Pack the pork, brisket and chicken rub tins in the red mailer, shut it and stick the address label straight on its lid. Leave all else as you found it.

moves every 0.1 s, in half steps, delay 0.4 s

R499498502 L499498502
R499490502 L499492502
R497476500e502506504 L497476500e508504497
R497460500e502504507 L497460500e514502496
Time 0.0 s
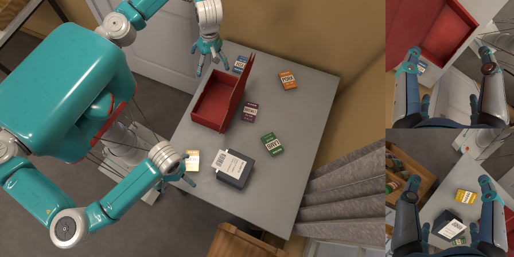C568 R471710291500600500553500585126t500427623i572500623m500572623r428500623e413666249 L502688390499600499446499416126t500573623i573500623m500427623r427500623e483646459

R497454500e502492510 L499454502e512492495
R499454502e502486510 L499454502e511488494
R500464500e502490510 L497464500e511492494
R500480500e501498508 L500478500e508496497
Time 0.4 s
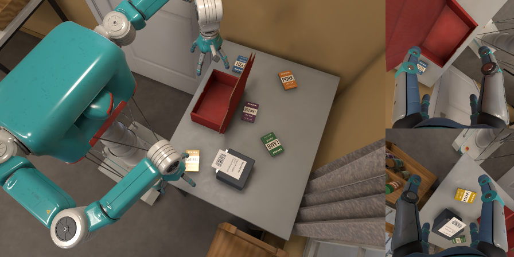C568 R471706291500600500553500585126t500427623i572500623m500572623r428500623e413666249 L502684390499600499446499416126t500573623i573500623m500427623r427500623e483646459

Re499506504 Le507504495
hold
L497498500
hold
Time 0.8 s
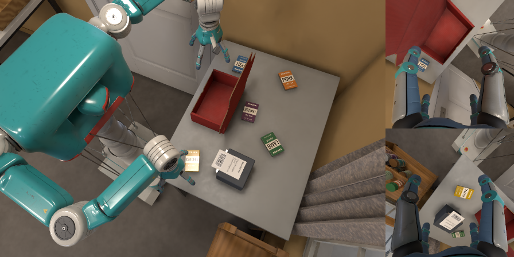C568 R471698291500600500553500585126t500427623i572500623m500572623r428500623e413664252 L502676390499600499446499416126t500573623i573500623m500427623r427500623e486644457

hold
L485496492495504506500e496492505
L464496477485510517500e495486503
L439492457473518527500
L418486444463522536500
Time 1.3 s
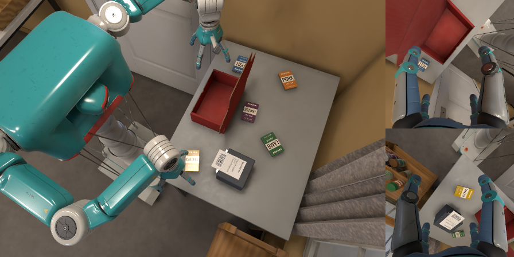C568 R471698291500600500553500585126t500427623i572500623m500572623r428500623e413665252 L502676390499600499446499416126t500573623i573500623m500427623r427500623e487645457

L408474435455524545500
L405460435451522550500
L410444439449516551500e509540492
L418430444450512554500e511546491
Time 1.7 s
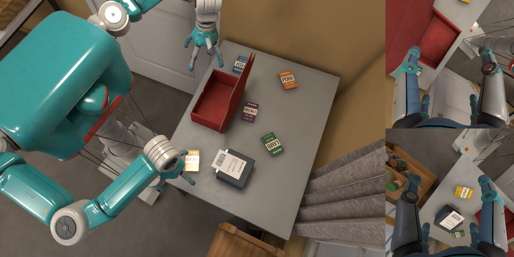C568 R471698291500600500553500585126t500427623i572500623m500572623r428500623e413664252 L497675386490599492442488419126t500573623i573500623m500427623r427500623e486644457

L430420449450506554500
L442408454451500556500
L458400460454492555500
L474394463457486558500
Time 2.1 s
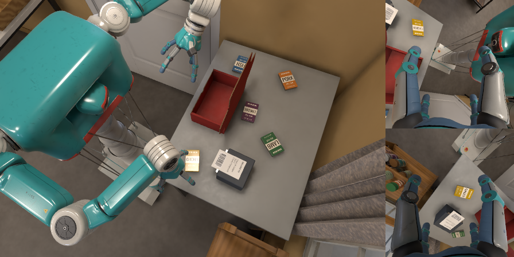C568 R471698291500600500553500585126t500427623i572500623m500572623r428500623e413664252 L473666370450578462445438444126t500573623i573500623m500427623r427500623e488650457

L495394466461482559500
L515398468466478560500
L535408472473472561500
L552418474480468562500
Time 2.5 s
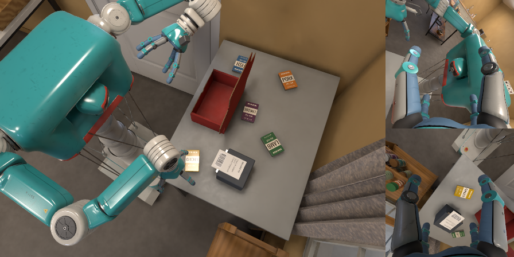C568 R471698291500600500553500585126t500427623i572500623m500572623r428500623e413664252 L460646359427533440479406474126t500573623i573500623m500427623r427500623e489660454

L568444472490462560500
L582474468502454555500
L592508469513448543500
L594538468523444531500
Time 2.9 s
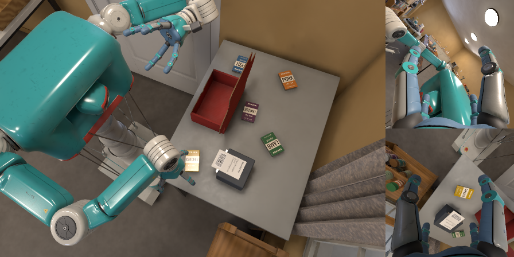C568 R471698291500600500553500585126t500427623i572500623m500572623r428500623e413664252 L464622351435483426526404499126t500573623i573500623m500427623r427500623e490670451

L594560478530442524500
L590568491531442519500
L583566506529448518500e470406525
L569558515525456517500
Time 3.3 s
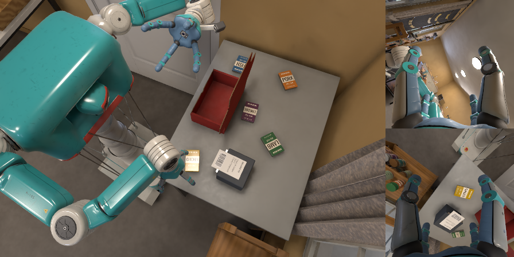C568 R471698291500600500553500585126t500427623i572500623m500572623r428500623e413664252 L483616344475465410560421514126t500573623i573500623m500427623r427500623e488668456

L554548518521464513500
L535534515515476510500
L518520510509486508500
hold
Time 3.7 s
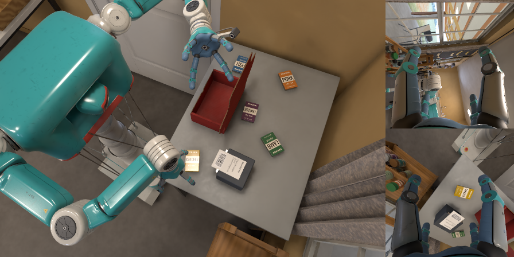C568 R471698291500600500553500585126t500427623i572500623m500572623r428500623e413664252 L504632341519486403565427523126t500573623i573500623m500427623r427500623e482648464

hold
hold
hold
L497496500
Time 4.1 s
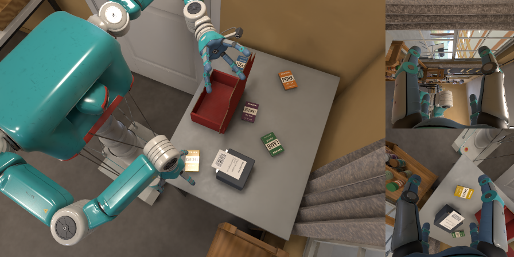C568 R471698291500600500553500585126t500427623i572500623m500572623r428500623e413664252 L513641344538500408566430527126t500573623i573500623m500427623r427500623e479640465

L496492499
hold
hold
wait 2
Le504516501
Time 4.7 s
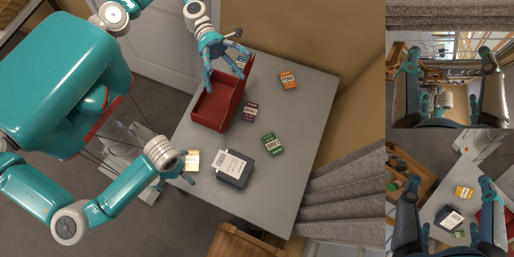C568 R471698291500600500553500585126t500427623i572500623m500572623r428500623e413664252 L513641344539500408566430527126t500573623i573500623m500427623r427500623e479639465

Le507528501
L499496502e508534499
L499496502498500499500e508536499
L499496502e508538499
Le510542495
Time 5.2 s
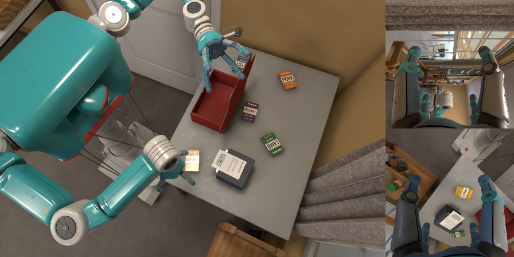C568 R471698291500600500553500585126t500427623i572500623m500572623r428500623e413664252 L513640344539500408566430527126t500573623i573500623m500427623r427500623e480641465

Le511550494
Le512552492
Le512558486
Le512564484
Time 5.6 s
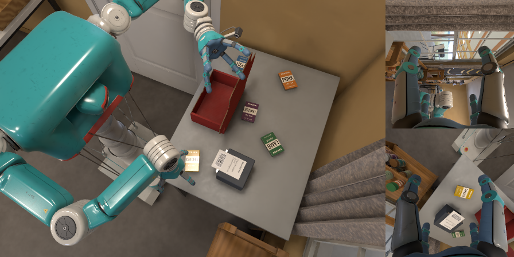C568 R471698291500600500553500585126t500427623i572500623m500572623r428500623e413664252 L513640344539500408565429527126t500573623i573500623m500427623r427500623e481648465

L499496502e511570478
Le512576465
Le510582461
Le508584451
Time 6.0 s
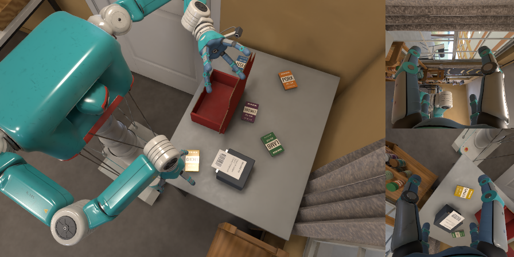C568 R471698291500600500553500585126t500427623i572500623m500572623r428500623e413664252 L513640344538501408566430527126t500573623i573500623m500427623r427500623e484659462

Le506586439
L500496500498498499500e502586428
Le498580421
Le495572415
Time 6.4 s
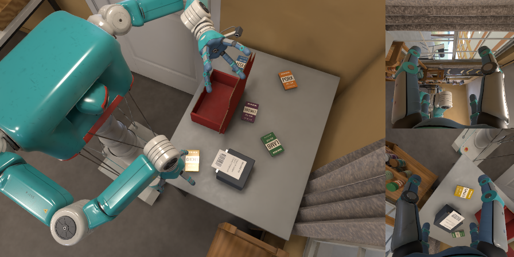C568 R471698291500600500553500585126t500427623i572500623m500572623r428500623e413664252 L513640344538501408566429527126t500573623i573500623m500427623r427500623e486676456

L497498500500500500500e491564407
Le486556400
Le482546396
Le478536395
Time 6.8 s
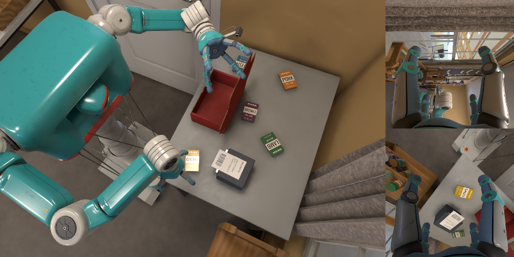C568 R471698291500600500553500585126t500427623i572500623m500572623r428500623e413664252 L513640344539500408565429527126t500573623i573500623m500427623r427500623e487694441

Le484520430
hold
hold
hold
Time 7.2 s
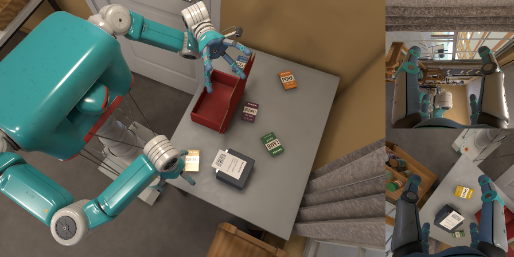C568 R471698291500600500553500585126t500427623i572500623m500572623r428500623e413664252 L513640344538500408565429527126t500573623i573500623m500427623r427500623e484706419

hold
B500500499
L499498502 B499500495
B498500487
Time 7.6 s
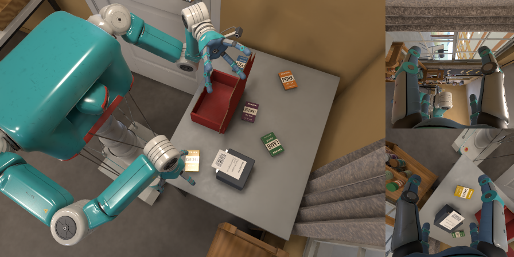C568 R471698291500600500553500585126t500427623i572500623m500572623r428500623e413664252 L513640344538500408565429527126t500573623i573500623m500427623r427500623e482709410

B496500477
R494496500 B494499468
L496496499 B493498461
B492497453
B491496446
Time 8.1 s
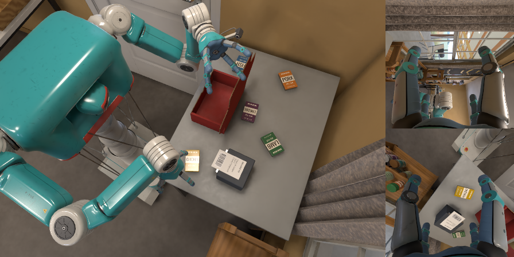C568 R470698290500600500554500584126t500427623i572500623m500572623r428500623e412664252 L513641343537500407566429526126t500573623i573500623m500427623r427500623e482709409

B490495437
R498498499 B489493429
L498498499 B487491422
B487490413
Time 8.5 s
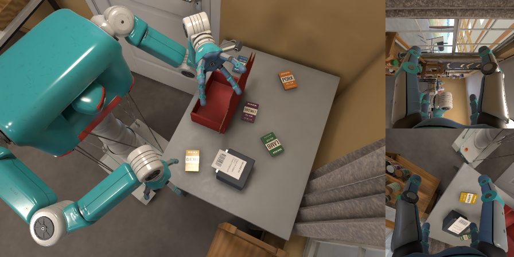C568 R460698284500600500562500578126t500427623i572500623m500572623r428500623e398664252 L508640331527500404568429519126t500573623i573500623m500427623r427500623e485709401

B487488403
R498498499500502500500 B488486398
R498498499 L500498497 B489484394
B489482392
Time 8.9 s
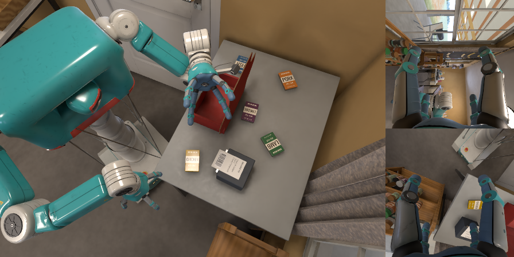C568 R444698276500600500574500567126t500427623i572500623m500572623r428500623e378665254 L499640315512500401570429508126t500573623i573500623m500427623r427500623e487709387

B488480394
B488478394
B488475395
B489473397
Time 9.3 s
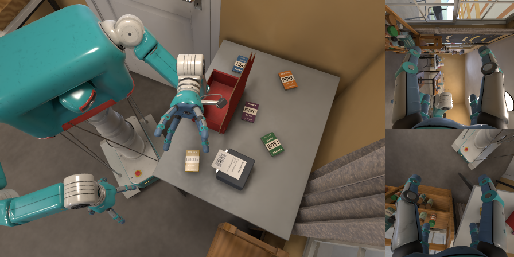C568 R420698268500600500588500548126t500427623i572500623m500572623r428500623e351665261 L482640294489500401570429492126t500573623i573500623m500427623r427500623e487709367

B489471400
B489469408
B490466413
B491464418
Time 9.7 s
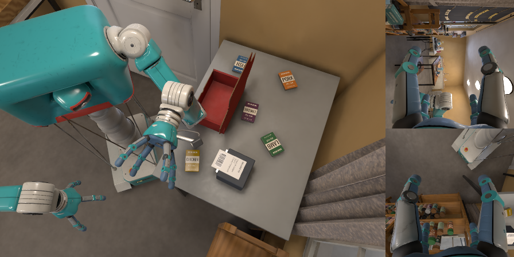C568 R395698265500600500597500526126t500427623i572500623m500572623r428500623e326665275 L461640275466500406566429476126t500573623i573500623m500427623r427500623e483709345

L498498499 B491462429
B492460440
L505498504 B493458448
B494456460
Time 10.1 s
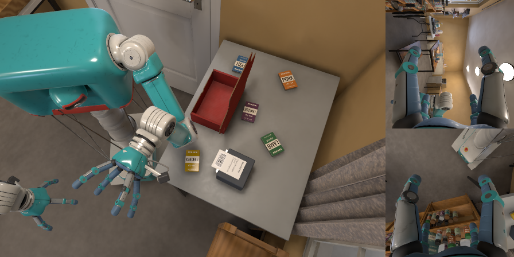C568 R371697266500600500600500505126t500427623i572500623m500572623r428500623e306665291 L439640262447500415560429462126t500573623i573500623m500427623r427500623e475709325

R500500497 B494454474
R504498501 B495453484
L505496507 B494453492
R500496503500498500500 B488452506
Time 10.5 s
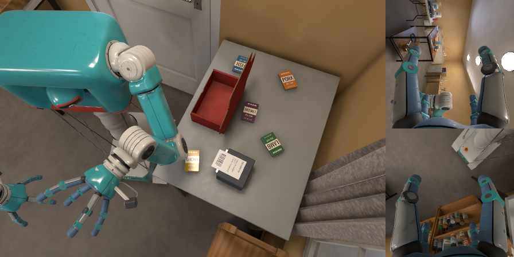C568 R355697269500600500599500489126t500427623i572500623m500572623r428500623e294665304 L420640255434500425553429453126t500573623i573500623m500427623r427500623e467709311

L505496504 B475452514
B461455510
L499492513500500500500 B451457515
B443460521
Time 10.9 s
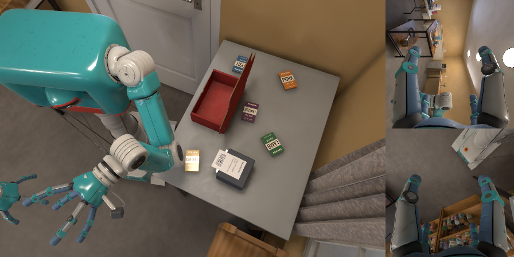C568 R351698270500600500599500485126t500427623i572500623m500572623r428500623e292665307 L416640253431500428551429451126t500573623i573500623m500427623r427500623e464709308

B437462529
R502498501 L502498501 B433464533
B432468533
B435472529
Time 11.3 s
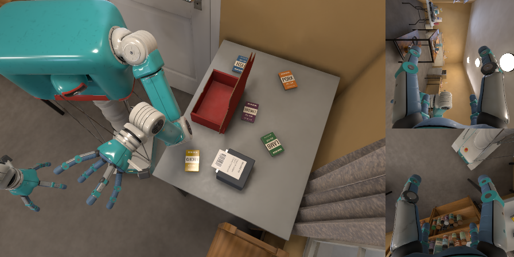C568 R364698283500600500600500498126t500427623i572500623m500572623r428500623e301664313 L431640274440500420556429458126t500573623i573500623m500427623r427500623e473709334

R500500497 L500500497 B441474527
B449476523
B459478515
B472480503
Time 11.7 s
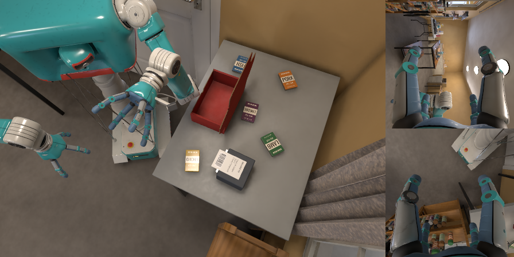C568 R380697311500600500599500514126t500427623i572500623m500572623r428500623e313664330 L447640312454500411563429467126t500573623i573500623m500427623r427500623e478709378

B485481492
B497481487
B508481498
B519481527
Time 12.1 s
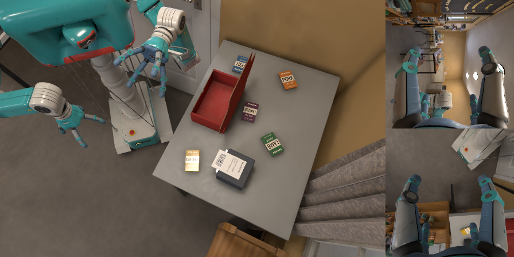C568 R389697334500600500597500526126t500427623i572500623m500572623r428500623e320665344 L456640344465500406566429475126t500573623i573500623m500427623r427500623e479709413

B528482556
R507498501 L507500501 B536484573
B544487584
R503500497 L501498498 B551491593
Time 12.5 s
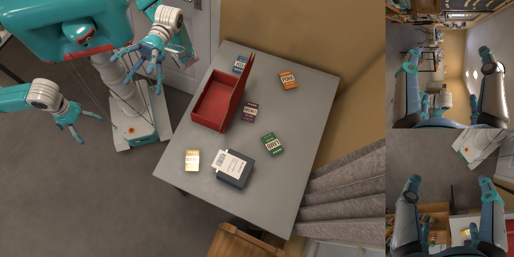C568 R385698334500600500597500523126t500427623i572500623m500572623r428500623e317664347 L452640342462500408565429473126t500573623i573500623m500427623r427500623e478709411

R505500497 B555494601
L503498503 B559497604
B561502603
R502498501 B563505600
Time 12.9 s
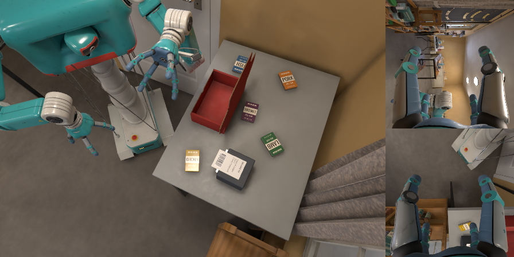C568 R401697322500600500594500534126t500427623i572500623m500572623r428500623e332664327 L467640338473500404568429481126t500573623i573500623m500427623r427500623e485709408

B562508591
B560511577
B555513559
R499498502 L499498502 B549515536
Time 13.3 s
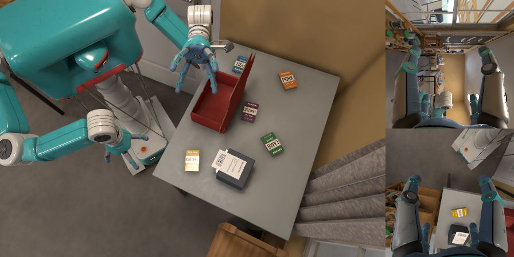C568 R436697309500600500584500555126t500427623i572500623m500572623r428500623e368664298 L496640340496500400571429497126t500573623i573500623m500427623r427500623e496709413

R497498497 B541516522
L496496499 B533517514
R494496500 L496496502 B522518503
R495496503 B510519491
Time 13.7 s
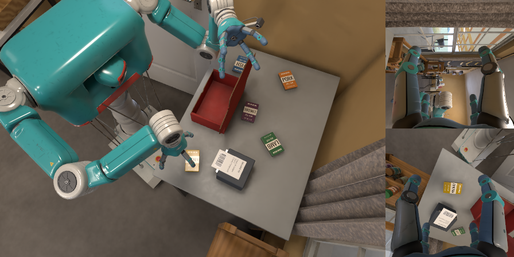C568 R477698308500600500564500576126t500427623i572500623m500572623r428500623e414664278 L526640355525500403569429517126t500573623i573500623m500427623r427500623e505709425

hold
hold
hold
hold
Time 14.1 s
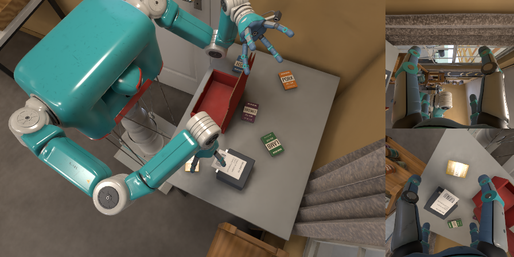C568 R498698306499600500555500583126t500427623i572500623m500572623r428500623e438664270 L541641358536501407567430525126t500573623i573500623m500427623r427500623e512709426

hold
hold
hold
R499496502
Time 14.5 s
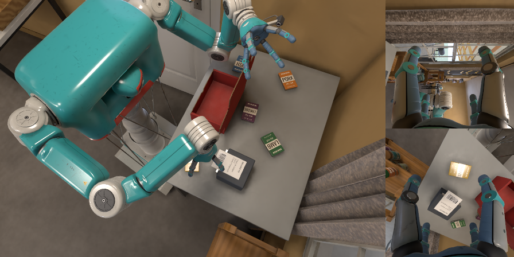C568 R496698303500600500558500581126t500427623i572500623m500572623r428500623e435665268 L541640353532500405567429523126t500573623i573500623m500427623r427500623e514709422

hold
hold
R505482488500488500500t500507500i493500500m500493500r507500500e498480496 B500500500
R514464472500472500500t500512500i488500500m500488500r512500500e501448493
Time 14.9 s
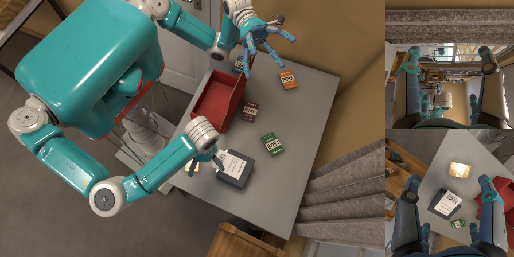C568 R496698303500600500558500581126t500427623i572500623m500572623r428500623e435665268 L541640353532500405567429523126t500573623i573500623m500427623r427500623e514709422

R526446456500458500500t500511500e498424493
R528428444500448500500t500509499i490500499m500490499r510500499e498414499 Le502500501
R530420441501442498500t500501501i496500501m500496501r504500501e505424512
R534426440501442498500t500513502i477500501m500477501r523500501
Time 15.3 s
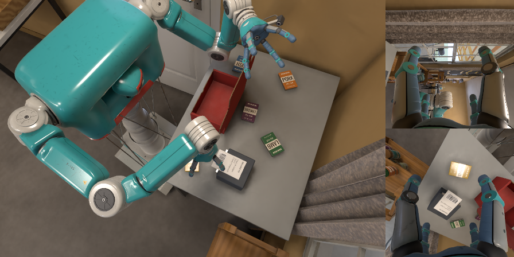C568 R496696302500600500555500583126t500429623i571500623m500571623r429500623e436663268 L541640353532500405567429523126t500573623i573500623m500427623r427500623e514709422

R531436447500448500500t500499500i499500500m500499500r501500500
R523446459498456499500t500500499i501500499m500501499r499500499
R514458469498470499500t500498499i502500499m500502499r498500499
R509472478500480500500t500500499i505500499m500505499r495500499
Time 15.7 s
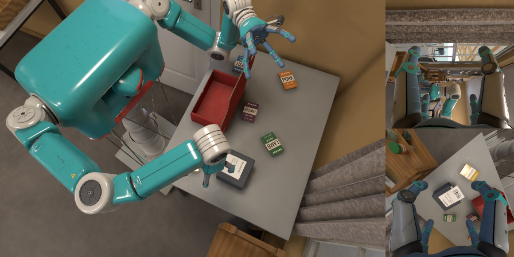C568 R501685292500600500527500596104t500441623i559500623m500559623r441500623e436646268 L541640353532500405567429523126t500573623i573500623m500427623r427500623e514709422

R505486488500490500500
hold
hold
hold
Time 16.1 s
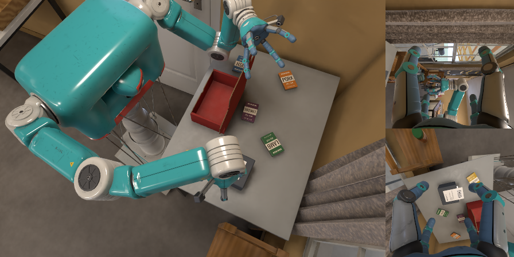C568 R508671281500600500489500599098t500442624i554500624m500554624r446500624e439638275 L541640354532500405567429523126t500573623i573500623m500427623r427500623e514709422

hold
hold
R496496502
R496494502
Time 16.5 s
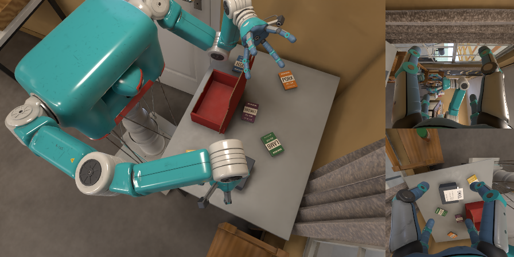C568 R509670279500600500485500599099t500443623i556500623m500556623r444500623e439637277 L541640353532500405567429523126t500573623i573500623m500427623r427500623e514709422

hold
hold
hold
L478506486514504502500t500497501i496500501m500504501r504500501
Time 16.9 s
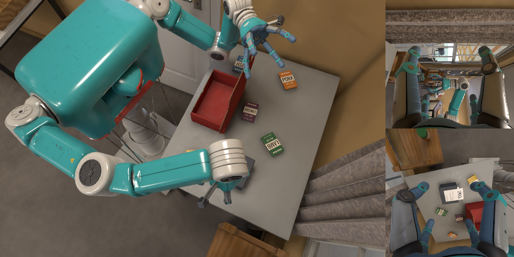C568 R509670279500600500485500599100t500443623i556500623m500556623r444500623e439637276 L541640353532500405567429523126t500573623i573500623m500427623r427500623e514709422

L455514469533506505500t500492503i488500504m500512504r512500504
L433522452549508508500t500497501i495500502m500505502r505500502e545434473
L415532439562512509500t500492502i488500503m500512503r512500503e549410453
L406536434569514510500t500501499i501500499m500499499r499500499e556380464
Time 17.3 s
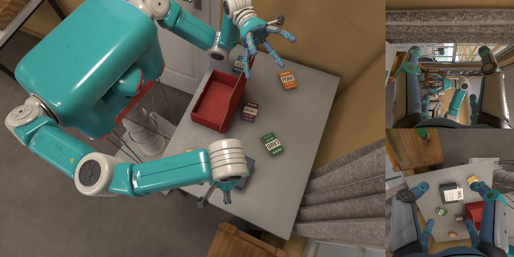C568 R509669279500600500485500599100t500443623i556500623m500556623r444500623e439637276 L541640353532500405567429523126t500573623i573500623m500427623r427500623e514709422

L406536434570514511500t500495501i492500501m500508501r508500501e552356468
L406538434572512512500t500506498i509500497m500491497r491500497e535346454
L406540431572512512500e511350433
L405540430572514512500e488360417
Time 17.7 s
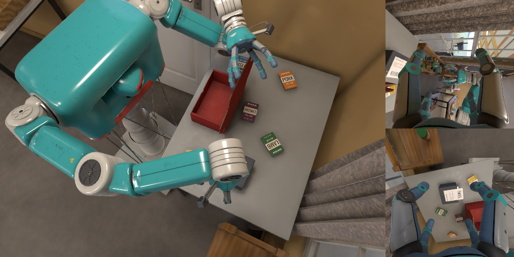C568 R509669279500600500485500599100t500443623i556500623m500556623r444500623e439637277 L527647343525535410571430493119t500567625i565500626m500435626r435500626e523695417

Re500498500 L405540430570514511500e462370400
L405542430570514511500e436388388
L409548434566514510500e418406388
L434572450547510507500e434450421
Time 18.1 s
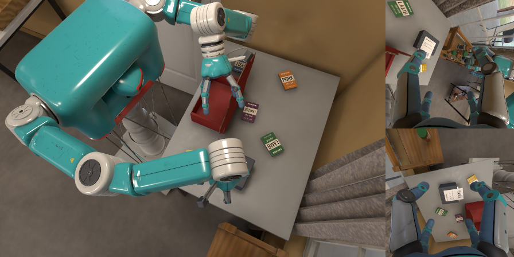C568 R509669279500600500485500599100t500443623i556500623m500556623r444500623e439637277 L507657330513578439574451453122t500569624i567500625m500433625r433500625e530663406

L464600471526504504500e467510455
L488618489511502502500e494556476
L498622499e510568495
L499622502e513570501
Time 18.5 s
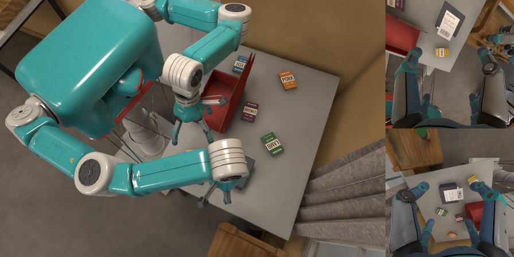C568 R509669279500600500485500599100t500443623i556500623m500556623r444500623e439636277 L489666317503598482570485431126t500571623i571500623m500429623r429500623e517637383

L499622502e507576501
L499624502e502586501
L499618502e499576504
L500604500
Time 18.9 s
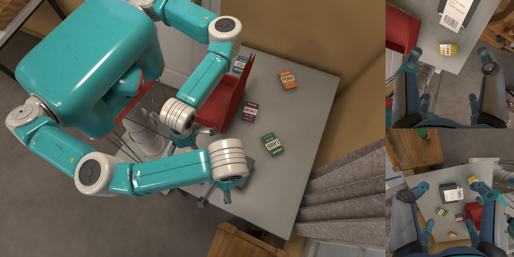C568 R509669279500600500485500599100t500443623i556500623m500556623r444500623e439636277 L482689312500600501568500427126t500571623i571500623m500429623r429500623e514645376

L499586502
L499564502
L499540502
L500518500
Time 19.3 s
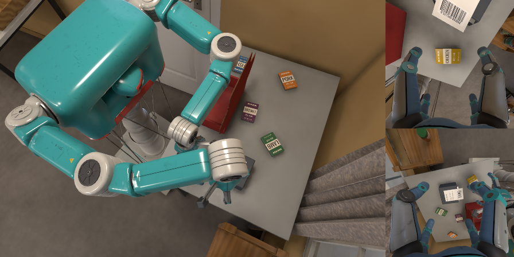C568 R509669279500600500485500599100t500443623i556500623m500556623r444500623e439636276 L481720312500600500568500427126t500571623i571500623m500429623r429500623e514662377

hold
hold
hold
hold
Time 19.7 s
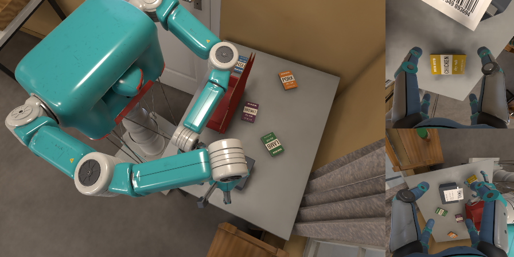C568 R509669279500600500485500599100t500443623i556500623m500556623r444500623e439636276 L481735312500600500568500427126t500571623i571500623m500429623r429500623e513671377

hold
hold
L500498503
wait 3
L499516504
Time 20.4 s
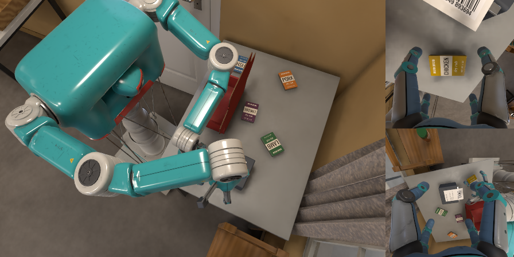C568 R509669279500600500485500599100t500443623i556500623m500556623r444500623e439636277 L481736312500600500568500427126t500571623i571500623m500429623r429500623e513671377

L500536506
L500548506
L500550506
L499540504
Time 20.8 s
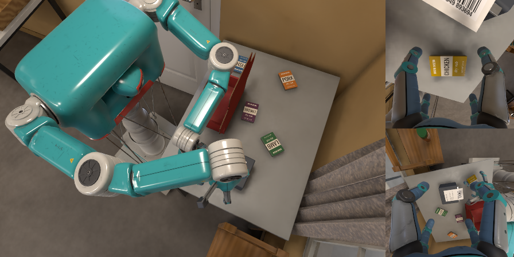C568 R509669279500600500485500599100t500443623i556500623m500556623r444500623e439636277 L482737312500600500568500427126t500571623i571500623m500429623r429500623e513671377

L499526502
L499512502
hold
hold
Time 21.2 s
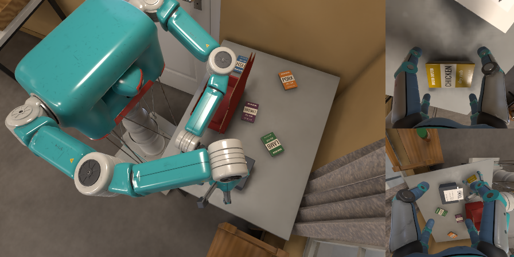C568 R509669279500600500485500599100t500443623i556500623m500556623r444500623e439636277 L482748314500600500568500427126t500571623i571500623m500429623r429500623e512677378

hold
Lt500492500i492500500m500508500r508500500
Lt500488500i489500500m500511500r511500500
Lt500489500i489500500m500511500r511500500
Lt500492499i490500499m500510499r510500499
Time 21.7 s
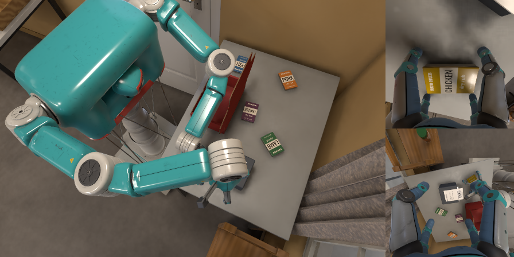C568 R509669279500600500485500599100t500443623i556500623m500556623r444500623e439636277 L482750314500600500568500427126t500571623i571500623m500429623r429500623e511679378

Lt500494499i490500499m500511499r510500499
Lt500495500i489500500m500511500r511500500
Lt500495500i488500500m500512500r512500500
Lt500494500i488500500m500512500r512500500
Lt500492500i499500500m500505500r505500500
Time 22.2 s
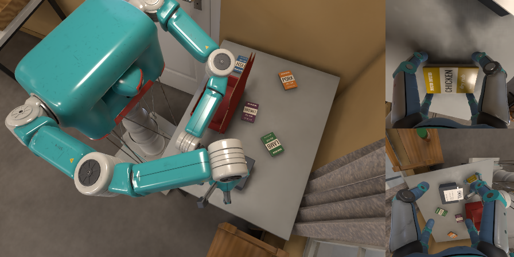C568 R509669279500600500485500599100t500443623i556500623m500556623r444500623e439636277 L482750314500600500568500427104t500559624i559500624m500441623r441500624e511679378

Lt500495500i501500500m500499500r498500500
Lt500490500i480500497m500520497r519500497
Lt500477497i459500489m500539489r538500488
Lt500466491i448500477m500552477r551500476
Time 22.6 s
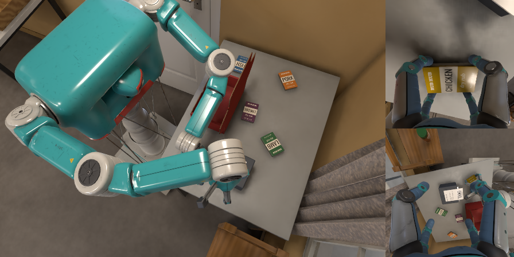C568 R509669279500600500485500599100t500443623i556500623m500556623r444500623e439636277 L482750314500600500568500427087t500552623i548500623m500452623r453500623e511679378

Li450500478m500549478r548500478
Li450500478
Lt500468492i451500479m500548479
hold
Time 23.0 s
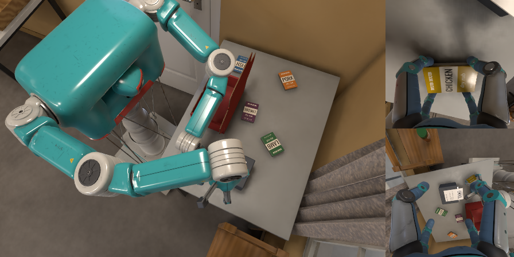C568 R509669279500600500485500599100t500443623i556500623m500556623r444500623e439636277 L482750314500600500568500427082t500549623i547500623m500454623r456500623e511679378

hold
L499468502
L499438502500498500500
L499408502500488500500
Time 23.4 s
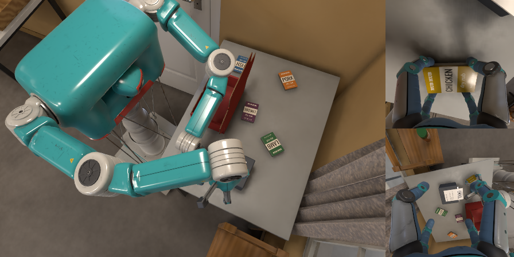C568 R509669279500600500485500599100t500443623i556500623m500556623r444500623e439636277 L482750314500600500568500427079t500548623i546500623m500455623r457500623e511679378

L497388500500474500500
L497376500500460500500e514432499
L497370500500452500500e510430498
L496366502500448503500e505428497
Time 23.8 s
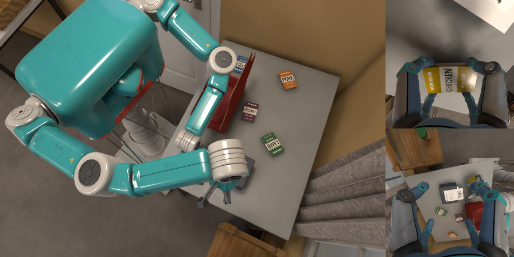C568 R509669279500600500485500599100t500443623i556500623m500556623r444500623e439636277 L482744314500600500568500427079t500548623i546500623m500455623r457500623e512676378

L497366503500446503500
L497366503502446501500
L499364502500446500500
L501366511500442500500
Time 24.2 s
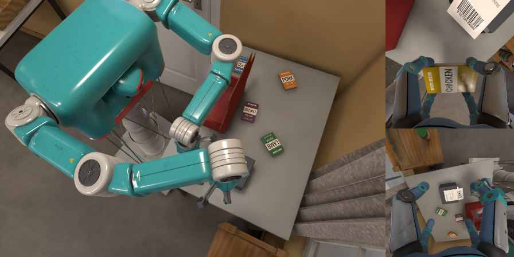C568 R509669279500600500485500599100t500443623i556500623m500556623r444500623e439636276 L482718313501600500586499448079t500548623i546500623m500455623r457500623e515662378

L509378526502440501500e499408526
L524412561500438503500i451499479m501548479r547499479e524426558
L539446595499436502500i451499479m501548479r547499479e547460589
R500498503 L549476617500438500500i451499479m501548479r547499479e557488608
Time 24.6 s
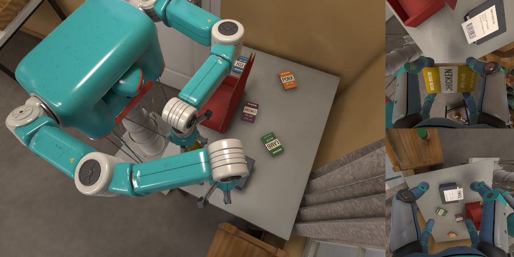C568 R509669279500600500485500599100t500443623i556500623m500556623r444500623e439636277 L482689314500600500599500487079t500548623i546500623m500455623r457500623e515646377

L550492621502444501500i451499479m501548479r547499479e551498617
L549498620502448501500i451498479m501548479r547498479e542500625
L550500621502446501500i451498479m501548479r547498479e530498633
L552500623502444501500i451498479m501548479r547498479
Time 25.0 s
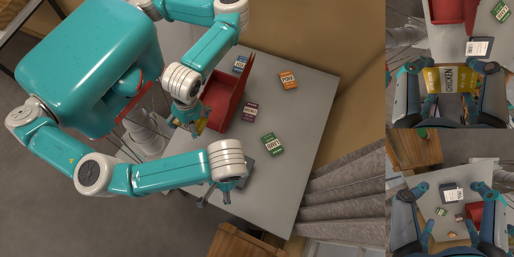C568 R508669279500600500485500599100t500443623i556500623m500556623r444500623e439636276 L487669326500600500594500534079t500548623i546500623m500455623r457500623e520631389

L550506619502446501500i451498479m501548479r547498479
L545534606500440500500i451498479m501548479r547498479
L537568586500434500500i451498479m501548479r547498479
L522600551502436501500i451498479m501548479r547498479
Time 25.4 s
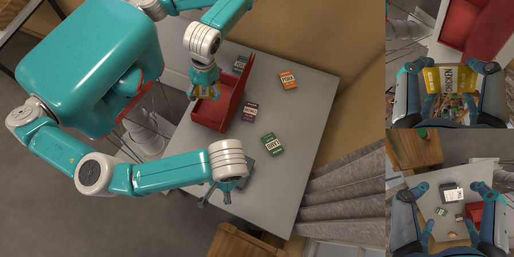C568 R509669279500600500485500599100t500443623i556500623m500556623r444500623e439636277 L499669353500600500571500570079t500548623i546500623m500455623r457500623e529630417

L508618518502442501500i451498479m501548479r547498479
L502626501500446500500i451498479m501548479r547498479
L500626500500448500500i451498479m502548479r547498479
L499614502500452500500i451498479m502548479r547498479
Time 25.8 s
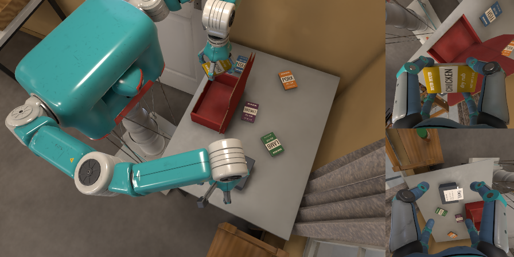C568 R509669279500600500485500599100t500443623i556500623m500556623r444500623e439636277 L509677375500600500533500594079t500548623i546500623m500455623r457500623e529634444

L499594502500460500500i451498479m502548479r547498479
L497566500500470500500i451498479m502548479r547498479
L497542500500480500500i451498479m502548479r547498479
L499518502i451498479m502548479r547498479
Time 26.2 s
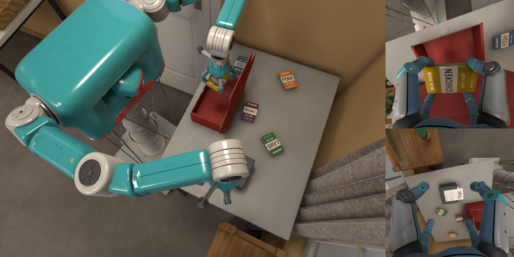C568 R509669279500600500485500599100t500443623i556500623m500556623r444500623e439636277 L510705378500600500491500600079t500548623i546500623m500455623r457500623e531646447

L499504502i451497479m502548479r547498479
Li451497479m502548479r547497479
Li451497479m502548479r547497479
L500500500500498500500i451497479m502548479r547497479
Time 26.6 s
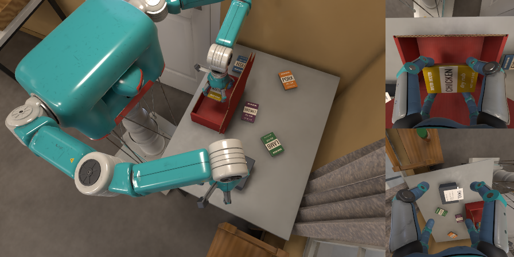C568 R509669279500600500485500599100t500443623i556500623m500556623r444500623e439636277 L510720378500600501468499595079t500548623i546500623m500455623r457500623e532655446

L500524500i451497479m502548479r547497479
L500554503i451497479m502548479r547497479
L502580504500502500500i451497479m502548479r547497479
L502592504i451497479m502548479r547497479
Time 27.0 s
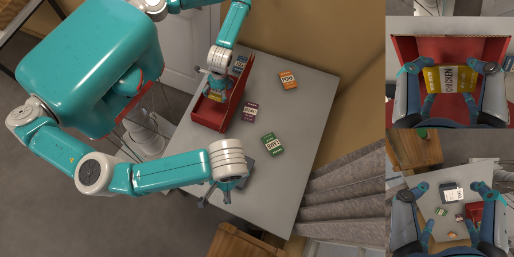C568 R509669279500600500485500599100t500443623i556500623m500556623r444500623e439636277 L510722378500600501467499594079t500548623i546500623m500455623r457500623e532656446

L500578503i451497479m502548479r547497479
L499554502498500499500i451497479m502548479r547497479
L500538500i451497479m502548479r547497479
L500528500i451497479m502548479r547497479
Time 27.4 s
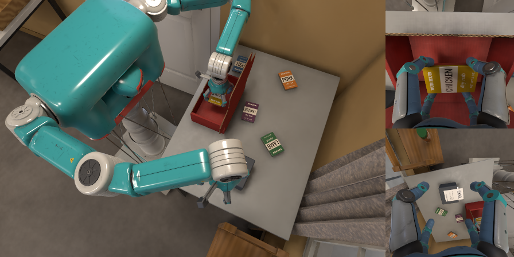C568 R509669279500600500485500599100t500443623i556500623m500556623r444500623e439636277 L511733378500600501466499594079t500548623i546500623m500455623r457500623e532662445

L499514502i451497479m502548479r547497479
Li451497479m502548479r547497479
Li451497479m502548479r547497479
Li451497479m502548479r547497479
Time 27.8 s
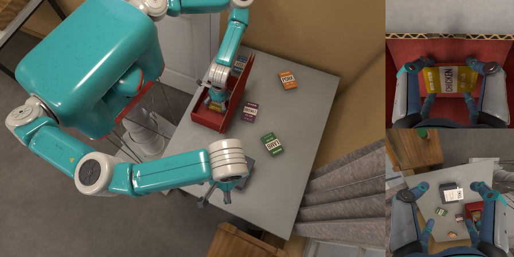C568 R509669279500600500485500599100t500443623i556500623m500556623r444500623e439636277 L511748378500600500466500594079t500548623i546500623m500455623r457500623e531671444

Lt500476495i461498487m502539487r538498487
Lt500492499i486499498m501514498r514499498
Lt500501500i501500500m500499500r499500500
Lt500502500i502500500m500498500r498500500
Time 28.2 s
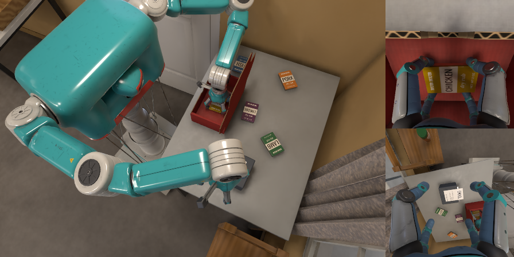C568 R509669279500600500485500599100t500443623i556500623m500556623r444500623e439636277 L511749378500600501466499594079t500548623i546500623m500455623r457500623e531672443

Lt500503500i503500500m500497500r497500500
Lt500503500i504500500m500497500r497500500
Lt500511500i512500500m500488500r485500500
Lt500522499i523500499m500477499r474500499
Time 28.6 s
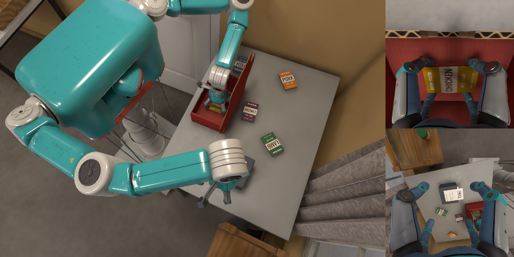C568 R509669279500600500485500599100t500443623i556500623m500556623r444500623e439636277 L511749378500600501466499594081t500549623i547500623m500454623r456500623e531672443

Lt500517500i528500497m500478499r468500496
Lt500509500i519500498m500487499r473500494
Lt500502500i505500500m500496500r492500499
Li496500502r504500502
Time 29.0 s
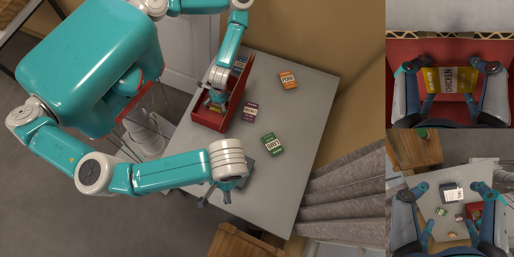C568 R509669279500600500485500599100t500443623i556500623m500556623r444500623e439636277 L511750378500600500466500594092t500554623i551500623m500449623r451500623e531672444

Lm500501501r509500504
hold
hold
hold
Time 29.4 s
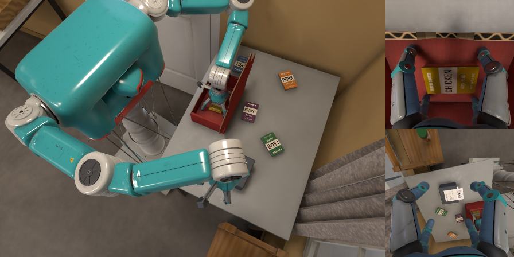C568 R509669279500600500485500599100t500443623i556500623m500556623r444500623e439636277 L511750378500600500466500594126t500571623i576500621m500428622r420500619e531672444

L499494502t500499500r501500500
L499470502
L497440500t500499501
L498412499e506446505
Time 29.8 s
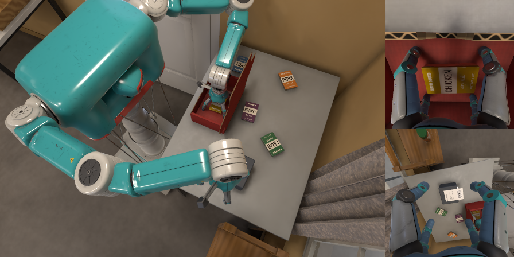C568 R509669279500600500485500599100t500443623i556500623m500556623r444500623e439636277 L511750378500600500466500594126t500572622i572500623m500429623r428500623e531672444

L497392500e505434507
L496382502500502500500e502430513
L492378503500506500500
L488376505500510500500
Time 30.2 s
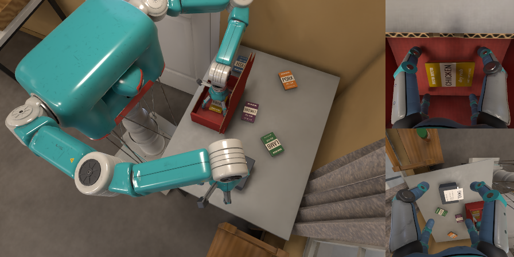C568 R509669279500600500485500599100t500443623i556500623m500556623r444500623e439636277 L511743378500600500466500594126t500571623i571500623m500429623r429500623e531669445

L483372507502514501500
L482372508502514501500
L485374508500516500500
L490376505500516500500
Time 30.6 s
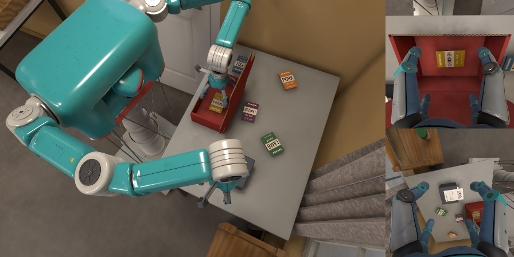C568 R509670279500600500485500599100t500443623i556500623m500556623r444500623e439637277 L510719378501600500468500595126t500570624i571500623m500429623r429500623e532654447

L503378497500516500500e488444495
L540404482500518500500
L580436464500520500500
L603470452500518500500
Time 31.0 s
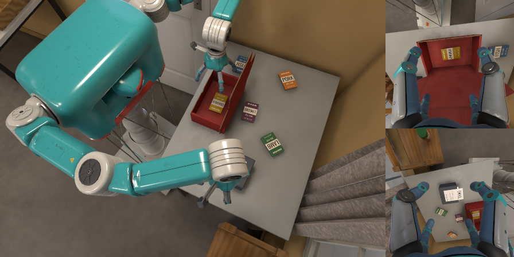C568 R509669279500600500485500599100t500443623i556500623m500556623r444500623e439637277 L507691380500600500479500598126t500570624i571500623m500429623r429500623e529640449

L613490450501516498500
L616502458501516498500
L617506473500516497500
L615516508500516497500
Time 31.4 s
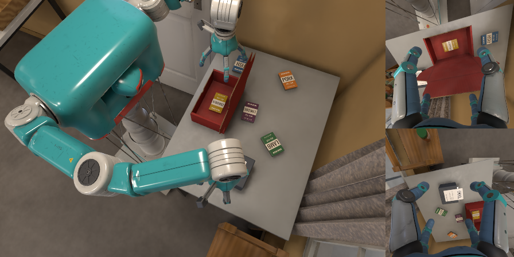C568 R508669279500600500485500599100t500443623i556500623m500556623r444500623e439636277 L516670376500600500493500600126t500570624i571500623m500429623r429500623e528632445

L609526545500516497500
L600528572500516497500e497512540
L589528584500516497500
L585528588500516497500
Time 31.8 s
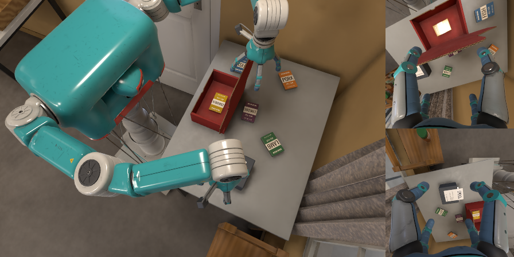C568 R509669279500600500485500599100t500443623i556500623m500556623r444500623e439636277 L541670366499600500506500600126t500570624i571500623m500429623r429500623e531636435

L585532588500514497500
L585532588500514497500
L581536584501516498500
L571556573501518498500
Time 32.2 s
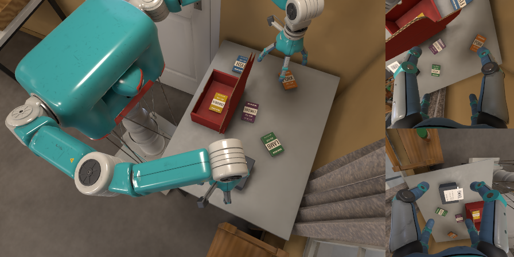C568 R509669279500600500485500599100t500443623i556500623m500556623r444500623e439636277 L564676379499600500518500598126t500570624i571500623m500429623r429500623e531639441

L558580559501518498500
L533602535501518498500e502536504
L512616513501516498500
L502620504500516497500
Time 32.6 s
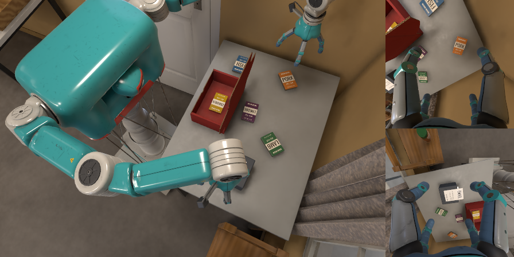C568 R509669279500600500485500599100t500443623i556500623m500556623r444500623e439636277 L583684398499600500529501596126t500570624i571500623m500429623r429500623e531643447

L500618500500516497500
L498606499501512498500
L497588500501510498500
L497564500500508500500
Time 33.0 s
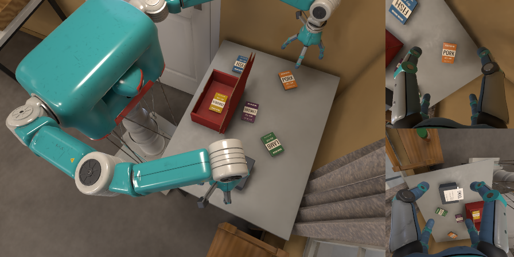C568 R509670279500600500485500599100t500443623i556500623m500556623r444500623e439637277 L591703406499600500540500592126t500570624i571500623m500429623r429500623e531652447

L499540502498506499500
L499516502
L498502499
hold
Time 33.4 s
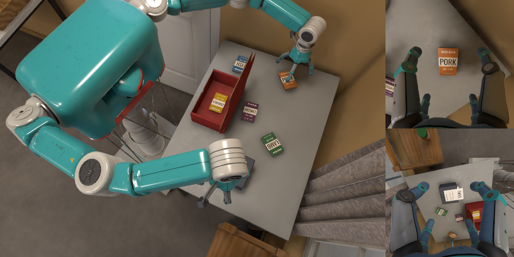C568 R509669279500600500485500599100t500443623i556500623m500556623r444500623e439636277 L591730406500600501550499586126t500570624i571500623m500429623r429500623e532663446

L499496502
hold
hold
L498516496
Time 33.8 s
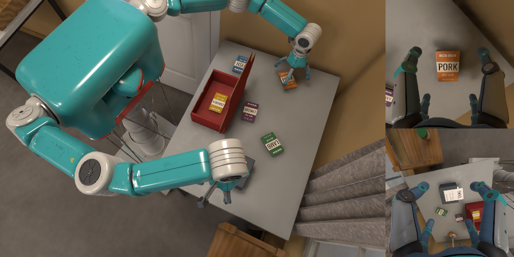C568 R509669279500600500485500599100t500443623i556500623m500556623r444500623e439637277 L591736406500600500553500585126t500570624i571500623m500429623r429500623e531667445

L497538492
L497550492
L498550493
L497542497
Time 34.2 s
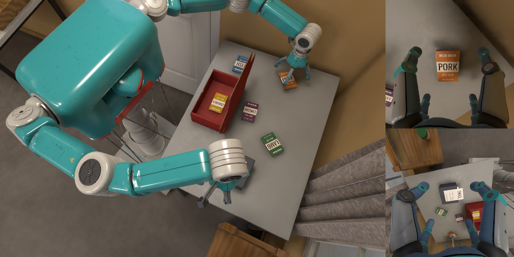C568 R509669279500600500485500599100t500443623i556500623m500556623r444500623e439637277 L591736406500600500552500585126t500570624i571500623m500429623r429500623e531666445

L497528500
L500512500500500500500
hold
L499496502
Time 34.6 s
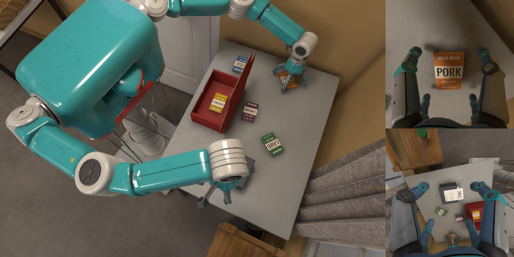C568 R509669279500600500485500599100t500443623i556500623m500556623r444500623e439637277 L591746404500600500552500585126t500570624i571500623m500429623r429500623e531672441

Li499500500
Lt500497500i496500500m500504500r505500500
Lt500489500i488500500m500511500r512500500
Li488500500m500511500r512500500
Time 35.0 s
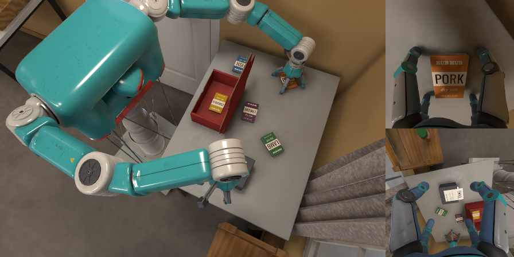C568 R509669279500600500485500599100t500443623i556500623m500556623r444500623e439637277 L591751404500600500552500585126t500570624i571500623m500429623r429500623e531675439

Lt500490500i489500500m500510500r512500500
Lt500494499i488500500m500510499r512500500
Lt500495499i488500500m500510499r512500500
Lt500495500i488500500m500511500r512500500
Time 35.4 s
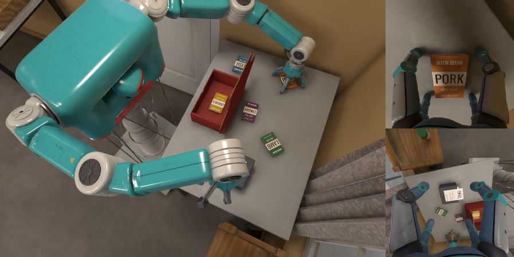C568 R509669279500600500485500599100t500443623i556500623m500556623r444500623e439637277 L591751404500600500552500585124t500569624i569500623m500431624r432500623e531675439

Lt500494500i488500500m500512500r511500500
Lt500492500i494500500m500501500r500500499
Lt500492500i501500500r499500500
Lt500498500i491500499m500509499r509500499
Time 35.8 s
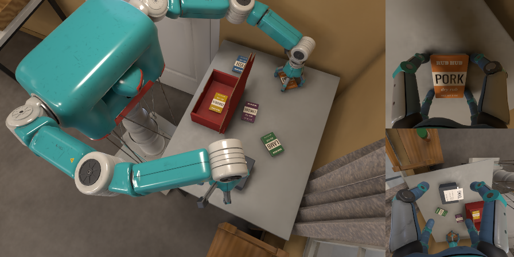C568 R509669279500600500485500599100t500443623i556500623m500556623r444500623e439637277 L591751404500600500552500585096t500556623i554500623m500447623r449500623e531675439

Lt500485499i471500494m500532494r531500494
Lt500471494i454500483m500548483r547500483
Lt500465491i452500479m500550479r551500478
hold
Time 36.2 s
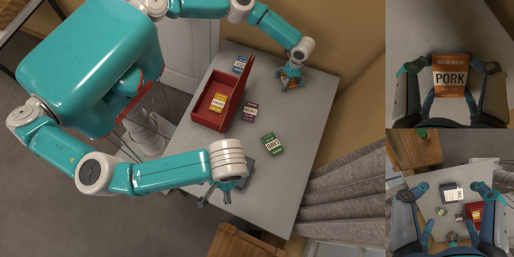C568 R509669279500600500485500599100t500443623i556500623m500556623r444500623e439637277 L591751404500600500552500585086t500550623i547500623m500450623r451500623e531675439

Lt500467491
Lr549500478
hold
hold
L499472502e503480505
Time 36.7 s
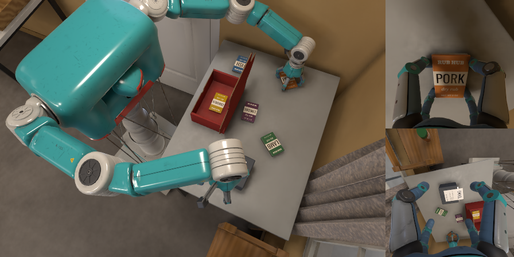C568 R509669279500600500485500599100t500443623i556500623m500556623r444500623e439637277 L591751404500600500552500585080t500548623i543500623m500454623r455500623e531675439

L497444497
L486422480500506500500
L470418458500512500500
L459422435500516500500
L448430420500520500500
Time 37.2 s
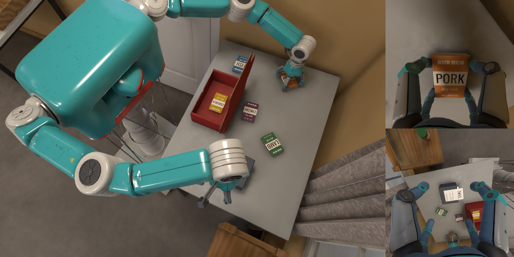C568 R509669279500600500485500599100t500443623i556500623m500556623r444500623e439636277 L591747404500600500552500585080t500548623i543500623m500454623r455500623e531673440

L442430412500524500500
L442430412500524500500e507468471
L442432412499524502500e506468463
L443432413499524502500
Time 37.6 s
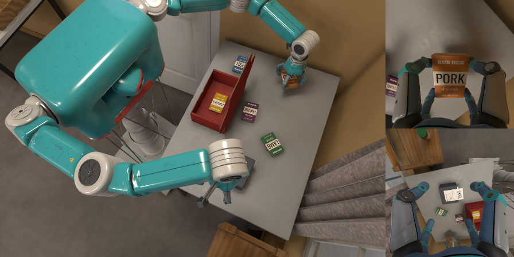C568 R509669279500600500485500599100t500443623i556500623m500556623r444500623e439636277 L584731393500600500561500580080t500548623i543500623m500454623r455500623e532665443

L443432410500524500500i453499479m499549479r549499478
L442434412500524500500i453499479m499549479r549499478
L442430412500524500500i453499479m499549479r549499478
L443432413500524500500i453499479m498549479r549499478
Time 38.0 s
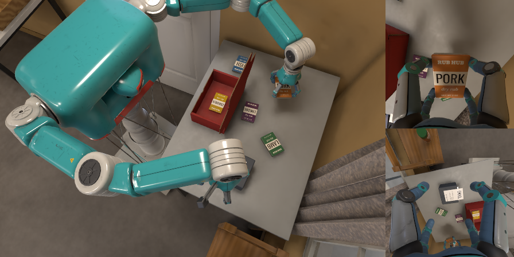C568 R509669279500600500485500599100t500443623i556500623m500556623r444500623e439636277 L571716374500600500574500567080t500548623i543500623m500454623r455500623e533658437

L442432412499524502500i453499479m498549479r549499478e491466423
L443432413499524502500i453499479m498549479r549499478
L442432414500522500500i453499479m498549479r549499478
L443432413500522500500i453499479m498549479r549499478
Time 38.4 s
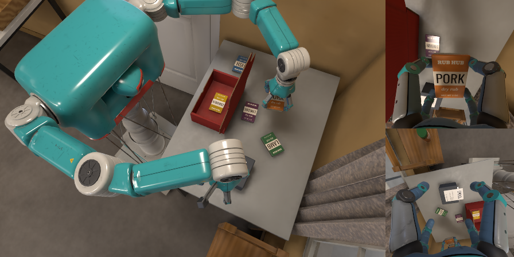C568 R509669279500600500485500599100t500443623i556500623m500556623r444500623e439636276 L561704357501600500584499554080t500548623i543500623m500454623r455500623e534653424

L445434414500524500500i453498479m498549479r549498478
L444434416498524499500i453498479m498549479r549498478
L450442427498520499500i453498479m498549479r549498478
L458450439500516500500i453498479m498549479r549498478
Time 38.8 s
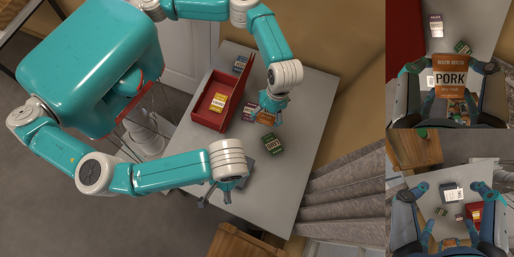C568 R509669279500600500485500599100t500443623i556500623m500556623r444500623e439636277 L547687335500600500593500536080t500548623i543500623m500454623r455500623e530645407

L470464458500512500500i453498479m498549479r549498478
L480474472498508499500i453498479m498549479r549498478
L491486486i453498479m498549479r549498478
Li453498479m498549479r549498478
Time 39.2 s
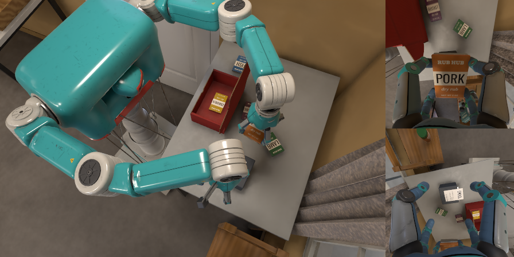C568 R509669279500600500485500599100t500443623i556500623m500556623r444500623e439636277 L536675317500600500598500520080t500548623i543500623m500454623r455500623e521638388

Li453498479m497549479r549498478
Li453498479m497549479r549498478
Li453498479m497549479r549498478
Li453498479m497549479r549498478
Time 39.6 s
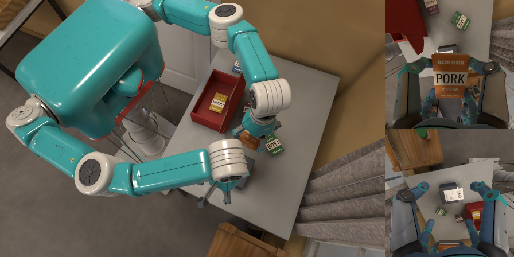C568 R509669279500600500485500599100t500443623i556500623m500556623r444500623e439636277 L532670311500600499599500515080t500548623i543500623m500454623r455500623e514635380

Li453498479m497549479r549498478 B497500505
Li453498479m497549479r549498478 B489500518
L495494506501500498500i453498479m497549479r549498478 B478500535
R494492510 Li453498479m497549479r549498478 B470500550
L493492508i453498479m497549479r549498478 B465501560
R500498503 Li453498479m497549479r549498478 B465502565
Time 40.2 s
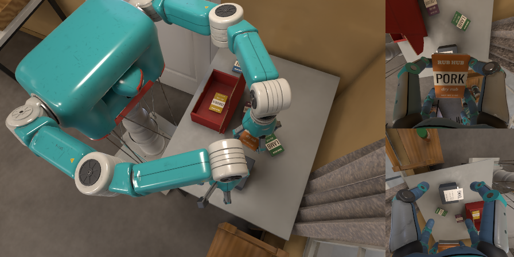C568 R509670279500600500485500599100t500443623i556500623m500556623r444500623e439636277 L532671312500600499599500516080t500548623i543500623m500454623r455500623e514635380

Li454498479m497549479r549498478 B469504565
R503500500500498500500 Li454498479m497549479r549498478 B477505558
Li454498479m497549479r549498478 B488507545
R503500497500500500500 Li454498479m497549479r549498478 B499508532
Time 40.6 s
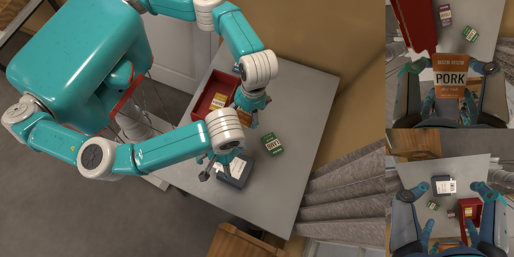C568 R507669298500600500474500597100t500443623i556500623m500556623r444500623e439636287 L527670332501600500596499527080t500548623i543500623m500454623r455500623e502635398

Li454498479m497549479r549498478 B510509528
L503500497i454498479m497549479r549498478 B519510530
Li454498479m497549479r549498478 B528511530
Li454498479m497549479r549498478 B535513534
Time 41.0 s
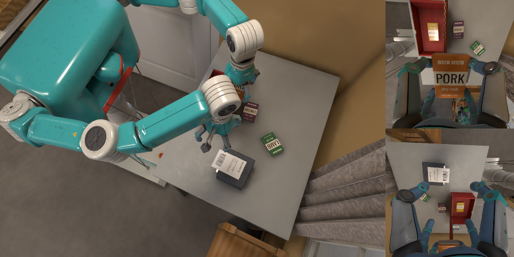C568 R508669315500600500462500593100t500443623i556500623m500556623r444500623e441636297 L523670352501600500593499538080t500548623i543500623m500454623r455500623e490635414

Li454498479m497549479r549498478 B540514542
L503498503i454497479m497549479r549498478 B542516547
Li454497479m497549479r549498478 B543517546
R499496502 Lt500468492i454497480m497549479r549497478 B541519540
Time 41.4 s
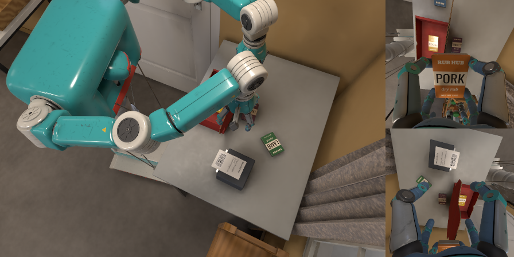C568 R524669330500600500449500586100t500443623i556500623m500556623r444500623e461637302 L534670369501600500586499551080t500548623i543500623m500454623r455500623e493635425

Li454497480m497549479r549497478 B537521532
Li454497480m496549479r549497478 B532523522
Li454497480m496549479r549497478 B524524508
L494494498i454497480m496549479r549497478 B515526492
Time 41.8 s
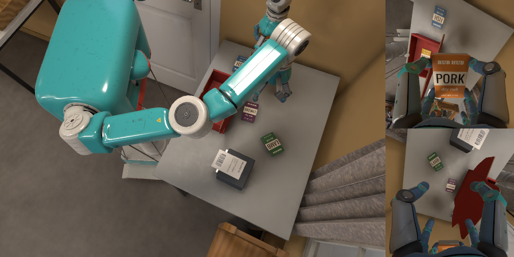C568 R550669352500600500433500574100t500443623i556500623m500556623r444500623e494637312 L552670393500600500574500567080t500548623i543500623m500454623r455500623e500635439

R491494495 L491494495i454497480m496549479r549497478
L492494493500502500500i454497480m496549479r549497478
Li454497480m496549479r549497478
Li454497480m496549479r549497478
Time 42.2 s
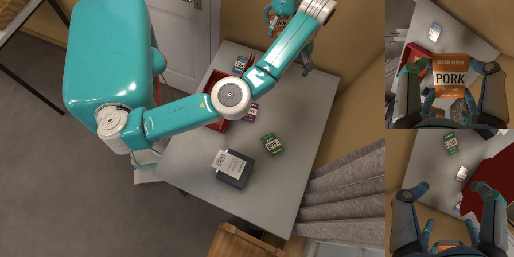C568 R567670371500600500423500564100t500443623i556500623m500556623r444500623e515636323 L563671411500600500564500577080t500548623i543500623m500454623r455500623e503635449

Li454497480m496549479r549497478
Li454497480m496549479r549497478
L497496497i454497480m496549479r549497478
Li454497480m496549479r549497478
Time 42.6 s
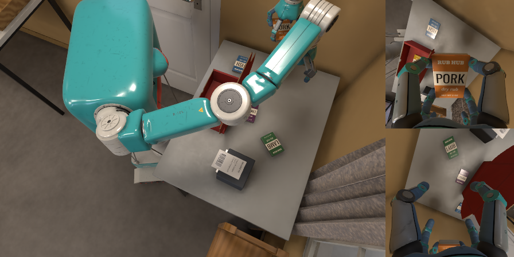C568 R566669365500600500426500567100t500443623i556500623m500556623r444500623e514637319 L564670405500600500567500574080t500548623i543500623m500454623r455500623e507635446

Li455497480m496549479r549497478
Rt500501500 Lt500469492i455497480m496549479r549497478 B500500500
R496510499500502500500t500492500i508500500m500508500r492500500 L484496491500502500500i455497480m496549479r549497478
R489532498500506500500t500488501i514500500m500514500r486500500 L459494483500504500500i455497480m496549479r549497478
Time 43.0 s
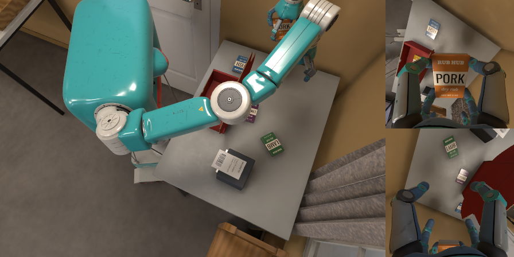C568 R566669365500600500425500567100t500443623i556500623m500556623r444500623e514637319 L564670405500600500567500574080t500548623i543500623m500454623r455500623e507635446

R491560492500512503500 L437494466500510500500i455497480m496549479r549497478
R491586489500516503500t500492500 L418494451500512500500i455497480m496549479r549497478e495490533
R484600491500518503500 L400494444500514500500i455497480m496549479r549497478e492480527
R480602493500518503500t500498499 L392492445499514502500i455497480m496549479r549497478e495486514
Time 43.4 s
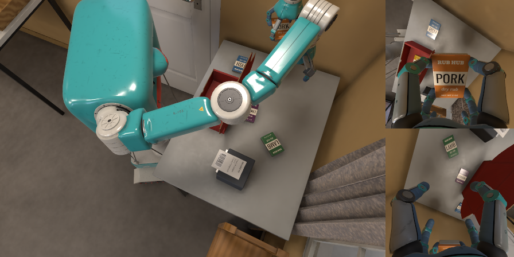C568 R566671366500600500426500567102t500442623i558500623m500558623r442500623e514637319 L562671405500600500567500574080t500548623i543500623m500454623r455500623e506635448

R483608493500518503500 L389492445499514502500i455497480m496549479r549497478e497492503
R485610492500520503500 L392494445499514502500i455497480m496549479r549497478e498492493
R484606494500520503500 L396502446499516502500i455497480m496549479r549497478
R484602494500518503500 L396510446500516500500i455497481m496549479r549497478
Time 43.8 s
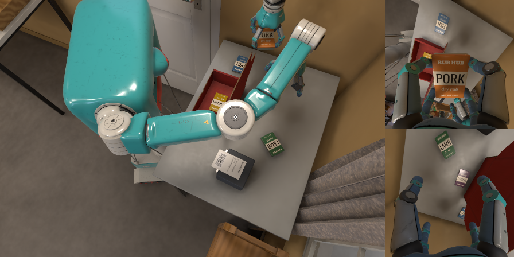C568 R564688364498600500433498575126t500430624i570500623m500570623r430500623e517648311 L546670396500600500573499568080t500548623i543500623m500454623r455500623e506634454

R483592495502516501500 L412540455502518501500i455497481m496549479r549497478
R487576497502512501500 L444576472502518501500i455497481m496549479r549497478
R491560498500510503500 L472602486499516502500i455497481m496549479r549497478
R494540500500508503500e497516500 L490614496500516500500i455497481m496549479r549497478e514562505
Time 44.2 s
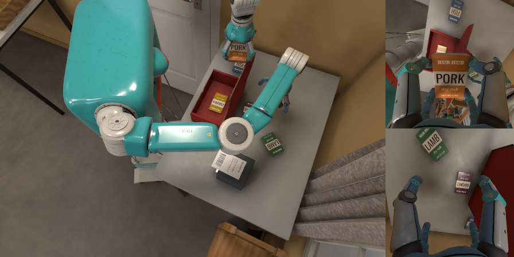C568 R560713363495600501445497584126t500429623i571500623m500571623r429500623e517663306 L523670384500600500581500559080t500548623i543500623m500454623r455500623e506632453

R496520499500504500500 L497614500500514500500i455497481m495549479r549497478e509562502
L498610499500514500500i455497481m495549479r549497478e507564504
R498498499 L500602500500514500500i455497481m495549479r549497478
L500588503500512500500i455497481m495549479r549497478
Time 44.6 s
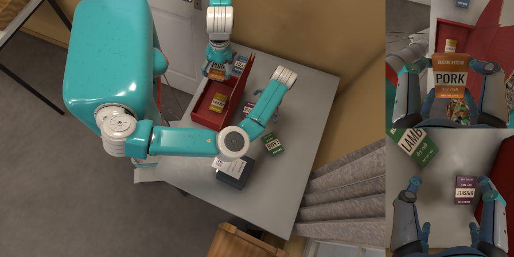C568 R558731362493600502455495589126t500429623i571500623m500571623r429500623e515673305 L509685377500600500588500548080t500548623i543500623m500454623r455500623e508640449

L500564500498508499500i455497481m495549479r549497478
L497544500498506499500i455497481m495549479r549497478
L497524500i455497481m495549479r549497478
Li456496481m495549479r549497478
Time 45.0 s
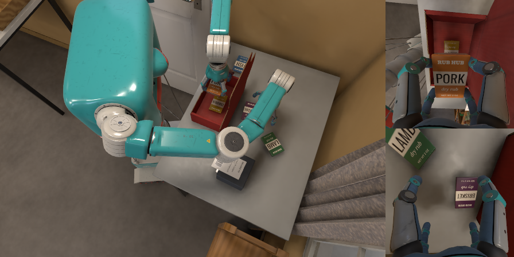C568 R557735362493600502456495590126t500429623i571500623m500571623r429500623e515675304 L509711377499600500593500538080t500548623i543500623m500454623r455500623e509654449

Li456496481m495549479r549497478
Li456496481m495549479r549497478
Li456496481m495549479r549497478
R489510504 L500512500i456496481m495549479r549497478
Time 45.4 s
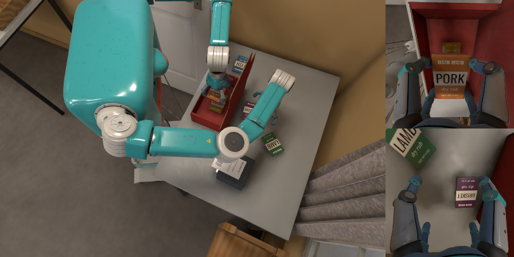C568 R557734362493600502456495590126t500429623i571500623m500571623r429500623e515674304 L509722377500600499594500533080t500548623i543500623m500454623r455500623e509661450

R476528509 L503536500i456496481m495549479r549497478
R468544512 L503560500i456496481m495549479r549497478
R464550514500502500500 L504578498501500498500i456496481m495549479r549496478
R469546510 L501572498i456496481m495549479r549496478
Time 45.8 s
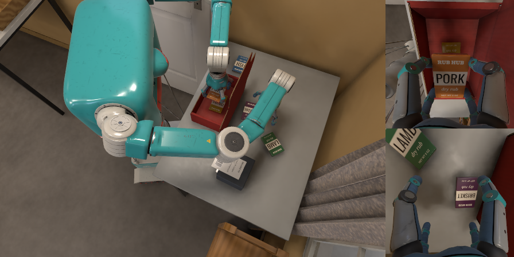C568 R557734362493600502456495590126t500429623i571500623m500571623r429500623e515674304 L509722377500600499594500533080t500548623i543500623m500454623r455500623e509661450

R481538507 L501554498i456496481m495549479r549496478
R488522505 L500536500i456496481m495549479r549496478
R493508502 L497528500i456496481m495549479r549496478
L497516500i456496481m495549479r549496478
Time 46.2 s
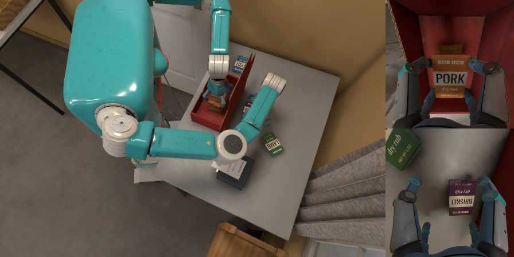C568 R551743364493600502457495590126t500429623i571500623m500571623r429500623e514680304 L510734377500600500594500533080t500548623i543500623m500454623r455500623e509668449

Li456496481m495549479r549496478
Li456496481m495549479r549496478
Li456496482m495549479r549496479
Lt500471493i458498483m496548480r547498480
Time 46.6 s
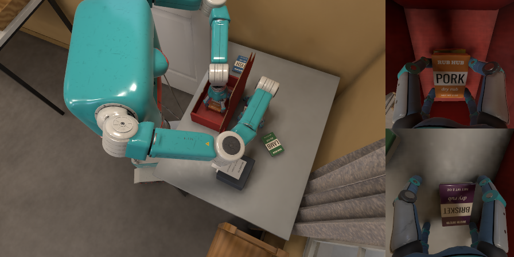C568 R549749365493600502457495590126t500429623i571500623m500571623r429500623e512683304 L510745377500600500594500534080t500548623i543500623m500454623r455500623e508674448

Lt500486498i478498495m497525495r525498495
Lt500501500i500500501m500500501r500500501
Lt500501500i501500500m500499500r499500500
Lt500502500i502500500m500498500r498500500
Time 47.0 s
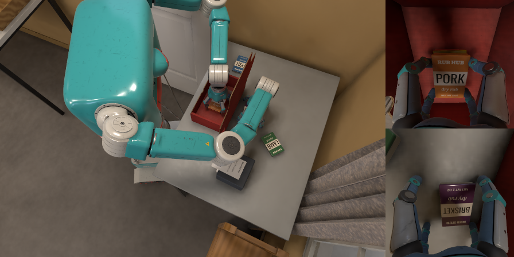C568 R549749365493600502457495590126t500429623i571500623m500571623r429500623e512683304 L510745377500600500594500534080t500548623i543500623m500454623r455500623e507675448

Lt500503500i503500500m500497500r497500500
Lt500508500i511500500m500492500r492500500
Lt500509500i513500500m500490500r490500500
Lt500506500i509500500m500493500r492500500
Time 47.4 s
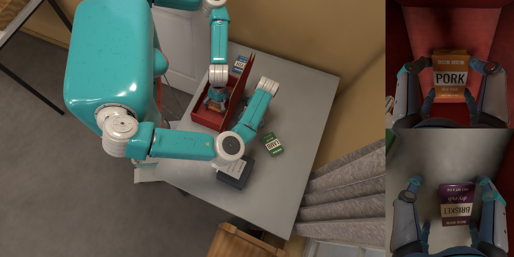C568 R549749365493600502457495590126t500429623i571500623m500571623r429500623e512683304 L510745377500600500594500534084t500550623i546500623m500452623r453500623e507675448

Lt500501500i503500500m500497500r497500500
Lt500498500
Lm500501500
hold
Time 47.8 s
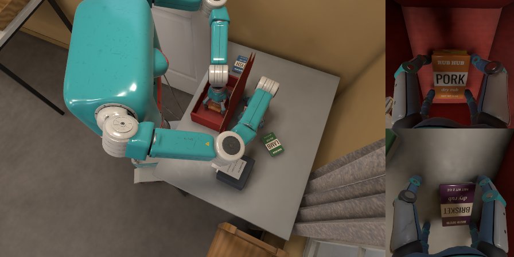C568 R549749365493600502457495590126t500429623i571500623m500571623r429500623e512683304 L510745377500600500594500534098t500557623i554500623m500446623r446500623e507675448

L498480499
L498452499
L499422502e508450507
L497396500
L496380499498494493500
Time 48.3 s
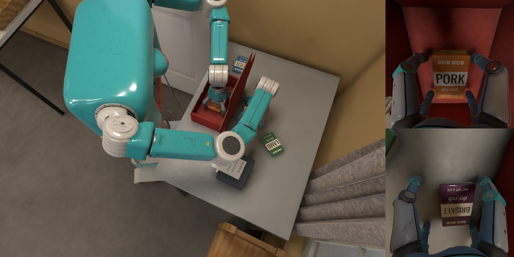C568 R549749365493600502457495590126t500429623i571500623m500571623r429500623e512683304 L510745377500600500594500534101t500557623i557500623m500443623r443500623e507675448

L494374500496488483500
L494372500496484475500
L494370500495482469500
L494370498493480465500
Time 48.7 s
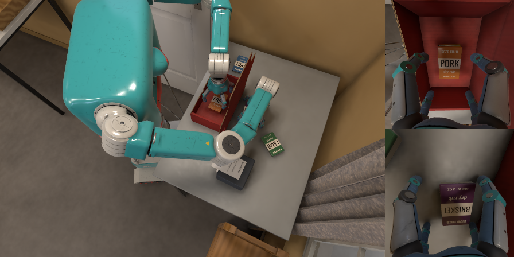C568 R549749365493600502457495590126t500429623i571500623m500571623r429500623e512683304 L510730377501600500594500533100t500557623i557500623m500443623r443500623e509665449

L493372499493478465500
L492370501493478465500
L490370502493480465500
L482372505493480465500e460394491
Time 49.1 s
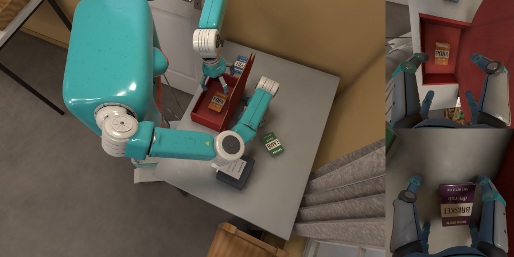C568 R549749365493600502457495590126t500429623i571500623m500571623r429500623e512683304 L510702377519598497588484544100t500557623i557500623m500443623r443500623e509647450

L476374509492478466500e442376497
L474384512495480469500e429380499
L474400512495484472500e432402502
L479422508496488478500e439426502
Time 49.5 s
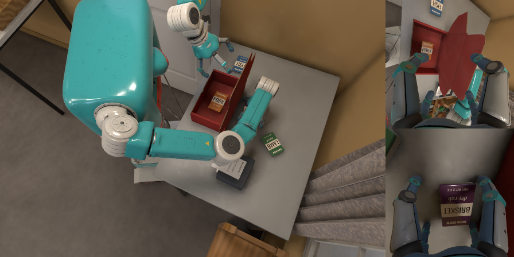C568 R549749365493600502457495590126t500429623i571500623m500571623r429500623e512683304 L509670377548587498570463561100t500557623i557500623m500443623r443500623e505628448

L486446507496492486500e455450503
L492468503498494493500
hold
hold
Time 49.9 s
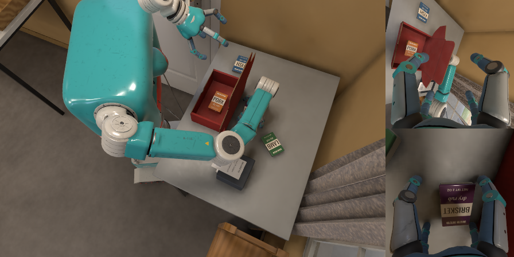C568 R549749365493600502457495590126t500429623i571500623m500571623r429500623e512683304 L505646380567574502551452571100t500557623i557500623m500443623r443500623e491602448

hold
hold
L497498500
hold
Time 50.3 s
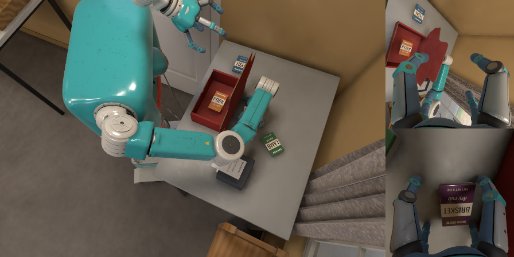C568 R549749365493600502457495590126t500429623i571500623m500571623r429500623e512683304 L504641381571571504546450574100t500557623i557500623m500443623r443500623e484595448

L497500500
hold
L497498500
hold
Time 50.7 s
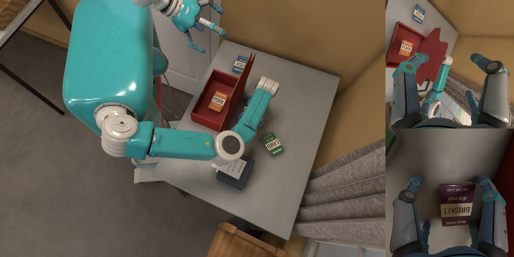C568 R549749365493600502457495590126t500429623i571500623m500571623r429500623e512683304 L504641381571571504546450573100t500557623i557500623m500443623r443500623e484596448

hold
Rt500506500i495500500m500495500r505500500
Rt500513500i488500500m500488500r512500500
hold
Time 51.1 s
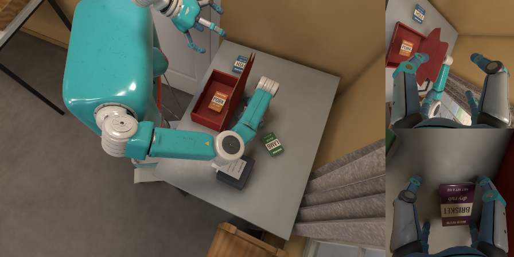C568 R549749365493600502457495590126t500429623i571500623m500571623r429500623e512683304 L503641381571571504546450573100t500557623i557500623m500443623r443500623e484596448

Rt500509500i489500500m500489500r511500500
Rt500505500i489500500m500489500r511500500
Rt500504500i489500500m500489500r511500500
Rt500504500i489500500m500489500r511500500
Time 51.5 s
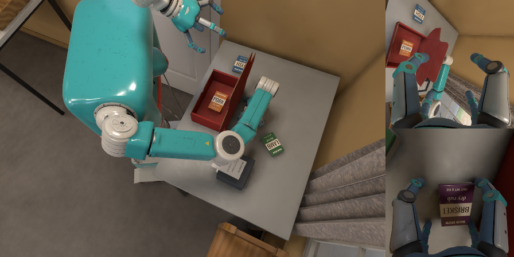C568 R549749365493600502457495590112t500438623i563500624m500563624r437500624e512683304 L503641381571571504546450573100t500557623i557500623m500443623r443500623e484596448

Rt500506500i489500500m500489500r511500500
Rt500507500i495500500m500500499r499500500
Rt500508500i501500500m500502500r499500500
Rt500505500i488500499m500487499r513500499
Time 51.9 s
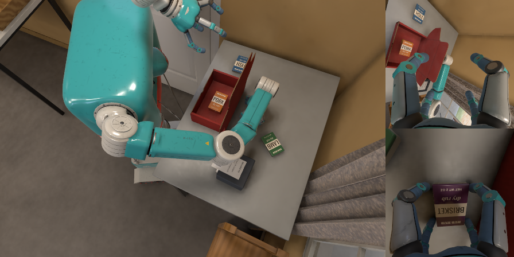C568 R549749365493600502457495590092t500445623i551500623m500551623r449500623e512683304 L503641381571571504546450573100t500557623i557500623m500443623r443500623e484596448

Rt500518498i468500492m500465492r535500492
Rt500531493i451500479m500449480r548500481
Rt500534491i451500477m500449478r549500479
Ri453500478m500451478
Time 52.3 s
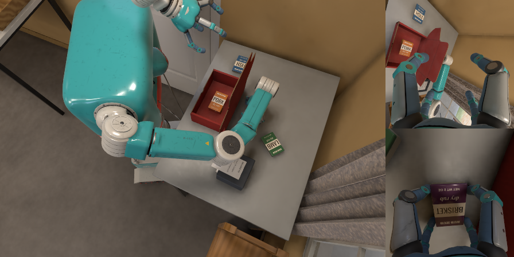C568 R549749365493600502457495590086t500450623i547500623m500550623r450500623e512683304 L503641381571571504546450573100t500557623i557500623m500443623r443500623e484596448

hold
hold
R508476497
R519454493
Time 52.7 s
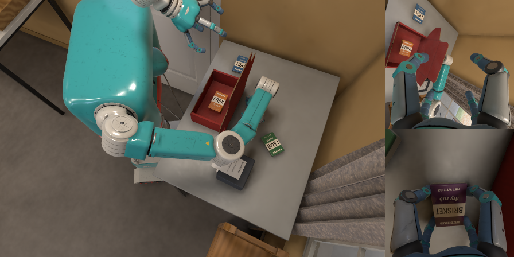C568 R549749365493600502457495590080t500452623i543500623m500545623r454500623e512683304 L504641381571571504546450573100t500557623i557500623m500443623r443500623e484596448

R531442490
R536440486
R539434486
R537428488
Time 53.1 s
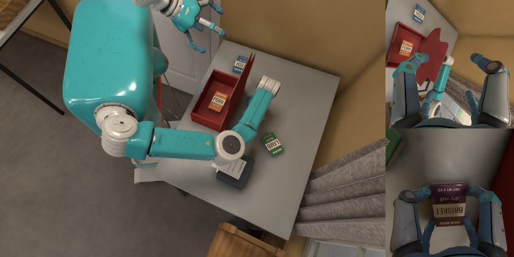C568 R550746365493600502457495590080t500452623i543500623m500545623r454500623e513682304 L504641381571571504546450573100t500557623i557500623m500443623r443500623e484596448

R537412488
R533404484500494500500
R529418461500476497500
R523446438501456496500
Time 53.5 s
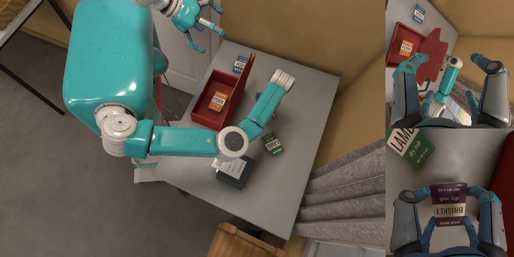C568 R557735362493600502457495590080t500452623i543500623m500545623r454500623e515675305 L504641381571571504546450573100t500557623i557500623m500443623r443500623e484596448

R515476423501442496500i453501479m501452479r548501480
R509504417501434496500i453501479r548501480e491496434
R505516419500430494500i453501479r548501480e487498430
R505516419500432494500i453501479m501451479r548501480
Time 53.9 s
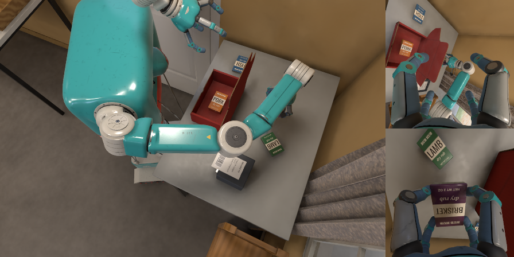C568 R566715355494600501446496584080t500452623i543500623m500545623r454500623e516665305 L503641381571571504546450573100t500557623i557500623m500443623r443500623e484596448

R502514428501440496500i453501479m501451479r548501480
R502508440501450496500i453502479m501451479r548501480
R501506456500462497500i453502479m501451479r548501480
R500502473501476498500i453502479m501451479r548501480
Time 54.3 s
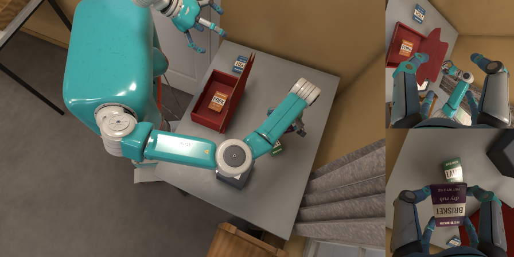C568 R568717337498600500412498547080t500452623i543500623m500545623r454500623e515663291 L504641381571571504546450573100t500557623i557500623m500443623r443500623e484596448

R499500486500488500500i453502479m501451479r548502480
Ri453502479m501451479r548502480
Ri453502479m501451479r548502480
Ri453502479m501451479r548502480
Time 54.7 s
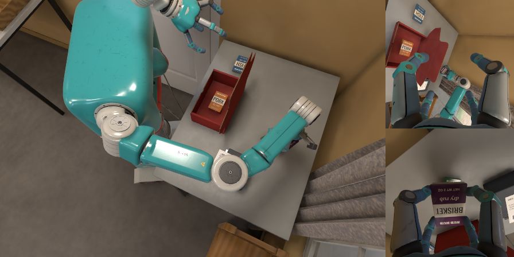C568 R569719325500600500401500515080t500452623i543500623m500545623r454500623e512664281 L503641381571571504546450573100t500557623i557500623m500443623r443500623e484596448

Ri453502479m501451479r548502480 B499500499
Ri453502479m501451479r548502480 B491500495
Ri453502479m501451479r548502480 B478500485
Ri453502479m501451479r548502480 B464501475
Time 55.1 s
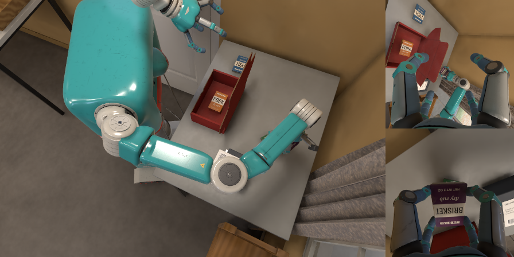C568 R569719324500600500401500512080t500452623i543500623m500545623r454500623e511664280 L504641381571571504546450573100t500557623i557500623m500443623r443500623e484596448

Ri453502479m501451479r548502480 B453500468
R494494498i453502479m501451479r548502480 L493496499 B447500463
Ri453502479m501451479r548502480 B447499458
Ri453502479m501451479r548502480 B451498459
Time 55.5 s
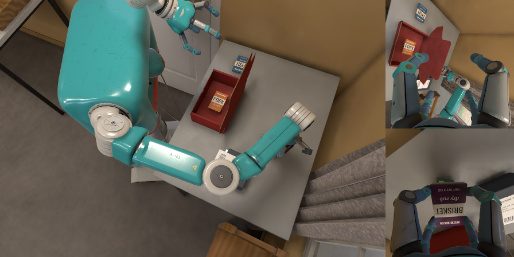C568 R561720320499600500401499515080t500452623i543500623m500545623r454500623e505664278 L498641379570571502548450572100t500557623i557500623m500443623r443500623e481596447

Ri453502479m501451479r548502480 B461498462
Ri453503479m501451479r548502480 B475497467
Ri453503479m501451479r548502480 B489497475
R506502500i453503479m501451479r548502480
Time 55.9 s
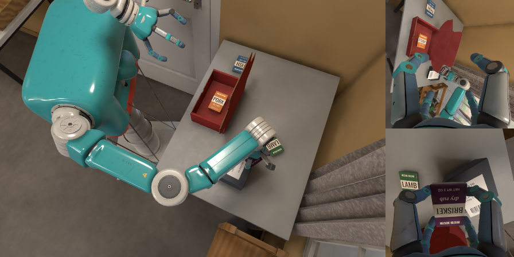C568 R533719310500600500403500523080t500452623i543500623m500545623r454500623e474664273 L474641373571571496554450568100t500557623i557500623m500443623r443500623e464596443

R503500503i453503479m501451479r548503480
Ri453503479m501451479r548503480
Ri453503479m501451479r548503480
Ri453503479m501451479r548503480
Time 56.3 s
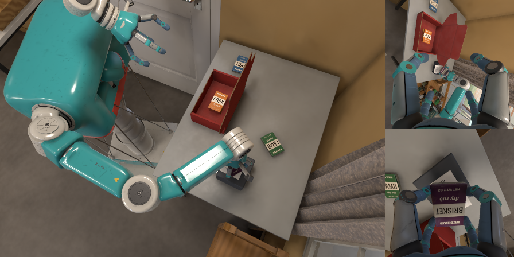C568 R520719302500600500404500528080t500452623i543500623m500545623r454500623e456664269 L464641369570571492558450565100t500557623i557500623m500443623r443500623e457596440

Ri453503479m501451479r548503480
Ri453503479m502451479r548503480
Ri453503479m502451479r548503480
Ri453503479m502451479r548503480
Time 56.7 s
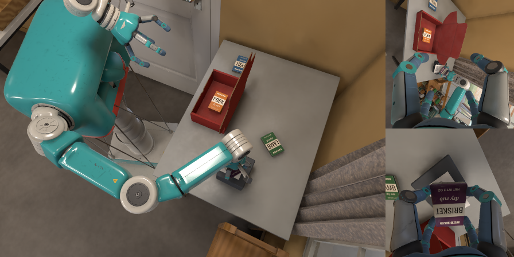C568 R519719302500600500404500529080t500452623i543500623m500545623r454500623e455664268 L464641369570571491558450564100t500557623i557500623m500443623r443500623e458596439

R493498502500502500500i453503479m502451479r548503480 B500500500
R474508509500508500500i453503479m502451479r548503480
R450514520500514500500i453503479m502451479r548503480
R420506536500522500500i453503479m502451479r548503480
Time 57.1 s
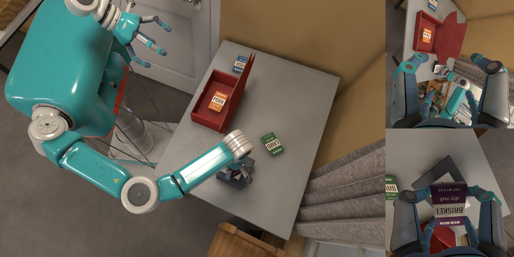C568 R519719302500600500404500529080t500452623i543500623m500545623r454500623e455664268 L465641369570571491558450564100t500557623i557500623m500443623r443500623e458596439

R397498551500528500500t500532492i453503479m502451479r548503480
R388496558500530500500i453503479m502451479r548503480
R391496564500532500500i453503479m502451479r548503480
R412496579500536500500i453503479m502451479r548503480
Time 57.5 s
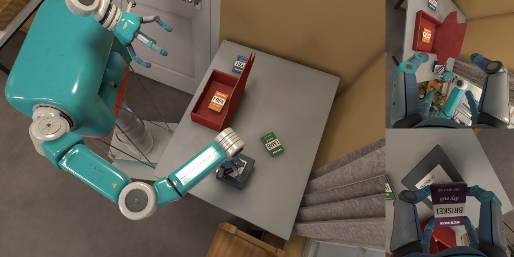C568 R512722305500600500407500537080t500452623i543500623m500545623r454500623e453666265 L465641369570571491558450564100t500557623i557500623m500443623r443500623e458596439

R443496599500538500500i453503479m502451479r548503480e533510545
R494496612502538501500i453503479m502451479r548503480
R538496614502534501500i453503479m502451479r548503480
R558496612502532501500i453503478m502451478r548503479
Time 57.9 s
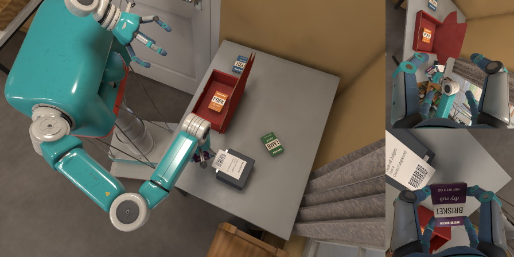C568 R489722319500600500418500558080t500452623i543500623m500545623r454500623e447668258 L465641369570571491558450564100t500557623i557500623m500443623r443500623e458596439

R562496611500532500500i453504478m502451478r548503479
R562496611500530500500i453504479m502451479r548503480
R562496608500530500500i453504479m502452479r548503480
R556496594501526498500i453504479m502452479r548503480
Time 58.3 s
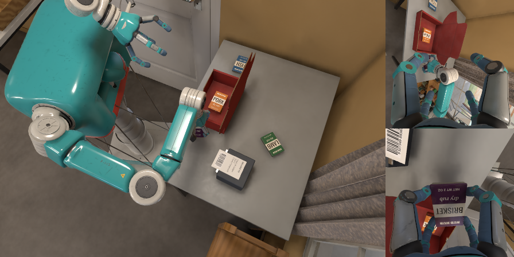C568 R490722343500600500437500577080t500452623i543500623m500545623r454500623e457670274 L465641369570571491558450564100t500557623i557500623m500443623r443500623e458596439

R546496578501522498500i453504478m502451478r548503479
R532496555501516498500i453504478m502451478r548504479
R521496537500510497500i453504479m502451479r548504480
R511496518i453504479m502452479r548504480
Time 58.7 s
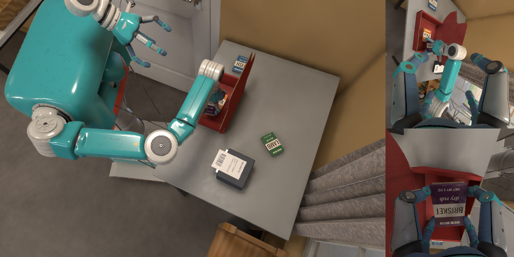C568 R504721367499600500457500590080t500452623i543500623m500545623r454500623e465669302 L465641369570571491558450564100t500557623i557500623m500443623r443500623e458596439

R502496504i453504478m502452479r548504479
Rt500531492i453504478m502451479r548504480
Ri453504479m502451479r548504480
R498502499i453504478m502451479r548504480
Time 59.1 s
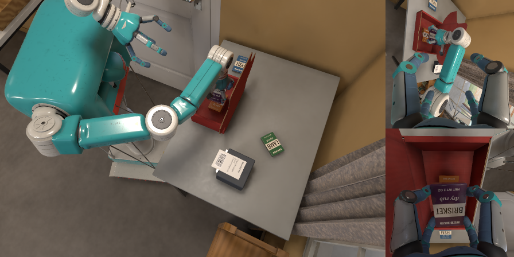C568 R511721377500600500466500594080t500452623i543500623m500545623r454500623e465667320 L465641369570571491558450564100t500557623i557500623m500443623r443500623e458596439

R499520502i453504478m502451479r548504480
R499540502i453504478m502451479r548504480
R497554500i453504478m502451479r548504480
R498558499i453504478m502451479r548504480
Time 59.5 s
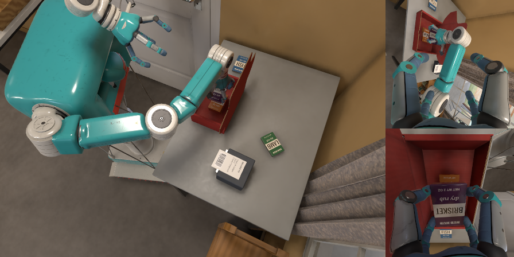C568 R511721377500600500466500594080t500452623i543500623m500545623r454500623e465667321 L465641369570571491558450564100t500557623i557500623m500443623r443500623e458596439

R497548500i453504478m502451479r548504480
R497534500500502500500i453504478m502451479r548504480
R500524500i453504478m502451479r548504480
R499520502i453504478m502451479r548504480
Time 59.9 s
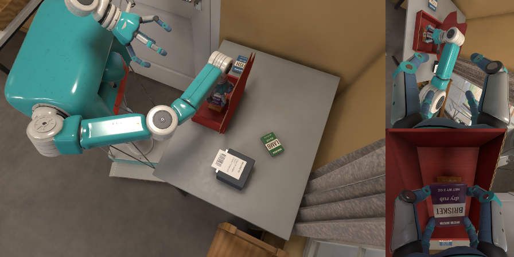C568 R511730378500600500466500594080t500452623i543500623m500545623r454500623e464672322 L465641369570571491558450564100t500557623i557500623m500443623r443500623e458596439

R497510500i453504478m502451479r548504480
Ri453504479m502452479r548504480
Ri453504479m502452479r548504480
Ri453504479m502452479r548504480
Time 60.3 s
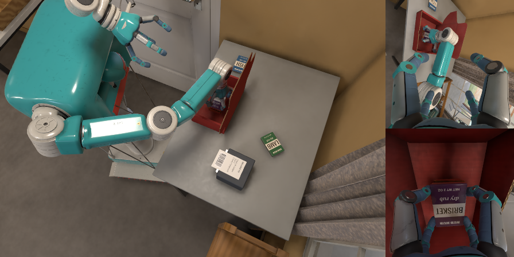C568 R511739377500600500467500594080t500452623i543500623m500545623r454500623e463676324 L465641369570571491558450564100t500557623i557500623m500443623r443500623e458596439

Rt500522496i465502489m502464489r536502490
Rt500507500i489501499m501489499r511501499
Rt500499500i501500500m500501500r499500500
Rt500498500i502500500m500502500r498500500
Rt500497500i503500500m500503500r497500500
Rt500496500i504500500m500504500r497500500
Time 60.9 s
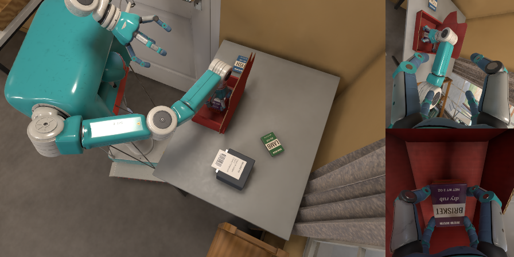C568 R511740378500600500467500594080t500452623i543500623m500545623r454500623e463677324 L465641369570571491558450564100t500557623i557500623m500443623r443500623e458596439

Rt500491500i512500500m500510500r491500500
Ri512500500r491500500
Rt500497500i508500500m500506500r494500500
Rt500501500i502500500r499500500
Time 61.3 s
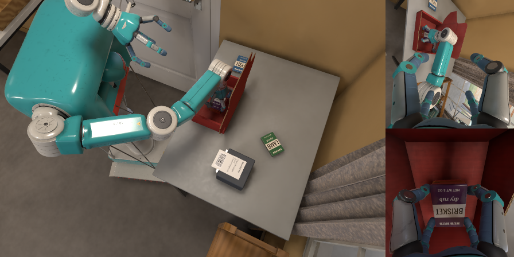C568 R511740377500600500467500594087t500448623i547500623m500549623r450500623e463677324 L465641369570571491558450564100t500557623i557500623m500443623r443500623e458596439

hold
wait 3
R500492500
R500468500
R498440499e510468485
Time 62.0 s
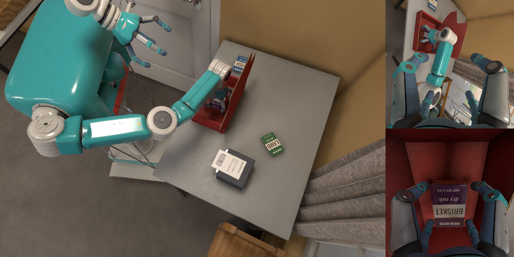C568 R511740378500600500467500594101t500443623i557500623m500557623r443500623e463677324 L465641369570571491558450564100t500557623i557500623m500443623r443500623e458596439

R492414491498496493500e516454461
R485404481496494486500
R476426463493490475500
R469452451489486467500
R461466444488486463500
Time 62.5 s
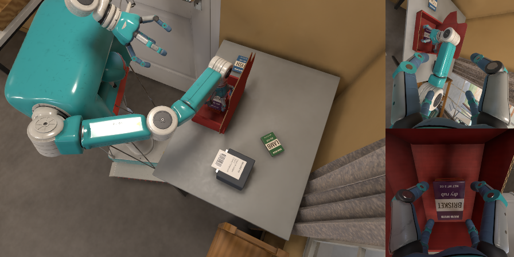C568 R511734377500600500467500594101t500443623i557500623m500557623r443500623e464674323 L465641369570571491558450564100t500557623i557500623m500443623r443500623e458596439

R456466438487482457500
R450466430487480451500
R450468430486480453500
R453470432484480454500
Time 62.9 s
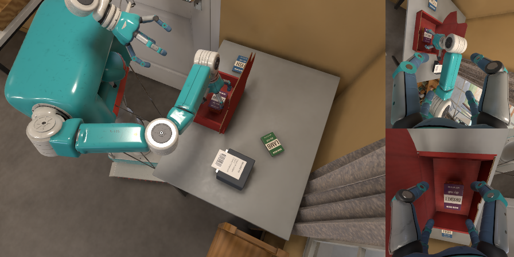C568 R508719371515599496462509592101t500443623i557500623m500557623r443500623e466666307 L465641369570571491558450564100t500557623i557500623m500443623r443500623e458596439

R461476447488484463500
R472482465494490473500
R484488478496494486500
R494494492497498495500
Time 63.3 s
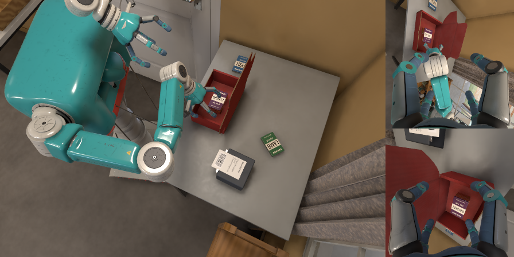C568 R498711355552585491457535583101t500443623i557500623m500557623r443500623e464661287 L465641369570571491558450564100t500557623i557500623m500443623r443500623e458596439

hold
hold
hold
R497494500 L497494500
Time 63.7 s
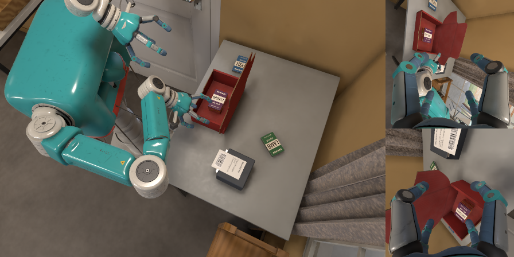C568 R492707346570571492459549577101t500443623i557500623m500557623r443500623e461658279 L465641369570571491558450564100t500557623i557500623m500443623r443500623e458596439

R497484500e498490499 L497484500e510498495
R498468499e497480497 L497468500e517490493
R500456500e497472497 L498456499e514480493
R499450502e497470497 L500450500e511474496
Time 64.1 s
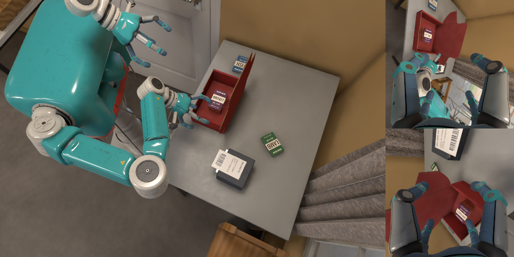C568 R492707345570571491459550576101t500443623i557500623m500557623r443500623e461658279 L465641369570571491558450564100t500557623i557500623m500443623r443500623e458596439

R497452500e497468497 L499452502e508470497
R497456500e497468497 L497458500e507468495
R498458499e498468499 L497458500e507468495
R500456500e498466499 L497454500e505468497
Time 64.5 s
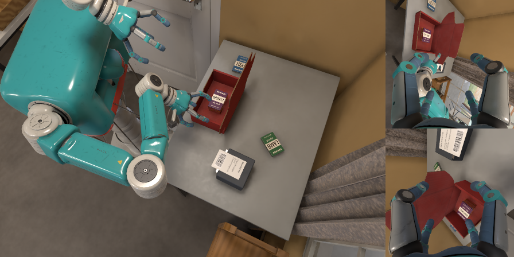C568 R492701345570571491459550576101t500443623i557500623m500557623r443500623e460654278 L465635369570571491558450564100t500557623i557500623m500443623r443500623e460594438

R499458502e498468499 L499458502e505468497
R497458500e498468499 L499460502e505468497
R498458499e498468499 L498458499e507468495
R498462499e498470499 L498460499e508470494
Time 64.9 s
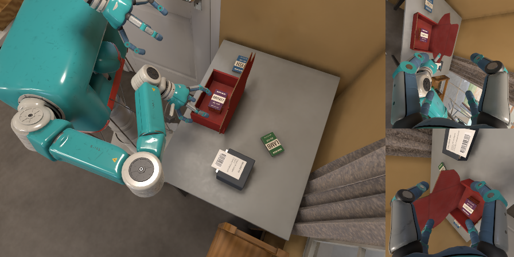C568 R492691345570571491459550576101t500443623i557500623m500557623r443500623e460646278 L465625369570571491558450564100t500557623i557500623m500443623r443500623e462587437

R499470502e497476500 L499470502e510472495
R499482502e497490500 L499484502e510486495
Le507500495
hold
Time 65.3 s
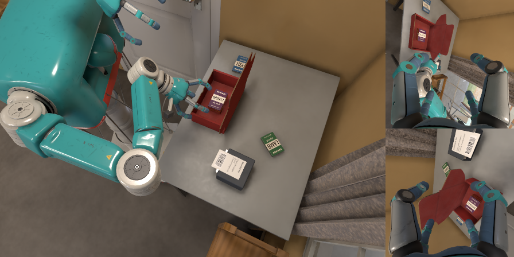C568 R492682345570571491459550576101t500443623i557500623m500557623r443500623e459639278 L465616369570571491558450564100t500557623i557500623m500443623r443500623e463579436

hold
hold
R502496501502500501500t500502500i499500500m500498500 L499498502
R522490509510500504500t500510500i490500500m500490500r509500500 L510520506502502501500t500491500i491500500m500509500r509500500e500496518
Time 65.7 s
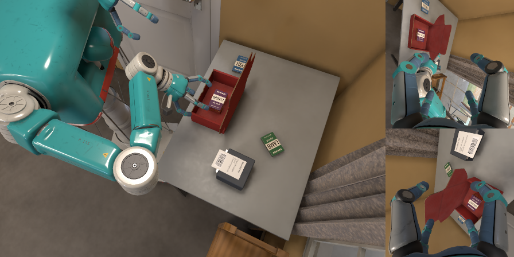C568 R492678345570571491459550576101t500443623i557500623m500557623r443500623e459636278 L465612369570571491558450564100t500557623i557500623m500443623r443500623e465576435

R546486517523500507500t500513500i488500500m500487500r512500500 L526546515500506503500t500488500i489500500m500512500r511500500e498492538
R574480528536498510500i488500500m500487500r511500500 L544572526500508503500i489500500m500512500r511500500e513512549
R594476535543498514500i488500500m500488500r512500500 L554594532502510504500t500494500i489500500m500512500r511500500e533546550
R593476534543500514500t500503500i495500500m500495500r506500500 L562606533502510507500t500496500i488500500m500512500r512500500e543568551
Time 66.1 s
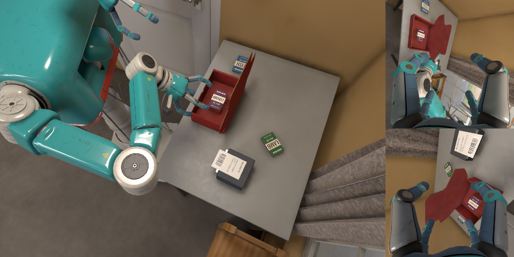C568 R492678346570571491459549577101t500443623i557500623m500557623r443500623e459636278 L465612369570571491558450564100t500557623i557500623m500443623r443500623e465576436

R578480529538500512500t500503500i495500500m500495500r505500500 L563606534502510507500t500496500i488500500m500512500r512500500
R555484522527500508500t500504500i496500500m500497500r505500500 L560606534503512505500t500495500i488500500m500512500r512500500e542588555
R535488515517500505500t500504500m500497500r504500500 L557604535502512504500t500489500i493500500m500505500r507500500e533592556
R516492509510498501500t500501500i498500500r502500500 L559606536502510504500t500488500i494500500m500505500r506500500e522584557
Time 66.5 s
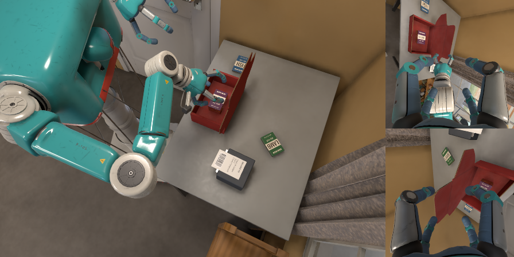C568 R508675352564576510456526586075t500455623i545500623m500544623r455500623e458637275 L474628374568572488563451560077t500546623i546500623m500455623r454500623e468580445

Rt500508499i489500498m500488498r511500498 L562606536502510504500t500491500i498500500m500501500r502500500
Rt500502500i499500500m500499500r501500500 L562604533502512504500t500493498i485500496m500516496r515500496
Rt500507499i491500498m500491498r510500498 L560606534503512505500t500497500i498500500m500502500r502500500
Rt500499501i504500501m500505501r496500501 L559608530503510505500t500492498i488500496m500512496r512500496
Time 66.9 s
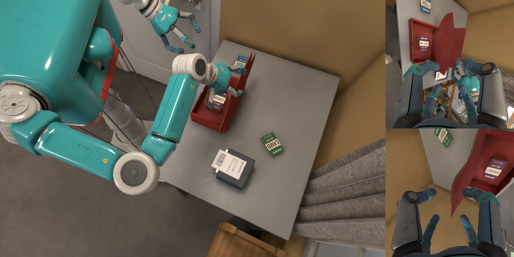C568 R521672357558577526455504589066t500459623i539500623m500539623r461500623e459639278 L488652381563576483570454554058t500540623i533500623m500468623r467500623e477598457

L555608522500510506500t500499501i504500501m500495501r496500501
Rr494500501 L544598507500510506500i504500501r496500501
L532582496500510503500t500503501
L522560493502506501500
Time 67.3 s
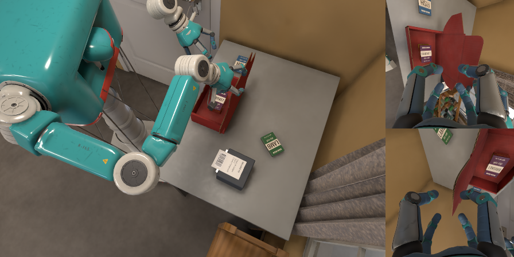C568 R522672357558576528454502589056t500464623i534500622m500534622r466500623e458639278 L501677388558579480577456547039t500529622i524500622m500476622r476500622e479615468

L514538493502504501500
L505518497
hold
L497496500
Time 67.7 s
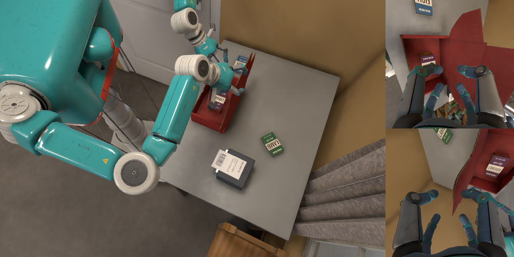C568 R522672357558576528454502589061t500463624i537500623m500537623r463500623e458639278 L511699390553582476582459541041t500528623i527500623m500473622r473500623e479628470

hold
hold
hold
L498496499
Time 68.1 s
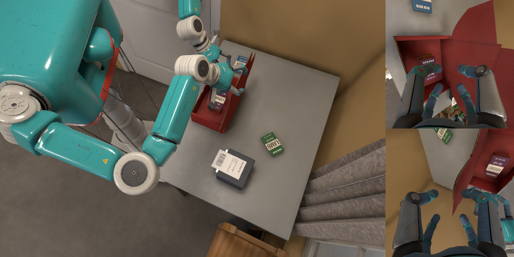C568 R522672357558576528454502589061t500463624i537500623m500538623r462500623e458639278 L513705389552582476583459539043t500529623i528500623m500472623r472500623e479632469

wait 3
Le498512506
Le491544516
Le483574522
Le479584518
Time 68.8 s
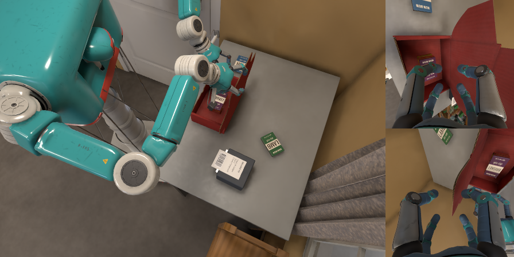C568 R522672357558576528454502589061t500463624i537500623m500538623r462500623e458639278 L514705389552582476583459539043t500529623i528500623m500472623r472500623e479632469

Le475582513
Le471586506
Le467586498
Le464586492
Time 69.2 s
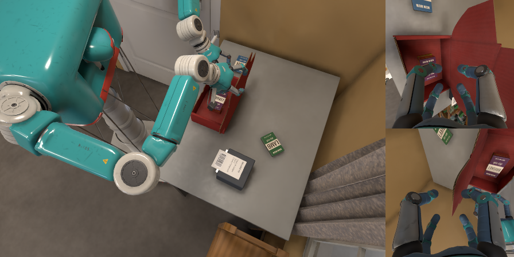C568 R522672357558576528454502589061t500463624i537500623m500538623r462500623e458639278 L513705389551582475583460539043t500529623i528500623m500472623r471500623e477641471

Le461584484
Le459580477
Le455578469
Le452574463
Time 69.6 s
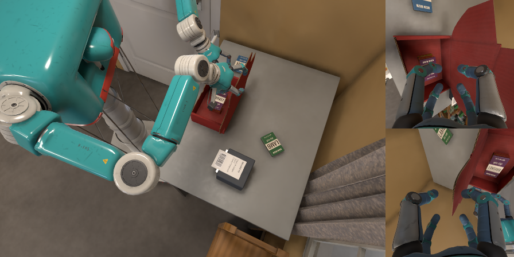C568 R522672357558576528454502589061t500463624i537500623m500538623r462500623e459639278 L513704389551582475583460539043t500529623i528500623m500472623r471500623e471659473

Le449570455
L497498500501498498500e447564448
Le448558444
Le446552437
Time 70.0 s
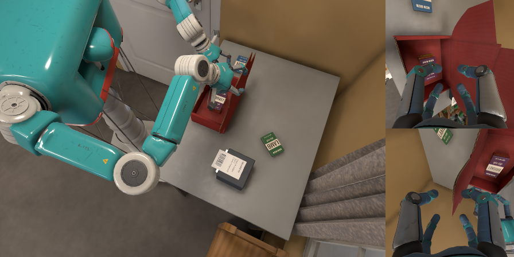C568 R522672357558576528454502589061t500463624i537500623m500538623r462500623e459639278 L513704389551582475583460539043t500529623i528500623m500472623r471500623e462677468

L500498500e447544433
Le450534432
L497498500e469518457
hold
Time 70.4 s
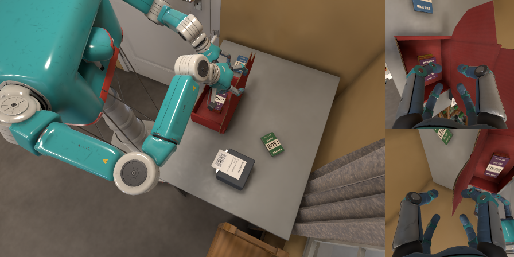C568 R522672357558576528454502589061t500463624i537500623m500538623r462500623e458639278 L513704389551582475583460539043t500529623i528500623m500472623r471500623e451691457

hold
L510482522493502505500
R499498502500502503500 L522466548485502514500
L536454574477504523500
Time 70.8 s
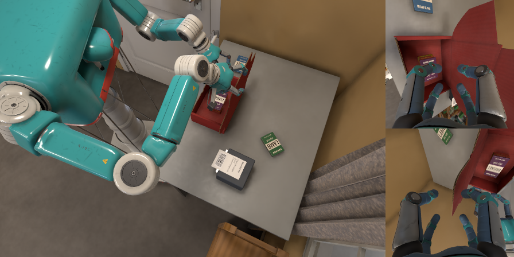C568 R522672357559576528454502589061t500463624i537500623m500538623r462500623e458639278 L513705389551582476583460539043t500529623i528500623m500472623r471500623e441698444

R499498502500500500500 L552450589472504529500e550466528
L574462576468504530500e565450517
L593480555467506532500e576434511
L593498531472504529500e572428502
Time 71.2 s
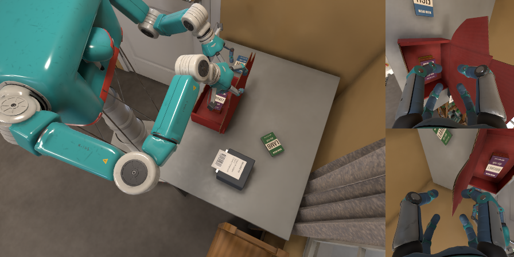C568 R522672357558577528455502589061t500463624i537500623m500538623r462500623e459639278 L517700396545584469586469541043t500529623i528500623m500472623r471500623e444697446

L584512513477502523500e565428496
L568514504483502517500e553432494
R497496500 L547512501488502511500e541444493
L526508501495500506500
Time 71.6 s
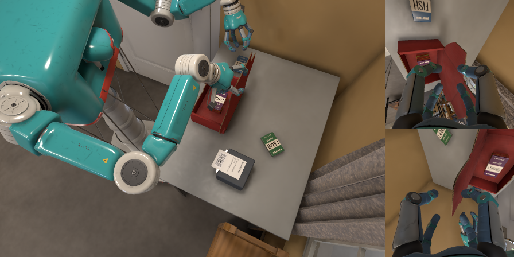C568 R522672357558577528455502589061t500463624i537500623m500538623r462500623e459639278 L534694410523582447591500541043t500529623i528500623m500472623r471500623e457686451

L509502502
hold
L497498500500500500500
hold
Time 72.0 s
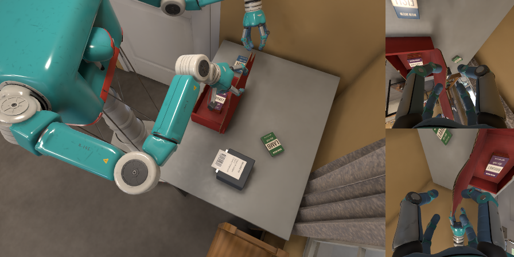C568 R522672357558577528455502589061t500463624i537500623m500538623r462500623e459639278 L547697411512577437591516538043t500529623i528500623m500472623r471500623e470671450

Rt500502500i499500500m500499500r501500500
R502504504t500506500i495500500m500495500r505500500
R505516510
R507526514t500506500i495500500m500495500r505500500
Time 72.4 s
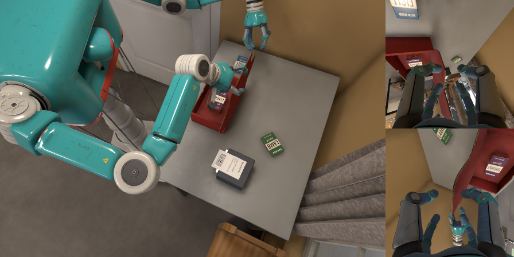C568 R522672357558577528455502589061t500463624i537500623m500538623r462500623e459639278 L548697411512577437591517538043t500529623i528500623m500472623r471500623e471669449

R507528517t500506500i495500500m500495500r506500500
R508526515t500506500i495500500m500495500r506500500
R507520514t500506500i495500500m500495500r506500500
R503512508t500506500i495500500m500495500r506500500
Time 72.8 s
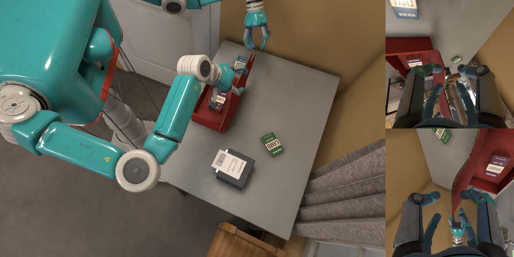C568 R523675359558577528455502589053t500468624i534500623m500534623r466500623e459640279 L548697411512577437591517538043t500529623i528500623m500472623r471500623e471669449

Rt500506500i495500500m500495500r506500500
R497498500t500506500i495500500m500495500r506500500
Rt500506500i495500500m500495500r506500500
Rt500506500i495500500m500495500r506500500
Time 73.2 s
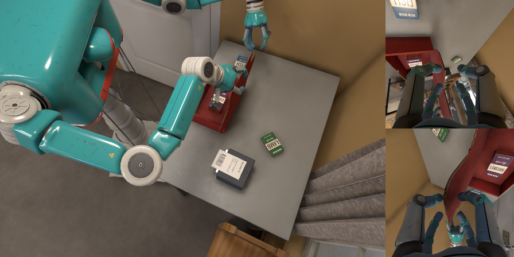C568 R525680362558577528455502589040t500475624i529500623m500529623r472500623e460643283 L548697411512577437591517538043t500529623i528500623m500472623r471500623e471669449

Rt500506500i495500500m500495500r506500500
Rt500506500i495500500m500495500r506500500
Rt500506500i495500500m500495500r506500500
R492498503498500490500t500506500i495500500m500495500r506500500
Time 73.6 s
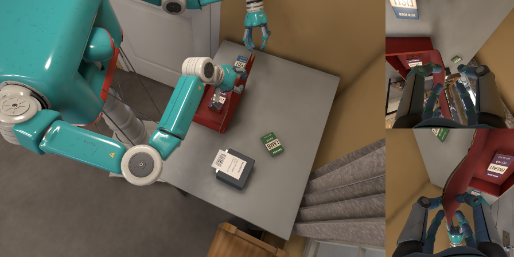C568 R525681362558577528455502589028t500482624i523500623m500523623r478500624e460644283 L548697411512577437591517538043t500529623i528500623m500472623r471500623e471669449

R481502507496496478500t500506500i494500500m500495500r506500500
R468510512492492461500t500506499i494500499m500495500r507500499
R459520517488490447500t500501499i493500499m500494500r509500498
R456532517486488437500i493500499m500494500r510500498
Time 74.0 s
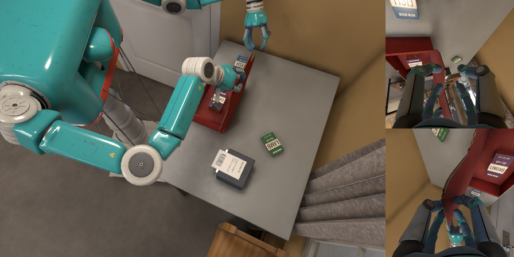C568 R525681362559576528455502589016t500489624i518500624m500518623r484500624e460644283 L548697411512577437591517538043t500529623i528500623m500472623r471500623e471669449

R463542515483484434500m500494499r511500497
R471552512480482435500i494500500m500494500r513500497
R479560508479482436500i494500500m500494500r509500496
R486558504479482442500i495500500m500495500r508500496
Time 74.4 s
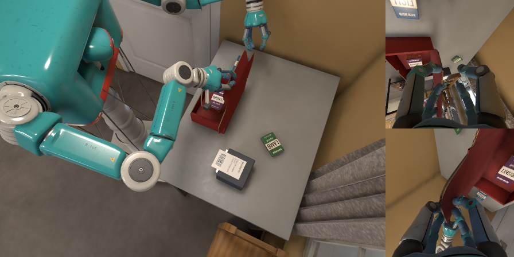C568 R518683365579555527454524585009t500491625i515500624m500513624r484500626e457650281 L548697411512577437591517538043t500529623i528500623m500472623r471500623e471669449

R493552499478484449500t500506497i494500497m500494496r515500493
R497542497482488463500t500514492i484500489m500484488r527500485
R501536496486490477500t500521487i475500481m500475480r536500476
R502528494489494488500t500522485i474500479m500474479r536500474
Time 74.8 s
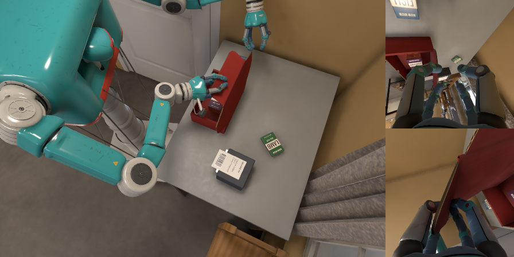C568 R513691368592522533460552576004t500490624i510500624m500507624r486500627e450665280 L548697411512577437591517538043t500529623i528500623m500472623r471500623e471669449

Ri475500480r535500474
R502514494501504511500e503496500
R502500494507508525500
R504482495514512539500
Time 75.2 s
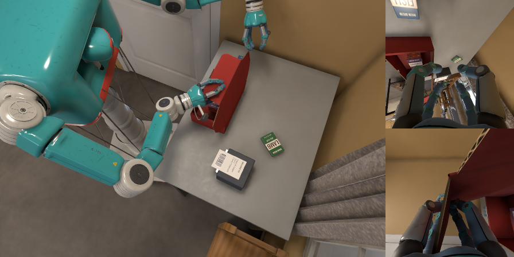C568 R512697368591497542473572564000t500491624i507500622m500505622r489500625e446672281 L548697411512577437591517538043t500529623i528500623m500472623r471500623e471669449

R505462494519518551500
R507452495519516554500t500518488i479500484m500478483r530500479e528452498 L498496499
R507454498516514546500t500516490i481500487m500480486r527500482e531446501
R510462498511512536500t500518488i478500484m500478483r530500479e524458506
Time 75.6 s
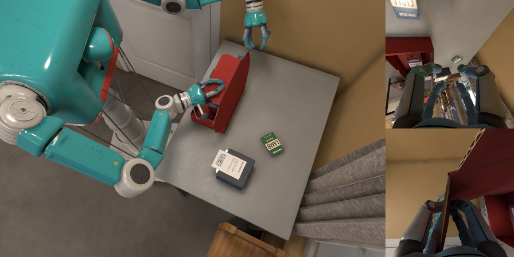C568 R512697368592501540470568567000t500491623i507500622m500505622r490500625e446672281 L548697411512577437591517538043t500529623i528500623m500472623r471500623e471669449

R508474497509508526500t500520487i476500482m500475481r532500477
R504484498504504514500t500520486i475500480m500474479r533500475
hold
R497494500500500500500
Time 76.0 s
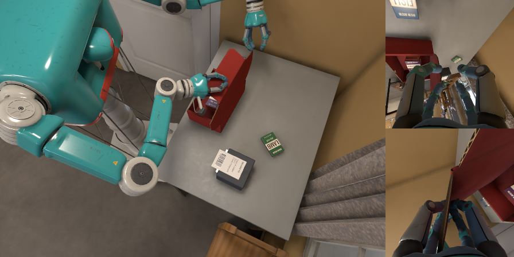C568 R514689367590531531457544579000t500491623i507500622m500505622r490500625e452663280 L548697411512577437591517538043t500529623i528500623m500472623r471500623e471669449

hold
hold
hold
hold
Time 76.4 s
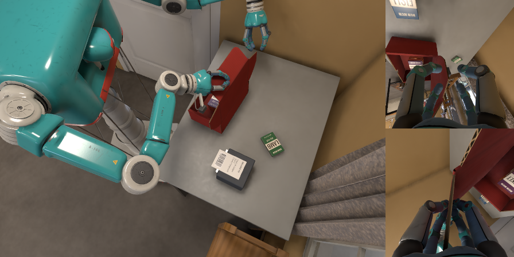C568 R515686367586542529455535582000t500492623i507500622m500505622r490500625e454659280 L548697411512577437591517538043t500529623i528500623m500472623r471500623e471669449

hold
R497494500
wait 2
R500496500500500500500
R510502495503496503500
R521506492505492507500
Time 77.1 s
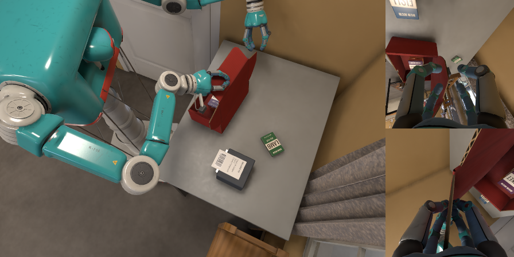C568 R515686366586542529455535582000t500492623i507500622m500505622r490500625e454659280 L548697411512577437591517538043t500529623i528500623m500472623r471500623e471669449

R526508491506490508500
R527508494506488508500
R525510496506488508500
R525510496506490508500
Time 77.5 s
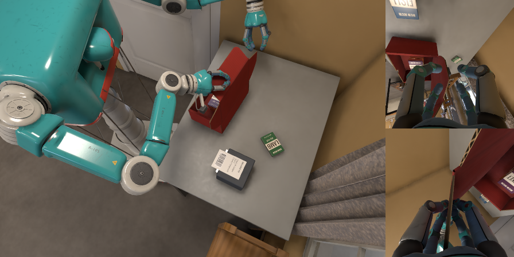C568 R516686366585542531453534582000t500492623i507500622m500505622r490500625e453658279 L548697411512577437591517538043t500529623i528500623m500472623r471500623e471669449

R522510493505492510500t500517489i477501483m501477482r529501479
R518510492503496508500t500515491i480501486m501480485r526501483
R510504495t500517490i478501484m501477483r529501480
Rt500519488i475501481m501475480r531501477
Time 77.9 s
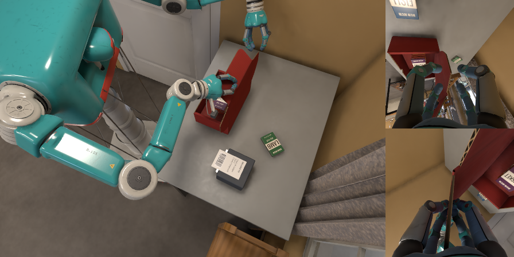C568 R522689365579546540445526579000t500492623i507500622m500505622r490500625e453656276 L548697411512577437591517538043t500529623i528500623m500472623r471500623e471669449

R497496500500500500500t500520487i474501480m501474479r532501476
Ri474501480m501474479r532501476
Rt500515490i480501485m501479485r526501483
Rt500505497i493500496m500492496r509500496
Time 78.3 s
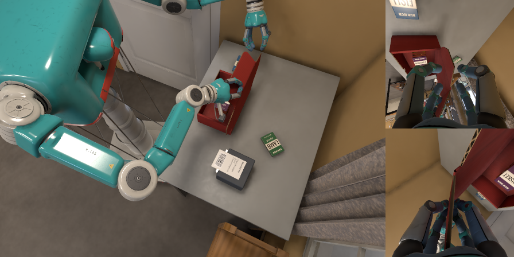C568 R526692363575549545440520578000t500492623i507500622m500505622r490500625e454654276 L548697411512577437591517538043t500529623i528500623m500472623r471500623e471669449

Rt500499500i501500500m500501500r499500500
Rt500498500i502500500m500502500r498500500
Rt500497500i503500500m500503500r497500500
Rt500496499i504500499m500504499r497500499
Rt500488500i513500500m500514500r488500498
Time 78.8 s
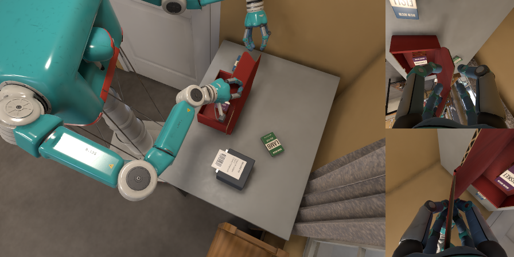C568 R526692363575549545441520578001t500491623i508500622m500506623r489500625e454654276 L548697411512577437591517538043t500529623i528500623m500472623r471500623e471669449

Rt500482500i523500500m500522500r480500497
Rt500486500i518500501m500518501r481500497
Ri510500501r490500499
Rr498500500
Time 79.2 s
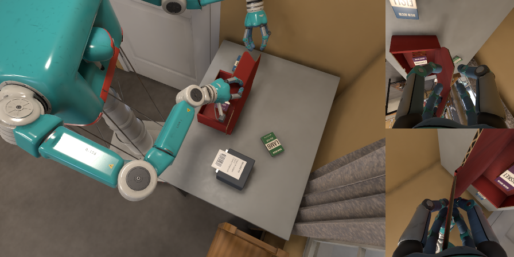C568 R526691363575549545441520578008t500487623i511500622m500509622r486500625e454654276 L548697411512577437591517538043t500529623i528500623m500472623r471500623e471669449

Rr502500501
hold
hold
R496496499
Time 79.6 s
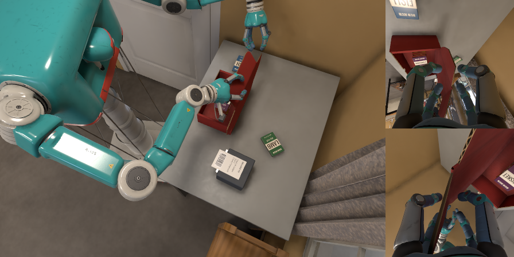C568 R526692363575549545440520578043t500472623i529500623m500528623r469500623e454654276 L548697411512577437591517538043t500529623i528500623m500472623r471500623e471669449

R481484494
R464470490
R452460485
R446458482
R445458478502500501500
R441462470503504505500
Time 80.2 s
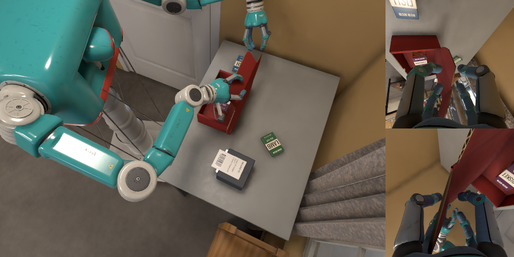C568 R525690363575549545440520578043t500472623i529500623m500529623r471500623e453653274 L548698411512577437591517538043t500529623i528500623m500472623r471500623e471669449

R434478448505510515500
R428494424509518526500 L500496500
R442508406511526536500e449468434 L508496494
R467522402513528540500 L519496487
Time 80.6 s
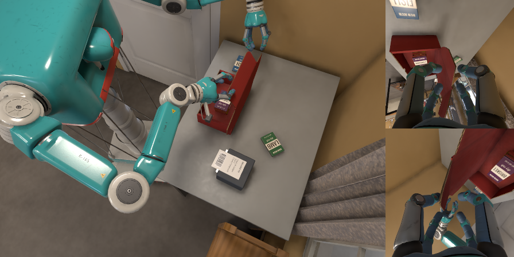C568 R515683360575549545440520578044t500472623i529500623m500529623r471500623e450649267 L548697411512577437591517538043t500529623i528500623m500472623r471500623e471669449

R519536421513526540500 L523498486
R563548441511526536500 L521498489500498500500
R575546460509520529500 L512498495
R565542475506514521500
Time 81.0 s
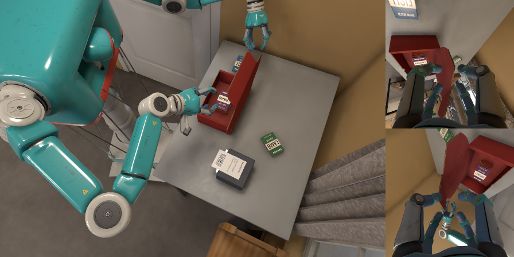C568 R500681343570560538449504586044t500471623i529500623m500529623r471500623e441644254 L549697410512577437591517538043t500529623i528500623m500472623r471500623e472668449

R543532493504508511500
R523524504
R509512505
hold
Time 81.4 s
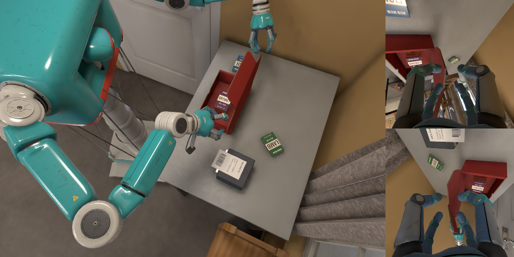C568 R509691329558575532468485593044t500471623i529500623m500529623r471500623e439641251 L554698407512577437590518539043t500529623i528500623m500472623r471500623e475661447

R497498500
hold
hold
hold
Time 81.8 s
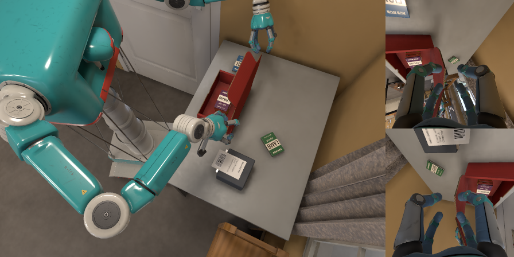C568 R516697328555577531472482594044t500471623i529500623m500529623r471500623e442644255 L554697408512577437590517539043t500529623i528500623m500472623r471500623e475661447

L498496499
Le502498513
Le501496523
Le500496524
L499496502e500492521
L499496502e501490520
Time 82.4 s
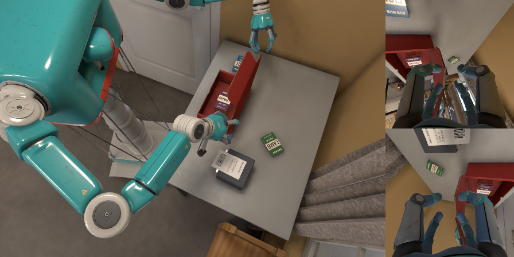C568 R516697328556577531472482594044t500471623i529500623m500529623r471500623e442644255 L554697407512577437590517539043t500529623i528500623m500472623r471500623e475661447

R500502503t500505500i494500500m500495500r505500500 L496500499t500496500i495500500m500504500r505500500e500498516
R501514511 L491514492500500497500e495514509
R501524517498502499500t500505500m500495500r505500500 L491522486t500496500
R501526520t500505500i494500500m500495500r506500500 L489524482498502499500t500496500i495500500m500504500r505500500
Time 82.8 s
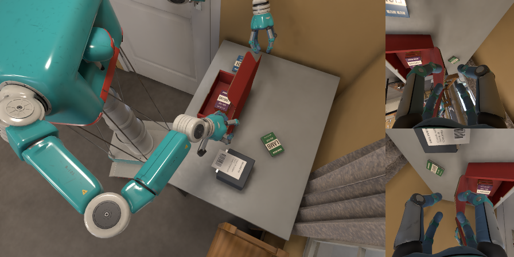C568 R516697328556577531472482594044t500471623i529500623m500529623r471500623e442644255 L554697407512577437590517539043t500529623i528500623m500472623r471500623e476660451

R501524517500500497500t500505500i494500500m500495500r506500500 L489524482498502499500t500496500i495500500m500504500r505500500
R502522515500500497500t500505500i494500500m500495500r506500500 L489522485500500497500t500496500i495500500m500504500r505500500
R501516511t500505500i494500500m500495500r506500500 L492514491500500497500t500496500i495500500m500504500r505500500
R499506507498500499500t500505500i494500500m500495500r506500500 Lt500496500i495500500m500504500r505500500
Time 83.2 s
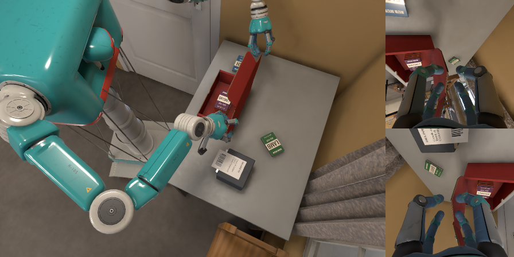C568 R517701331556577530472483595034t500476623i524500623m500524623r476500623e443646257 L552701405513577437591516539036t500525623i524500623m500475623r476500623e475662453

Rt500505500i494500500m500495500r506500500 Lt500496500i495500500m500504500r505500500
R497496500t500505500i494500500m500495500r506500500 Lt500496500i495500500m500504500r505500500
R493496502503500500500t500505500i494500500m500494500r506500500 L493498502499500502500t500496500i495500500m500504500r505500500
R482500508504500501500t500505500i494500500m500494500r506500500 L481500507499500504500t500496500i495500500m500504500r505500500
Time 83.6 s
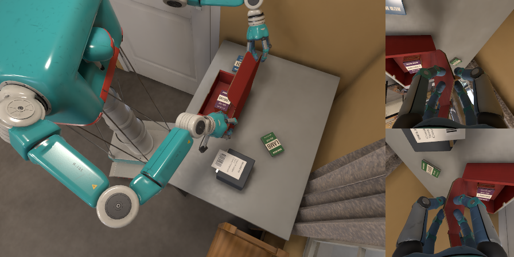C568 R518706334557576530472484595023t500482623i518500624m500519623r482500624e445651260 L551706402514576437591515538027t500520623i519500623m500479623r481500623e473665452

R473502513505500504500t500505499i493500499m500494499r507500499 L471502512500500506500t500496500i495500500m500504500r505500500
R468504515506500505500t500500499i498500499m500494500r502500499 L467504513499500507500t500496500i494500500m500504500r506500500
R468504515507506504500m500494500 L468504512496494507500t500495500i494500499m500505500r506500499
R473504516508518499500t500508496i488500493m500490494r512500493 L469504510493482508500t500501500i494500499m500505500r502500499
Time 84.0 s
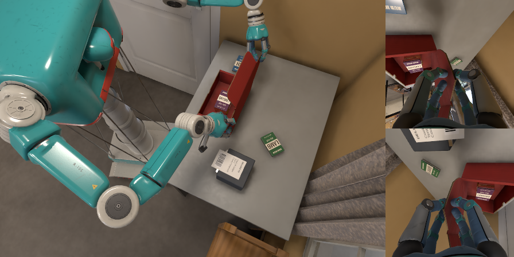C568 R517706334557576530472483595013t500487623i512500624m500514624r487500624e444651260 L550706402513576436591516538019t500516623i514500623m500483623r486500623e473666453

R476506519511534496500t500516491i479500486m500481486r522500486 L469504508491468508500t500501500i499500499m500505500
R476506521515550495500t500522486i472500479m500474478r530500478 L469506502486450507500t500499499i498500499m500502500r502500499
R480504525517562493500t500520487i474500481r528500480 L469506496482440508500t500490496i489500494m500509495r513500494
R485504526516568490500 L467506492481436510500t500482491i479500487m500518488r523500486
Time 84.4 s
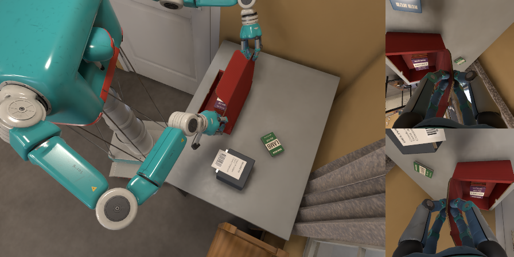C568 R511707337556576532476478594007t500488623i509500624m500509625r490500624e443653259 L543707405511576435588522541010t500511624i509500624m500488623r491500624e469672457

R491502529518570489500 L468504485482434508500t500478486i473500479m500525480r529500478e425566479
R494502532519568490500 L472504481481434507500m500525481e428560458
R496502531516568490500 L473502476481434507500t500481487e433552443
R501504533516568490500 L474502475481432507500
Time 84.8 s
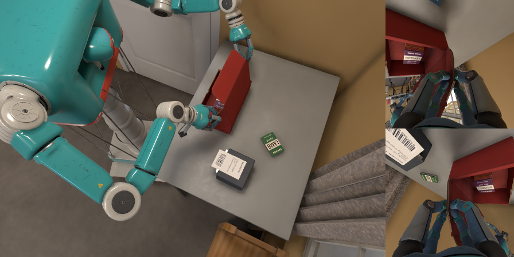C568 R506709342569571515513467594003t500491622i507500622m500508623r493500623e440667265 L538709406532570437565532569007t500511623i507500623m500491623r492500623e456685463

R502504534516568488500 L476504473478434504500r528501479
R499508534513566482500e503520606 L476506473477436499500
R492520530505552473500 L472516481474448488500e417526437
R478536526492530458500 L467532495472470468500
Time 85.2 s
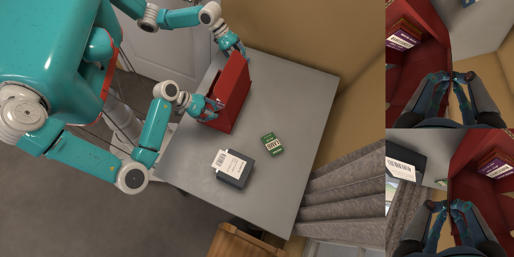C568 R506709347574566491549455575003t500491622i507500622m500508623r493500623e440681284 L533710404555566449528544586004t500509622i506500623m500492622r492500623e441698456

R469544520483512453500 L465542507475490456500
R474540512479500460500 L472538507483502459500
R480532504480494472500 L482530508492506466500t500484489i476501482m500521485r525501481
R486524501483490483500 L489520509497508476500t500482488i474501480m500523483r528501479
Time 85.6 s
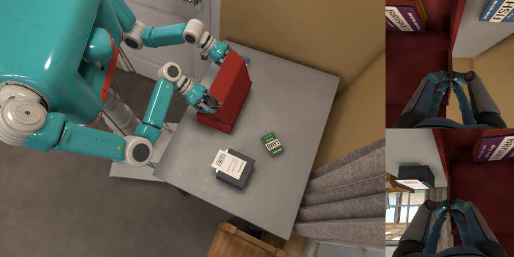C568 R505712354574554460567438540003t500491622i506500622m500508622r493500623e440686305 L527712400578554468488562578003t500509622i506500623m500492622r492500623e424705440

R491514498487492491500 L495512506500508484500i474501479r528501478
R496506499t500517489i477499484m500476482r525499482 Li474501479r528501478
Rt500519488i475499482m500474480r527499480 L498498499i474501479r528501478
Ri475499482r527499480 Li474501479r528501478
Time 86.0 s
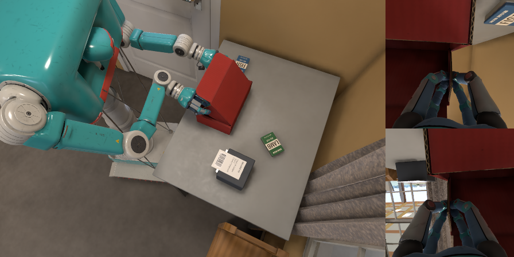C568 R500720356585527455549428550003t500491622i506500622m500508622r493500623e435691311 L522720402589527463507571570003t500509622i506500623m500492622r492500623e408709446

Ri475499482r527499480 L498498499501500498500i474501479r528501478
Ri475499482r527499480 Li474501479r528501478
Ri475499481r527499479 Li474502479r528502478
Ri475499481r527499479 Lt500490494i484501490m500513492r517501490
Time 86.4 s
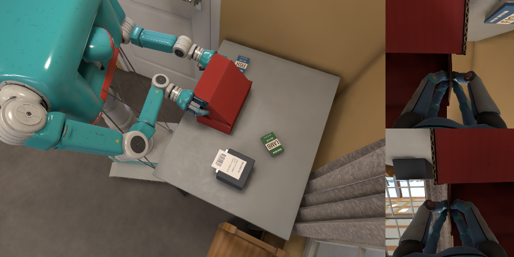C568 R499721356587522456545429554003t500491622i506500622m500508622r492500623e434692311 L522721403589523460513571570003t500509622i506500623m500492622r492500623e408709452

Ri475499481r527499479 Lt500499499i498500499m500501499r502500499
Ri475499481r527499479 Lt500501500i501500500m500499500r499500500
Ri475499482r527499480 Lt500503500i503500500m500497500r498500500
Ri475499482r527499480 Lt500503500i504500500m500497500r497500500
Ri475498481r527499479 Lt500507500i510500500m500493500r491500499
Ri475498481r527498479 Lt500511500i513500500m500490501r488500499
Ri475498482r527498479 Lt500510500i510500500r487500499
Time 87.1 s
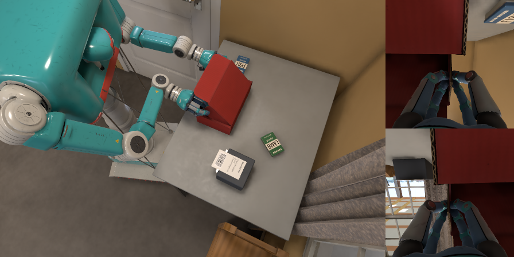C568 R499721356587523456545429554003t500492622i506500622m500508622r493500623e434692311 L522721403589523460513570570007t500511623i508500623m500491622r490500624e408709452

Ri475498482m500474479r527498479 Lt500504500r494500500
Ri475498482r527498479 Lr499500500
Rt500519487i475498482r527498479 L497496503t500498500
Ri475498482r527498479 L492494509
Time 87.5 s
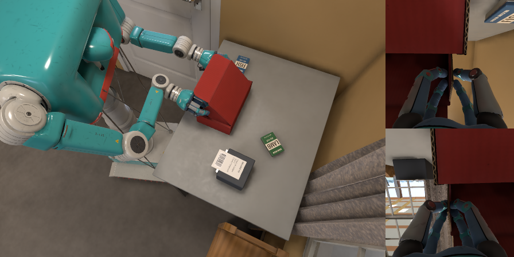C568 R499721356587523456546429554003t500492622i506500622m500508622r493500623e434692311 L522721403589523461513570570018t500517623i515500623m500486622r484500623e408709451

Ri475498482r527498479 L477492517
Ri475498482r527498479 L460494524
Ri475498482r527498479 L447494528
Ri475498482r527498479 L440494529503502497500
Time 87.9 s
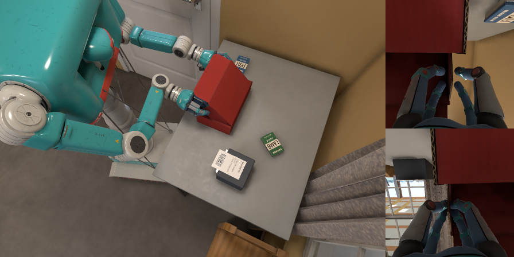C568 R499721356587523456546429554003t500492622i506500622m500508622r493500623e434692311 L522721403589523461513570570028t500521623i521500623m500480623r479500623e408709452

Ri475498482r527498479 L442486529513506488500
Ri475498482m499474479r527498479 L452472527529512473500
Ri475498482m499474479r527498479 L461460527543516460500
Ri475498482m499474479r527498479 L462456528550518456500
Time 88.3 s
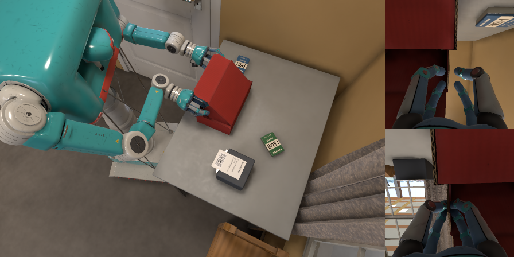C568 R499721356587523456546429554003t500492622i506500623m500508622r493500623e434692311 L512720408589523461513570570027t500521623i521500623m500480623r479500623e400709456

Ri475498482m499474479r527498479 L465448512552518456500
Ri475498482m499474479r527498479 L472434483557516459500
Rt500517489i478498485m499476482r525498482 L481420454557510465500
Rt500518488i477498484m499475480r526498481 L490412430556504469500e535512478
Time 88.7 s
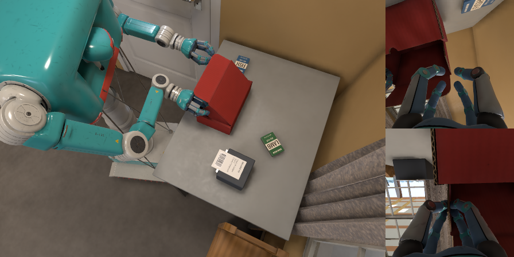C568 R499721356587523456546429554003t500492622i506500623m500508622r493500623e434692311 L502713415589513456534545583027t500521623i521500623m500480623r479500623e391706469

Rt500519487i476498483m499474479r527498480 L493412417555502474500
Ri476498483m499474479r527498480 L496410411555502477500
Rt500515491i482497489m499479485r521497486 L505422419557502486500
Rt500516490i481497488m499478484r522497485 L520452432561504503500e642488460
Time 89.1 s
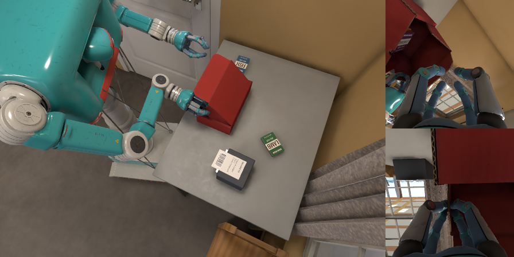C568 R499721356587523456546429554003t500492622i506500623m500508622r493500623e434692311 L497698409587507451549496587027t500521623i521500623m500480623r479500623e392703478

Rt500515491i482497489m499479485r521497486 L528480447561508516500e643474458
Ri482497489m499479485r521497486 L532504464551508524500
Rt500517489i479497486m499477482r524497483 L528512480540504524500
Rt500519488i477497484m499474480r526497481 L519508487528502519500
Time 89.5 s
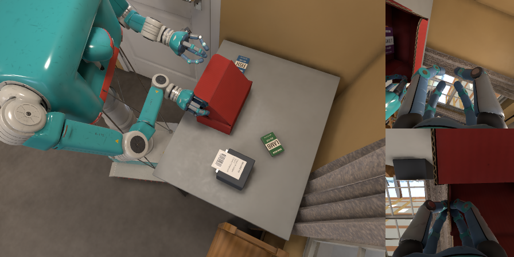C568 R499721356587523456546429554003t500491623i507500623m500508622r492500623e434692311 L497681391587516454548453574027t500521623i521500623m500480623r479500623e411706470

Rt500519487i475497483m499473479r527497480 L511504494516502512500
Ri476497483m499473479r527497480 L504500498
Ri476497483m499473479r527497480
Ri476497483m499473479r527497480
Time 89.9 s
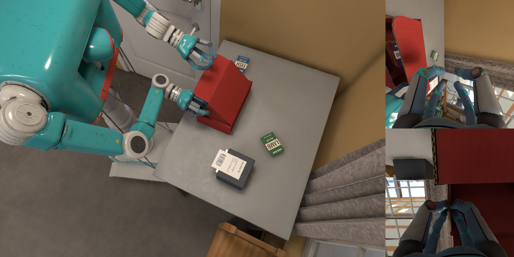C568 R499721356587523456546429554003t500492623i507500623m500508622r493500623e434692311 L503682384580545460560439551027t500521623i521500623m500480623r479500623e437699461

Ri476497483m499473479r527497480
Ri476497483m499473479r527497480 L500498500
Ri476497483m499473479r527497480
Ri476497483m499473479r527497480 L500500500
Ri476497483m499473479r527497480 L500500500
Ri476497483m499473479r527497480
Ri476497483m499473479r527497480 L500498500
Ri476497483m499473479r527497480
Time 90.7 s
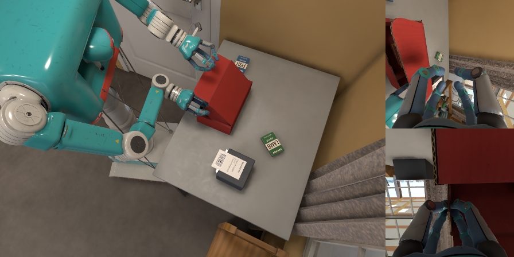C568 R499721356587523456546429554003t500492622i507500623m500508622r493500623e435692311 L504683383578550462562438548027t500521623i521500623m500480623r479500623e442697459

Ri476497483m499473479r527497480 L500498500502500501500t500504500i504500500m500495500r496500500
Ri476497483m499473479r527497480 L503504500503500508500t500513500i512500500m500487500r487500500
Rt500517488i478497485m499475481r524497482 L505510497507500517500t500520500i520500500m500479500r479500500
Rt500514491i484497490m499480486r520497487 L507514495510500522500t500525500i526500500m500474500r474500500
Rt500516490i481497488m499478484r522497485 L507516495511500523500t500520500i522500500m500478500r478500500
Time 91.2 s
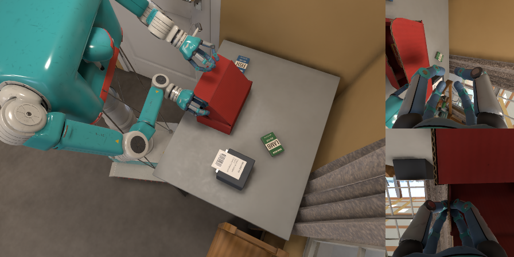C568 R499721356587523456546429554003t500492622i507500623m500508622r493500623e435692311 L504683383578550462563438548027t500521623i521500623m500480623r479500623e442697459

Rt500518488i478497485m499475481r525497482 L507518495513500525500t500513500r486500500
Rt500520487i476497483m499473479r527497480 L507518495511500523500e519488472
Rt500518488i478497485m499475481r525497482 L505514497510500519500
Rt500519487i477497484m499474480r526497481 L503510500507500514500
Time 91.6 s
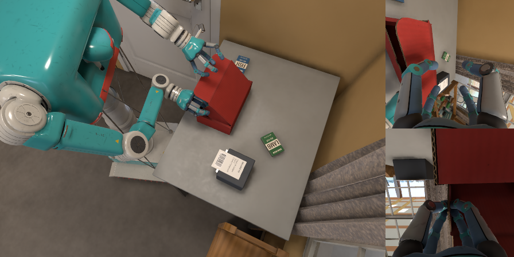C568 R499721356587523456546429554003t500492622i507500623m500508622r492500623e435692311 L505687382571561465570444544071t500543623i541500623m500459624r459500623e445695456

Rt500518488i478497485m499475481r524497482 L500510500503498508500
Rt500518487i477497484m499474479r526497481 L497510500
Rt500519487i476497483m499473479r527497480 L497508500
Ri476497483m499473478r527497480 L497508503
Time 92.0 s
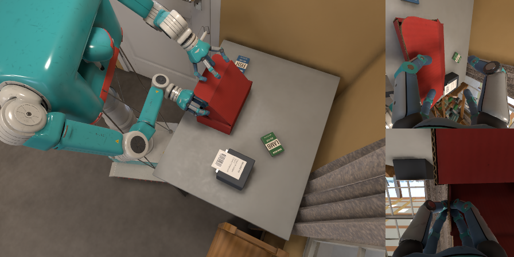C568 R499721356587523456546429554003t500492622i507500623m500508622r493500623e434692311 L507691382560575471578453540089t500552623i551500623m500449623r449500623e450693451

Rt500517488i478497485m499475481r524497482
Rt500514491i484497490m499480486r520497487
Ri484497490m499480486r520497487
Ri484496490m499480486r520497487
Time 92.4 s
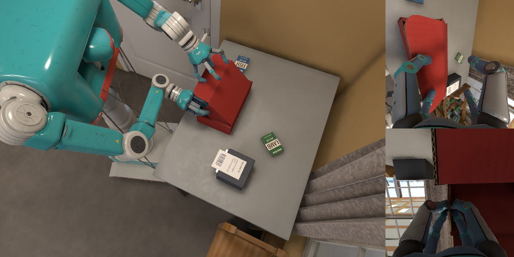C568 R499721356587523456546429554003t500492622i507500623m500508622r493500623e435692311 L506693382558576472579454540090t500552623i551500623m500449623r449500623e450693451

Rt500512493i487497492m499484489r516498490
Rt500505498i495499498m500493497r506499497 Lm500499500
Rt500499500i501500500m500501500r499500500
Rt500498500i502500500m500502500r498500500
Rt500497499i503500499m500503499r497500499
Rt500496499i504500499m500504499r496500499
Rt500489500i513500500m500511500r488500500
Rt500489500i514500500m500512500r488500500
Rt500494501i509500501m500508501r492500501
hold
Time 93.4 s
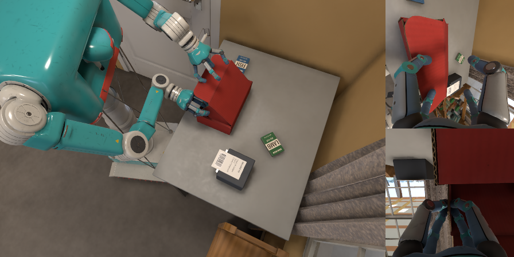C568 R499721356587523456546429554008t500489623i509500623m500510623r490500623e434692311 L506694382558576472579454540090t500552623i551500623m500449623r449500623e449693451

hold
R492494501500496500500 Lm500498500
R480492501500494500500m500499500
R462494510500490500500 L498498499
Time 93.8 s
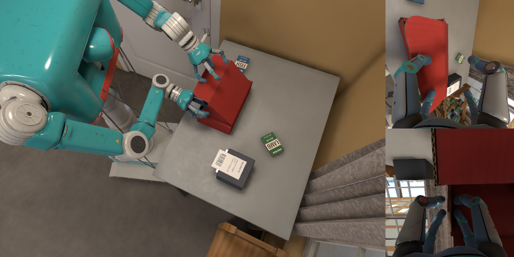C568 R499721356587523456546429554028t500478623i521500623m500520622r480500623e435692311 L506694382558576472579454540090t500552623i551500623m500449623r449500623e449693451

R447496520500486500500e472520486
R439494524496480502500e455530484
R440494519492478506500e448532478
R455492500476474516500e464520463
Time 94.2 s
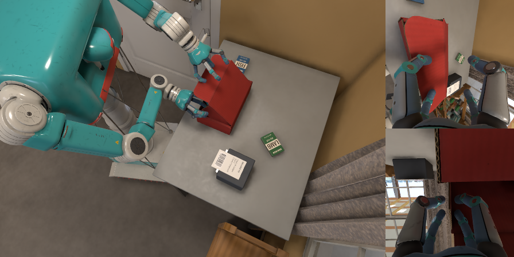C568 R497720356588523458545429555028t500479623i521500623m500521623r479500623e434692309 L506694382558576472579454540090t500552623i551500623m500448623r449500623e449693451

R472490481458472527500
R480490472450470533500
R482490469447468536500
R482490469446468538500
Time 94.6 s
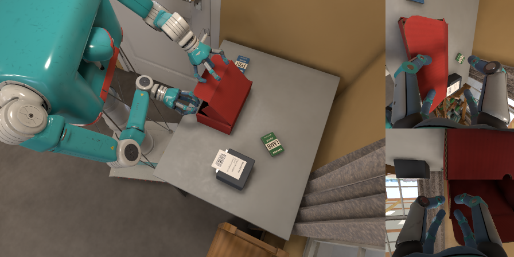C568 R485720361592524470538432563028t500479623i521500623m500520623r479500623e426698305 L506694382558576472579454540090t500552623i551500623m500448623r449500623e449693451

R481490470446468538500e537464461 Lm500499499
R481490473446468538500e540460466
R484488470447468536500e536460471
R502476462457470534500e536452462 Lm500499500
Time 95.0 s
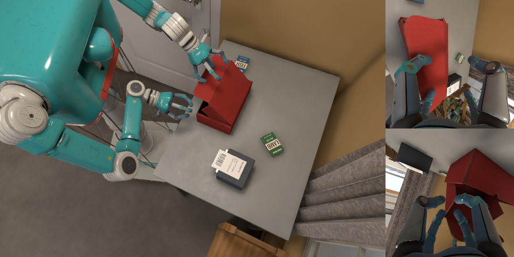C568 R480718355591538481532468589028t500479623i521500623m500520623r479500623e427695293 L506694382558576472579454540090t500552623i551500623m500448623r449500623e449693451

R525460453467472532500
R556446451489478522500
R583440454509484514500
R602450472513484509500
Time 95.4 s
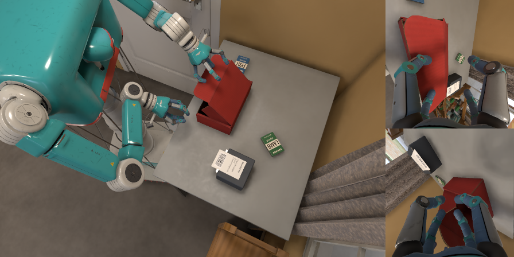C568 R476717349582555483510514598028t500479623i521500623m500520623r479500623e435687285 L506694382558576472579454540090t500552623i551500623m500448622r449500623e449693451

R613466496507478504500 Lm500499501
R620486518499472502500
R618502532494468500500 Lm500500501
R619506538492466501500
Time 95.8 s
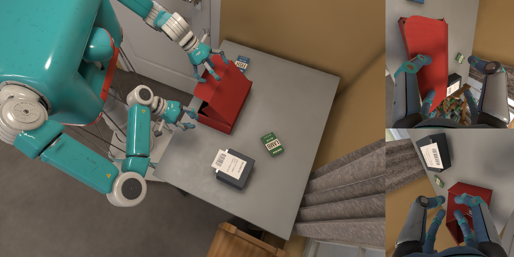C568 R487707338573567491490524596028t500479623i521500623m500520623r479500623e441672271 L506694382558576472579454540090t500552623i551500623m500448623r449500623e449693451

R617508539490466499500
R614512539490466499500
R611520537490466499500
R596544521490472499500
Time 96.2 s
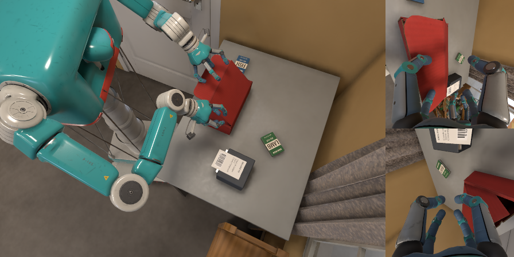C568 R513704341572569506470523593028t500479623i521500623m500520623r479500623e447662271 L506694382558576472579454540091t500552623i551500623m500447623r449500623e449693451

R571576501493478499500
R536598484496486499500 Lm500500499
R504606471
R482590481
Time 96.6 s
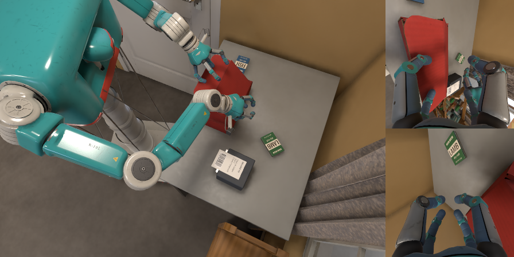C568 R540707349569570519448530580028t500479623i521500623m500520623r479500623e457655284 L506694382558576472579454540090t500552623i551500623m500448624r449500623e449693451

R474562499
R476542509
R479530508
R486516504
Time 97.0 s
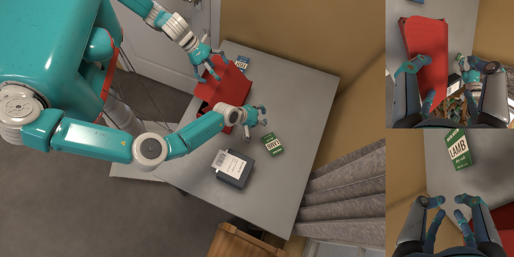C568 R550725347567570524440532573028t500479623i521500623m500520623r479500623e457661296 L506694382558576472579454540090t500552623i551500623m500448623r449500623e449693451

R494502500 Lm500500501
hold
hold
L497510500
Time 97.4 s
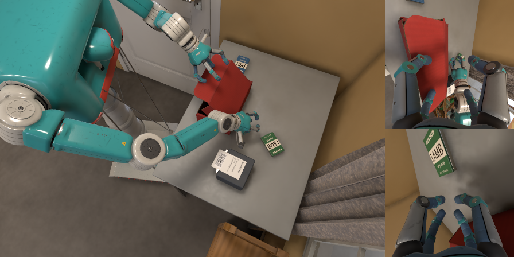C568 R545737347567570524440533573028t500479623i521500623m500520623r479500623e454668298 L506694382558576472579454540090t500552623i551500623m500448623r449500623e449693451

L497524500
L499530502m500499500
L502530501
L506530500
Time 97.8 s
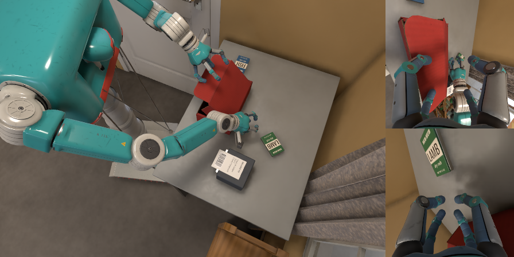C568 R545737348567570524440533573028t500479623i521500623m500520623r479500623e454668298 L506694382558576472579454540089t500552623i551500623m500449623r449500623e449693451

L508530497501500498500m500498500
L510526495
R499498502 L510520498
Rm500501500 L507512498m500499500
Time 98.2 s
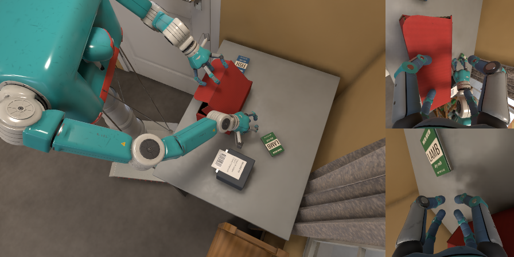C568 R544737348567570524440533573028t500479623i521500623m500520623r479500623e454668298 L506701382558576472580455540089t500552623i551500623m500449623r449500623e447695453

hold
hold
hold
L508512497
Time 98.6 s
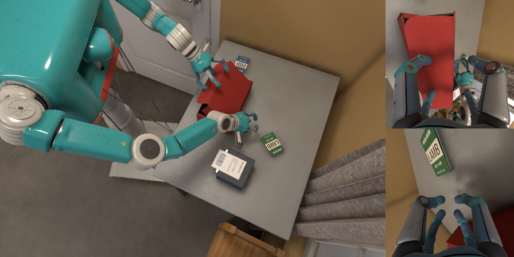C568 R544737347567570524440533573027t500479623i521500623m500520623r479500623e454668298 L508706381558577472580455540090t500552623i551500623m500448623r449500623e446695453

L517526493e494504492
Rm500502501 L521532492502500501500i501500500e498502487
L518530492503500505500
L512530495507500514500m500501500
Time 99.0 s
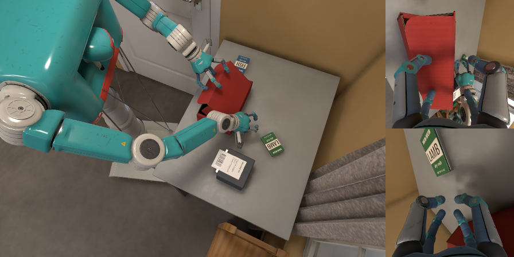C568 R544737348567570524440533573027t500479623i521500623m500520623r479500623e454668298 L508706381558577472580454540091t500552623i551500623m500448623r449500623e446695453

L505530497510500519500
L503530500510500522500
Rm500501500 L499530502510500522500i499500500
L496530502511500521500i498500501m500502501
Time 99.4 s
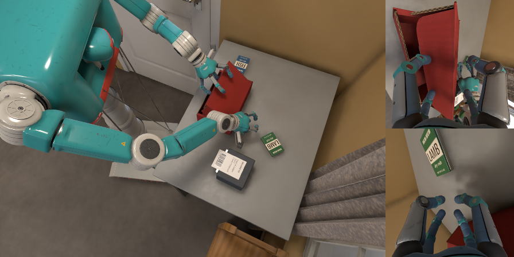C568 R544737348567570524440533573028t500479623i521500623m500521623r479500623e454668298 L511712380556578473581456539091t500552623i553500623m500447623r449500623e446695451

L495532503510500519500
L492532503508500518500m500503501
L490528505507500514500t500498500r503500500
L495518503503500508500t500494500i492500500m500508500r510500501
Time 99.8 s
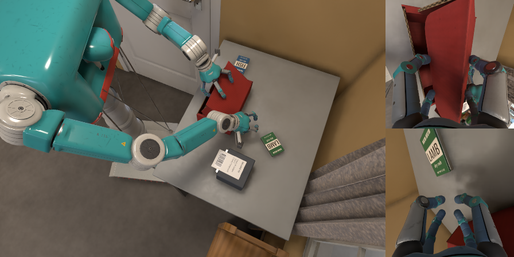C568 R544737348567570524440532573028t500479623i521500623m500521624r479500623e454668298 L511719380542588479587467536092t500552623i553500623m500447623r448500623e450693447

Lt500492501i490500500m500510500r513500501
Li490500500m500510500r512500501
Lt500492500i490500499m500510499r513500500
Rm500501500 Lt500491499i489500499m500511499r514500499
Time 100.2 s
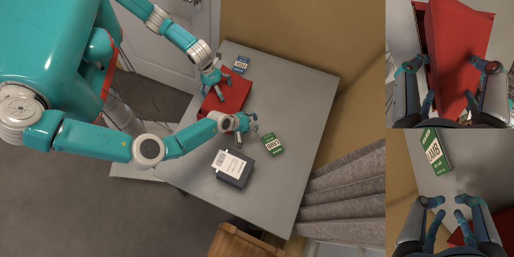C568 R544737348567570524440532573028t500479623i521500623m500521623r479500623e454668298 L509726380531594485591476534093t500553623i553500624m500447624r446500622e451692445

Lr515500499
Rm500501499 Lt500494500i494500500m500506500r511500500
Lt500497500i498500500m500502500r507500500
Lt500499500i499500500m500501500r506500500
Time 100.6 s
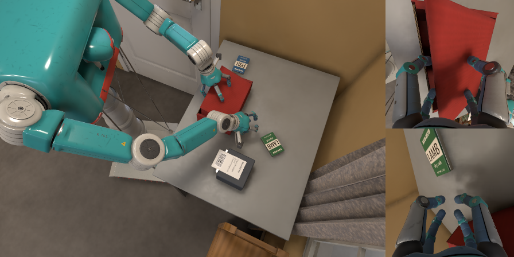C568 R544737348567570524440532573028t500479623i521500623m500521623r479500623e454668298 L510726380530594485591476534084t500550623i548500623m500452623r448500623e451692445

R500486500t500495500i505500500m500507500r495500500 L495504503503500503500t500500501i502500500m500498500r504500500
R504460498m500508501 L482504508t500501500i502500500m500498500r503500500
R499434492498502499500i504500500 L473506513503500503500i502500500m500498500r503500501
R476418482498506493500m500502501 L473510513i501500500m500499500r503500501
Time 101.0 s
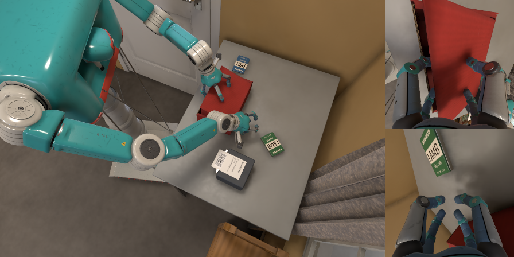C568 R544737348567570524440532573027t500479623i521500623m500520622r479500623e454668298 L510726380530594485591476534080t500547623i546500623m500454623r450500623e451692445

R449416471498510487500 L478516510t500501500i501500500r502500501
R418440460495514482500m500499500 L483522507500500497500m500499500e478516507
R395462459494516479500 L489522504
R382470455494518476500 L492520503
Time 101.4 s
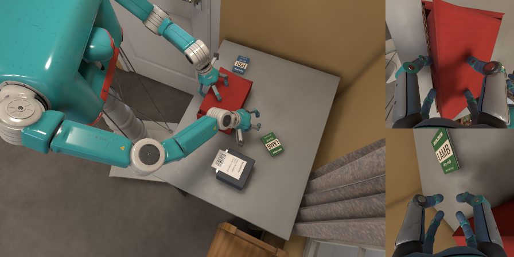C568 R544728346568570523441533573039t500475623i525500623m500527623r475500623e455665293 L506727382530594486591477534085t500549623i549500623m500451623r448500623e450693446

R381470454494518476500m500499500 L495516503i501500500r503500500
R381472454494518476500 L496516502
R385486455494518476500e429534456 L497514500
R401526453493520475500e428546476
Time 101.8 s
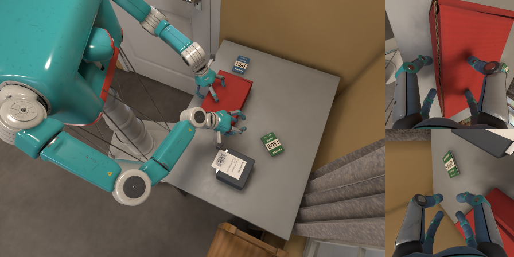C568 R525716337579561512454543578039t500474623i526500623m500526623r474500624e446667274 L504731383531594485591476535087t500551623i549500623m500451623r447500623e446696448

R426564451493520475500e427556495 L497500503
R465578458494516479500e444548509 L497480503
R496572468496512486500e470534516 L503454503501504498500
R517550475497506492500 L517428507502512494500t500501500i502500500m500498500r500500501
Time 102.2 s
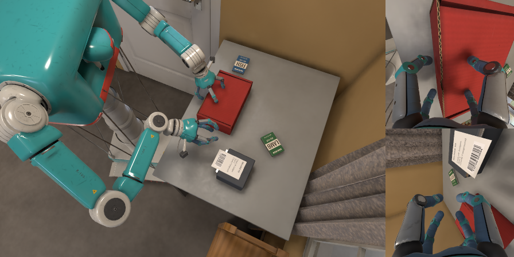C568 R500712326589545498475553581038t500474623i526500623m500526623r474500624e430674261 L504734383531594485590475535087t500550623i550500623m500450623r447500623e445696448

R523526483 L534424519508522491500r499500500
R516508490 L559444530515538486500
L578472542519552482500e544458538
L585484546518556479500
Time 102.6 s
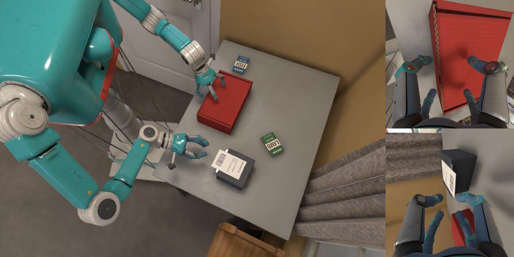C568 R495728317593533486491558581038t500474623i526500623m500526623r474500624e418684262 L504728384532594485591475532087t500551623i550500623m500450623r449500623e446695449

L579486543517554480500
L566488537515546483500
L554490529512536486500
L540492522509526489500
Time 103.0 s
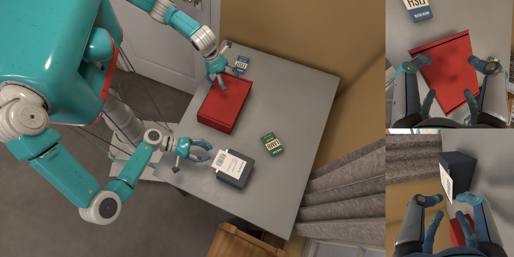C568 R498730315594532486492559580038t500474623i526500623m500526623r474500624e419685262 L519718391537591484593462499089t500551623i552500623m500449623r448500623e456687455

L525492514507516492500
L510496506503508497500
hold
hold
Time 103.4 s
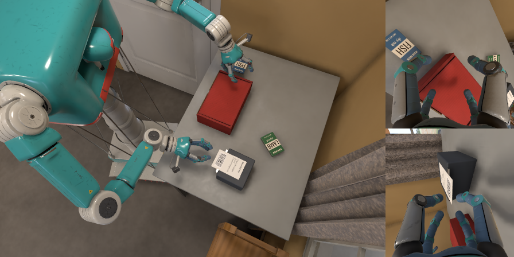C568 R498730316594532486492559580038t500474623i526500623m500526623r474500624e419685263 L533717398542589480582454466089t500551623i552500623m500449623r448500623e463679462

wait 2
L497496500
L494496500
hold
L497498500
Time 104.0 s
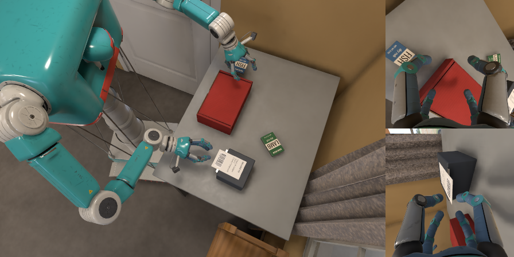C568 R498730316594532486492559580038t500474623i526500623m500526623r474500624e419685263 L535716399542588479579453461089t500551623i552500623m500449623r448500623e464677463

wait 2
R510502495t500505500i494500500m500495500r506500500 Lt500495500i495500500m500505500r505500500
R522508490 Lt500488500i488500500m500512500r512500500
R527510487t500506500m500495500r506500500 Lr512500500
R527512487t500506500i494500500m500494500r506500500 Lt500491500i488500500m500512500r512500500
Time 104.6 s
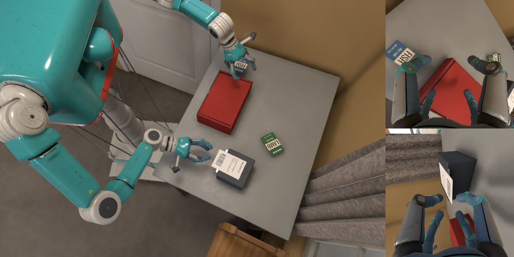C568 R498730316594532486492559580038t500474623i526500623m500526623r474500624e419685263 L535716399542588479579453461089t500551623i552500623m500449623r448500623e464677463

R525510487t500505500i494500500m500494500r506500500 Lt500489500i488500500m500512500r512500500
R521506489t500505500i494500500m500494500r506500500 Lt500488500i488500500m500512500r512500500
R511502494t500505500i494500500m500494500r506500500 Lt500488500i488500500m500512500r512500500
Rt500505500i494500500m500494500r506500500 Lt500491500i491500500r509500500
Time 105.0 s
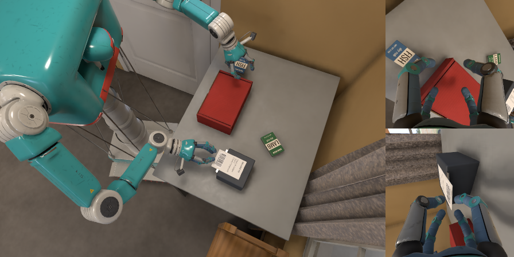C568 R503732313594532486492559580028t500480623i520500623m500521623r479500624e420684263 L535716399542588479579453461069t500541623i542500623m500458623r458500623e464677463

Rt500505500i494500500m500494500r507500500 Lt500496499i493500498m500507498r506500498
Rt500505499i493500499m500494499r507500499 Lt500497500i497500500m500503500r503500500
Rt500505500i493500499m500494499r507500499 Lt500497499i496500499m500504499r504500499
Ri494500499m500494499r507500499 Lt500493498i491500497m500509497r509500497
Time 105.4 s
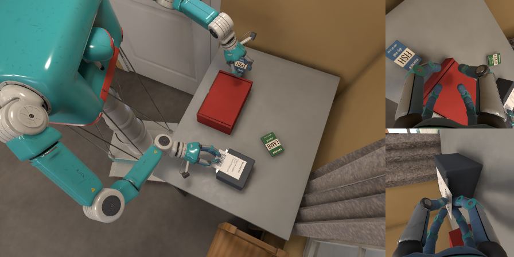C568 R506734311594532486492559580015t500486623i514500624m500515624r486500624e421684264 L535716399542588479579453461044t500528623i529500623m500471623r471500623e464677463

Rt500501499i497500499m500498499r502500499 Lt500499500i499500500m500501500r501500500
R500496500t500505496i492500495m500492495r508500495 Lt500496499i494500498m500506498r506500498
R503484500t500509494i486500491m500486491r514500491 Lt500502501i503500502m500497502r497500502
R504470498t500508495i488500493m500488493r513500492 Lt500498499i497500499m500503499r503500499
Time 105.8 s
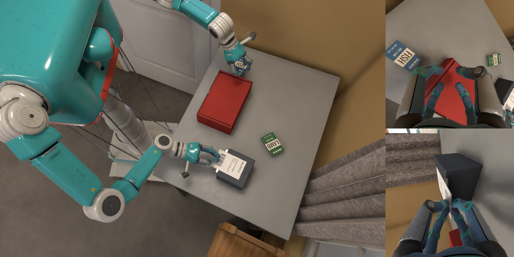C568 R506734311594532486492559580006t500490624i508500624m500510624r492500624e421684264 L535716399542588479579453461034t500524623i524500623m500476623r476500623e464677463

R505462497 Lt500502501i503500502m500497502r497500502
R505458497t500506497
R507454495
R508448497e515472483
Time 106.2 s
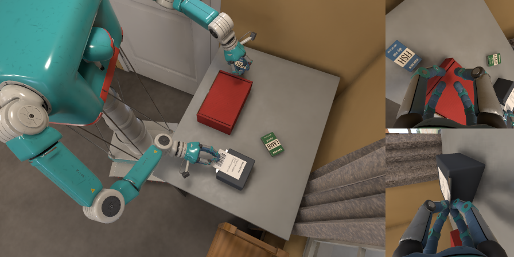C568 R507732311594532486492559580002t500492622i507500623m500507622r493500623e422684264 L535716399542588479579453461028t500521622i520500622m500480622r480500622e464677463

R504434498
R499426504
R496428529500500503500
R495440560502500504500
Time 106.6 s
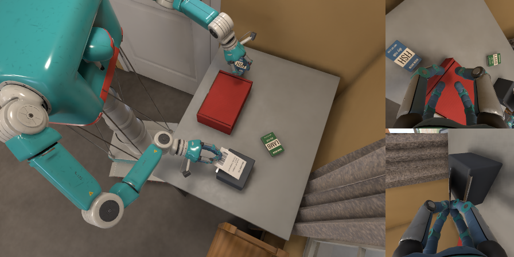C568 R508723310594532486492559580001t500492622i506500623m500507622r493500623e423680260 L535716399542588479579453461031t500522623i522500623m500478623r478500623e464677463

R497470588503498505500
R501492605505498507500e547526573
R503502609505500507500m500489494e547526586
R503502609502500507500
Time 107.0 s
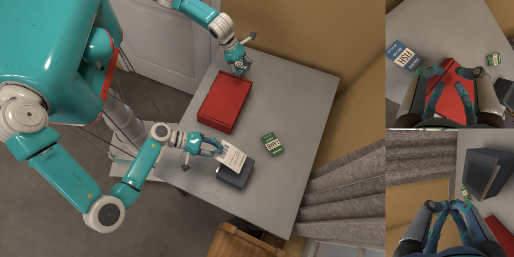C568 R509708314593534486491559581001t500492622i506500623m500507622r493500623e427674258 L535716399542588479579453461031t500522623i522500623m500478623r478500623e464677463

R501502608502498507500
R501504610505498507500
R503502609505500507500
R501502608505498507500
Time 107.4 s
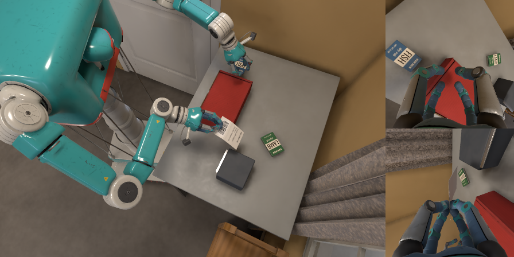C568 R509706337591539488487556582001t500492622i506500623m500507622r493500623e436678273 L535716399542588479579453461031t500522623i522500623m500478623r478500623e464677463

R502502598505498507500
R500502588503498505500
R500500567502500504500
R500498543502500504500
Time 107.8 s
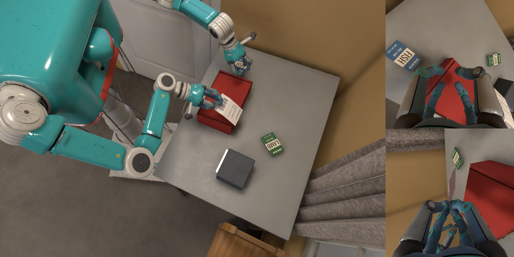C568 R510708359590543489484553583001t500492622i506500623m500507622r493500623e443682294 L535716399542588479579453461031t500522623i522500623m500478623r478500623e464677463

R500498521
Rt500505497i490500494m500488493
hold
hold
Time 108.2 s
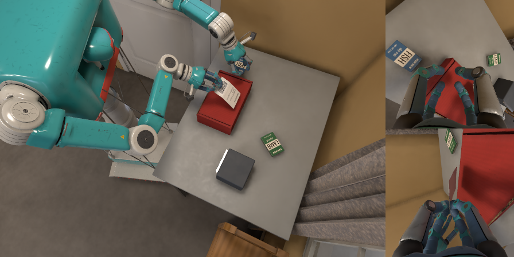C568 R511709379588547491481551584001t500492622i506500623m500507622r493500623e445682312 L535716399542588479579453461031t500522623i522500623m500478623r478500623e464677463

hold
hold
hold
R498498499
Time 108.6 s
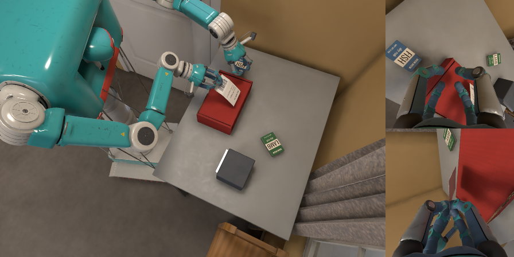C568 R511709380587548491481550584001t500492622i506500623m500507622r493500623e445681315 L535716399542588479579453461031t500522623i522500623m500478623r478500623e464677463

hold
R497498500
hold
R499500502
R500516500
R500532500500502500500
R500534500
R497528503500502500500m499487492r511500493 L497498497
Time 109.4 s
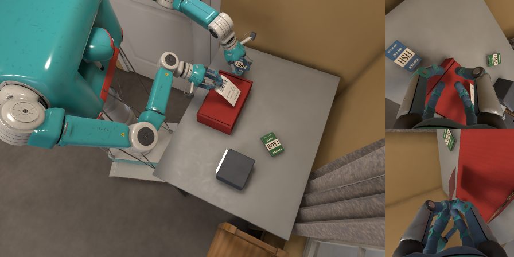C568 R511709380587548492481550584001t500492622i506500623m500507622r493500623e445682315 L535716399542588479579453461031t500522623i522500623m500478623r478500623e464677463

R495524503 L491500476505500510500
R490522505 L483504450510500522500
R490520502 L475510417516500536500
R490520502 L468514400521500543500
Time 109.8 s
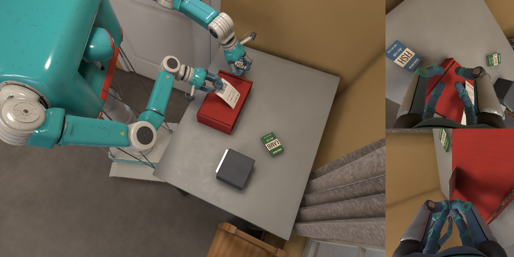C568 R511716380587548491482550585001t500492622i506500623m500507622r493500623e443683316 L535716399542588479579453461031t500522623i522500623m500478623r478500623e464677463

R490516502 L470514413518500537500
R492510503 L476516439513500527500
R492508506 L480518450511500523500
R493510505 L484528467510500516500
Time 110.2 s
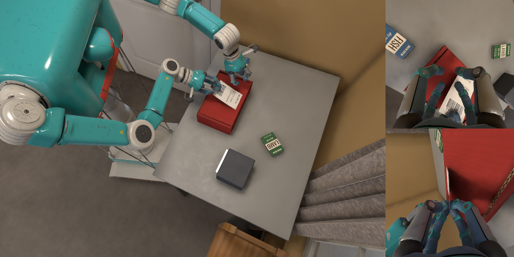C568 R510721381587548490482550585001t500492622i506500623m500507622r493500623e441685318 L531719386523597488587474458031t500522623i522500623m500478623r478500623e469672450

R493512502e500500506 L488542484
R494510500 L496540499502498501500
L499528504
L499518502
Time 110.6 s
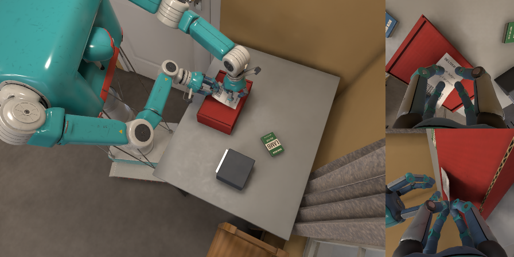C568 R508724382587548490482550585001t500492622i506500623m500507622r493500623e440686319 L525723372502600498589497455031t500522623i522500623m500478623r478500623e471661424

Ri489500494m499486491r512500493 L499518502m500498501
R499496502t500506497i487500493m499484490r514500492 L499518502
Rt500508496i486500491m499483488r516500490 L497518503m500496502
Rm499483488 L497518503t500501501
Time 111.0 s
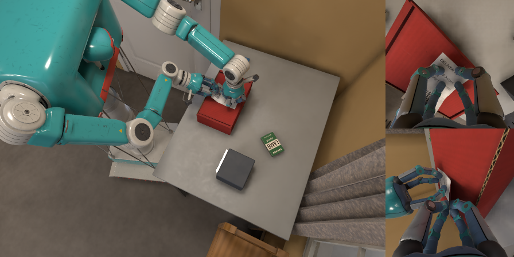C568 R508726382587548490482550585001t500492622i507500623m500507622r493500623e440686319 L524730371500600500590500456030t500522623i522500623m500479622r478500623e469658415

Ri484500490m499483488 Lt500502501m500495503
Rm499483488 Lr498500501
Rt500507496i486500491m499484489r514500491 Lm500494503
R499494502t500503499i493500497m500493496r507500497 L496516505i501500501
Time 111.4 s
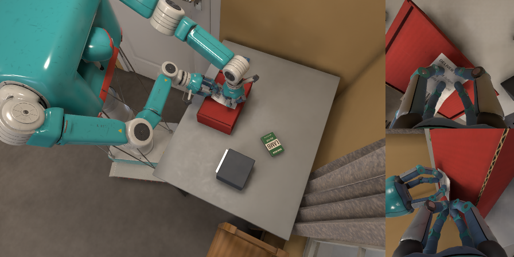C568 R508726382587548490482550585000t500493622i506500623m500506622r493500623e440686319 L524730371501600500590499456028t500522622i522500623m500480622r478500622e468657412

R500492500t500499500i501500500m500501500r499500500 L496510505t500503502m500493504
R497490503t500498500i502500500m500502500r498500500 Li502500501r497500502
R493488505t500497500i503500500m500503500r497500500 Lt500503502m500492504
R488486508t500496499i503500499m500504499r496500499 L496510505
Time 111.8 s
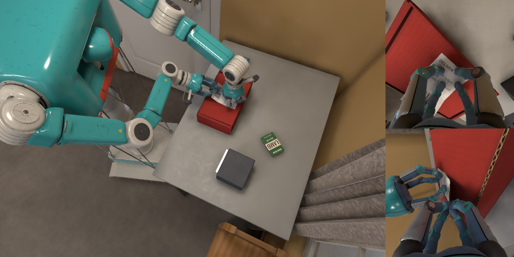C568 R508726382587548490482550585000t500493622i506500623m500506622r493500623e440686319 L524730371501600500590499456028t500521622i522500623m500480622r478500622e468657412

R485484511t500492500i510500499m500510500r490500500 Lt500504501i501500500m500491504
R478480516i511500499m500511500 Li499500500m500490504
R476480516t500494501i511500500m500512501 Lt500503500
R470476513i505500501m500510500 Lt500502500
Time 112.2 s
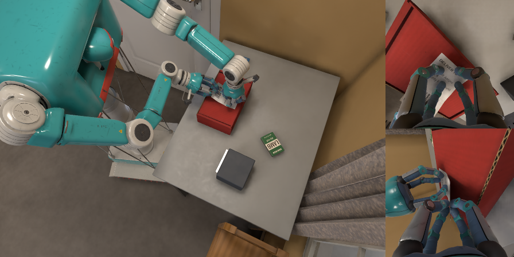C568 R507725382587548490482550585005t500490623i509500623m500509622r491500623e440686319 L524730371501600500590499456028t500522623i523500623m500480622r478500623e468658414

R465472507i501500501
R461476474503496503500i498500501 Lt500498499m500503500r498500500
R459480435505496507500i498500500m500501498 Lm500509500r499500500
R464486402505498510500m500498498 L497500500m500512499r501500499
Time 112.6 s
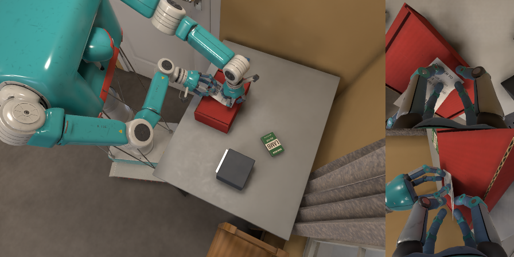C568 R504722383587548489483550585023t500482623i520500622m500519624r482500623e440686319 L524730372500600500590500456040t500525624i523500624m500471625r477500624e469658414

R471490384504500511500m500493497 L496482505t500499500m500513499
R484490382502504513500m500493499e484490388 L481474513497500497500m500510498
R495492381500510516500m500494500e486480400 L459476522m500504498
R505494395498512517500 L449492525
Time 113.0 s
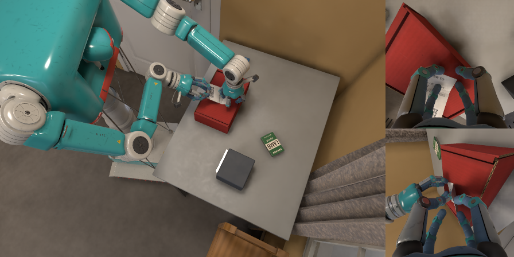C568 R497719373586551491480548585033t500481623i519500623m500528624r481500623e439688309 L523730371499600501590501456043t500524623i523500624m500467625r476500624e468657413

R510496410497512516500 L455506521m500499499
R510498431496510510500 L470516513
R507498456496506507500 L488520505
R503496476499504504500 L497518500
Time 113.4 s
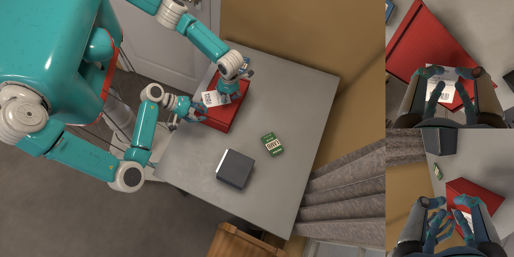C568 R494718347579560488479545587026t500481623i519500623m500521623r481500623e435687285 L518726375501600499590499456031t500523623i522500624m500478624r477500623e469666427

L498514499
L498508499
hold
L499492502
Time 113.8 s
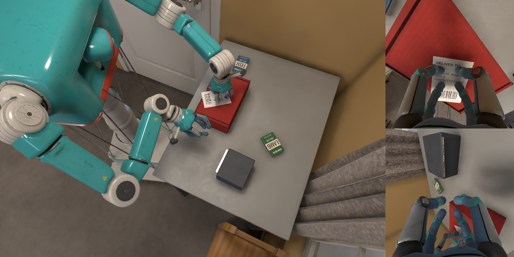C568 R496718334573566482480545587024t500481623i519500623m500519623r481500623e433683275 L513730377501600499590499456032t500523623i522500624m500478623r477500623e467673434

L499468502
L498442511495500490500e501506533
L493428529489500477500
L492432549484500467500
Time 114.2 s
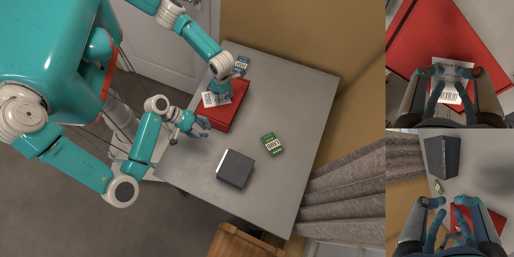C568 R496717333573566482481545587024t500481623i519500623m500519623r481500623e433683274 L513730377501600499590499456032t500523623i523500623m500477623r477500623e467673433

R499498502 L492444557480500459500
L492458549482500460500
L491468535485502471500
L494478519492502482500
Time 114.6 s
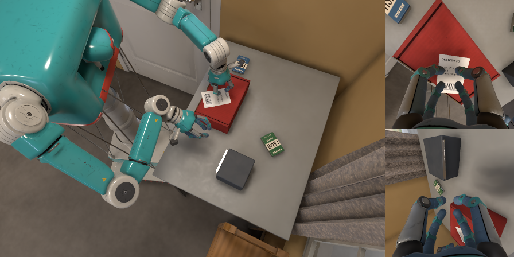C568 R496717333573566482481545587024t500481623i519500623m500519623r481500623e433683274 L512718381513599494589486457032t500523623i522500624m500477623r477500623e467675442

L498490509
hold
hold
hold
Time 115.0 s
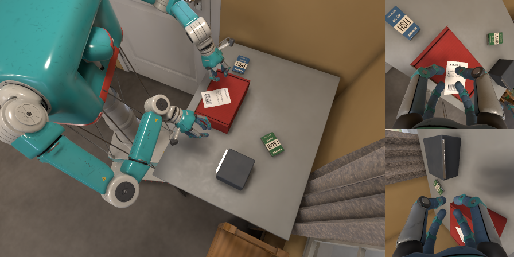C568 R496717333573566482481545587024t500481623i519500623m500519623r481500623e433683274 L512710391537591482582459460032t500523623i522500624m500477623r477500623e461680461

R509498511499492513500t500497500i503500500m500503500r497500500 L482502503488490495500t500499500i498500499m500501500r502500500
R524500524499482528500 L463506505477480490500t500495498i492500497m500506498r507500498
R537500540499474544500 L444512512466470484500t500497500i496500500m500503500r503500500e416564535
R546500548496468555500 L430516513456464477500t500498499i496500499m500503499r504500499e385576537
R552498553497462561500 L423520509450460475500t500495498i492500497m500508497r508500497e362578530
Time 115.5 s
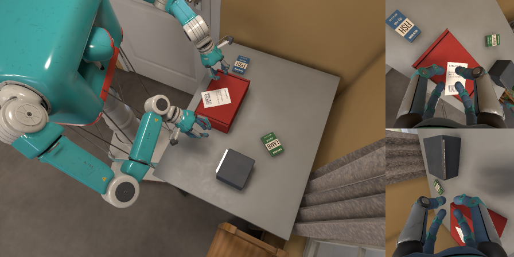C568 R496718333573566482481545587024t500481623i519500623m500519623r481500623e433683274 L512710391538590481581457460032t500523623i522500624m500477623r477500623e460681463

R549500554500464561500 L429522505452460476500t500499500i499500500m500501500r501500500e353566512
R543500548501468554500 L443526495458464479500t500496499i494500498m500506498r506500498
R534502540500472543500 L458528487465468480500t500502502i505500502m500497502r496500502
R529506534500476537500 L463532481466470481500t500499500i498500500m500502500r503500500
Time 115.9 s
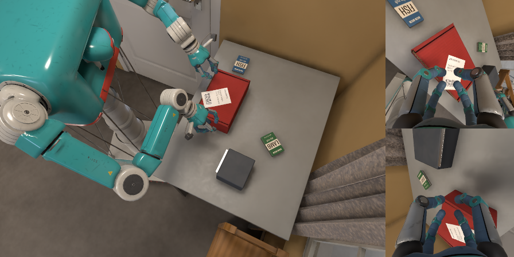C568 R504719341551585492453536580029t500479623i522500623m500522623r479500623e443676281 L501712393554579470580441491025t500520623i518500623m500481622r481500623e443694471

R520524523499484528500 L464540477462468480500t500502501i505500502m500496502r496500502
R512542513500490518500 L465548470458464479500
R505542504 L475546468463470481500
R501530498 L492536469474478485500
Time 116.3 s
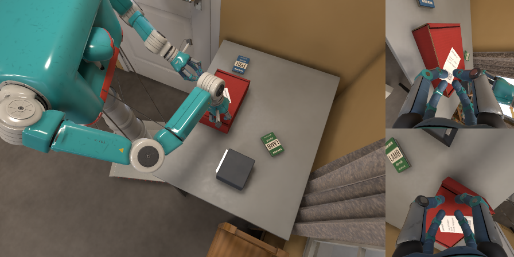C568 R513720352515599499425512565030t500478623i522500623m500522623r478500623e456665298 L489718392574557466567433533018t500517622i514500621m500485621r485500621e413705470

R501522498500500500500 L511524478484488491500
R500516500 L523514489
R497510500 L518504497
hold
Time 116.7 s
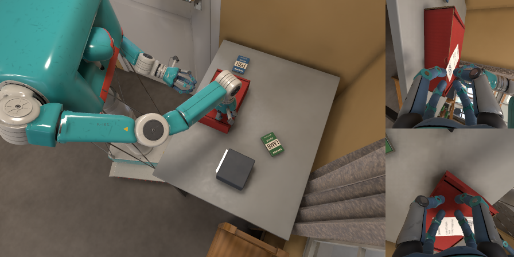C568 R516727355500600500418500558030t500478623i522500623m500522623r478500623e458661313 L483727387589536473545440566023t500518623i518500623m500482623r482500623e386708453

Rt500498501 L503498500
hold
hold
L513498498
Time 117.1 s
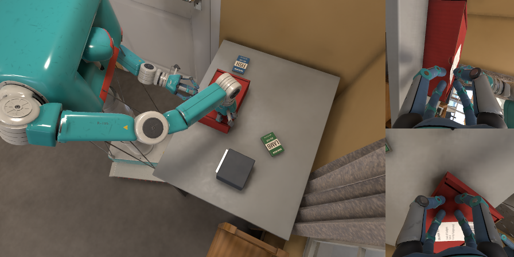C568 R516730355500600500418500558029t500479622i522500623m500522623r479500623e458662315 L486731384592531475538443573023t500518623i518500623m500481623r482500623e384708445

L525500493
Rt500497501r498500500 L528502493
Rt500497502r498500501 L524502494
Ri499500500 L517502496
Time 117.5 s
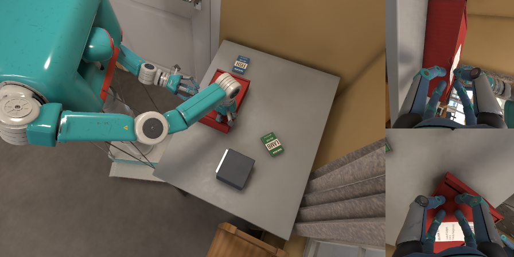C568 R516730355501600500418501558029t500479622i522500623m500522623r479500623e458662315 L487731383592531476538443573023t500518623i518500623m500481623r482500623e385708445

L513502498
Rt500496502 L510500498
Lm500498502
hold
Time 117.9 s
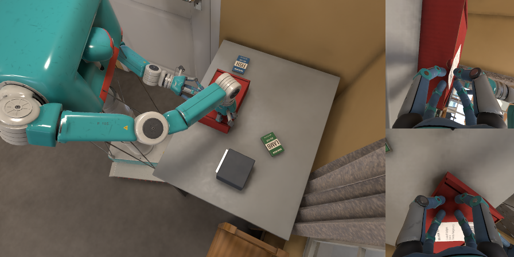C568 R516730355501600500418501558029t500479622i522500623m500522623r479500623e458662315 L492732382592531475538443573023t500518623i518500623m500481623r482500623e390709443

Ri501500500 Lm500496503
Lt500498500i497500500r503500500
L506496500t500496500i495500500m500496501r505500500
hold
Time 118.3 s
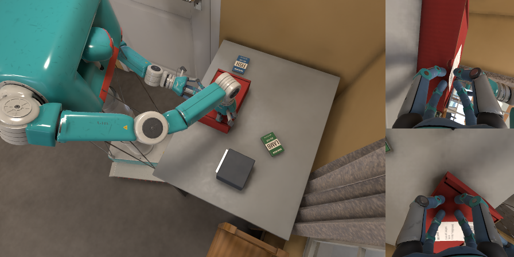C568 R516729355501600500418501557030t500478623i521500623m500522623r478500623e458662315 L493732382592531475539443573021t500518623i518500623m500484621r482500623e391709443

L504494498t500496500i495500500m500497501r505500500
Lt500496501i495500500r505500500
L504494498t500496501i495500500m500497502r505500500
Rt500498501 L503492497t500496500i495500500r506500500
Lt500494500i495500500r506500500
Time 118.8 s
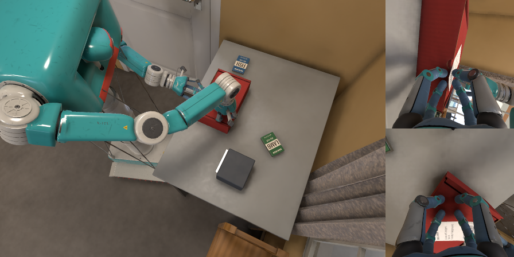C568 R516729355501600500418501557030t500478623i522500623m500522623r478500623e458662315 L493732382592531475539443572019t500515623i515500623m500483622r485500623e391709443

Rr499500500 L503494497t500494500i495500500r506500500
Rr500500501 Lt500495500i494500500r506500500
Rr500500501 Lt500496498i494500497m500504499r506500497
Rr500500501 L505488497t500491493i485500490m500513494r514500490
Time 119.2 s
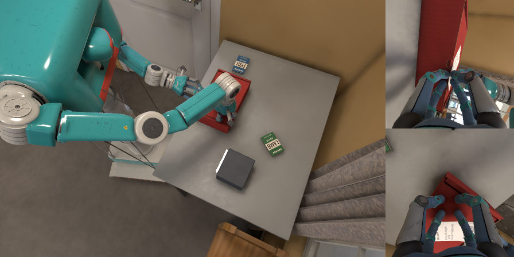C568 R516729355501600500418501558030t500478623i522500623m500522623r478500623e458662315 L493732382592531476539443572015t500511624i510500623m500482622r490500624e391709443

Rr500500499 L508482497499500502500t500485489i478500483m500521488r521500483
Rt500499501 L508476499499500507500t500484489i477500483m500519489r522500483
L507474501497500513500i477500484m500513493
L508474499497500516500i478500485m500511494
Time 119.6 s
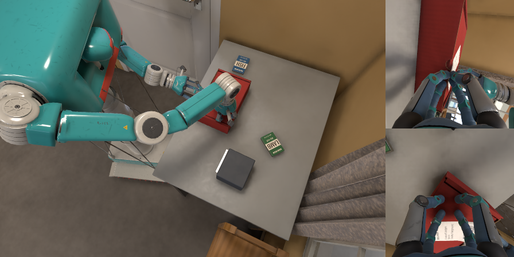C568 R516729355501600500418501558031t500478623i522500623m500522623r478500624e458662315 L493731382592531476539443572012t500508624i508500625m500482623r494500624e391709443

L508478499497500516500i479500485
L506488500498500511500
hold
hold
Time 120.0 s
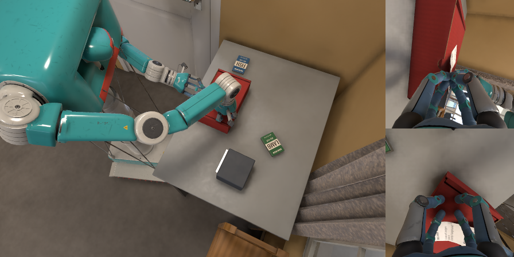C568 R517729355501600500418501557030t500478623i522500623m500522623r478500623e458662315 L495727382590537475542447573002t500507622i506500622m500491618r495500622e394709445

L506486500499500507500
L513474501498500514500
L514468502497500516500e526500491
L510470501497500516500
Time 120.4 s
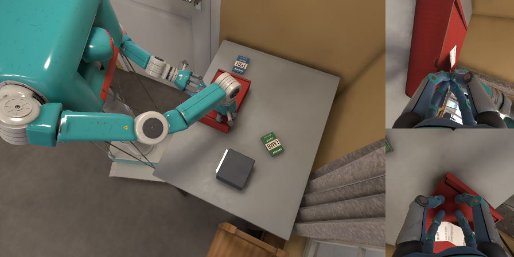C568 R517729355501600500418501557030t500478623i522500623m500522623r478500623e458662315 L495725382587543475546451574002t500507622i506500622m500491619r495500622e398709446

L508468499497500513500i479501485
Rt500497502 L507466501498500511500i479501485r522501484
L504464501498500509500m499511494r522501484
Rt500495503r500500501 L502464501498500506500i479501486m499510494r522501484
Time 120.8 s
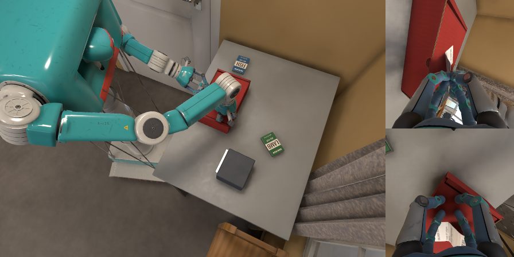C568 R517730355501600500418501557029t500479623i522500623m500522623r478500623e458662315 L498720382582551474550457575002t500507622i506500622m500491619r495500622e402709445

Rt500494503i499500501 L503466503i480501486m499510494r522501484
R497504495 L506462502501502498500t500487492i483501489m499507496r520501487
R497486492t500493502i499500500 L516470506501516493500t500489494i486501491m499504498r517501489
R495464488502506501500t500493502 L528486511501532490500i486501491m499504498r517501489
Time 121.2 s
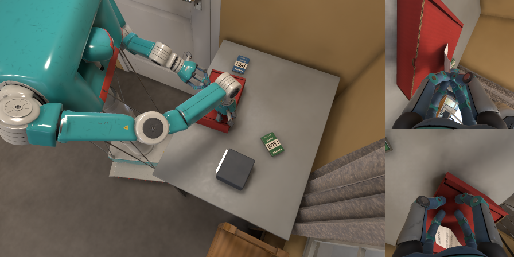C568 R516730356501600500418501557027t500481622i522500623m500522623r478500622e458662315 L499713382578556473554462575002t500507622i505500622m500492619r495500622e408709443

R493454483517522499500t500499500 L538498517499546489500i486501491m499504498r517501489e556484597
R489460477532540496500t500503499 L542504521498556487500i485501491m499504498r517501489e571468619
R487468470541552493500 L544504520498554487500t500488493i483501490m499506497r519501487e580452618
R487474473542554494500t500503499 L539502519498548490500t500486491i481501487m499508495r521501485e579442601
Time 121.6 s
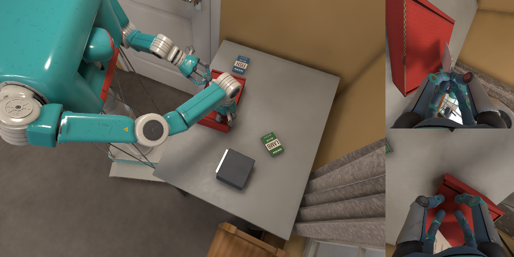C568 R516728355500600500418500558032t500476625i521500623m500522623r478500623e458662313 L501707383577555466559461570002t500507623i506500623m500492619r495500623e413709445

R487478475539550495500t500501499 L529502515498536493500t500488492i483501489m499506496r519501486
R489482482531540495500 L518500510498524496500t500489494i485502491m498504498r517502489
R492486485522530496500 L506498505i486502491m498504498r517502489
R495490490515520498500 Li486502491m498504498r517502489
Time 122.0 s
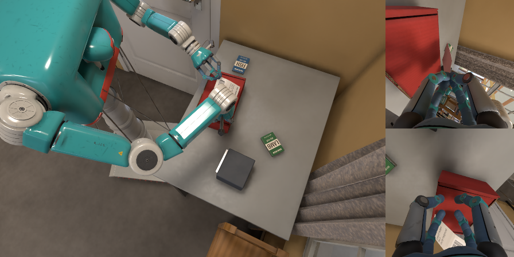C568 R514720350508597524440486579031t500477624i521500623m500522623r478500623e454667296 L511708386562548438578455543002t500507623i506500623m500492619r495500623e428702468

R495494496508510499500 L497500500500500500500i485502491m498504498r518502488
Lt500489493i485502491m498504498r518502488
Li485502491m498504498r518502488
Li485502491m498504498r518502488
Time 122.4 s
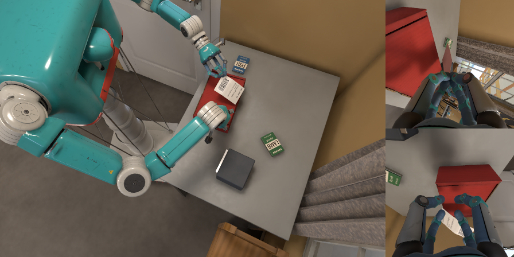C568 R512716347520589540463469587030t500478623i521500623m500522623r478500623e444676283 L514709388553546429582453531002t500507623i506500623m500491619r495500623e438693479

L496498499497500500500i485502491m498504498r518502488
L489506501490492505500i485502491m498504498r518502488
L479516503482484508500i485502491m498504498r518502488
L470522500477480511500i485502491m498504498r518502488
L469524502474478512500i486502491m498504498r518502488
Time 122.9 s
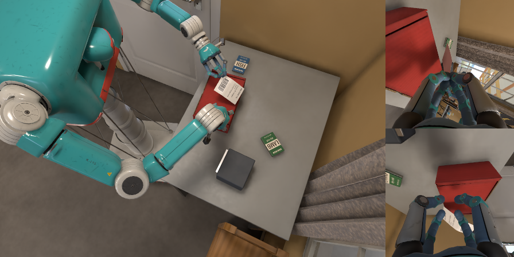C568 R512716347521588542465467588030t500478623i521500623m500522623r478500623e443677282 L514709388553546429582453531002t500507623i506500623m500491619r495500623e438693479

L475520502478482510500i486502491m498503498r518502488
L483514501485488508500i486502491m497503498r518502488
L492506501492494503500i486503491m497503498r518502488
Li486503491m497503499r518502488
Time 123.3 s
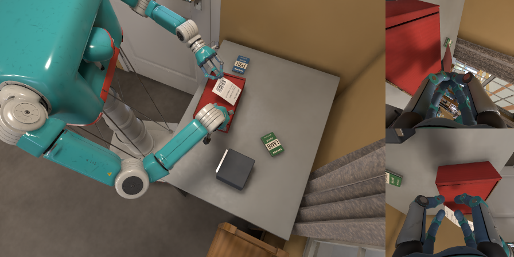C568 R512716347520589542465467588030t500478623i521500623m500522623r478500623e443677282 L510712388558541429581462545002t500507623i506500623m500491619r495500623e429699476

Li486503491m497503499r518502488
Li486503491m497503498r518502487
R500498503t500504500i496500500m500497500r505500500 L498498499500500500500i486503491m497503498r518502487
R506500524497496500500t500505500i495500500m500496500 L496506499496496505500i486503491m497503498r518502487
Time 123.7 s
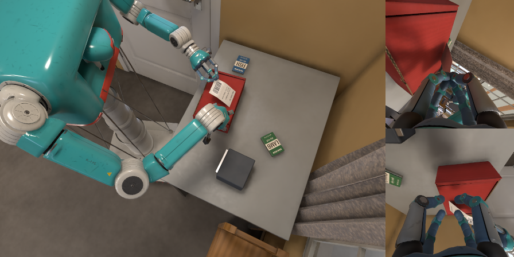C568 R512716347520589542465467588030t500478623i521500623m500522623r478500623e443677282 L507716388562536430578473556002t500507623i506500623m500491619r495500623e419703472

R513502549495494503500t500505500r506500500 L494516500492494506500i486503492m497503499r518502488
R520504568492492503500t500505500i495500500m500496500r506500500 L492520503496496510500i486503492m497503499r518502488
R522508575489490504500t500504500i496500500m500496500 L490522505502498513500i486503492m497503499r518503488
R520512571492492503500m500496500 L492522503504498514500i486503491m497504498r516500490e494504492
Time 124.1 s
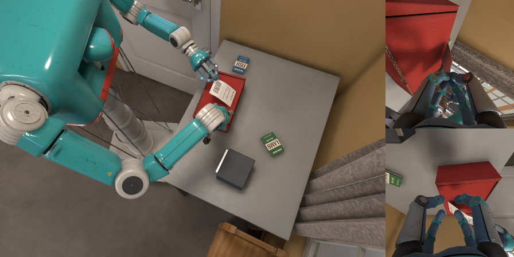C568 R512716347520589542465467588029t500479623i521500623m500521623r479500623e443677282 L507716388563535431578473557002t500507623i506500623m500491619r495500622e419704472

R517518566495494503500t500502499i497500499m500498499r504500498 L490520502505500515500i485503491m497504498e497502492
R515526550496496502500t500506497i492500496m500493497r509500496 L490518502505500512500i485503491m497504498
R511528536497498500500t500501500i499500500m500498500r500500499 L492516503504500511500i486503491m497504498
R507526525i501500501m500499501r498500501 Li486503491m497504498
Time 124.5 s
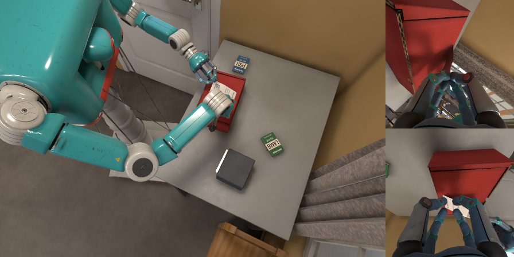C568 R516718360516591537460471587019t500485623i515500623m500517623r485500624e451673296 L505720389562538432578480560002t500507623i506500623m500491619r495500623e417705471

R504524517 L498500499502500501500i486503491m497504498
R502518510 Li486503491m497504498
R500514503 L498496499i486503491m498504498
R500510500 Li486503491m498504498
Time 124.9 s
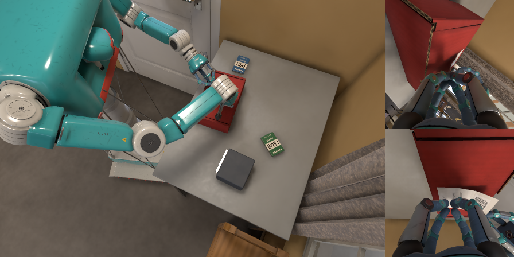C568 R520724371513593535458473587009t500489621i510500621m500512621r491500621e454669310 L503725389558547433579486559002t500507623i506500623m500491619r495500623e416705470

R497512500 Li485503491m498503498
Rt500498501 Li485503491m498503498
Rt500497502i502500501 Li485503491m498503499
Rt500496502i503500501 Li485503491m498503499
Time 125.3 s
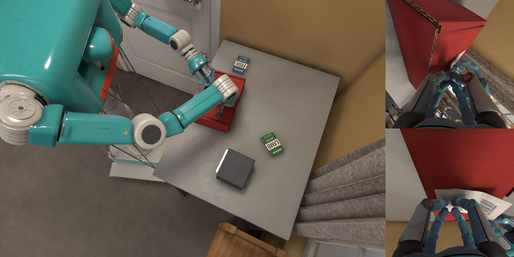C568 R521728374513593535458474587012t500488623i513500623m500513623r487500623e454668315 L503726389558547434579486559002t500507623i506500623m500491619r495500623e416705470

Rt500495502 Li485503491m498503499
Rt500495503i504500502 Lt500492495i489503493m498502498r512500492
Rt500494503 Lt500497499i496501498m499501500r504500498
Lt500501500i501500500m500499500r499500500
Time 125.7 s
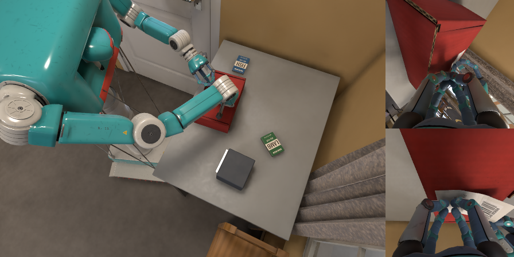C568 R521729374514593535458474587010t500490622i511500622m500513623r487500623e454668316 L503726389558547434579486559002t500507623i506500623m500491619r495500623e416705470

Rt500493503i505500502 Lt500502500i502500500m500498500r498500500
Rt500493504i505500503 Lt500503499i503500499m500496500r497500499
Rt500492504 Lt500504499i504500499m500495500r496500499
Ri506500503 Lt500508500i511500500m500490502r490500500
Rt500491504 Li512500500m500491503
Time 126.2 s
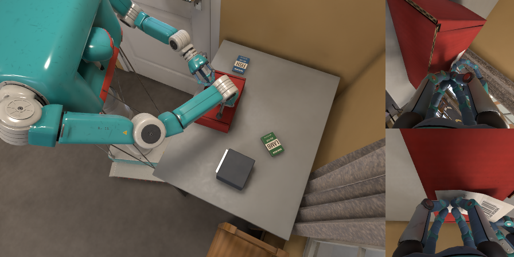C568 R521729374514593535458474587010t500489622i511500622m500513623r487500623e454668316 L503726389558547434579486559004t500508623i507500623m500491619r494500623e416705470

Li512500500m500492503
Rt500490504i507500503 Lm500494503
Li506500500m500498502
Rt500489504i507500503 Lm500502501
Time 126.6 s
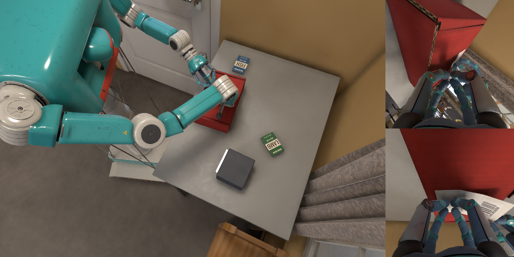C568 R521729374514593535458474587010t500489622i511500622m500513623r487500623e454668316 L503726389558547434579486559011t500511623i510500623m500487619r491500622e416705469

Ri508500503 L499500507i504500501m500505500
Rt500489505 L495496512i503500501m500504500
Rt500489505 L490492518
Rt500488505i508500503 L486488522i500500501
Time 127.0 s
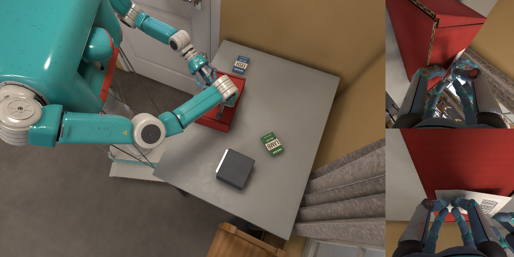C568 R521729374514593535458474587011t500489622i512500623m500513623r487500623e454668316 L503725389558547433579486559026t500518623i519500622m500478623r483500623e416705469

L483486522i498500499
Ri507500503 L484488521502500501500i496500499
Rt500488504 L489488512i496500499
Rt500487504 L495492506i496500499
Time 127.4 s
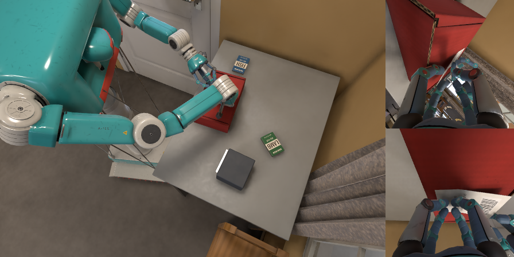C568 R521728375514593535457473586011t500488623i513500623m500513623r487500623e454668316 L502724390558547433579486559022t500518623i523500624m500482623r483500623e416705470

hold
R499512492499500502500
Li499500500
Rt500488505
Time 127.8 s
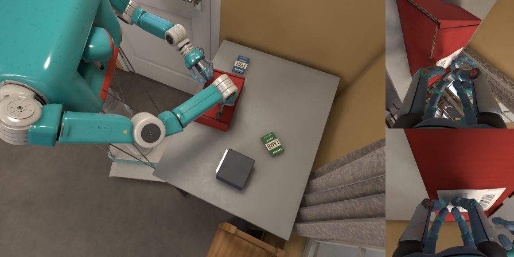C568 R521728375514593535457473586012t500488623i513500623m500513623r487500623e454668316 L499722394558547434579486559022t500518623i520500624m500482623r483500623e413704474

hold
hold
Rt500487505 L503498500
L504498498
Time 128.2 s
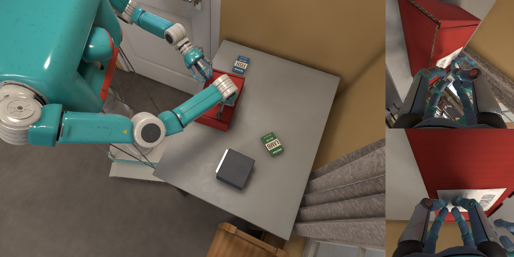C568 R521728375514593535457473586013t500487623i514500623m500513623r487500623e454668316 L499722394558548434579486559022t500518623i518500623m500482623r483500623e413704474

Rt500488504i506500502
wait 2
R498496493 L492484515
R495482493 L482470532
R482480505i501500501 L474460541e475490537
R469484520t500501500i496500499 L470456546e474486539
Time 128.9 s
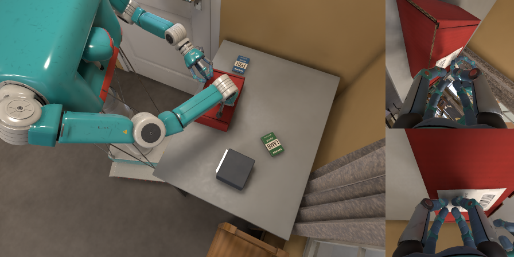C568 R521728375514593535457473586013t500487623i514500623m500513623r487500623e454668316 L499722394558548434579486559022t500518623i518500623m500482623r483500623e413704474

R463492524t500509497i495500498 L470454546e476482543
R467502522t500510497i495500498 L474456544e479480542
R480512514t500508497 L480466535
R489514506 L485476524
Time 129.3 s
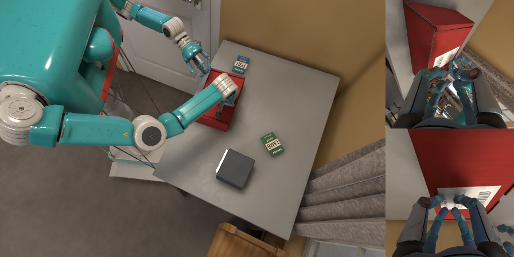C568 R520726375513593535457474587024t500476627i519500625m500513623r487500623e454669314 L496717400558548434579486559022t500518623i518500623m500482623r483500623e410702480

R496516502 L491486511
R498514499
R498508499 L499498502
R498504499
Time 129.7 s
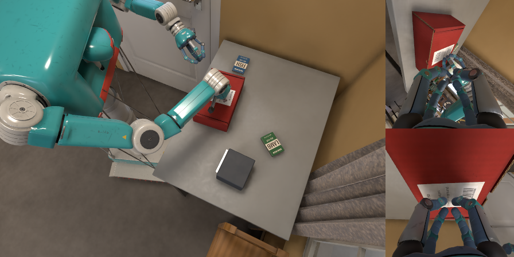C568 R513727379513593535457474587015t500485624i514500623m500513623r487500623e452673313 L491708409558548434579486559022t500518623i518500623m500482623r483500623e406698489

R498490499t500497501
R496474502t500497502i501500501
R483472507
R467484511
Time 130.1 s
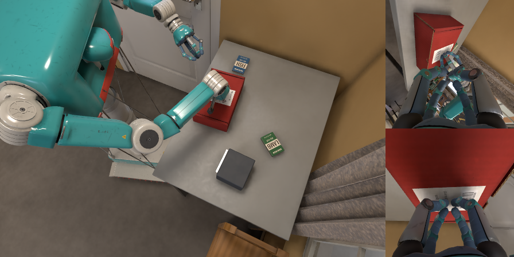C568 R513729380513593535457473586011t500489622i512500623m500513623r487500623e451673313 L490706411558548434579486559022t500518623i518500623m500482623r483500623e405697490

R461496514t500501500
R465504512t500501499
R479512508
R489516504
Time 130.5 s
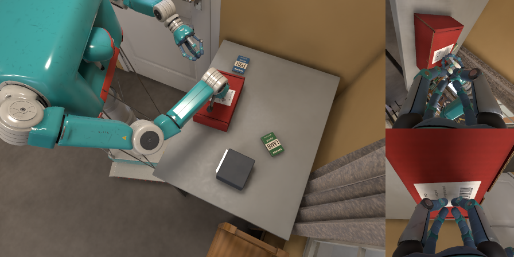C568 R511726380513593535458473587014t500486624i513500623m500513623r487500623e451673312 L490707411558548434579486559022t500518623i518500623m500482623r483500623e405697490

R496516502
R500514500
R500506500
Rt500499501i501500500 L500498500
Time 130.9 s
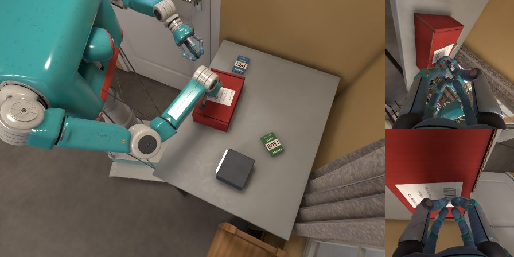C568 R505727383513593535457473587013t500487623i513500624m500513623r487500623e449677310 L490707411558548434579486559022t500518623i518500623m500482623r483500623e405697490

hold
R498504499500502500500t500498501
Rt500497502
hold
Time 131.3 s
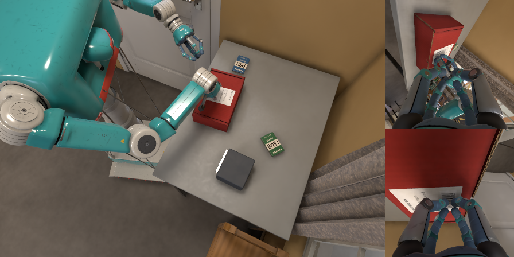C568 R504729383513593535457473586011t500488622i512500623m500513623r487500623e448678311 L490707411558548434579486559022t500518623i518500623m500482623r483500623e405697490

Rt500496502i502500501
hold
Rt500495502
Rt500495503i503500501 L497496500
Rt500494503
L499498502
Rt500494503
Rt500493503
hold
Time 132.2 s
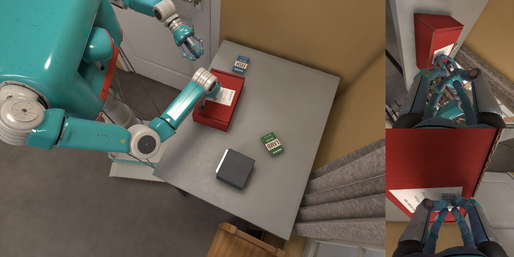C568 R504729383514593535458473587011t500489622i512500623m500513623r487500623e448678310 L490706411558548434579486559022t500518623i518500623m500482623r483500623e405697490

R500508500
Rt500493503
Rt500492503
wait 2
R498486496t500482503i511500501m500508500r491500500
R497462492t500471501i522500500m500517500r483500500
R492440482t500474499i519500500m500518500r482500500
R481432470501500498500t500492498i511500499
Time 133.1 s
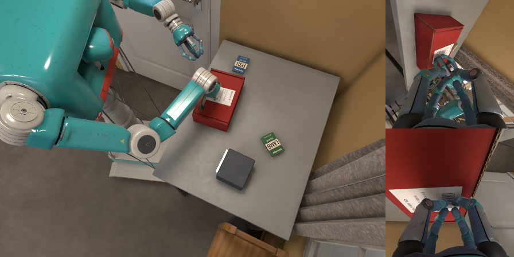C568 R504729383514593535458473587012t500488622i513500623m500513623r487500623e448678311 L490706411558548434579486559022t500518623i518500623m500482623r483500623e405697490

R464440444504500498500t500503499
R448450420504500498500t500508500
R440456410504500498500t500505500
R439458412506498500500
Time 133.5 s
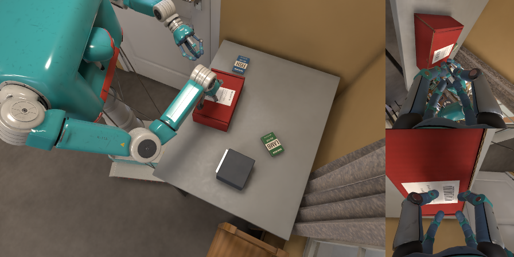C568 R503720380514593535458474587052t500461624i531500623m500527623r473500623e449677307 L490706411558548434579486559022t500518623i518500623m500482623r483500623e405697490

R444462419504498498500
R451466428504500498500
R464474447
R477482466
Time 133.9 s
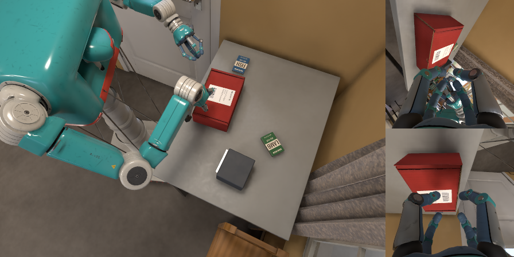C568 R492710363515591538458471586050t500468623i532500623m500532623r468500623e444679288 L490706411558548434579486559022t500518623i518500623m500482623r483500623e405697490

R489490485
R497496495
hold
hold
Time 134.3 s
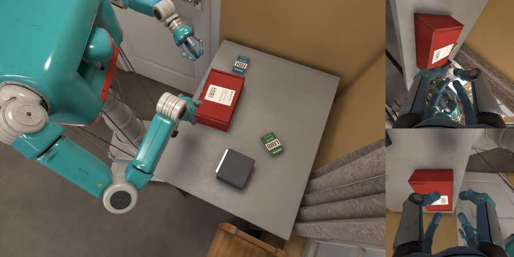C568 R482704349516590540457469585050t500468623i532500623m500532623r468500623e435680272 L490706411558548434579486559022t500518623i518500623m500482623r483500623e405697490

hold
hold
hold
R500496503
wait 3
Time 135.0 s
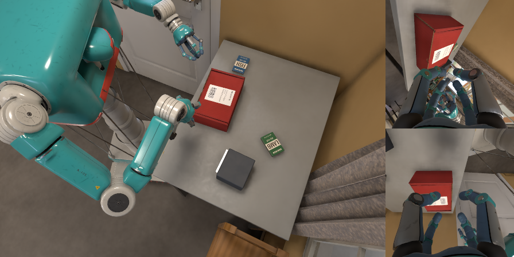C568 R481703347515590540457469585050t500468623i532500623m500532623r468500623e433679270 L490706411558548434579486559022t500518623i518500623m500482623r483500623e405697490

hold
hold
hold
hold
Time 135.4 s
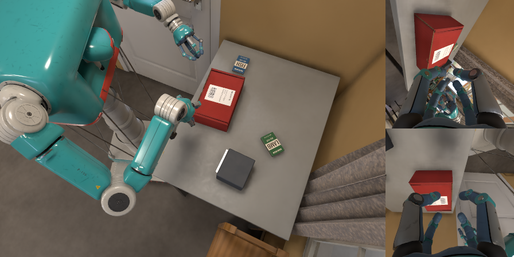C568 R481703348515590540457469585050t500468623i532500623m500532623r468500623e434679271 L490706411558548434579486559022t500518623i518500623m500482623r483500623e405697490

hold
hold
hold
hold
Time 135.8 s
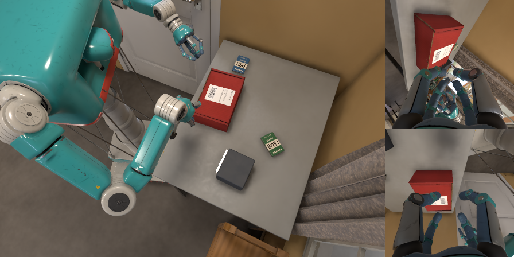C568 R481703348515590540457469585050t500468623i532500623m500532623r468500623e434679271 L490706411558548434579486559022t500518623i518500623m500482623r483500623e405697490

hold
hold
hold
hold
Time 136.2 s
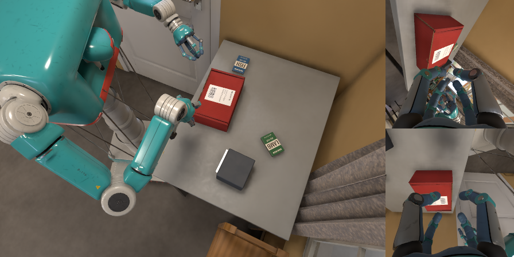C568 R481703348515590540457469585050t500468623i532500623m500532623r468500623e434679271 L490706411558548434579486559022t500518623i518500623m500482623r483500623e405697490

done
